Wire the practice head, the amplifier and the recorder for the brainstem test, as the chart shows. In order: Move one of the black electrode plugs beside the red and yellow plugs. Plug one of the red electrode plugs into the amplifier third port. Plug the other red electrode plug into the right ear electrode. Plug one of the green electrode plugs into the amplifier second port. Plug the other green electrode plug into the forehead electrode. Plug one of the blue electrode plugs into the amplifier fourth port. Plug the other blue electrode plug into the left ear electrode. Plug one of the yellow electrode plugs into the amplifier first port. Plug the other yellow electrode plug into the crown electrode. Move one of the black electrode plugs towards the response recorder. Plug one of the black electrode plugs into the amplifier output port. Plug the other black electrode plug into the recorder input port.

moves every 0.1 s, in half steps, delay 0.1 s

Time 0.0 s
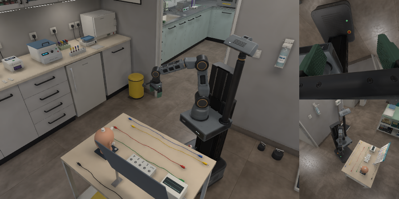C534 R509730608499600500446499584094e589656596

hold
B500500498
B500500491
B501500481
B501500471
B501500462
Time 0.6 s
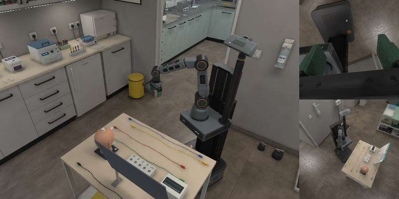C534 R510730611499600500449499586094e589656597

R500500502 B501500454
B502500447
B502500441
B502500434
B502500428
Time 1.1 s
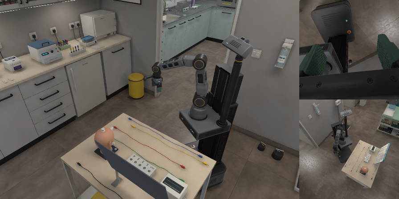C534 R512730630500600501466499594094e587656601

R500500502 B502500424
B502500420
B503500418
B503500417
B503500417
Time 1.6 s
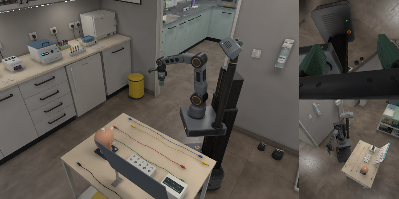C534 R523730658500600501495499600094e587656608

B502500417
B502500418
B502500420
B503500424
B503500431
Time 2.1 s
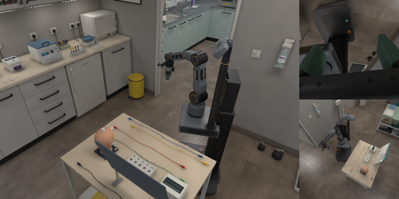C534 R543730681500600501524499597094e588656615

B502500436
B501500443
B501500450
B502500458
R498500498 B502500467
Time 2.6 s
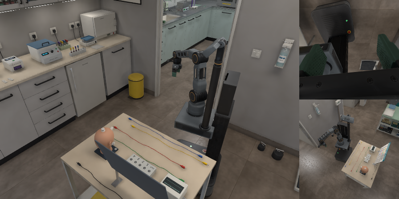C534 R561730694500600501545499589094e591656620

B501500476
B500500485
hold
B506500497
B515500496
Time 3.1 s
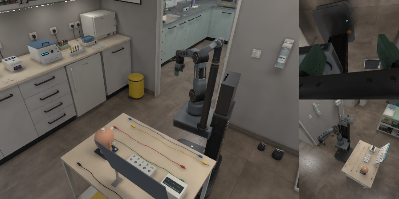C534 R566730697500600501550499586094e592656621

B526500491
B536500487
B545499483
B553499481
B559499480
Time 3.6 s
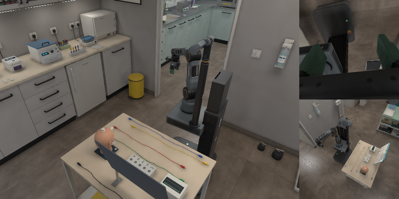C534 R555730708500600501554499584094e580656630

B565499479
B568498477
B570498476
B568498478
B565499480
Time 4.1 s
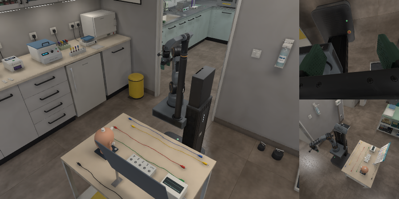C534 R534730731500600501561499579094e553656650

B561499480
B554499481
B548499483
B539499488
B530500491
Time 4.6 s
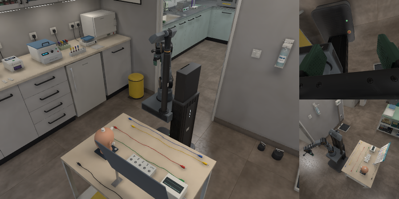C534 R518730752500600501566499575094e530656670

B518500495
B508500499
B502500503
B502500509
R498500500 B503500516
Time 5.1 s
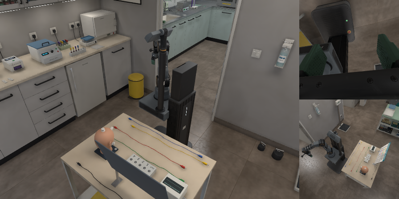C534 R514730756500600501567499574094e524656677

B505500524
B507500531
B509500537
R498500500 B510500543
B511500549
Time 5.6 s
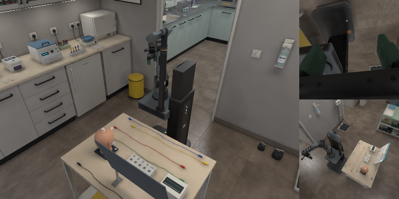C534 R500730756500600501559499581094e520656677

B513500554
B514501559
R498500500 B515501564
B516501569
B518501572
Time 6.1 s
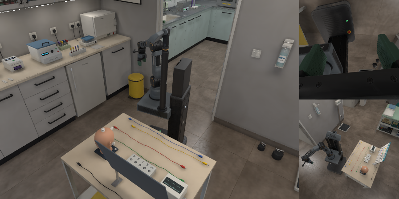C534 R474730750500600501540499592094e510656677

B519501577
B519501580
B519501583
B520502586
B521502587
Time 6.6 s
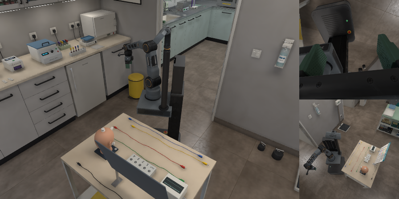C534 R441730733500600501512499599094e496656674

R500500498 B521502587
B521502587
B521502587
B521502587
B521502586
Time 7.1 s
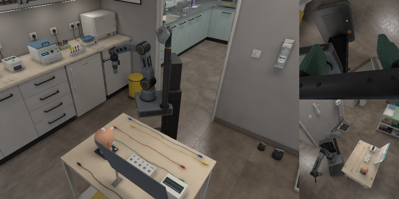C534 R411730705500600501480499598094e483656667

B520502583
B519502580
B518502577
B518502574
B517502571
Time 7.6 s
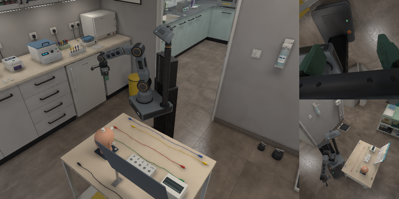C534 R394730670499600500452499588094e473656655

B516501565
R500500502 B515501561
B514501557
B512501552
B511501546
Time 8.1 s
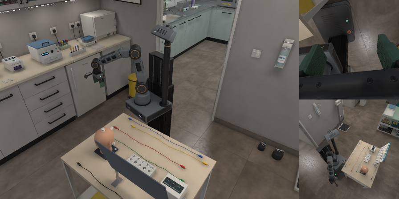C534 R387730641499600500433499574094e468656645

B510501540
B508501534
R500500502 B506501527
B505501520
B503501514
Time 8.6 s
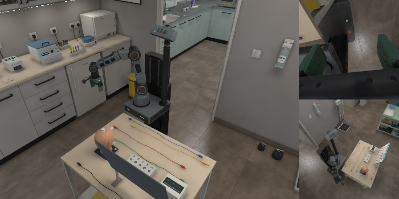C534 R386730625499600500424499565094e466656638

B501501508
R500498502
hold
hold
hold
R499502474499510494460 B500500500
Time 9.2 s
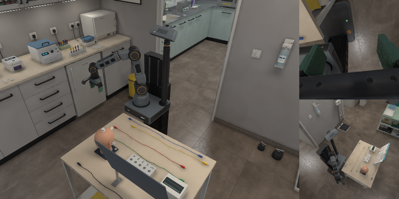C534 R387730623499600500423499563094e466656637

R498504445496522487460
R496508421494532481460
R495512407492538477500
R494518391491542475500
R495522381491548471460
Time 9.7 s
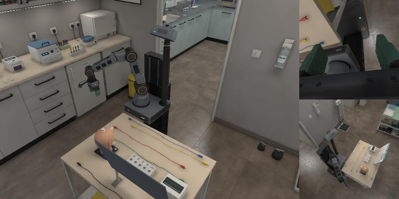C534 R386731608512599495439511578085e457658633

R494526375488552470462
R493528373488552470500
R493528373488552470500
R494530375488552470500
R492532375488552470500
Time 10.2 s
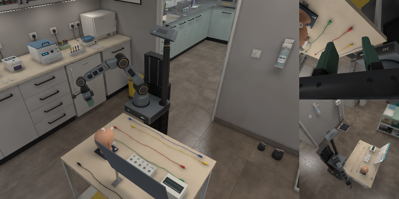C534 R385738575532592477485529595040e441667621

R491532374488552470500
R490532376488552470500
R490534376488552470500
R488534376489552472500
R487536374489554472500
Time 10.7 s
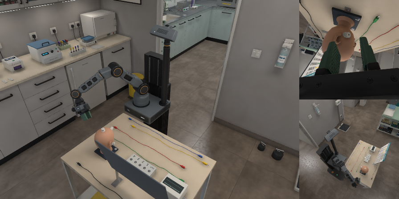C534 R383746542540578453537533587038e430679609

R486536379489554472500
R484538381488552470500
R484540379488554470500
R484544381489554472500
R484544389489550474500
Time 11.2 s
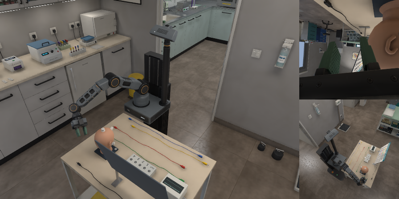C534 R381756510532563429580522556038e425695595

R484544401489546475500
R487546417492542477500
R490544433492536481500
R493542450494528487500
R494538469496520491500
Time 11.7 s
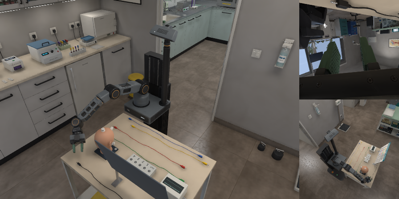C534 R378767485515552416598504520038e426713584

R497524484
R497508494498504500500
hold
hold
R501520492500504500500
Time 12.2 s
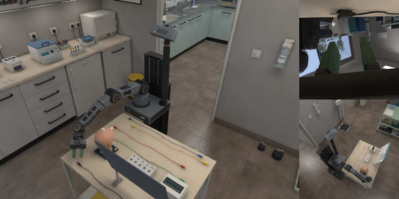C534 R378772480509550414599500511038e426719582

R503540483500508500500
R505552481502510500500
R505548481500510500500
R503542483
R501536486
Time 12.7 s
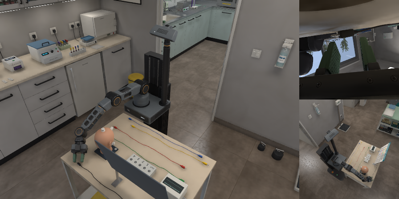C534 R378782476504550413600500504038e427726579

R498524490
R501526492502500500462
R503528491
hold
hold
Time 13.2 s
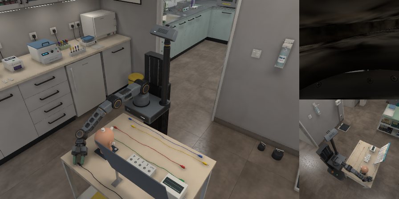C534 R378784475503549413600500503039e427731579

hold
hold
hold
hold
R502516498502500500514
R498506500
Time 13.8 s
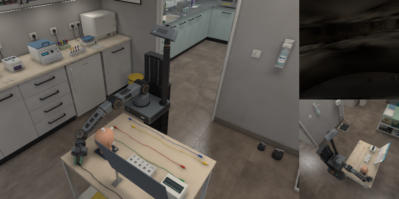C534 R378784475503549413600501503026e427732579

R498496500
R498488500
R500486500
hold
hold
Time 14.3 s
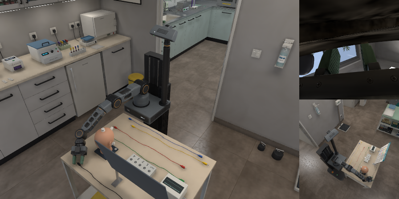C534 R378782475503550413600500503040e427729579

hold
hold
R500504500
R500508500
R500512500
R502510498
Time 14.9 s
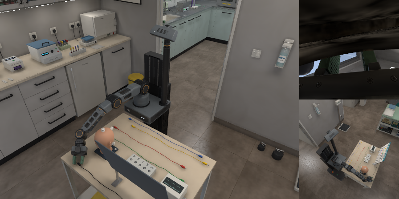C534 R378783475503550413600500503040e427730579

hold
hold
R500504500502500498460
hold
R500504500500500500500
hold
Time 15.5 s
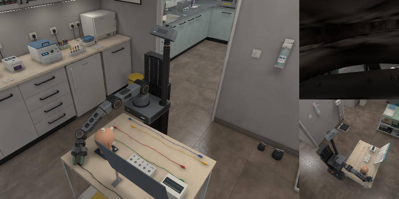C534 R378784475503550414600500503040e427731579

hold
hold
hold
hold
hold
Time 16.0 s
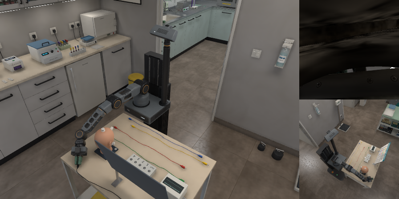C534 R377784475502550413600500503012e427731579

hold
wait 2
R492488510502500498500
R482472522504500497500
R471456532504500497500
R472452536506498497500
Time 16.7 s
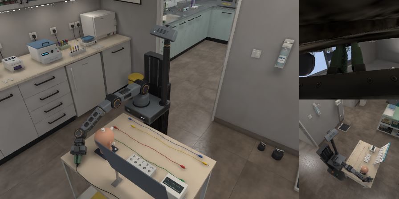C534 R376782477503551414600499503011e427728580

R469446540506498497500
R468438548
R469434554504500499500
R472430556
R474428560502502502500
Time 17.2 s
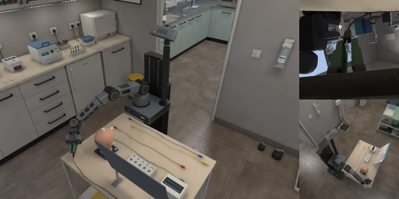C534 R368767488504554416600497504011e423714586

R479428561501502504500
R482426560501502504500
R486426557501502504500
R488424557499502506500
R490422555499502508500
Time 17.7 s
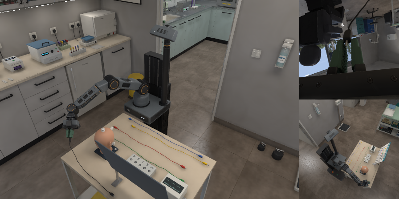C534 R362747504501555416600500501011e424695596

R491416550499502508500
R491412548497502509500
R491408542497502509500
R490404536497504509500
R491396528498504511500
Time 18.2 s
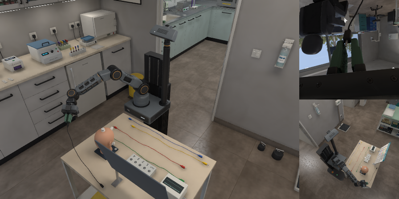C534 R359725518495553415600508499011e430681606

R490392522496504511500
R491386516496504511500
R494382511496504511500
R497378509498504511500
R502376510498504511500
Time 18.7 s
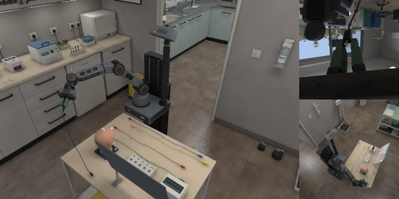C534 R357696524487550414598518495011e435674612

R511374514496504511500
R523374524496504509500
R540384541497504509500
R553400555499504506500
R567416569499502504500
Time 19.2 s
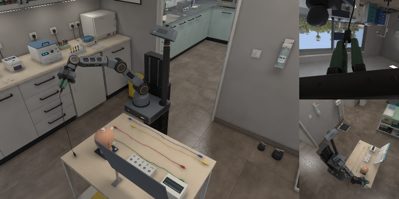C534 R362663530479546414596526490011e439669615

R577434577500502502500
R584450582500502500500
R593460585
R596472582501500494500
R600480579503500491500
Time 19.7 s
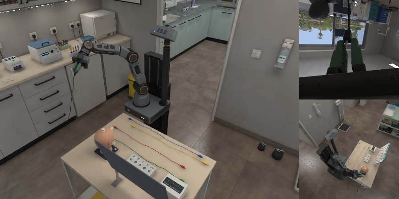C534 R382647551476545414595528488011e462657631

R603488577502498487500
R607494574501496486500
R606500566503496481500
R601504561502496479500
R589506553500496480500
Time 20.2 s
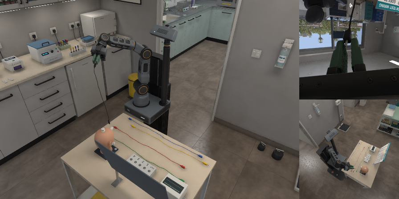C534 R410644572482548414598517489011e489656644

R579506545501494482500
R565506533501494482500
R549504526499496484500
R527504515
hold
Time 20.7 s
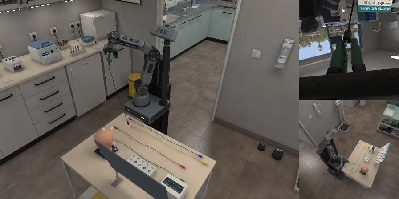C534 R429646583493550414600501492011e504660647

hold
hold
hold
B499500496
B498500490
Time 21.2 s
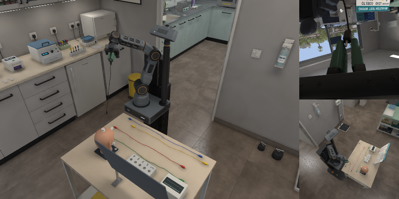C534 R430646584494550414600500493011e505660647

B496500482
B494500475
B492500467
R498498502 B491500460
B489500454
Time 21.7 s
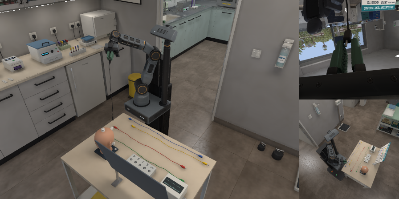C534 R427646590488550414599500486011e506660647

B488501449
B486501443
B485501438
B484501433
B483501429
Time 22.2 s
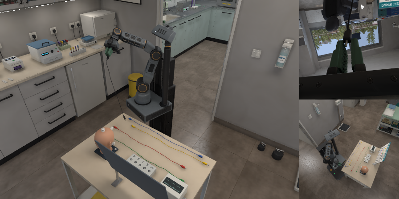C534 R421646608471550418594500467011e509660648

B482501425
B481501421
B481502419
B480502416
B480502416
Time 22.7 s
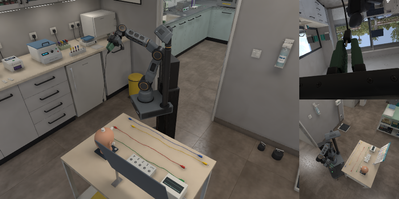C534 R419646635449550430581500442011e515660649

B479502414
B479502414
B479502415
B480502416
B481502418
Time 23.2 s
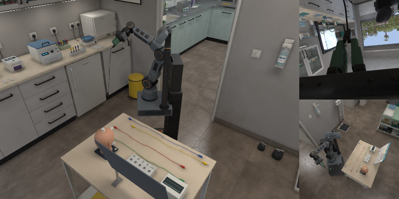C534 R425646664430550449559500419011e521660648

B481502419
B481502423
B482502428
B484502432
B485502435
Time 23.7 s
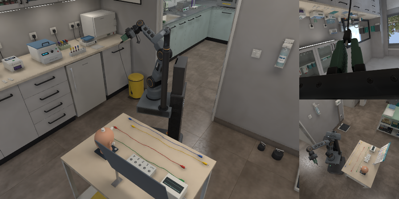C534 R440646688418550472533500406011e526660645

B486501441
B487501447
B489501452
B490501457
B492501464
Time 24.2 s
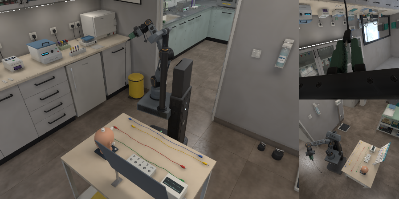C534 R454646703414550490512500401011e529660642

B493501471
B495501478
B497501486
R498500498 B499501493
B496501501
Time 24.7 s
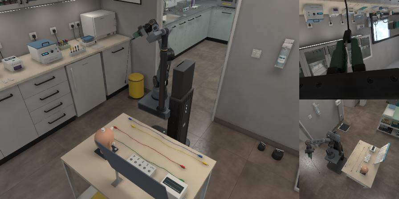C534 R461646708413550498502500400011e530660640

B488501512
B478500528
R504498497500500500500 B468499545
R502500498 B458498558
R502500498 B450497567
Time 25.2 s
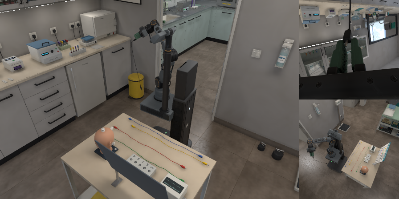C534 R465646700414550494507500400011e539660635

B443496575
B438495580
B435494582
B434494584
B434494581
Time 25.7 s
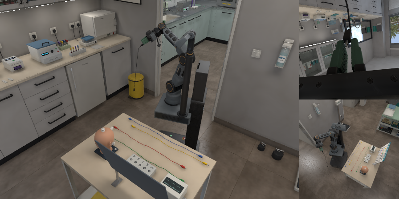C534 R484646667418550472533500405011e571660623

B436494577
B441495571
B447495562
B454496553
B463497542
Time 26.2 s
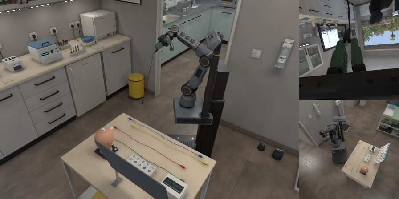C534 R512646638429550451557500418011e608660620

B473498528
R496500503 B484498515
B494498506
B501498507
B507498516
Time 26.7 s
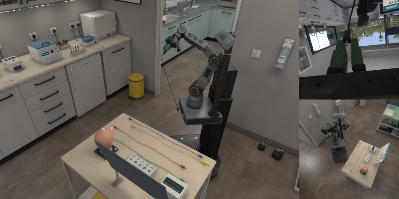C534 R526646630434550444565500424011e622660622

B511499529
B514499541
B518499550
B521500558
R498502498 B524500568
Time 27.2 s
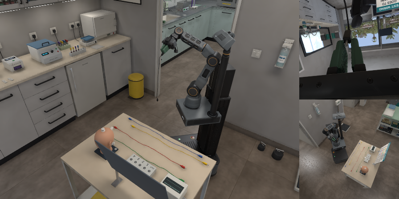C534 R521646622440550438572500430011e617660622

B527501577
R500500498 B529501582
B531502589
B533502592
B533503593
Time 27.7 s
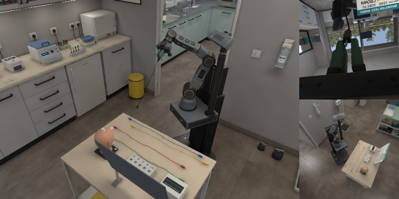C534 R513646596457550425587500450011e607660621

B534503594
B534503593
B533503590
B532503587
B530503581
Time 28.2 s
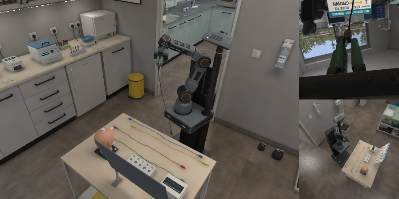C534 R513646564482550415598500479011e595660616

B528503575
B526503568
B523503559
B519502549
B515502538
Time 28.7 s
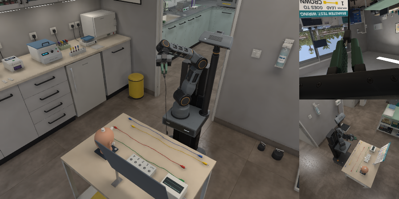C534 R521646538504550414600500504011e587660609

B512502527
B508502518
R498500502 B503501507
hold
hold
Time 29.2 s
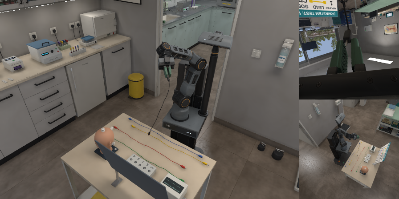C534 R526646529512550414599500514011e585660606

hold
hold
hold
R492522489500492500500 B500500500
R484546479500486500500
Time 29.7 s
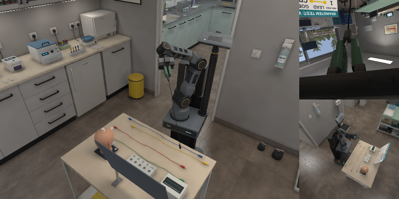C534 R525646530512550414599500514011e585660606

R480566471500480500500
R482576471500474500500
R490590467500470500500
R497600462500466500500
R516596456500462500500
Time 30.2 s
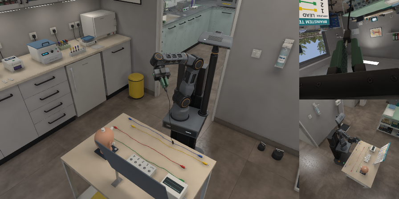C534 R521664522529550418594500533011e578658604

R534582453500458500500
R546542451500450500500
R551498454500444500500
R546464461500454500500
R541450466500468498500
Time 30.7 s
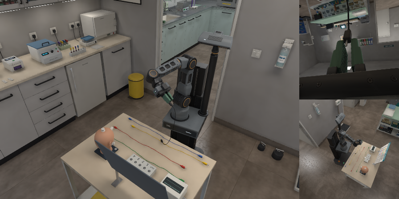C534 R530679510560550438572500569011e564655596

R537452471500480498500
R537462471500488500500
R534472474498494500500
R531480478
R523488482
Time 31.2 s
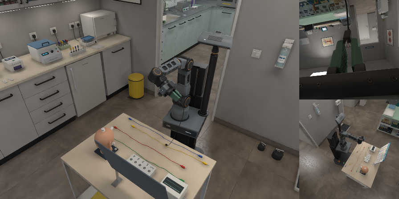C534 R541668502570551450558500581011e558655591

R519492484
R511496492
hold
R500500500
hold
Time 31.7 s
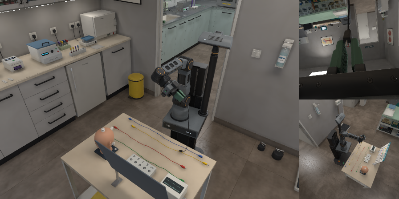C534 R545666499570550449558500581011e558655591

hold
hold
R491524508502498500500
R479552516
R464570527
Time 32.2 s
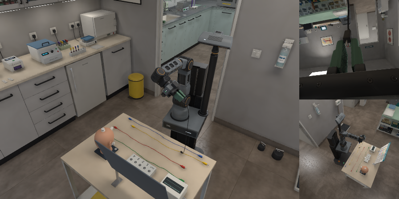C534 R545668500571550450558500582011e558655591

R452578535
R441586545
R432594551
R428594554500500500500
R425594556
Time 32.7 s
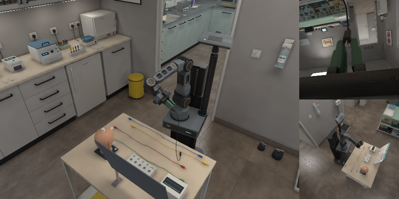C534 R531690509571550450558500582011e557655590

R425592556
R425594556
R425592556
R423592557
R425592556
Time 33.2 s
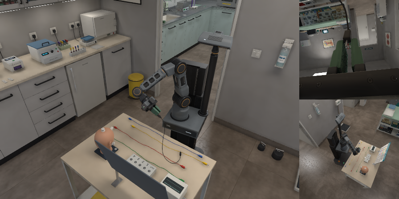C534 R511714524571549450558500582011e543658584

R423592557
R423592555
R423594557
R423592557
R423590557
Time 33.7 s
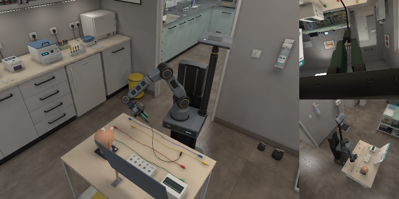C534 R490739538571549450557500582011e521667582

R423590557
R421592557500500502500
R421590557
R419588557
R423580557
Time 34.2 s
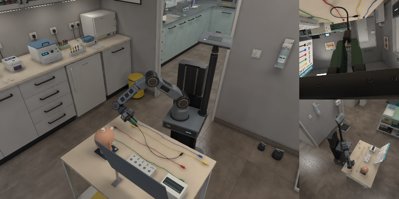C534 R469762553571549450557500582011e498686586

R425574554
R432560549
R441548543
R450536536
R458524528
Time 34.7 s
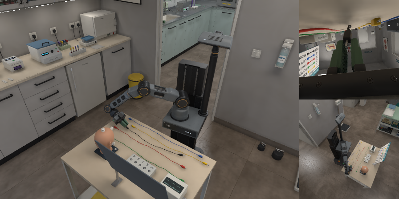C534 R450780567571550450557500582011e485710592

R474514515
R489506504
hold
hold
hold
R500506498
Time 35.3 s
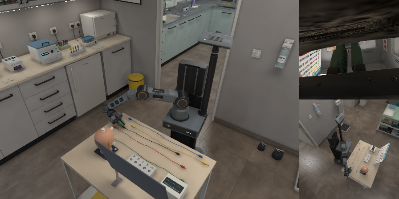C534 R444783571571550450558500582011e483719594

R500510498
R500500500500500500500
hold
R500496498
hold
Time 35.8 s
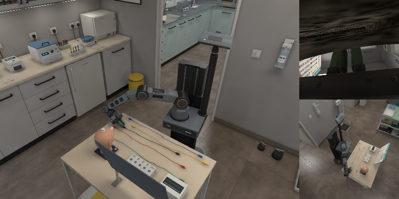C534 R444783571571550450558500582011e483719594

hold
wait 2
R500502498
R500506498
R500508500
R500506500
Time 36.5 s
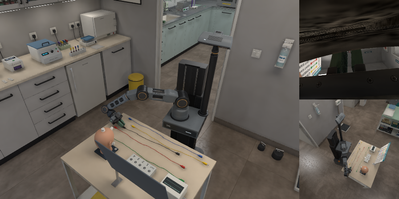C534 R444784570571550450558500582011e483720594

R502508500
R500500500500500500500
hold
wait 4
R500500500500500502510
R502500500502500502509
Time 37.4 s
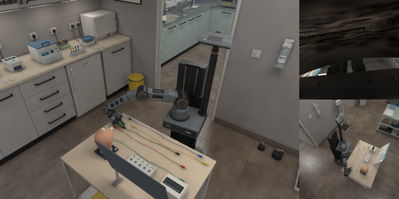C534 R444784571571549450558500582011e483720594

hold
hold
hold
hold
hold
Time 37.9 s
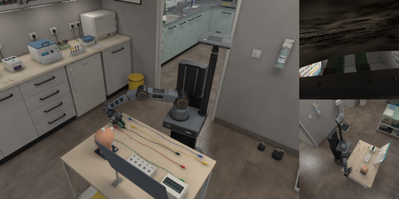C534 R444784571571550450558500582020e483719594

R500480500
R500454498
R516432485
R536428465
R557430443
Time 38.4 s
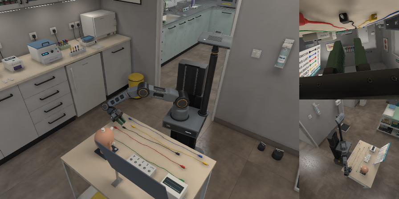C534 R446774568571550450558500582020e485712594

R574440428500500500513
R587452417
R590462413
R593470410
R594478412
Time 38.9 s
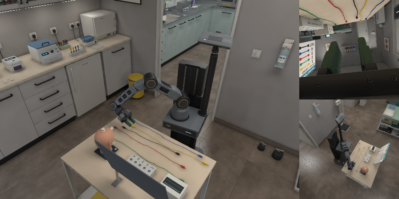C534 R468760548571550450558500582033e498687585

R595482409
R595488409
R595494409500502500500
R595496409
R595500409
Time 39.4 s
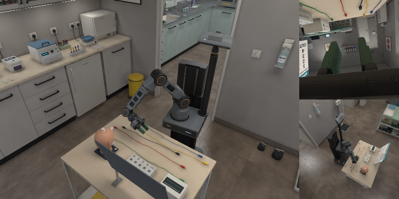C534 R494757525570550450558500581033e512674574

R595504409
R596510411
R594512412
R595516409502500502500
R595522409
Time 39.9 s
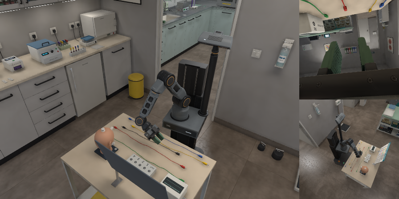C534 R520759502571550450558500582033e524670564

R592528414500502500500
R585532421
R575534431
R561538442
R545542457
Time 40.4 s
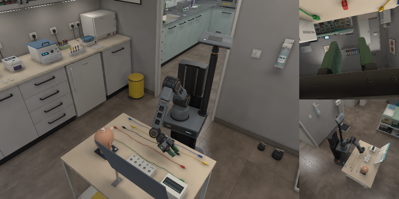C534 R543767482570551450558500581033e533674551

R533542470
R519530482
hold
hold
hold
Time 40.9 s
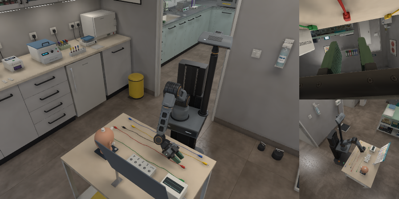C534 R549774476570551450558500581033e535679543

R506516497500502500489
R513532496500504500500
R515538495500504500500
R513534496500504500500
R511528494
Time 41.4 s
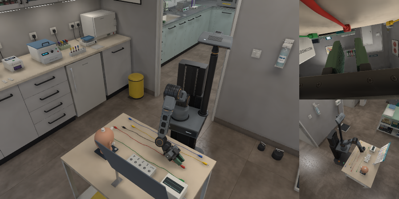C534 R551780475569550448560500580022e535682540

R509524494
R506516497
R504510497
R502504498
hold
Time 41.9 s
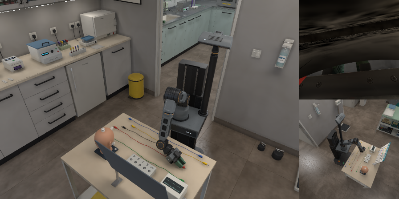C534 R553785474569550448561500579022e535686536

hold
R500500500500500500478
hold
hold
hold
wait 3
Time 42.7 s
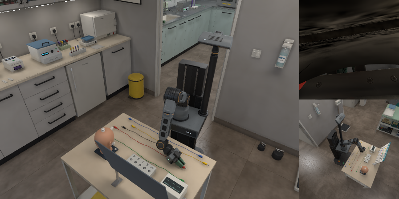C534 R553785474569550448561500579011e535686536

hold
R496478501502496510500
R488456502504490520500
R468442504506482531500
R446442504506478544500
R422444506508472553500
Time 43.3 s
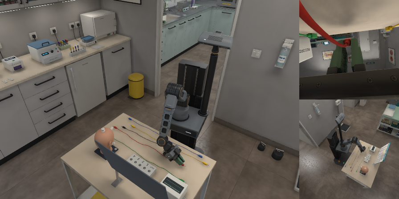C534 R550777475565560453555506584011e538679542

R404450509508470557500
R392458510509470559500
R388466510509470561500
R386472509511470561500
R385478507511470561500
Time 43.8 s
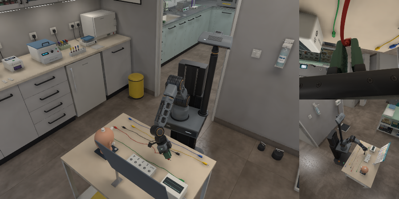C534 R525765477535589471523522595011e539671551

R385484507509468561500
R383490507509468561500
R383496507509470561500
R387506506509470559500
R401518504508472555500
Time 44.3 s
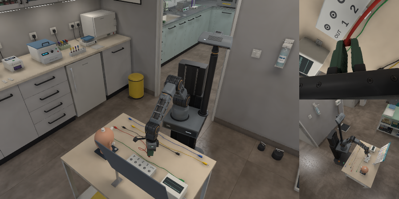C534 R495761478488598482485516597011e537672551

R417528503507476550500
R445538502507482537500
R470540501505486528500
R488528500
hold
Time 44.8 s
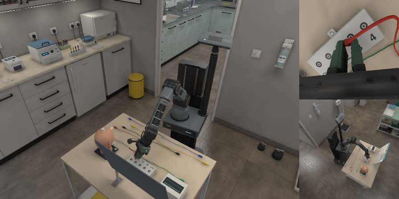C534 R476768478455587481462501593011e533677547

hold
R500502502
hold
R498506500500498502500
R498510500
R500512502
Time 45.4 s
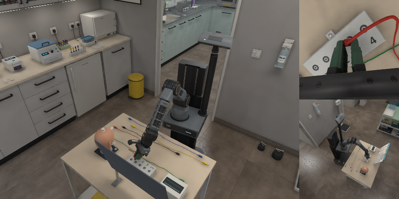C534 R476770478453586481461500592011e533677546

R500510502
R500510500
R500510500
R500510500
R500512500
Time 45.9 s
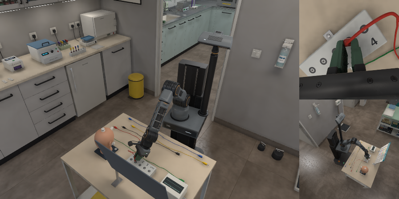C534 R476772478453586480461500592011e533678545

R500514500
hold
hold
hold
hold
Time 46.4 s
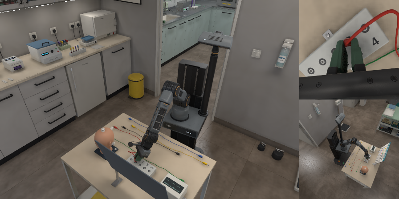C534 R476774478453586480461500592011e532679544

hold
R498504500
R498508500
R498512500
R498514500502500498500
R498518500
R498522500
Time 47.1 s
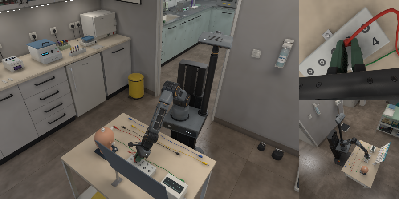C534 R476775478453586480461500592011e532679544

R498526500
R498524500
R498524502
R498526502
R498526500503500495500
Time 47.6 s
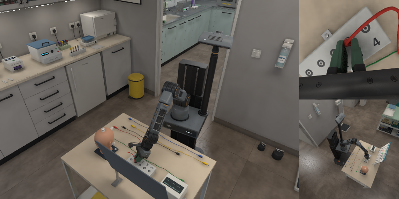C534 R476776478452586480461500592011e532680544

hold
hold
R498516502
R498508502502500498500
R498504502
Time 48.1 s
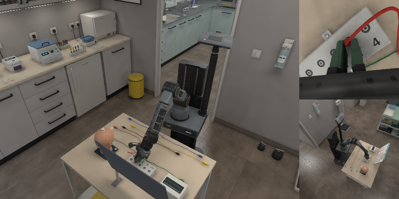C534 R476776478453586480461500592011e532680544

R498500500
hold
hold
R498500500500500500510
R498500500500500500509
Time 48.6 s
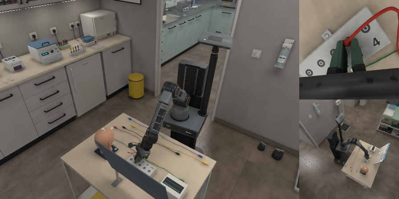C534 R476776478453586480461500592011e532680544

hold
hold
R502496502
R519480507
R535462516502498502500
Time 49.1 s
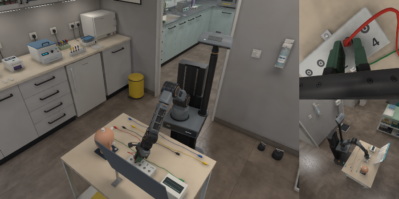C534 R476775478453586480461500592020e532680544

R535452526513488506500
R525454536526478509500
R503456558541468513500
R482456581552460515513
R462464594559456514500
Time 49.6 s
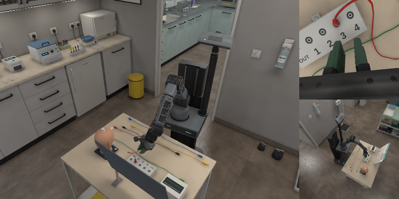C534 R482763489449585490446477581020e538671552

R452472602563454513500
R444480604565454509500
R438486607566454504500
R435492609569454502500
R436498607569456498500
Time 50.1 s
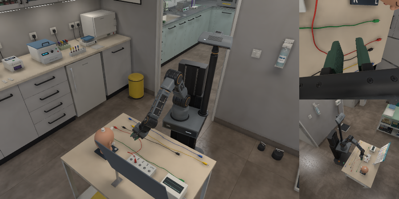C534 R467757516440579514426439527031e537666561

R434502608570456495500
R432506608570458491500
R430512608569460489500
R430518608571460487500
R432526604568464484500
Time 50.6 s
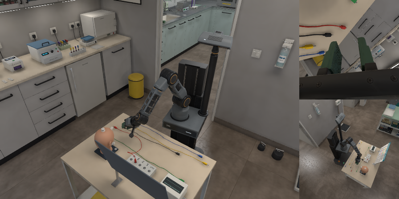C534 R449759544434566536425448459033e529667565

R434532597566466482500
R442538584558472483500
R451542568550476485500
R464544547538482487500
R475540531527488491500
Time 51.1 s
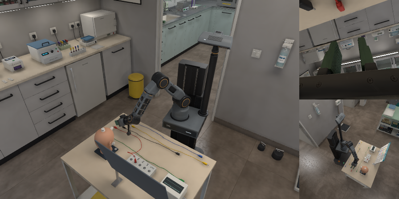C534 R434768565431552550437490423033e515675566

R487526517515492495500
hold
hold
hold
R494516501500502500489
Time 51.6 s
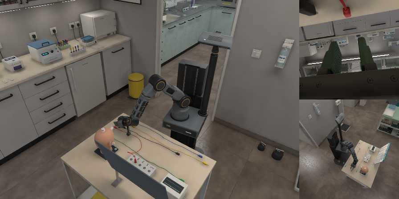C534 R431772568430550552440500420033e510680566

R489532504
R485540505
R487538504
R489532504500500498500
R491528506
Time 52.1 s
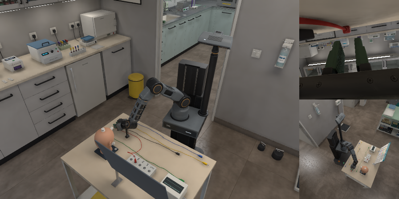C534 R428780569431550552440500420022e505686564

R495518505500500500500
R498512502
hold
hold
R500500500500500500478
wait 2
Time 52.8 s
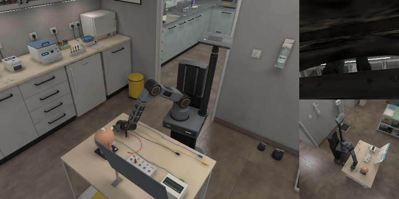C534 R427784570431550552440500420022e502689564

hold
hold
hold
hold
hold
R501476496500496500500
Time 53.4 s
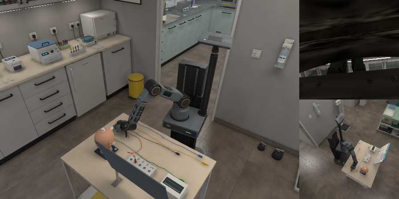C534 R427784570431550552440500420011e502689564

R506452487500492500500
R520438466500486500500
R533440445500482500500
R545446423500476500500
R554454407498474498500
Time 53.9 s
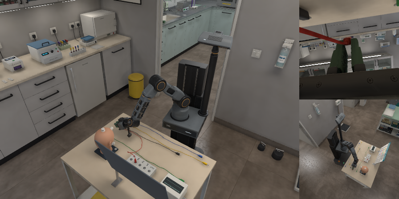C534 R432771561425550544449500414011e511680565

R556462396500472498500
R555470390500472500500
R548478386500470500500
R544484382500470500500
R532490386498472500500
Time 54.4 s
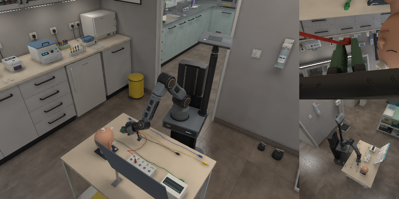C534 R447763533417550523474500404011e525672559

R523496390498472500500
R505498404500474500500
R491500418500478500500
R476502445498484500500
R466502470498488500500
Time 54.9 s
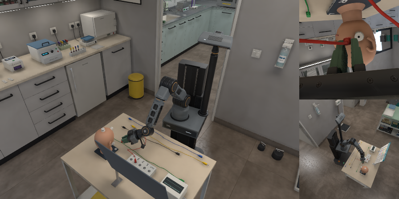C534 R450761507414550504495500400011e529675552

R473502487
hold
hold
hold
hold
hold
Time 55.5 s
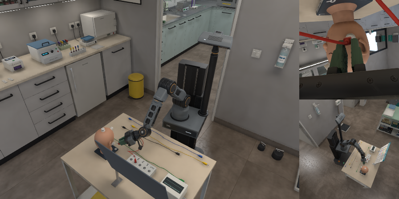C534 R446762505413550500499499400011e526677551

hold
R494498501502498500500
R490498500
R488500500
R490500500
R490500500
R490500502
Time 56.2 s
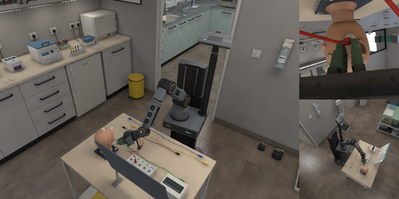C534 R444762505413550500500500400011e525678551

R490500502
R490500500
hold
R496502499500500502500
hold
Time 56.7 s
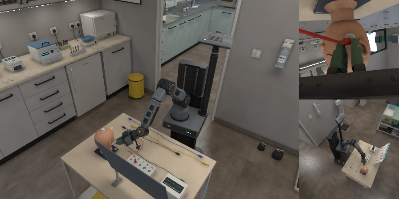C534 R442761505414550500500500400011e524678551

hold
R496500499
R494500499
R492500499
R488502500
R486502501
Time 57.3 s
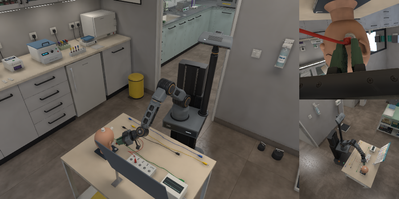C534 R442761505413550500500501400011e524679551

R484502501
R482502499500500502500
R480502500
R478502500
R480502500
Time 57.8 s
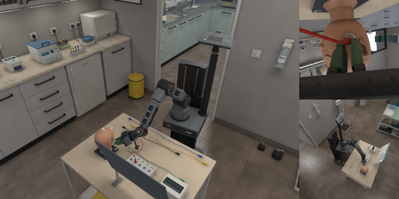C534 R440761505413549501500501400011e523680550

R478502500
R478502500499500504500
hold
hold
R484502501
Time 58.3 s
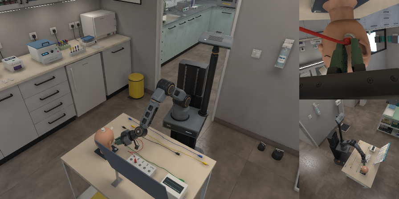C534 R440761505413550500500501400011e523680550

R492502501500500502500
R496500501
R500500500
hold
hold
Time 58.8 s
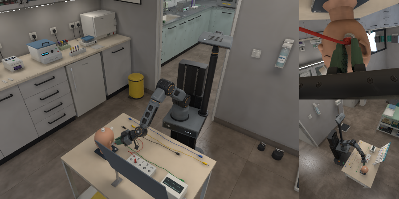C534 R440762505413550500500501400011e523679551

R500500500500500500510
R500500500500500500509
hold
hold
hold
hold
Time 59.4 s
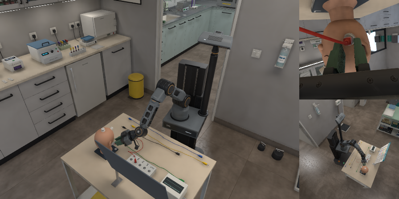C534 R440762505413550500500501400020e523679551

R510490500
R527472501
R537462501495506497500
R538466499486518492500
R538474497478530490500
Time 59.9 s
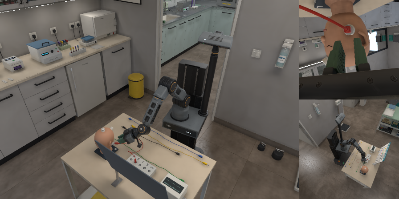C534 R446756505414551502497498400020e527675553

R543478492469540485500
R551482491464550482540
R559488487464556480540
R563492487464558480540
R566498484464560482536
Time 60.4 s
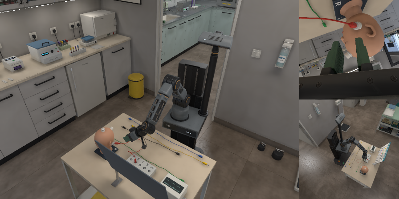C534 R459751503427567518455473415030e533672553

R566502484466562482500
R566506484468564479500
R566508484470562481500
R568510484472564481500
R570512483474566480500
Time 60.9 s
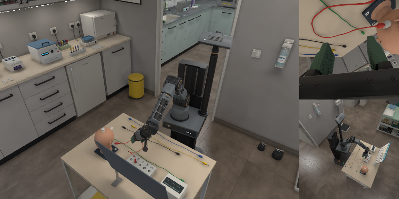C534 R477752499454584528414466463061e536672551

R568512482476566480500
R566514482480566479500
R565514480482566477500
R565516478484566477500
R565514476486566476500
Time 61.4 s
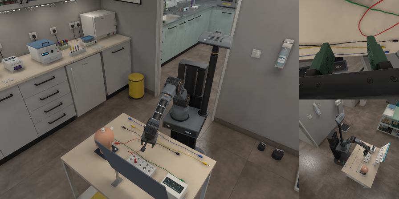C534 R496755494490596527405483525061e537674549

R567516476487566474500
R564516474489566474500
R562516472493566473500
R561516469495564470500
R559516465496564468500
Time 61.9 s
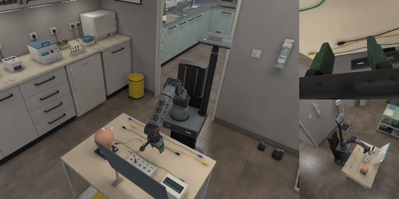C534 R513759488526596513435507575061e536675547

R556518463498564468500
R554518462498562468500
R553518458500562465500
R549520455501560463500
R544522451503558461500
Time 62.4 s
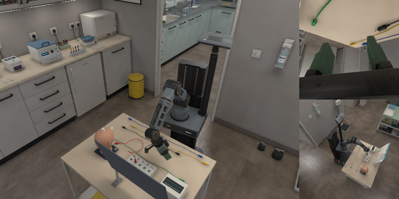C534 R528763477554583489489520597061e535677545

R540522450503558459500
R535524449503556459500
R530524450503552459500
R526524455505546460500
R522524464504536469500
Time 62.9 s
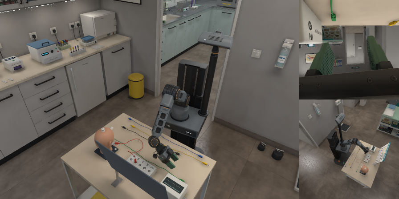C534 R539769464569560461543510590061e533683540

R517526472502528477500
R513520483501518484500
R507510493
hold
hold
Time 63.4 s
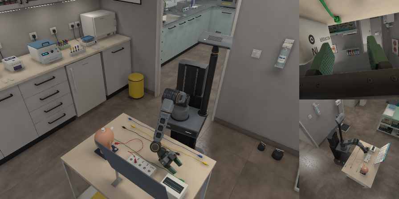C534 R542773459570550450558500581061e533688536

R510516490500502500490
R523530480
R528538473500502500500
R526536475500504500500
R525532479
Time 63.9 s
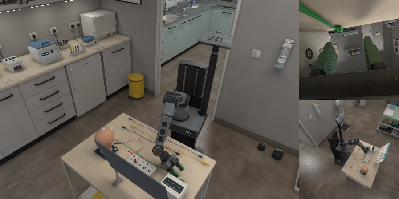C534 R547779454570550449559500580051e534692532

R519526482
R514518489
R507510495
hold
hold
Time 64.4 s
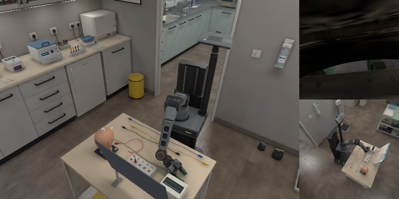C534 R551784451569550448560500580051e536696529

R500500500500500500460
R500500500500500500460
R500500500500500500460
R500500500500500500460
R500500500500500500460
hold
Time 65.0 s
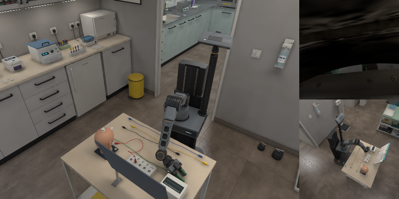C534 R551784451569550448560500580031e536697529

hold
hold
hold
hold
R498480502499496508500
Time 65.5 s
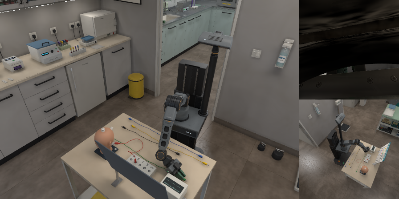C534 R551784451569550448560500580011e536697529

R495460507501492516500
R487448519503486528500
R475446531505478538500
R459446544504474546500
R444450551505472552500
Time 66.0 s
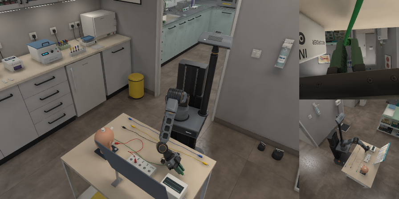C534 R547773456562566457548511587011e538687535

R432458553506470554500
R421462549508468555500
R414470540508470555500
R408474533506470556500
R405480525506470556500
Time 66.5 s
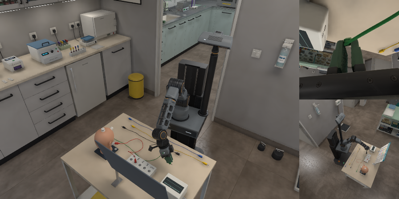C534 R527764468531591473514524596011e540674546

R402484520506470556500
R401490514506470556500
R401494512506470556500
R402502508506470554500
R405510505505472552500
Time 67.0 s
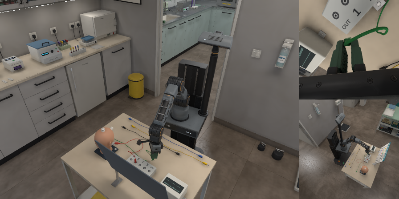C534 R501760472489597480477517596011e539672549

R420520504505474548500
R436530506504478544500
R458536504504482534500
R476536500502488522500
R490524500500494512500
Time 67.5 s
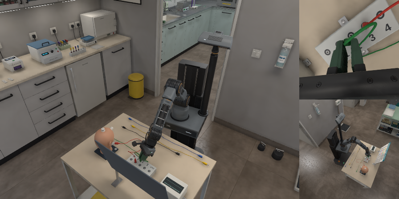C534 R484767472458588477454501589011e537676546

hold
hold
hold
hold
R500504500502500500500
R500510500
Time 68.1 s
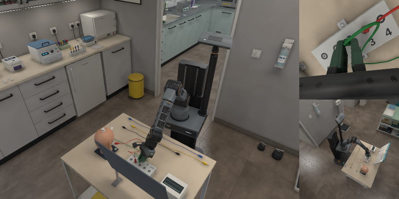C534 R484769472456586476453500588011e536677545

R500512500
R500510502
R500510502
R500510500
R500510500
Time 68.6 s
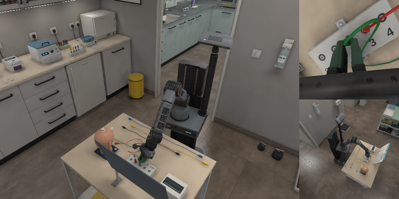C534 R484772473456587477453499588011e536678544

R500510500
R500510500
hold
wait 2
R500506502
R500508502
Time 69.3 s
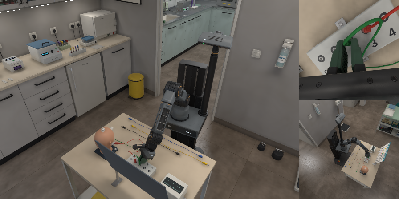C534 R484773472455586477453499588011e535679543

R500512502
R500516502502500498500
R500516502
R500518502
R500522500503500495500
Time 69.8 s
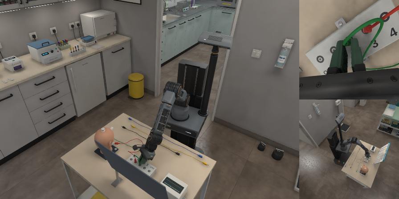C534 R484774472455586476453500588011e535679543

R500524500
R500524502
R500522502
hold
hold
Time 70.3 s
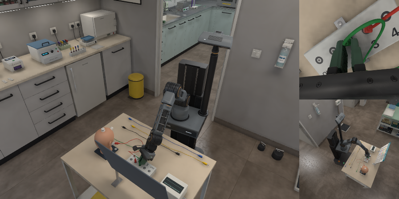C534 R484776472456586476453500588011e535680542

R500514502504500497500
R500506502
R500502502502500498500
R500498502
hold
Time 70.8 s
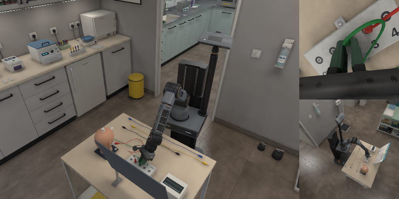C534 R484775472456587477453500588011e535680542

hold
R500498502500500500510
R500498502500500500509
hold
hold
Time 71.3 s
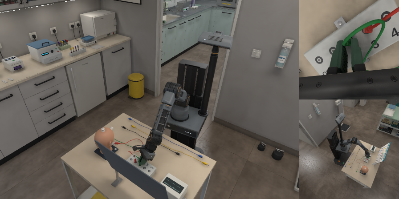C534 R484775472456587476452500588011e535680542

hold
hold
R509490503
R525472512
R534458520506494499500
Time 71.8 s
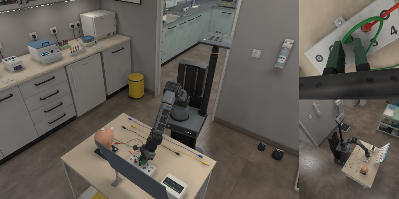C534 R485774473456587477453500588020e535679543

R531458527518484499500
R517464538532474496500
R500466557544464496500
R483470574550458495540
R469480585556452494540
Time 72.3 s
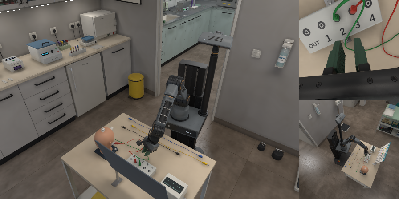C534 R489764484461592491435480573020e540671550

R457488589558450494540
R449494589558452494540
R445496587558452494540
R440500586560450493538
R438504586560450495500
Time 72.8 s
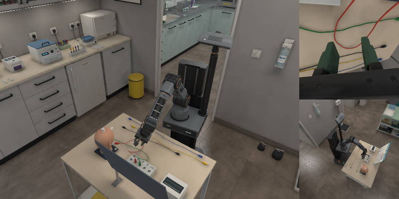C534 R477761507462590522412458521048e535670555

R432508586558450496500
R428510582558452496500
R423514577558452496500
R419516570558450496500
R416520566558450494500
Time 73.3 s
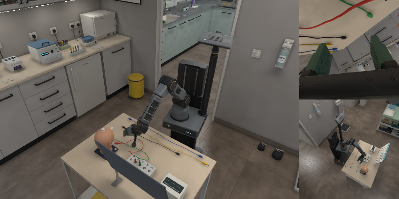C534 R458763528450573546415467460072e527674554

R417526558556454494500
R423532547548458497500
R435532536538466497500
R452532527530474499500
R469526518520484498500
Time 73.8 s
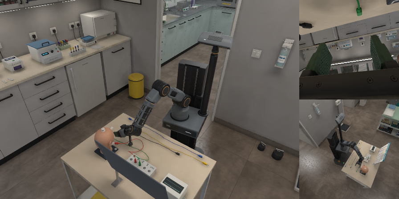C534 R438770540433553552436495423072e516683553

R485514509508492501500
hold
hold
hold
R487514508
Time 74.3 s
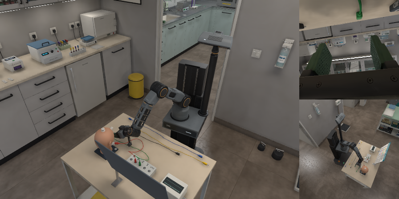C534 R435773542430550552440500420072e513686553

R475530517500502500500
R469538522
R471536521
R475532519
R479526516
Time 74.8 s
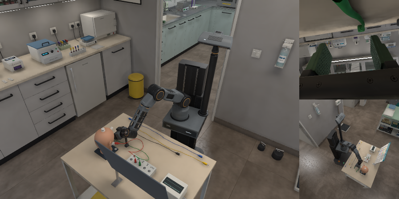C534 R429781546431550552439500420072e508692553

R486518511
R493510507
hold
hold
R500500500500500500460
R500500500500500500460
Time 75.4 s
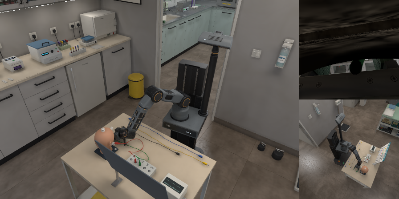C534 R426784548431550552440500420072e505695553

R500500500500500500460
hold
R500500498500500500460
R500500500500500500460
R500500500500500500460
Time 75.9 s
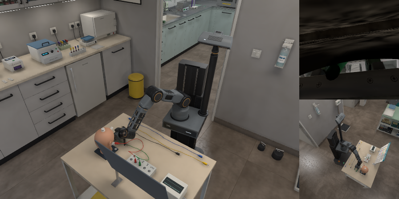C534 R426784548431550552440500420043e505695553

R500500500500500500462
hold
hold
hold
hold
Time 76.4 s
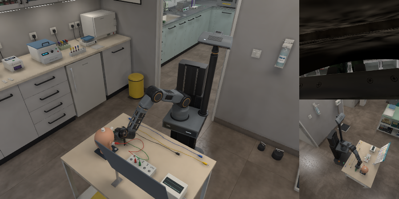C534 R426784548431550552440500420011e505695553

hold
hold
R500500500500500500510
R500500500500500500506
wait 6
R498500502
R495500505
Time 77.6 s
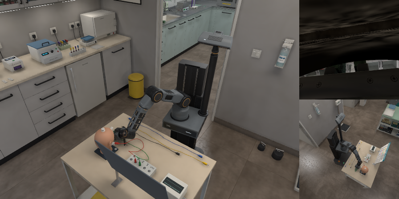C534 R426784548431550552440500420017e505695553

R493500505
hold
hold
R500500500500500500483
hold
hold
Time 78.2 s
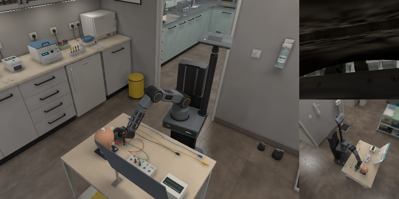C534 R425784549431550552440500420017e504696554

hold
hold
hold
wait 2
R500486502492508501500
R503472504484518503500
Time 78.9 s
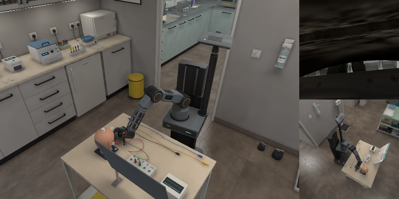C534 R425784549431550552439499421011e504696554

R509468506473528507500
R514474510463538511500
R519476515456548514500
R524476518452554515500
R528476519452556517500
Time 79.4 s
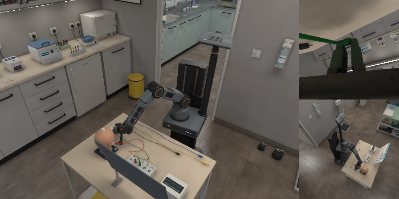C534 R428777552444562555418472449011e507689557

R529478515454558516500
R526476511454560516500
R524474508454560516500
R521472504456562516500
R518472501458562514500
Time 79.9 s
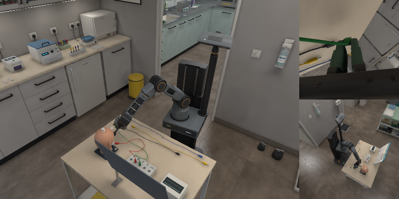C534 R436770555462579549415450514011e511680564

R516472497458562514500
R515470493460562513500
R513470492462564513500
R508472488462566513500
R508472488461566511500
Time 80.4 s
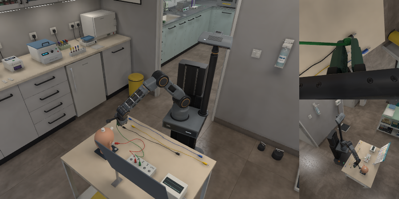C534 R440763554477591534448459575011e515674569

R506472487463566509500
R505472485463566509500
R503474485463568507500
R503474485464568504500
R501474484466568504500
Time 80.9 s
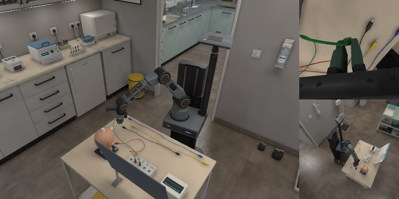C534 R441755550484598512507489599011e518670574

R501474482464568503500
R501476482464566501500
R499476484465568500500
R499476482465568498500
R498478480463568497500
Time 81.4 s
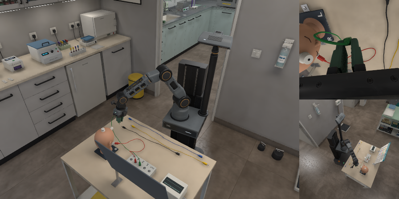C534 R441749545484598489565519574011e521667578

R496478480462566495500
R494478481464566492500
R494478481464566490500
R494480479462566491500
R492484479461566489500
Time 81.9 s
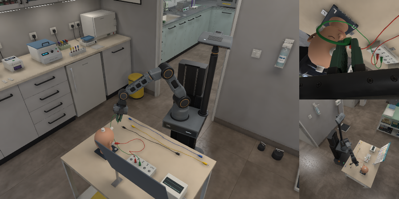C534 R441743540477592468595528514011e525665581

R490486477459564487500
R490490479461560487500
R489492482463556486500
R489494482467548488500
R489500482474538491500
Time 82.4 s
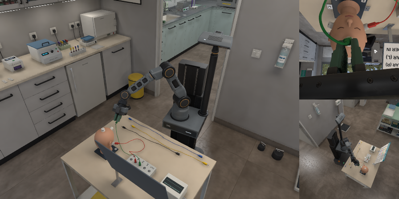C534 R438740534466581452588510453011e527664582

R489502484481526493500
R494502491489514496500
hold
R500500500
hold
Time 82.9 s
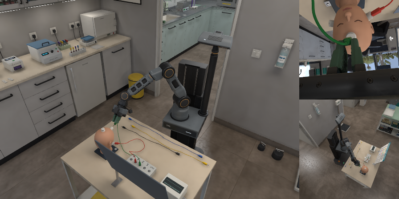C534 R436740532461577449579499439011e526664582

hold
R499504496500502500500
R497506492498502498500
R497506492498502498500
R495504493
R495502493
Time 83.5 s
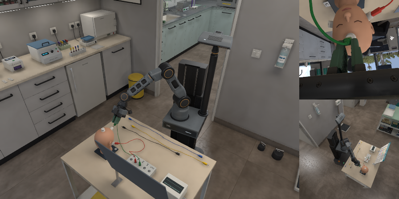C534 R436741531461577449578498438011e525665581

R495502493
R495502493
R495504493
hold
R497502496
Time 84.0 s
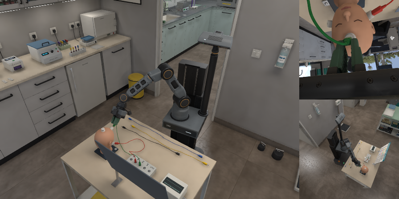C534 R434742529461577449578498438011e524665580

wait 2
R497502496
R495502495
R495504493
R492506491
R492506491
R490506488498500500500
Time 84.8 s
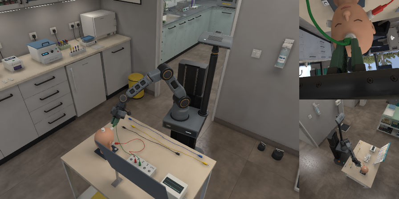C534 R434742528461577449578498438011e523666579

R489508486
R487508484
R489508484498500502500
R487508484
hold
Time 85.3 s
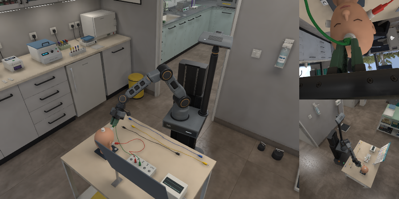C534 R433742527462577449578497438011e522667579

hold
R490506490
R495504497
R498502498500500502500
R500500500
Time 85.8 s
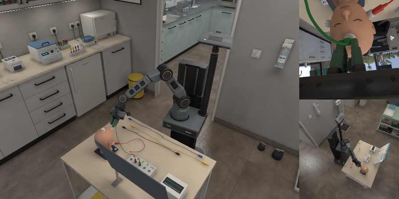C534 R433743527462576448579498438011e522667579

R500500500
hold
hold
R500500500500500498510
R500500500500500498509
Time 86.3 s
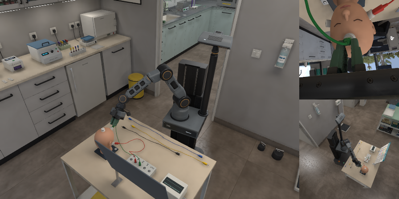C534 R433742527461577449579498438011e522666579

hold
hold
R503486506500500502500
R510462512
R521446516500492500500
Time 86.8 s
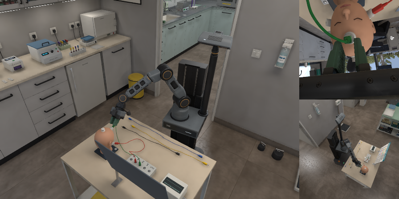C534 R433741528461577449578498438020e523666579

R533448514501478496500
R552460507501462492500
R580470496498448488500
R607484485496440487513
R624496477492436487500
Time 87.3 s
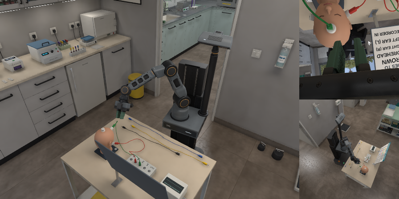C534 R448730530483578440593493464020e530662584

R635508471490434490500
R639516469488436490500
R640522466488442490500
R636526467486446492500
R635528469485452495500
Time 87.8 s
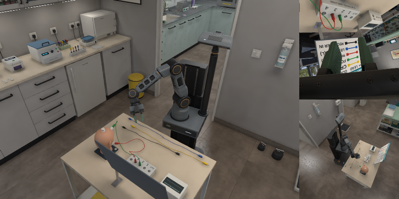C534 R484733523524572435597484519033e539659585

R635530469485456495500
R632532468485462495500
R630536468487466494500
R630536468487468496500
R628538468485470497500
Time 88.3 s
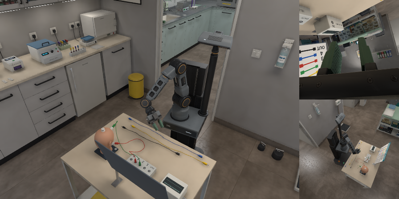C534 R519742515550563440583486554033e545657583

R626542469486474499500
R626544469487476498500
R624544469489480498500
R623548470490482500500
R619552470490484500500
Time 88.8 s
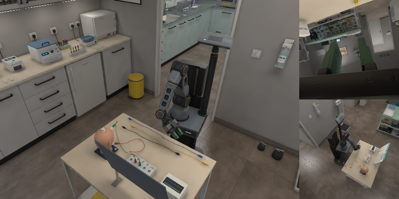C534 R552753507563555446569492572033e548658577

R611554472490484500500
R599556476490486502500
R584554479492490501500
R564552482494494501500
R544548486496494501500
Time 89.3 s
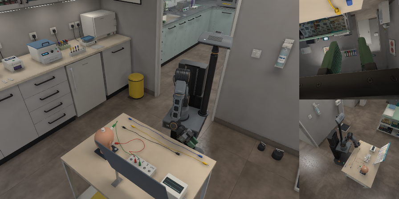C534 R578766501570551449560499580033e551663560

R527536491
R509518496
hold
hold
hold
R508516499500502500489
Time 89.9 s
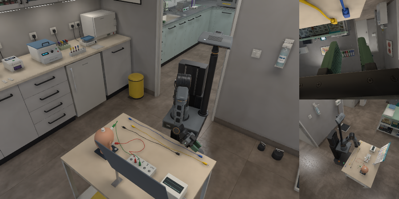C534 R582772499570550450558500582033e552668551

R513532496
R515540493500504500500
R515538493
R513532494500504500500
R509528492500502500500
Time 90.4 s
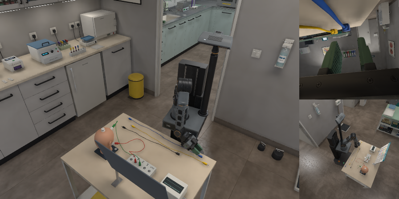C534 R585780498569550448560500580027e554673544

R505520495
R504512497
hold
hold
R500500500500500500478
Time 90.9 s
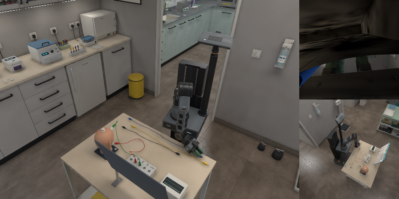C534 R587785497569550448560500580022e555677539

hold
hold
hold
hold
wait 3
R494474501497494507500
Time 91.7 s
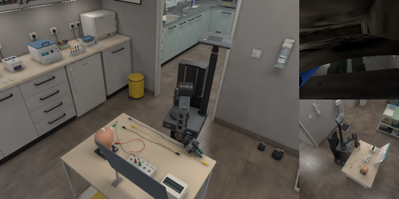C534 R587785497569550448560500580011e555677539

R482448499496488513500
R455436500494480521500
R427440499491474530500
R400444498489468539500
R382452499487462543500
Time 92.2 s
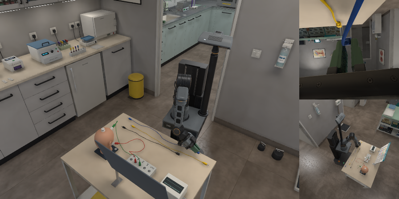C534 R578773497567558454548512587011e552667553

R372462499486460545500
R367470498486460547500
R367476498486460547500
R365480498487458549500
R363486496485458550500
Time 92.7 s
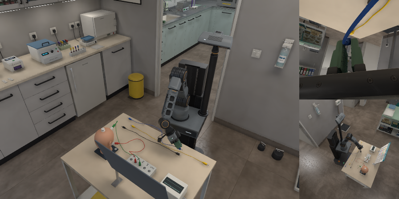C534 R545763496553578466505537593011e545663564

R363488494485456552500
R360492491485454553500
R362494489484454556500
R359498485484454556500
R363500482484454556500
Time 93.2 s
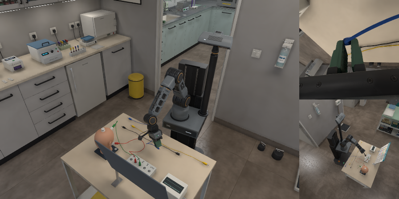C534 R508759494525592469451539578011e537665563

R368508479484454556500
R376516478483454554500
R394526479486460547500
R417534479487466541500
R444542484490474532500
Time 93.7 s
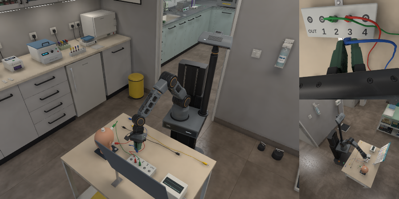C534 R475761488495591459412515544011e527671559

R468544490492480524500
R487530494496488513500
hold
hold
hold
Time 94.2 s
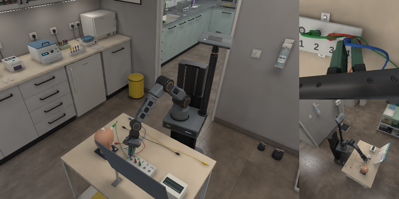C534 R467769485486587452404501530011e522676556

R500502500
R500506502500500502500
R500510502
R502512500
R502512500
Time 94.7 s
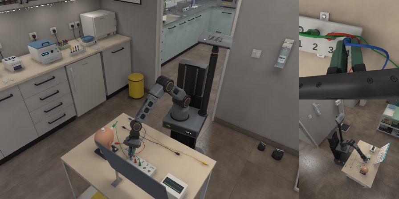C534 R467770485485586452405500530011e522676556

R500512500
R500510500
R500510500
R500510500
R500512500
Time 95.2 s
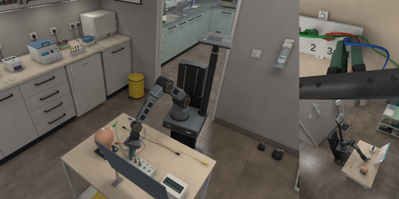C534 R467773485485586452404500530011e521677555

R500512500
hold
hold
hold
R500506498
R500508498
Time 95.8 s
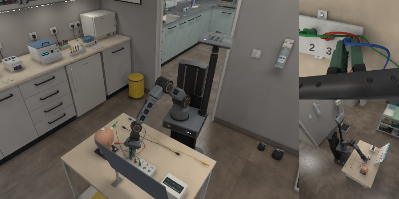C534 R467774485485586452404500530011e521678555

R500510498
R500510498
R500514498
R500518498502500500500
R500522498
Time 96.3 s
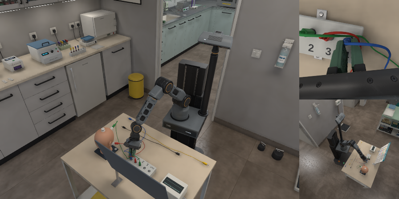C534 R467775485485586452404500530011e521678554

R500524498504500497500
R500528500
R500522500
R500524500
hold
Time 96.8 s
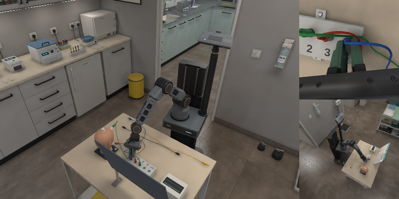C534 R467776485485586451404500529011e520679554

hold
R500516500
R500508500504500499500
R500504500502500500500
R500500500
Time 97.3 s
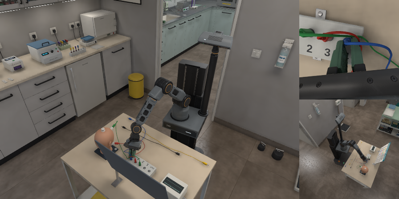C534 R467776485485586452404500530011e520679554

hold
hold
R500500500500500500510
R500500500500500500509
hold
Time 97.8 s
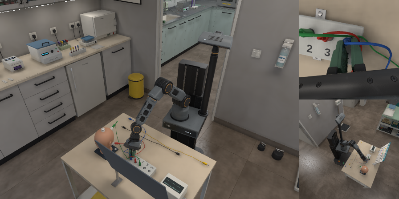C534 R467776485485586452404500530011e520679554

hold
hold
hold
R500496502
R507482515
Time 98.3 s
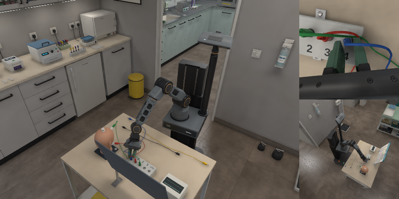C534 R467776485485586452404500530020e520679554

R512466532
R513458547511494504500
R512460555521486506500
R513466571534480510500
R513472591543474513513
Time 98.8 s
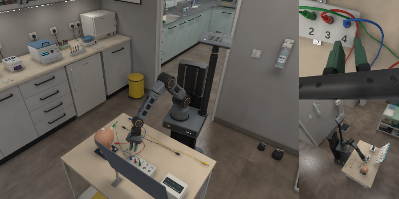C534 R470768494485589457403495525020e525671560

R508478608549470513500
R504484621553468515500
R499490628556468516500
R495492631556468518500
R493496631556468516500
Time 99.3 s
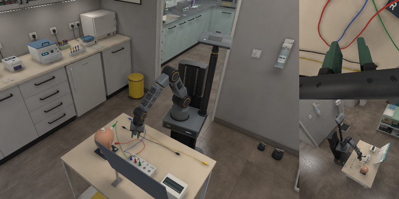C534 R471763523478597494403478493033e533664570

R489496632556468516500
R488498632556468516500
R486500633556468516500
R483504631556468516500
R483508629554468517500
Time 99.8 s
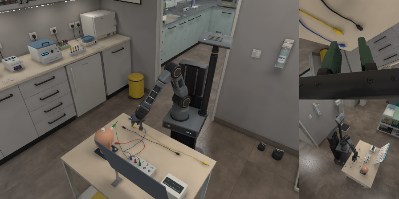C534 R468762558459586531415476453033e537660577

R481512619550470515500
R481516609547472514500
R482524591541476513500
R483532572535480512500
R484538548526484509500
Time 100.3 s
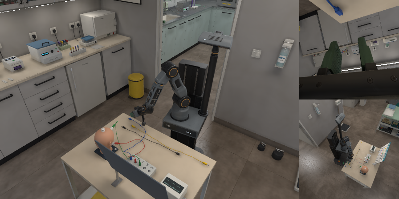C534 R462766588438561550433492426033e531662580

R487538529517488505500
R493524516509494503500
hold
hold
hold
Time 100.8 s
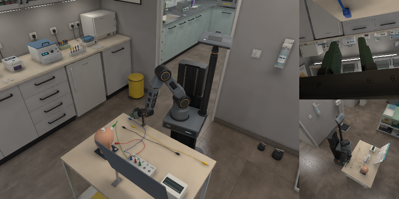C534 R459772595431550552440499420033e520668579

R494516501502496500489
R487532504502492500500
R483540507500492500500
R485538507500492500500
R489534506
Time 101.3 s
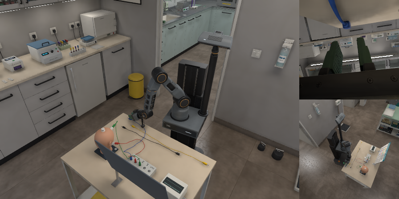C534 R456779596428550549444500417025e514672578

R491528506
R494518503
R496512503
hold
hold
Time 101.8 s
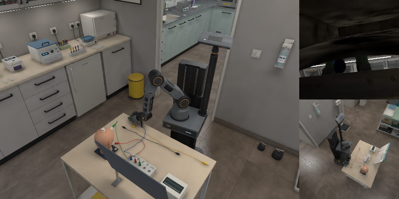C534 R455785597428550548445500416022e508677578

hold
R500500500500500500478
hold
hold
hold
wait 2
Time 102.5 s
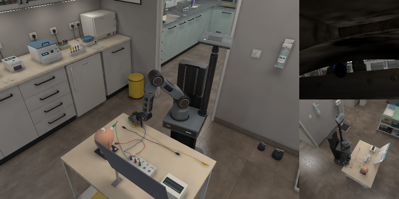C534 R454785597428550548445500416012e507678578

hold
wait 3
R500486500497510505500
R500474502496522509500
R501468504492536514500
R499470506489548518500
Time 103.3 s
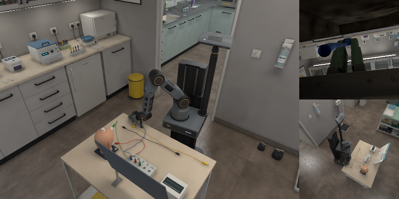C534 R455782597430549552439497421011e509676577

R497470507486558523500
R497468505484562523500
R494468503482564524500
R490468502482566526500
R486470499482566524500
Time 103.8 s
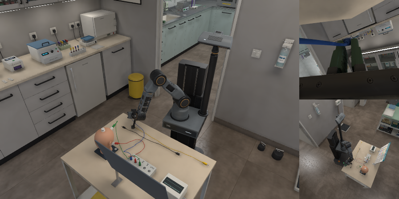C534 R454773599454547576411473463011e512675574

R485472497482564522500
R482474493480566524500
R480476489480566522500
R477480486479564520500
R474482482479564520500
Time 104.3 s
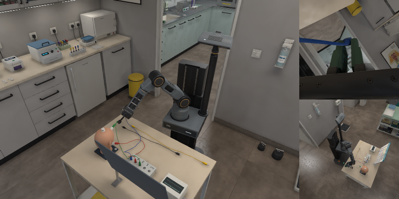C534 R450766597493556582415453525011e508678575

R474486478477564518500
R471488473477562516500
R470490469477562516500
R469494465474562515500
R467496463474562513500
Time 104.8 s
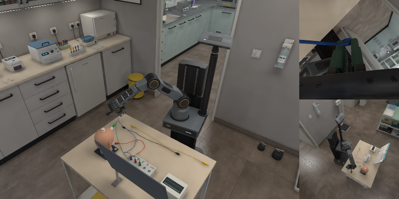C534 R442762590526574562454453575011e501685578

R467498461472560511500
R464500458472558511500
R463500456469558510500
R463502452467558508500
R462502450467556506500
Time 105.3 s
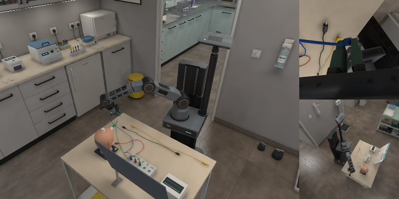C534 R434761579541589521506474596011e493695582

R460502448464554504500
R458504447462554505500
R457506443462552503500
R457504441460550501500
R456506439458548502500
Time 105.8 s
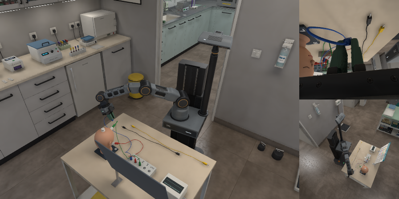C534 R423761565536588471553506585011e488704587

R456506437455546500500
R457504433455542500500
R459504430453540500500
R467504431455536500500
R476504435461530499500
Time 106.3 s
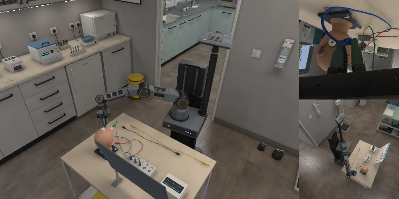C534 R412762547517567427580533549011e485710588

R488502443469522499500
R498502454478514500500
R501502473490508500500
hold
hold
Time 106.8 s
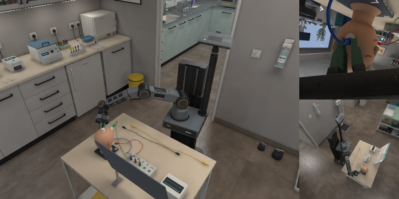C534 R409762534504546411587542525011e486710586

hold
R502500500500500498500
R503500495499500496500
R504500491499502496500
R504500489
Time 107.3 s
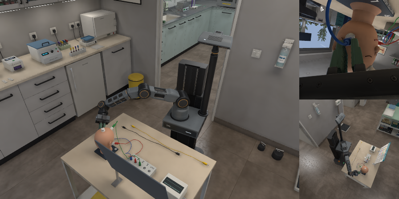C534 R409762533504546411588540525011e486710586

R503500491
R503500491
R503500491
R502498489
R502500489500500498500
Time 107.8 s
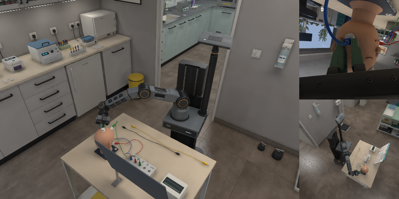C534 R410762531503546411589540524011e486709585

hold
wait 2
R503500493
R503500491
R504502489
R505502485498498500500
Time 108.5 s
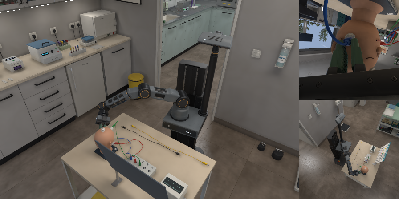C534 R410762530503546411589539523011e486709584

R505502485
R505502483
R506502479498498498500
R508502476
R508502474
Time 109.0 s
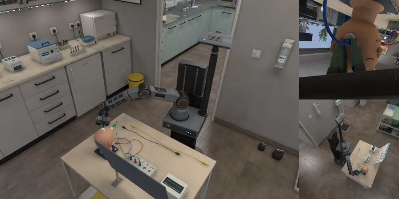C534 R411762529503545411589539523011e486708583

R506500479
hold
R506502479
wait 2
R505502485
R503502491498498500500
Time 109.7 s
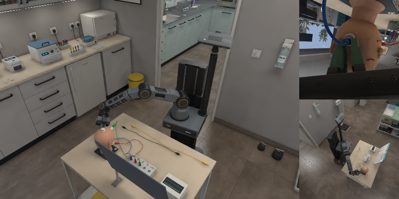C534 R411762528503546411589539523011e487708583

R503502495
R502502500
hold
R502500498
R502500500500500498500
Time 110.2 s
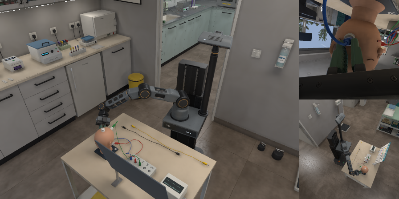C534 R411762528503545411589540524011e487708583

hold
hold
R500500500500500500510
R500500500500500500509
hold
hold
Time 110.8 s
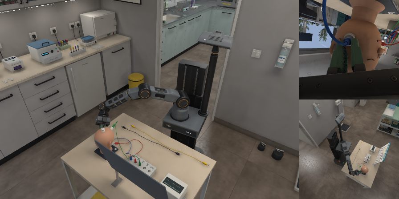C534 R411762528503545411589539523011e487708583

hold
R502500500
R502498502500498500500
R503482518
R507466539
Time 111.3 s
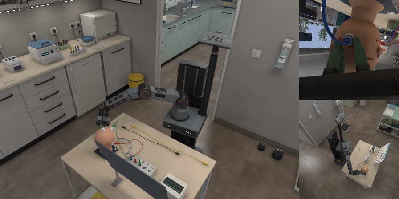C534 R411762529504545411589539524020e487708583

R525450557498496498500
R544442561495490495500
R573442556495484493500
R600446545495482493513
R619454527496482491500
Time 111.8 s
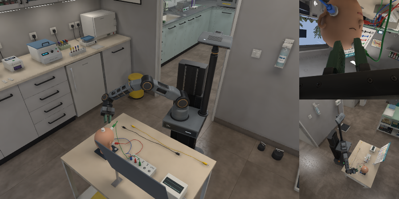C534 R423748543512542410588537529020e492695590

R628462513498482490500
R632472498498482490500
R632478488498482490500
R632486478500482490500
R633490470500484490500
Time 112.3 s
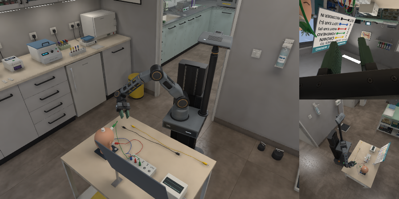C534 R457740545528539412586531541033e509674592

R629496462501484492500
R627500459503484491500
R626504455504484491500
R625506451504484491500
R623510447505484493500
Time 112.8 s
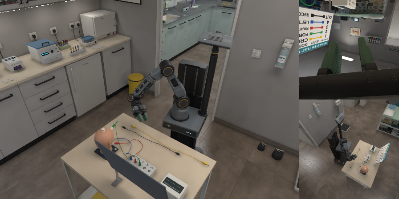C534 R491740535542538418582523553033e526663588

R620514446505484493500
R618516444505486493500
R618518442507486495500
R617520440507486495500
R615524438507486495500
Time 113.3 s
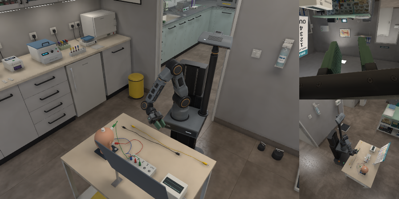C534 R522744521554540426575516564033e539659583

R613528437509488496500
R611530437509488496500
R610532435508488497500
R610536435508488499500
R608538436510488500500
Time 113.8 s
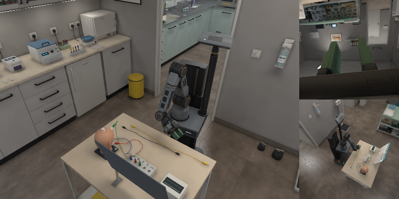C534 R552752505564543436568509573033e545659574

R606540436510488500500
R596544438510488498500
R591546443508488501500
R579548451506490501500
R566546460506492501500
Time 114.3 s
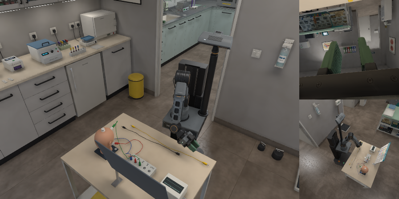C534 R578763489570548447559503581033e551665557

R547544469506494501500
R533540480
R517526491
hold
hold
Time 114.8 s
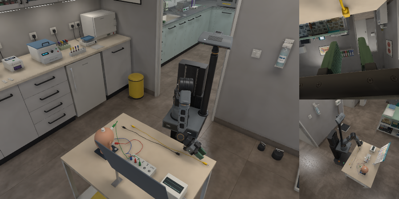C534 R588772483572550451556500583033e555672545

hold
R508516497500500500489
R513532494500502500500
R515540493
R513538496500502500500
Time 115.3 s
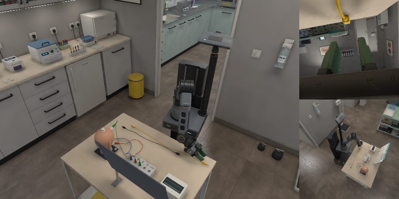C534 R589776483571550450557500582033e556674542

R513534494
R511530494
R506522497
R504512497
hold
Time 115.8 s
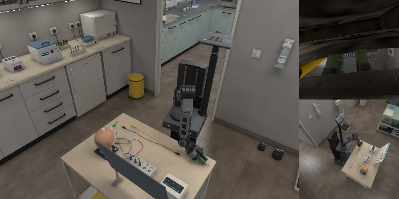C534 R592784481571550450558500582022e558681536

hold
R498500500500502502478
hold
R500500500500500500500
hold
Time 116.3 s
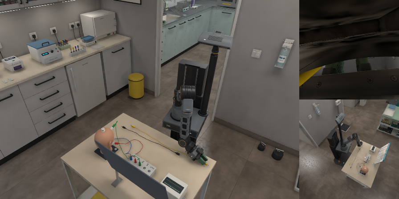C534 R592784481570550449558500581022e558681535

hold
hold
hold
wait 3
R494474499501496506500
R484448499500492512500
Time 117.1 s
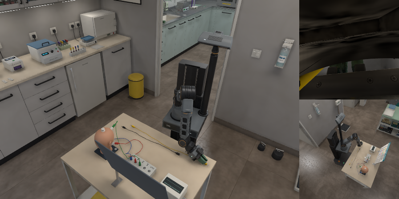C534 R592784481571550450558500581011e558681535

R457436496500488522500
R427440491501482530500
R400448486503478536500
R381456485502474542500
R371466485503472548500
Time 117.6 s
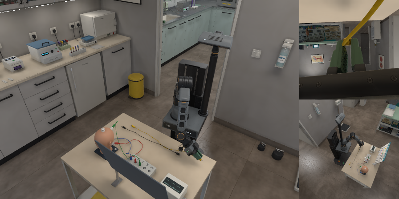C534 R578770479564565459545512588011e553670548

R365472484503472552500
R365478482502470555500
R363482482502468557500
R365486482503468558500
R367488484503466560500
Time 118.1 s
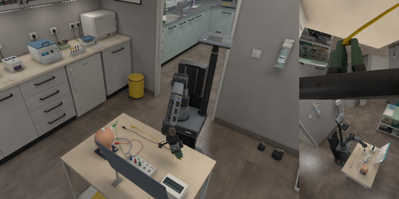C534 R543763475536589473511525596011e546668552

R369494485503466562500
R373498484503466562500
R379504483503466560500
R390510486503466558500
R404522487502470555500
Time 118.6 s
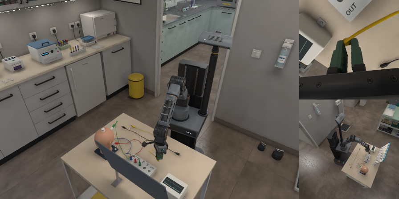C534 R509761470491597478469518593011e542672548

R423530490503474548500
R448538493503478538500
R471538497501484528500
R490526500
R500512500501498504500
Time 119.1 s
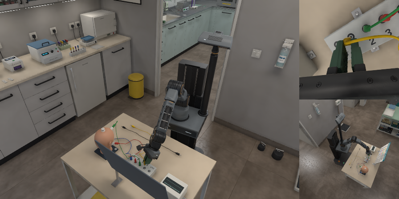C534 R491768467460587473446501584011e539677544

R500502500
hold
hold
R500504500500498502500
R498510502
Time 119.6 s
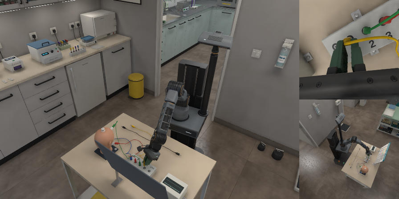C534 R491769467458587473445500584011e539677543

R498512502
R500512500
R500510500
R500510500
R500510502
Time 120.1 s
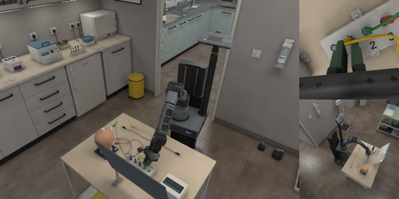C534 R491772467458586473444499583011e539679542

R500510500
R500510500
hold
hold
hold
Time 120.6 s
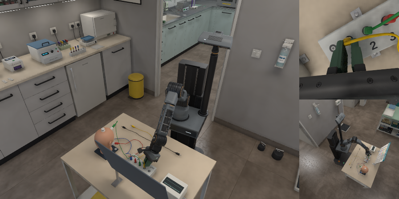C534 R491774467457586473444499583011e538679541

hold
R498508500
R498512500
R498514500502500498500
R498514500
R500518500
R500522500502500498500
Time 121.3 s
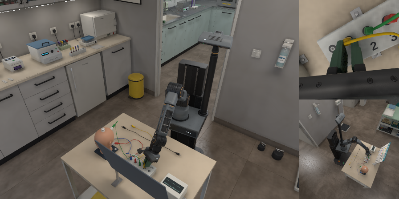C534 R491775467458586472444499583011e538680541

R498524500
R498526500
R498522500
R498524500
hold
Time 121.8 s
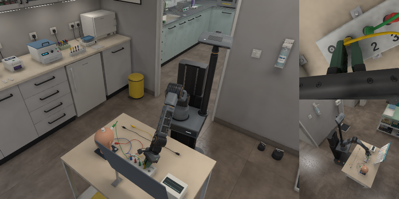C534 R491776467458586472444500583011e538680540

hold
R498514500
R498506500504500497500
R500502500
R500498500500500500500
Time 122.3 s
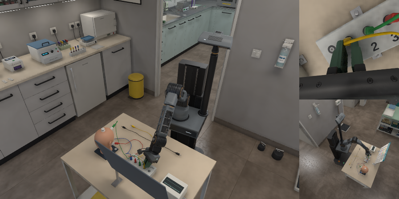C534 R491776467458587473444499583011e538680540

hold
hold
R498498500500500500510
R498498500500500500509
hold
hold
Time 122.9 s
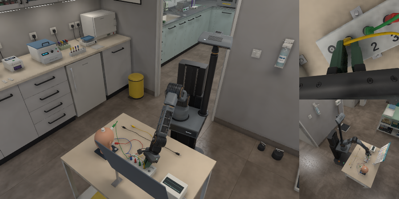C534 R491776467458587473444500583011e538680541

hold
hold
R504498501
R518482511
R530464521502498502500
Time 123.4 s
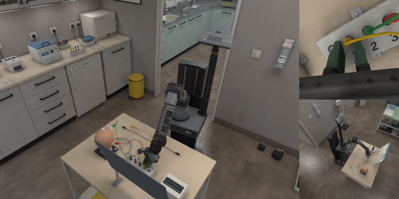C534 R492775467458587473444499583020e538680541

R532452533513492506500
R528454544526484509500
R515456569539474513500
R501458593550466517513
R488464612558462516500
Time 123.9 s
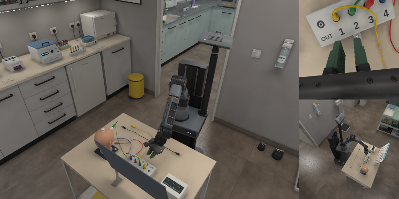C534 R498763480453587484434477572020e544671550

R477472620564460515500
R470478625565460511500
R466484626564460507500
R464492626566460504500
R462496627567458502500
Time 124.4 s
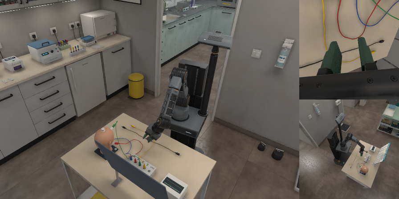C534 R490757512444582513421442520033e546663562

R460502627569458498500
R460506625568460494500
R458512626570460491500
R457516624569462489500
R458524617567464488500
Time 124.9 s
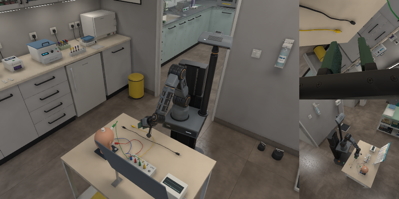C534 R479759545436567537424452456033e544661569

R461530609563464487500
R464536592556468486500
R469542573548474485500
R474544549537482489500
R481540532525486493500
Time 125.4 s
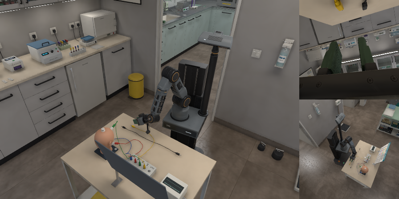C534 R469768569430553549439492421033e532665568

R491526516513492496500
R497510507
hold
hold
R494516501500500500489
R489534504500502500500
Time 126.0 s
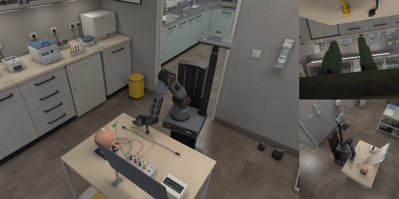C534 R467772572429550550442500418033e526669565

R485542505
R485540505500502500500
R489534506
R493528505
R494520503
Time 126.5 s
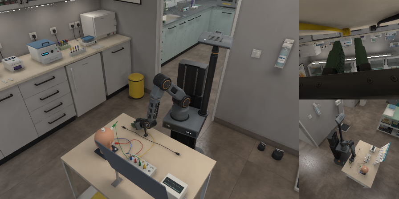C534 R464782573430550551441500419022e518676561

R496512503
hold
hold
hold
R500500500500500500478
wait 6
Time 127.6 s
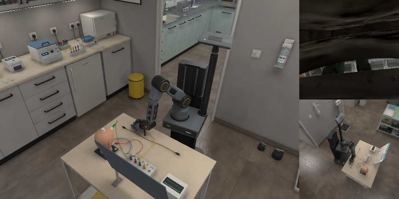C534 R463785573430550551441500419022e515679560

hold
hold
hold
hold
hold
R498476498494504499500
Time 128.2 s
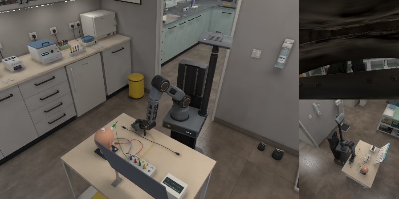C534 R463784573430550551441500419011e515679560

R495450495487508498500
R488430488479516498500
R478422480473522497500
R466410470465526496500
R459404463458530495500
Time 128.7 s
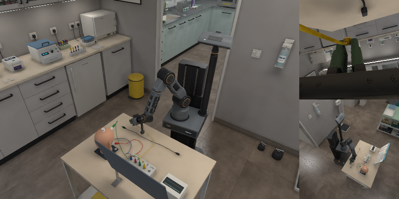C534 R459769570438560550431489428011e525668568

R453404456454532494500
R448406448452534494500
R447412443450536495500
R446416439450538493500
R445420433448538493500
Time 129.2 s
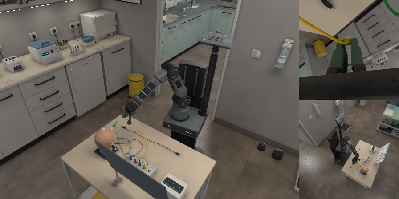C534 R447744557456582535413469463011e532662576

R446426428446538494500
R448436426446538494500
R450444424446540494500
R451452420446540494500
R452460417446538494500
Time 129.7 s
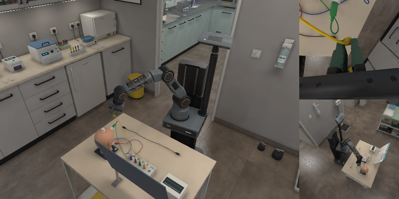C534 R434725537470595504406470512011e524667574

R454472417446538494500
R457482418448538493500
R464498427452536494500
R470514438458532495500
R480528459469524496500
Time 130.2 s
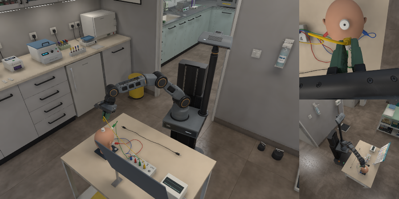C534 R423720516472591470415491552011e513676569

R489532475477516498500
R496522491487510498500
hold
R500504500
hold
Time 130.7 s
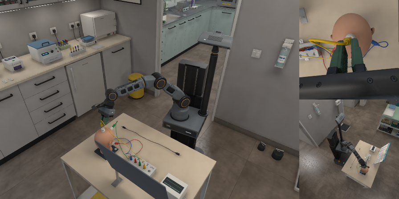C534 R421724511470587460421501561011e511678569

hold
hold
hold
hold
hold
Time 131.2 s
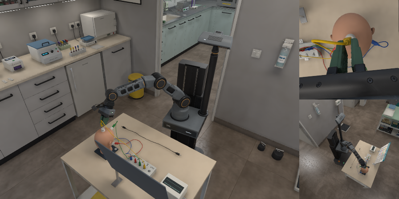C534 R421725511470587460421501561011e511678569

R502504502
R505508503500498502500
R502510502
R500510502
R500512500
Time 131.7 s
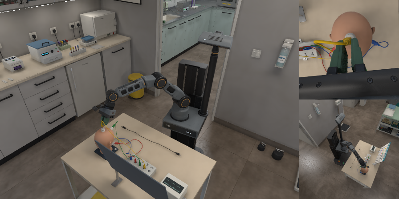C534 R421726512470587460420500560011e511677569

R500510500
R502508500
R500510500
hold
R500506500
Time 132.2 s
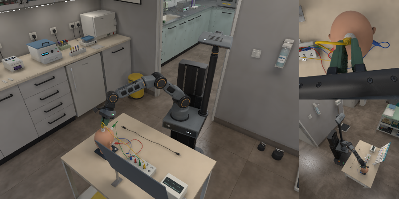C534 R421729512469586460420500560011e511677569

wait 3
R500508500
R500510500
R500514500
R500518500504500497500
R500516500
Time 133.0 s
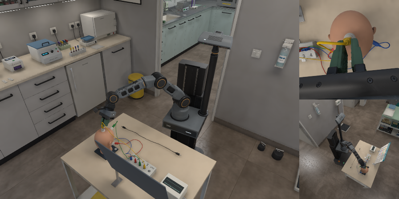C534 R421730512469586460420500560011e511677569

R500520500
R500524500
R500526500503500495500
R500528500
R500522500
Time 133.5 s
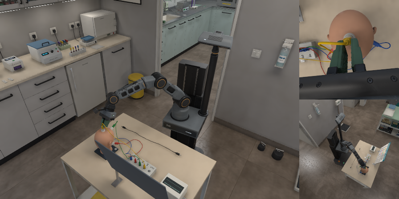C534 R421731512469586460420499560011e511678569

hold
hold
R500514500
R500508500504500497500
R500502500
R500500500
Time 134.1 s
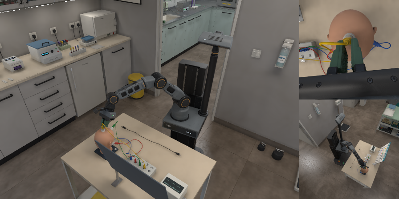C534 R421731512469586460420500560011e511678569

R500498500
R500498500500500500500
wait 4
R500500500500500500510
R500500500500500500509
hold
hold
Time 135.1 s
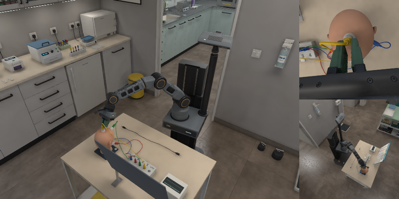C534 R421731512470587461420500560011e511678569

hold
hold
R505490507
R516472519
R526462532506496501500
R529464537517488503500
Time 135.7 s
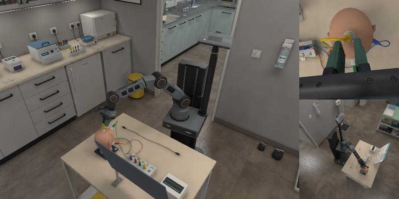C534 R423728513470587460420500560020e513676570

R531474547527480503500
R537486560540472505500
R543504571548466506513
R547520577552462507500
R545532579554460506500
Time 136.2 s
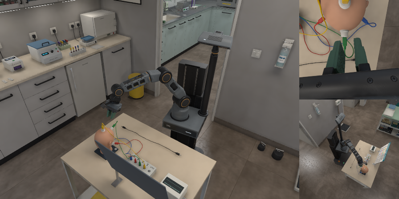C534 R432723528471594480410481540020e521668574

R543542580556460506500
R540550574558460506500
R535558569556460508500
R534564565556458508500
R531566559556460506500
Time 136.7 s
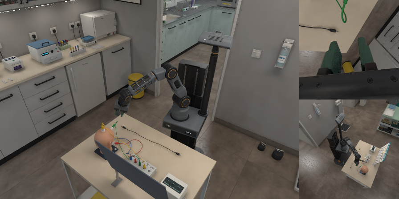C534 R442735548465592516406465492033e530663577

R528570552556460506500
R525574546556460506500
R522576541554460506500
R519578535554460508500
R512572530550462507500
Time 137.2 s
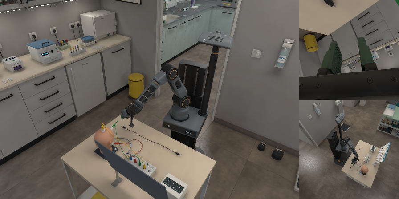C534 R449754562447573543421476444033e530664574

R504566524546466506500
R497556519536474506500
R494548513527480503500
R494532509517488503500
hold
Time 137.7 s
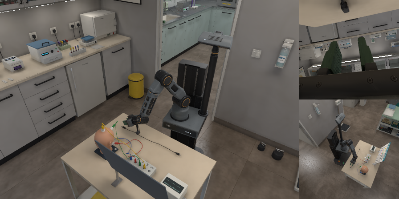C534 R449770568430552550441498419033e520672566

R500502500502498500500
hold
R500500500
R496508503500500500489
R491522504
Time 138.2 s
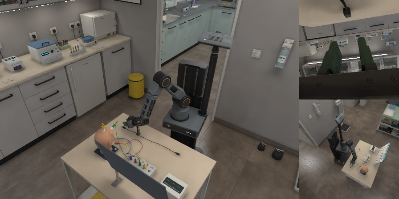C534 R449772568429550549443500418033e518674565

R487534504
R485538505
R487536504
R489530504
R493522505
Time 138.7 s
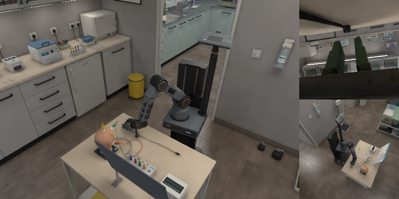C534 R446780569429550550443500418022e512680563

R497514505
R498508502
hold
hold
R500498500500500500478
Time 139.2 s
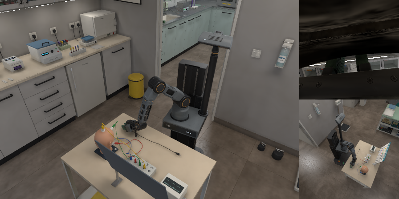C534 R444784570429550549443500418022e509683563

hold
hold
hold
hold
hold
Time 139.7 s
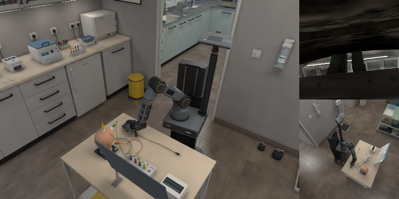C534 R444784570429550549443500418012e509682563

hold
hold
R503476493494506499500
R509450484486512499500
R521436460476518500500
R535438437469524499500
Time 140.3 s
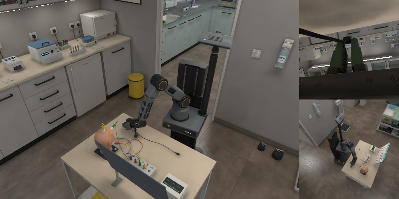C534 R446777568432554550438495421011e513678564

R549444412463530499500
R558452396457536498500
R563462387455538496500
R566468382453538496500
R566476382451538497500
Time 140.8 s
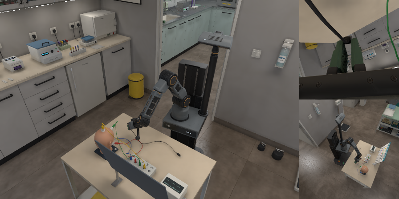C534 R461764543447573544419472449011e528669563

R565480378449540497500
R565486376449542497500
R565488376447542498500
R561492375446544496500
R558496374444544496500
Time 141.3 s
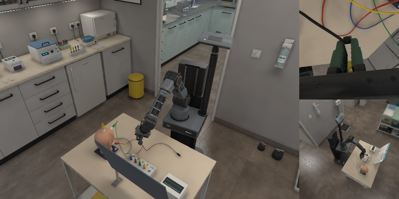C534 R479759511462590522408461499011e536668559

R556502372442546496500
R554504372441546499500
R548508373443546498500
R542516383445542498500
R532526399449538497500
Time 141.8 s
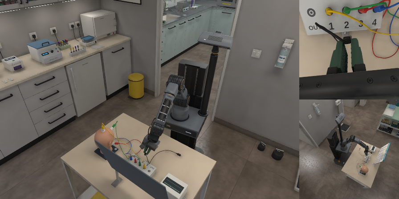C534 R493760478467594488418478552011e540671551

R523532416455534498500
R514540443465526498500
R508542466475518498500
R503530485487510498500
hold
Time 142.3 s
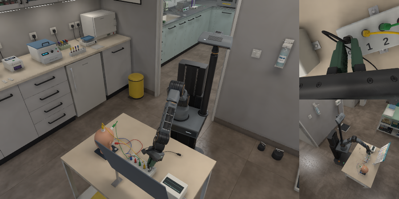C534 R498769461464587466433501574011e541677543

hold
hold
R500502502498502500500
R500508502496506499500
R500510502498506498500
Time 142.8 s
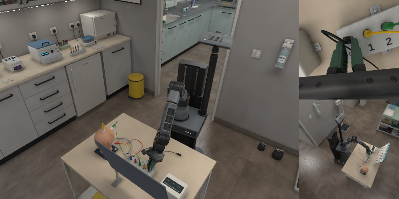C534 R498770462463587466434502575011e541678542

R500512500
R500512500
R500510500
R500510500
R500510500
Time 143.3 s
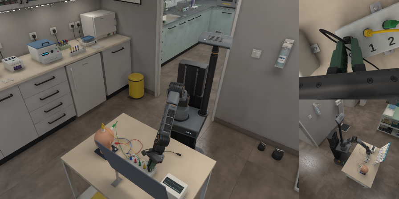C534 R498772461463587466436503577011e541679541

R500514500500500500500
hold
hold
R500508500
R500504500
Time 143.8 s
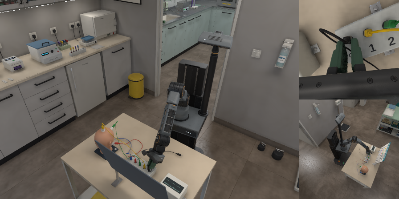C534 R498772461462586465436503577011e541679541

R500502500
hold
hold
R500504500
R500506500
hold
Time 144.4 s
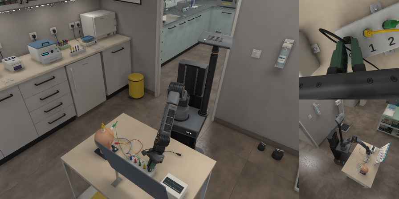C534 R498772461463586466436503577011e541679541

R500508500
hold
R502508500
hold
R500508498
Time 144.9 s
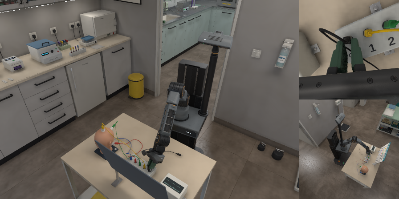C534 R498772461462586465436503577011e541679541

R498508498
R498508500
R500508502
hold
hold
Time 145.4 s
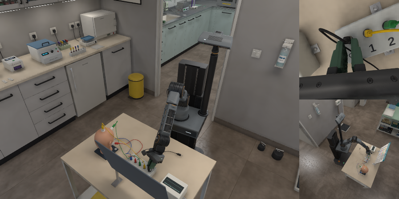C534 R498772461463586465436503577011e541679541

R503508504
R504508501
hold
R504508499
R504508497
R503508495
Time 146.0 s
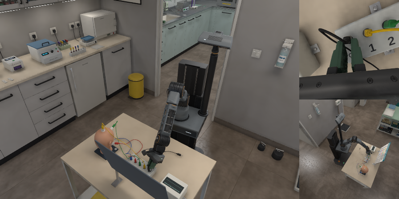C534 R498772462462586465436503577011e541679541

R501508496
hold
R499508494
R497508496
R496508499
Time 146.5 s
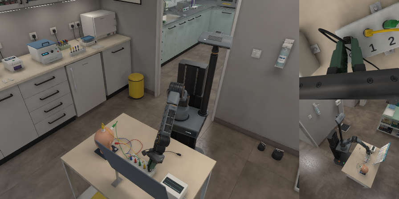C534 R499772461462586466436503577011e541679541

R496508501
R496508503
R497506505
hold
R499508506
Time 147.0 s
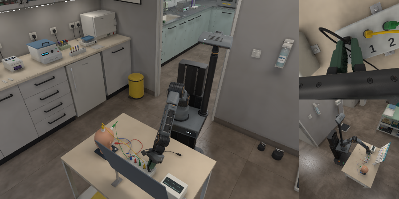C534 R498772461463586465436503577011e540679541

R501508508
R501508508
R500508502
hold
R498508500
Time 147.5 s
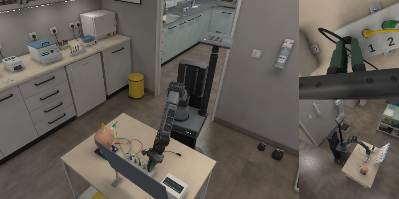C534 R498772462463586465436504577011e540678541

hold
R498510500502498498500
R500508502
R503508504
R504508501
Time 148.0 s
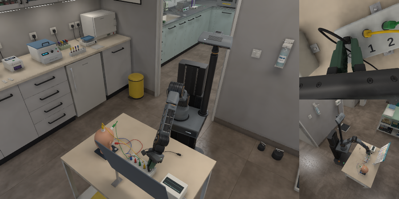C534 R498772462464586465435504576011e540678541

R506508501502500500500
R508508501
hold
R502508500
R500508500502500498500
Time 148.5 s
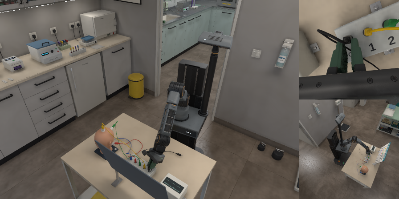C534 R499772462463586465435503576011e541678541

R500510500502502498500
hold
R500508500
R500508498
R501508496
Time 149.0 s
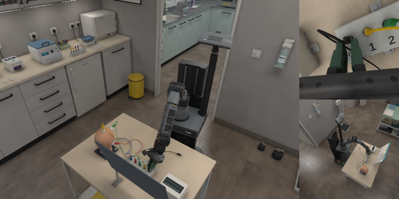C534 R499772462463586465436503577011e541678541

R503508495
R503508493
R501508492
R499508492
R499508492
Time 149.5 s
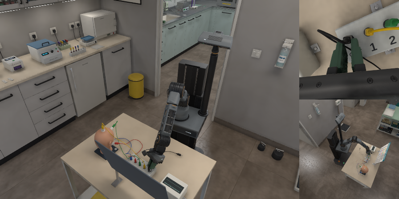C534 R499772461462586466436503577011e541679540

R497508494
hold
R496506501
R494508501
hold
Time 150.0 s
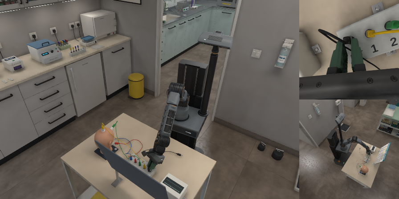C534 R499772461463586466436503577011e541679540

R494506501
R492506503
R493508505
R495508507
R497506507502502500500
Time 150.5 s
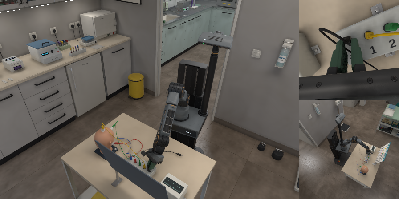C534 R498773461463586465436504576011e540679541

R497508505
R498508500502500500500
R498508500502498500500
hold
R498506500502498500500
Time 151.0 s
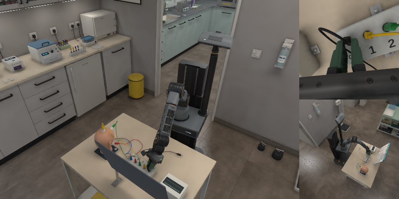C534 R498773461463586465435504576011e540679541

R498508502
R499508504
R499506506
R499508508
R500508510
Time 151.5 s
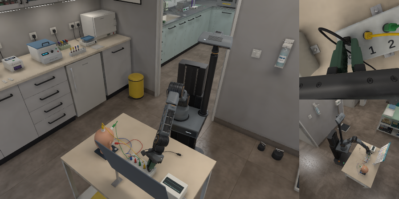C534 R498773461463586464434504575011e540679541

R502508510
R504508509
R501508506
R496508501
hold
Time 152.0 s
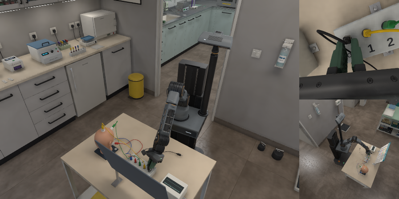C534 R498773462463586464434504575011e540678541

R496508501502498500500
R498508500
hold
R500508500
hold
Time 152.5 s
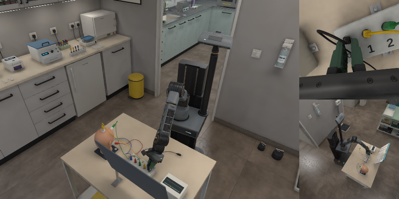C534 R498773462464586464434503575011e540678541

hold
hold
R500508502
R503508504
R504508501
R506508501
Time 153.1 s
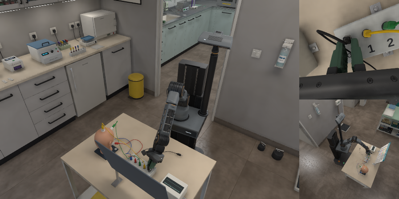C534 R498773462463586464434503575011e540678541

R505508503
R504508501502498498500
R506508499
hold
R504508497
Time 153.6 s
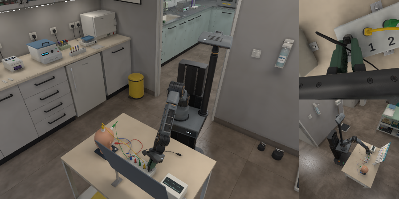C534 R499773462464586464434503575011e541678541

R505508495
hold
R503508493
R503508495
R502508500502500498500
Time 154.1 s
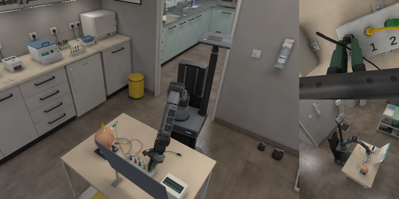C534 R500773461464586464434503575011e541679541

R503508504502502498500
R501508504502504498500
hold
R500508500
hold
R498508498
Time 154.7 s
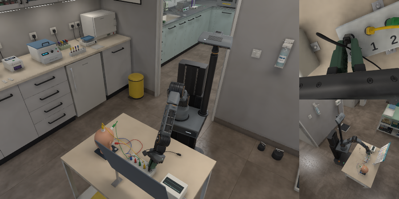C534 R500773462463586465435503576011e541679541

R497510496
R495508495
R495508493
R495508493
R495508495
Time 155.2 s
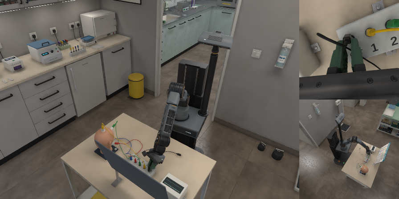C534 R499773461463586465435503576011e541679540

hold
R495508497
R495508497
R493508497
R494506499
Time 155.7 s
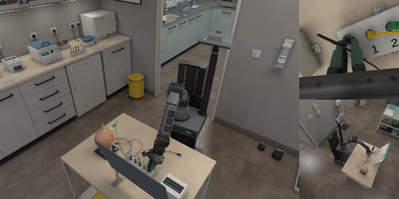C534 R499773460464586465435503576011e540680540

R494508501
R494508503
hold
R493506505
R493508505
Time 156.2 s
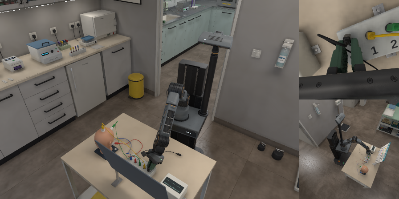C534 R498773460464586464435504576011e540680540

R495508505
R495508507502502500500
hold
R495508507
R497508505
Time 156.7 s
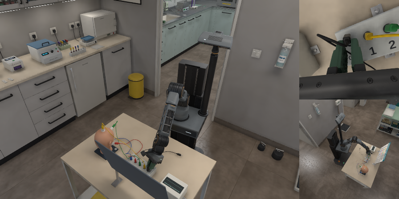C534 R497773461464586464435504576011e540679541

R498508502504498499500
hold
R500508502502498500500
R500508502502498500500
R498508502
R499508504
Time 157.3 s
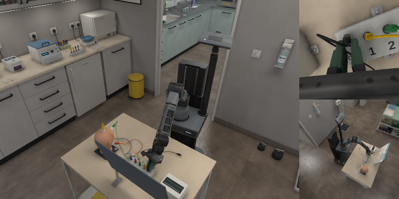C534 R497773461464586463433503574011e540679541

R499508506
R499508508
R499508504
R498508500
R500508500502498500500
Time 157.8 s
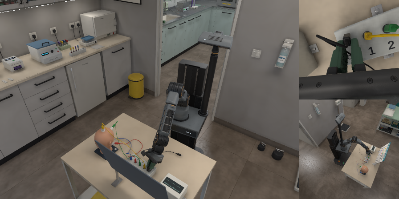C534 R498773461464586463433504574011e540679541

hold
R500508500502498498500
hold
hold
hold
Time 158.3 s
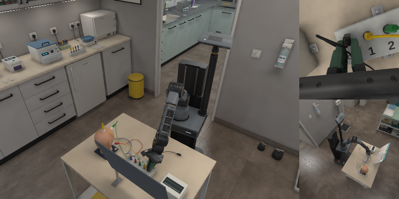C534 R498773461465586463432504573011e540679541

R498508502
hold
R501508504
R501508506
R499508508
R499508508
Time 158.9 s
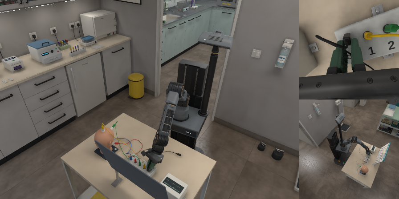C534 R498773462465586462432504573011e540679541

R501508508
hold
R501506506
R501508506
hold
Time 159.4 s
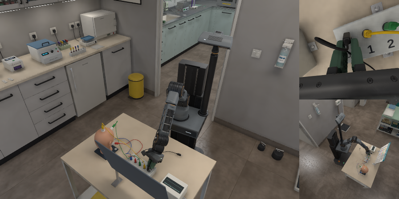C534 R498774462465586462431504573011e540678542

R503508504
R502508502
R502508502
R502508502
R504508499
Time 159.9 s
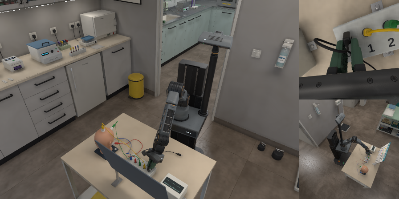C534 R499774463465586463432504573011e540678542

hold
R504508497
R504508497
R503508495
R503508495
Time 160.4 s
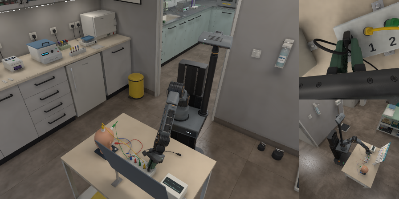C534 R499774462464586463432503573011e540678541

R505508495
hold
hold
hold
R502508498
R504514499
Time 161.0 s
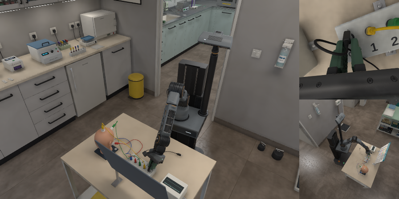C534 R500774462464586463432503573011e541679541

R506518499
R506520499
R504522499
R504522499
R502522500504500497500
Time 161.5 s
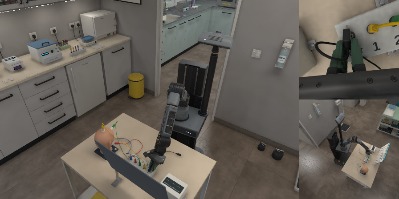C534 R501776462464586463432503573011e541679540

R502526500
R502528500503500495500
R502532500
R502534500
R502536500
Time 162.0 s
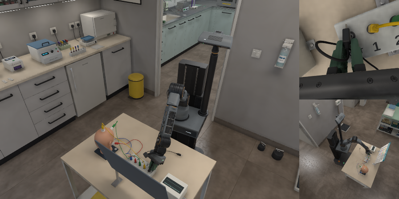C534 R501777462464586464432503573011e541680539

hold
hold
R509504504501496496500
R516472507499492496500
R520452511499502486500
R526446511501516471500
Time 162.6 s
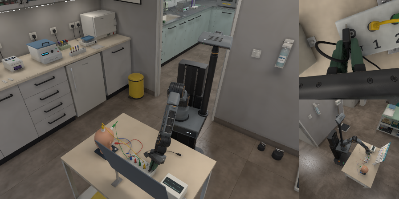C534 R502775463466587463430503571011e542678542

R547456514504526457500
R570464514504532446500
R586472513506536442500
R594482511505536440500
R597494507505536440500
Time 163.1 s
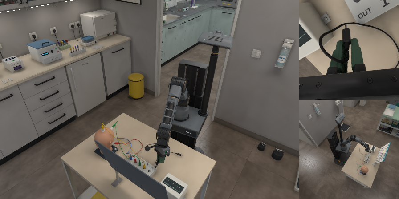C534 R517764467494595471454523586011e544672548

R598500502505538438500
R597506497507538438500
R596510493507538438500
R595516487505538440500
R590522482505536440500
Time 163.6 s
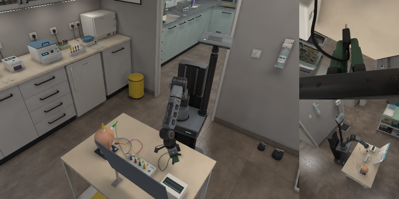C534 R542764467536589471501530595011e545672547

R586526478505536440500
R581532477505536440500
R567538478504536446500
R550542483504530453500
R533542490501524463500
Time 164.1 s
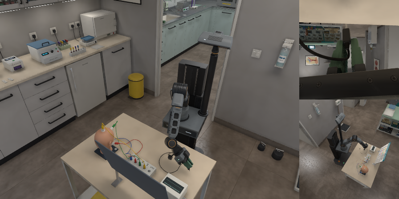C534 R564772462566563459544512589011e546680538

R517538493501516473500
R506524497501508486500
hold
hold
R502506500
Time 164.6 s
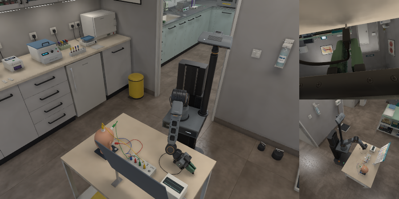C534 R568779460572549451556500583011e545687532

hold
hold
hold
hold
R499508504502502502500
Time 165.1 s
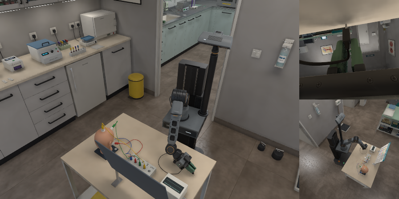C534 R568779460572549451556500583011e545687532

R496510509502504502500
R494514509502504502500
R492514510502504502500
R493516507
R495516505502502502500
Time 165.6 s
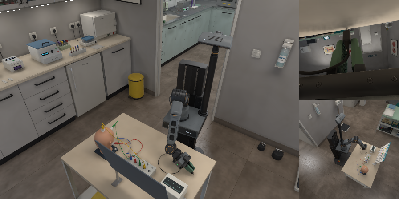C534 R567780462570549449559500581011e544687533

R497516505502502502500
R498514502502502502500
R500512502502502502500
R500514502
hold
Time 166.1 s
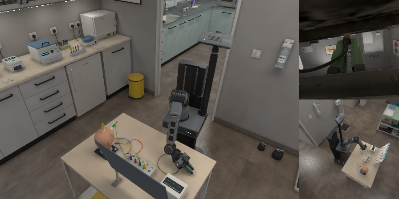C534 R566783462569550448560500580011e543688532

hold
hold
R502506500502500502515
hold
hold
R502504500
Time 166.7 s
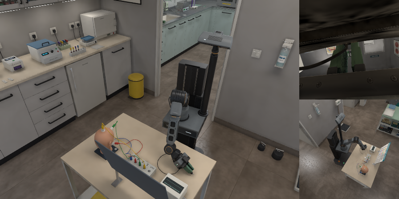C534 R566783462569550447561500580011e543688532

R498500502
R495498505
hold
hold
hold
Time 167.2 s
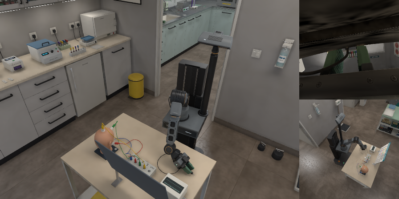C534 R565784463569551448561500580026e543688532

R502500500508500511500
R504498497518500523500
R504496497521500527500
R502498498521500525500
R502500498516498521500
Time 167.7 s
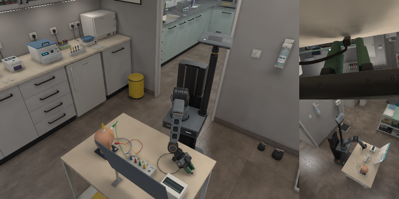C534 R566783463560566455561500580026e547684534

R502500498511498518500
R500500498506500509500
hold
hold
R500500500500500500474
hold
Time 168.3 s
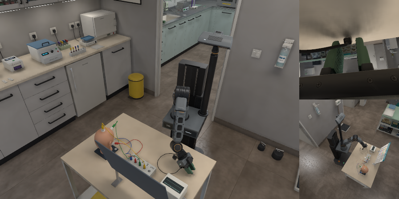C534 R566783462553575460560500580026e550682535

hold
hold
hold
hold
hold
hold
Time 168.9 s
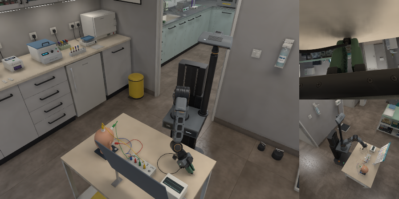C534 R566783462553575460560500580011e550682535

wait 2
R498480500501496508500
R492460503501488516500
R477446506500478524500
R457446508502472532500
R435450510504466542500
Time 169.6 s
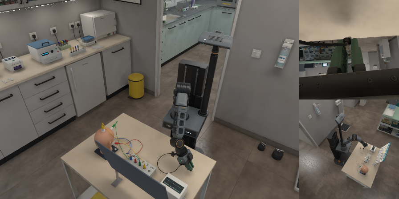C534 R562775463546582466550508586011e551678539

R419454513505462548500
R408460511505460550500
R400466508503460550500
R397476506503458552500
R397480503503458552500
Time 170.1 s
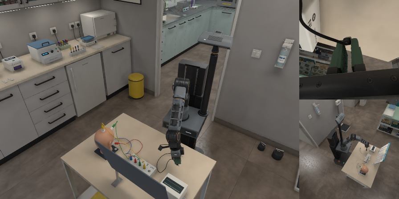C534 R539764465516596478511520597011e549673545

R396486499503460550500
R395490495503460550500
R397498490503460550500
R403508489503460550500
R417518489502464544500
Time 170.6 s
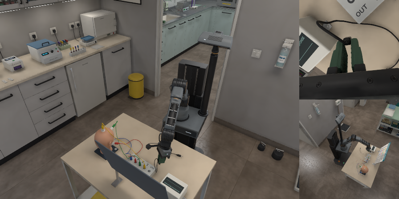C534 R512762464479596479468513594011e545674545

R433526490503468538500
R456534494501476530500
R477538496500484520500
R492526499500490510500
R498510500501496504500
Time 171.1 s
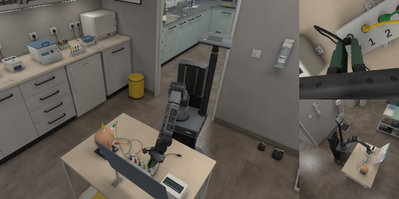C534 R499769461458587473446500584011e543678541

hold
hold
R500502500
R500506500
R498510500
R498510500
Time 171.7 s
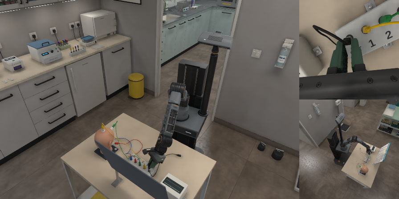C534 R499770461458587473445499583011e542679540

R500510500
R500510500
R500510500
R500510500
R500510500
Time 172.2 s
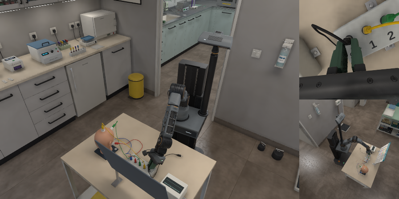C534 R499773461458587473445499583011e542680539

R500510500
hold
hold
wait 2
R498508500
R498512500
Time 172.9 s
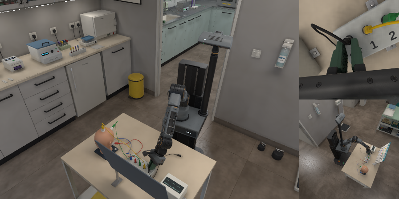C534 R499774461458586473445499584011e542681538

R498516500
R498514502502502498500
R498518500
R500522500
R500524502
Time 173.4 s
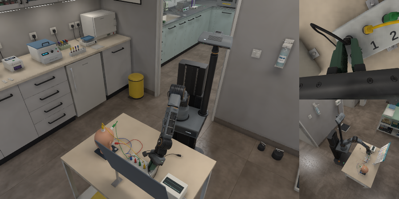C534 R499775461458586473446500584011e542681538

R498524502
R498522502
R498524502
hold
hold
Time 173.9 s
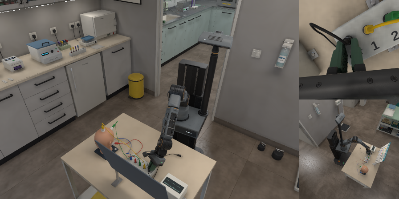C534 R499776461457586472446500584011e542682537

R498516500
R498508500
R500502500
R500500502502500500500
hold
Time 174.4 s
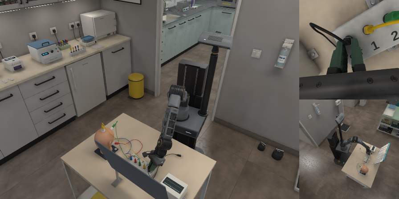C534 R499776461458587473446500584011e542682538

hold
R498500502500500500510
R498500502500500500509
hold
hold
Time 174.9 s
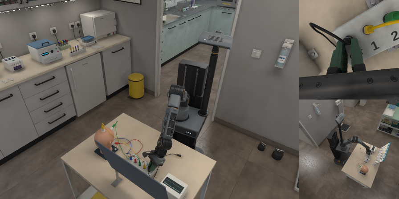C534 R499776461458586473445500584011e542682538

R500498500
hold
R504496499
R516482507
R530468517502498500500
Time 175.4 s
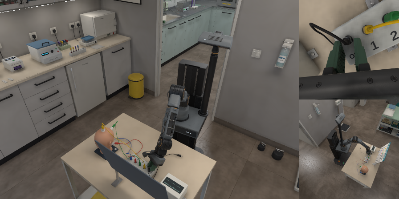C534 R499776461458586473445500584020e542681538

R534464518508490499500
R531468517516478497500
R537472516523462494500
R550476515527450493513
R562482519529442491500
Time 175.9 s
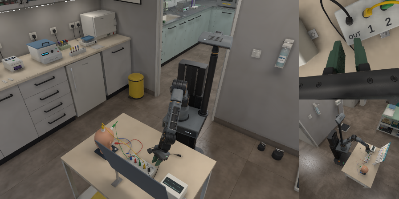C534 R508767466463590476433492574020e546675544

R571486524528436489500
R575488531524432487500
R580490536520430486500
R582492546516428485500
R583490554509428484500
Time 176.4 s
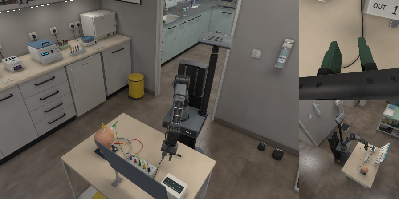C534 R526764474484597482403488521033e550669550

R584490568505428485500
R579492579501428486500
R560502587498434488500
R538514589494442489500
R509532574492452491500
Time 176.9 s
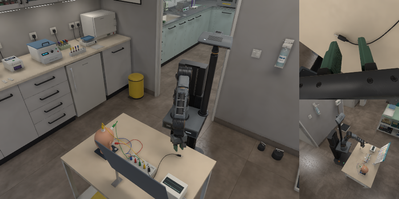C534 R546762492507598483409499458033e555661565

R489548551493460493500
R483552528495472495500
R488546512498480498500
R495528505498490500500
hold
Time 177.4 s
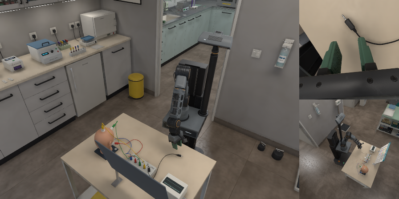C534 R546773504518597482428500431033e552661565

R500500500
hold
hold
hold
R501512494500482500494
R502522489500464500500
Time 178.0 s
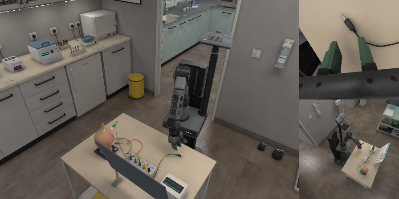C534 R545774504518597482429500430033e552661564

R504528487500456498500
R504528487500456498500
R502528487500458500500
R502526489500460500500
R503528493500474500500
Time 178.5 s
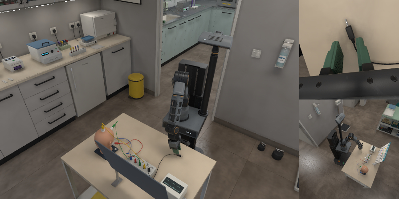C534 R546781501524597490459500409027e549666555

R504528497
R504520499
R502512500500502500473
hold
R500500500500500500500
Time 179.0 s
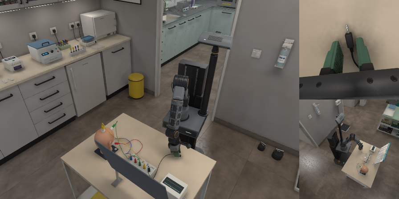C534 R547787500525597493470501405027e548670549

hold
hold
hold
hold
hold
R501476494500502500500
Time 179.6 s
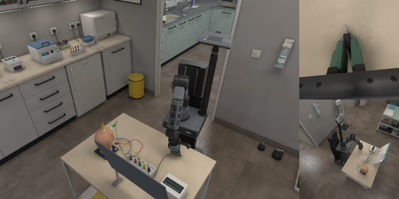C534 R547787500525597493470500405011e548670549

R503452481502508500500
R506442452504516501500
R504450424507528503500
R494468410511544506500
R481484408512560508500
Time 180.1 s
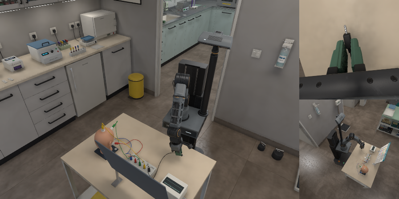C534 R548776491523597493458503409011e550668551

R474500421510572508500
R471508440508578511500
R470512459506580511500
R472512469502580510500
R473514476497580509500
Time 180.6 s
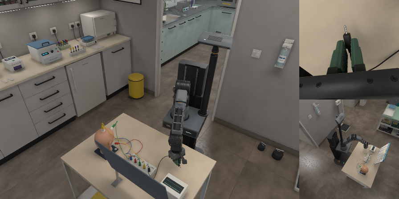C534 R542776472509599491412504453011e550676542

R476512480496580509500
R478512482493580507500
R483508483489578506500
R487506484487572504500
R491504485487562504500
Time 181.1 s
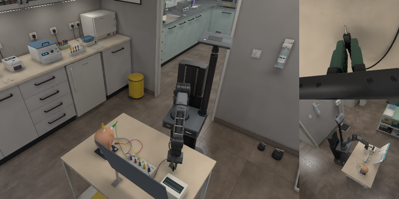C534 R536779466494599485403498524011e551678539

R495502483488550502500
R497500482490536502500
R496500491494520501500
hold
R500500500
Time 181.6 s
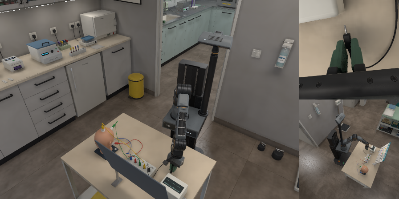C534 R534779462485597480420500560011e552679537

hold
R502500498
R512498486
R524498473
R522500465
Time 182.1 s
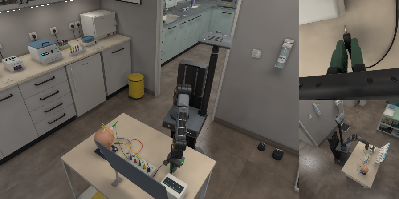C534 R535779461485597480420500561011e552680537

R512500465
R504500479
hold
hold
hold
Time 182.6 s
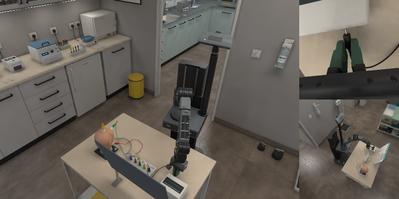C534 R539779454485597480420500561011e554684533

R498500498
R495500497
R495500495
R495500493
R492500489
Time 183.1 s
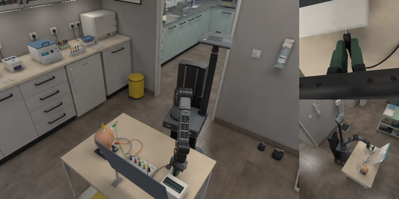C534 R538779454485597480420500561011e554684533

R490500488
R487500484
R498500498498500500500
hold
hold
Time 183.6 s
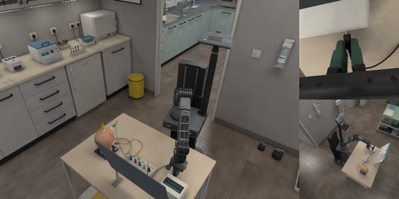C534 R538779454485597481420500560011e553684533

hold
hold
hold
R498500498496500503500
R497500496
hold
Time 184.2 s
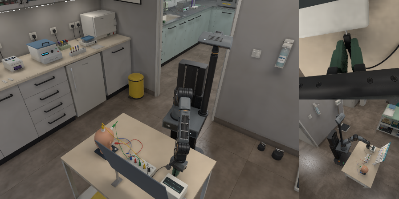C534 R538779454484597479420500560011e554684533

R497500496498500502500
hold
hold
hold
R495498497
R495500495
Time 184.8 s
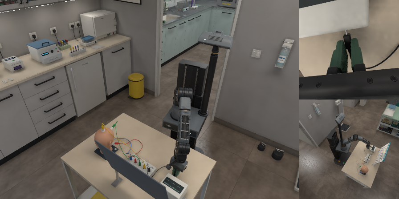C534 R538779454484596479420500560011e554684533

R497500494
R497498494
hold
R495498497
R495500497
hold
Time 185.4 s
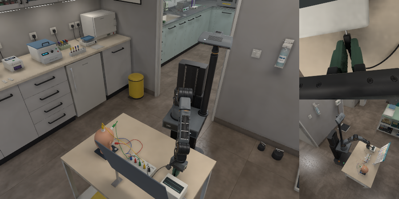C534 R538779454484597479420500560011e554684533

hold
R495502497
R497504494
R497502494
hold
R499500494
R499498492
R499496494
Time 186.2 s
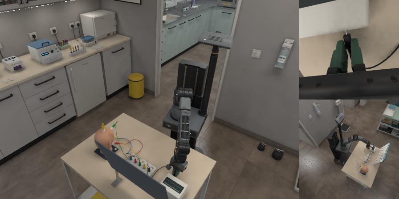C534 R538779454484597480421499561011e554684533

hold
R499494494
R497494494
R495494497
R498500498
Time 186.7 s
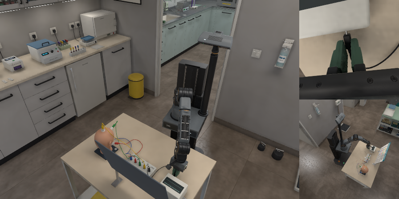C534 R538779453483596479420500561011e554684533

R500500498
R499500496
hold
R499500496
R497500494
hold
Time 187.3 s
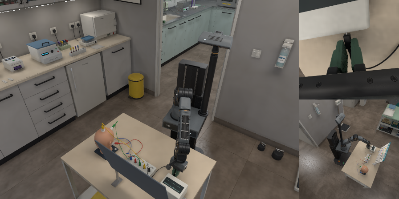C534 R538779453483596479421499561011e554684533

R497500494
R495500495
R495500495498500500500
R495500495
R497500496
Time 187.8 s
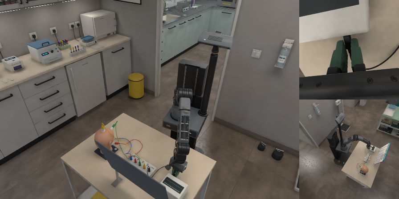C534 R537779452483596479420500561011e553685533

R497500494
R495500495
R495500495
R495500495
R495500493
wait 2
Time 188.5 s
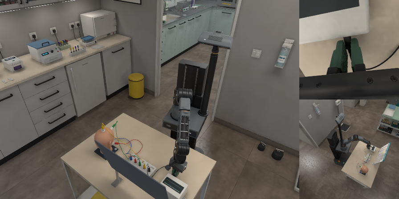C534 R537778452484596479421499561011e553685532

R495500495
R500500498500500500500
hold
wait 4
R495500497
R493500495500498498500
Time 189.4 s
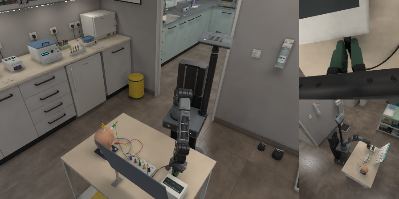C534 R537778452484597480421499561011e553685532

R492502491
R490502488498500500500
R487502484
R487502482
R489502484496500503500
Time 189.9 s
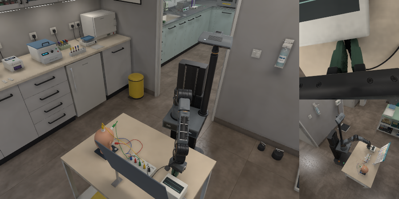C534 R536778451485597480420500560011e553686531

R486502480
R484502479
R484500479
hold
hold
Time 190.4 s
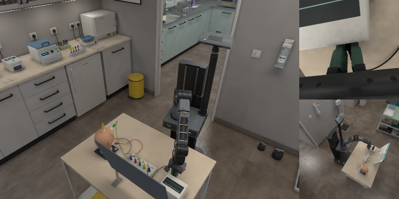C534 R536779451485597481420499560011e552687531

R487500482
R492500487494500501500
R497500492
R497500496496500501500
R500500498
R498500500
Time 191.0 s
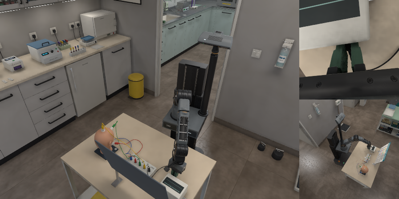C534 R536779451485597480420500560011e552686531

R500500500
hold
hold
R500498500500500500510
R500498500500498500509
hold
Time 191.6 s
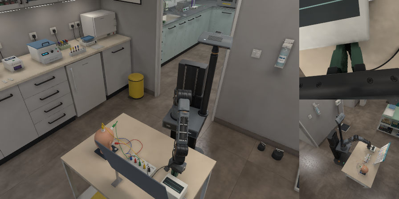C534 R536779451485597480420500561011e552686531

hold
hold
hold
R501490504500502500500
R506468511
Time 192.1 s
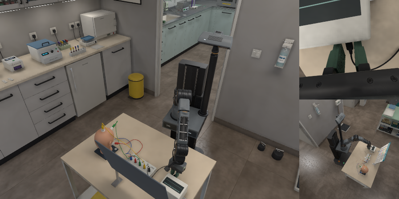C534 R536778451485597479420500560020e553686531

R511442518
R516420519
R516406519500500500540
R516394519500500500540
R515388518500500500540
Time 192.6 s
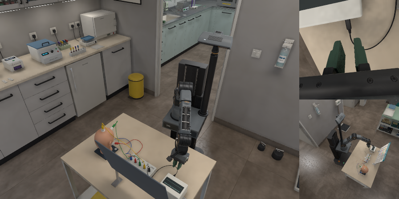C534 R539760456485597479420500561020e555677540

R512390512502500500540
R508402509502500500540
R505414507500500500540
R503428506500500500540
R502440502500500500540
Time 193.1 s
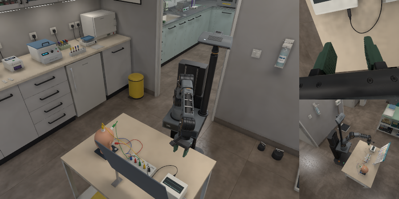C534 R542733459485597479420501560056e557668550

R502460502500500500533
R500480502
R500496500
hold
hold
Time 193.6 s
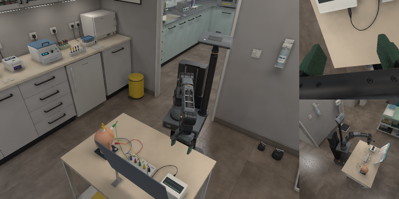C534 R542726459485597479420501560094e557667553

hold
hold
hold
hold
hold
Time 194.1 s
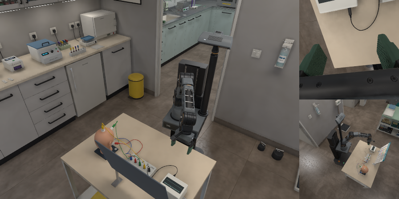C534 R542726459485597479420500560094e557667553

hold
hold
hold
hold
hold
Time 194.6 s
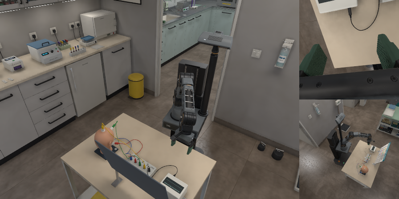C534 R542726459485597479420500560094e557667553

done
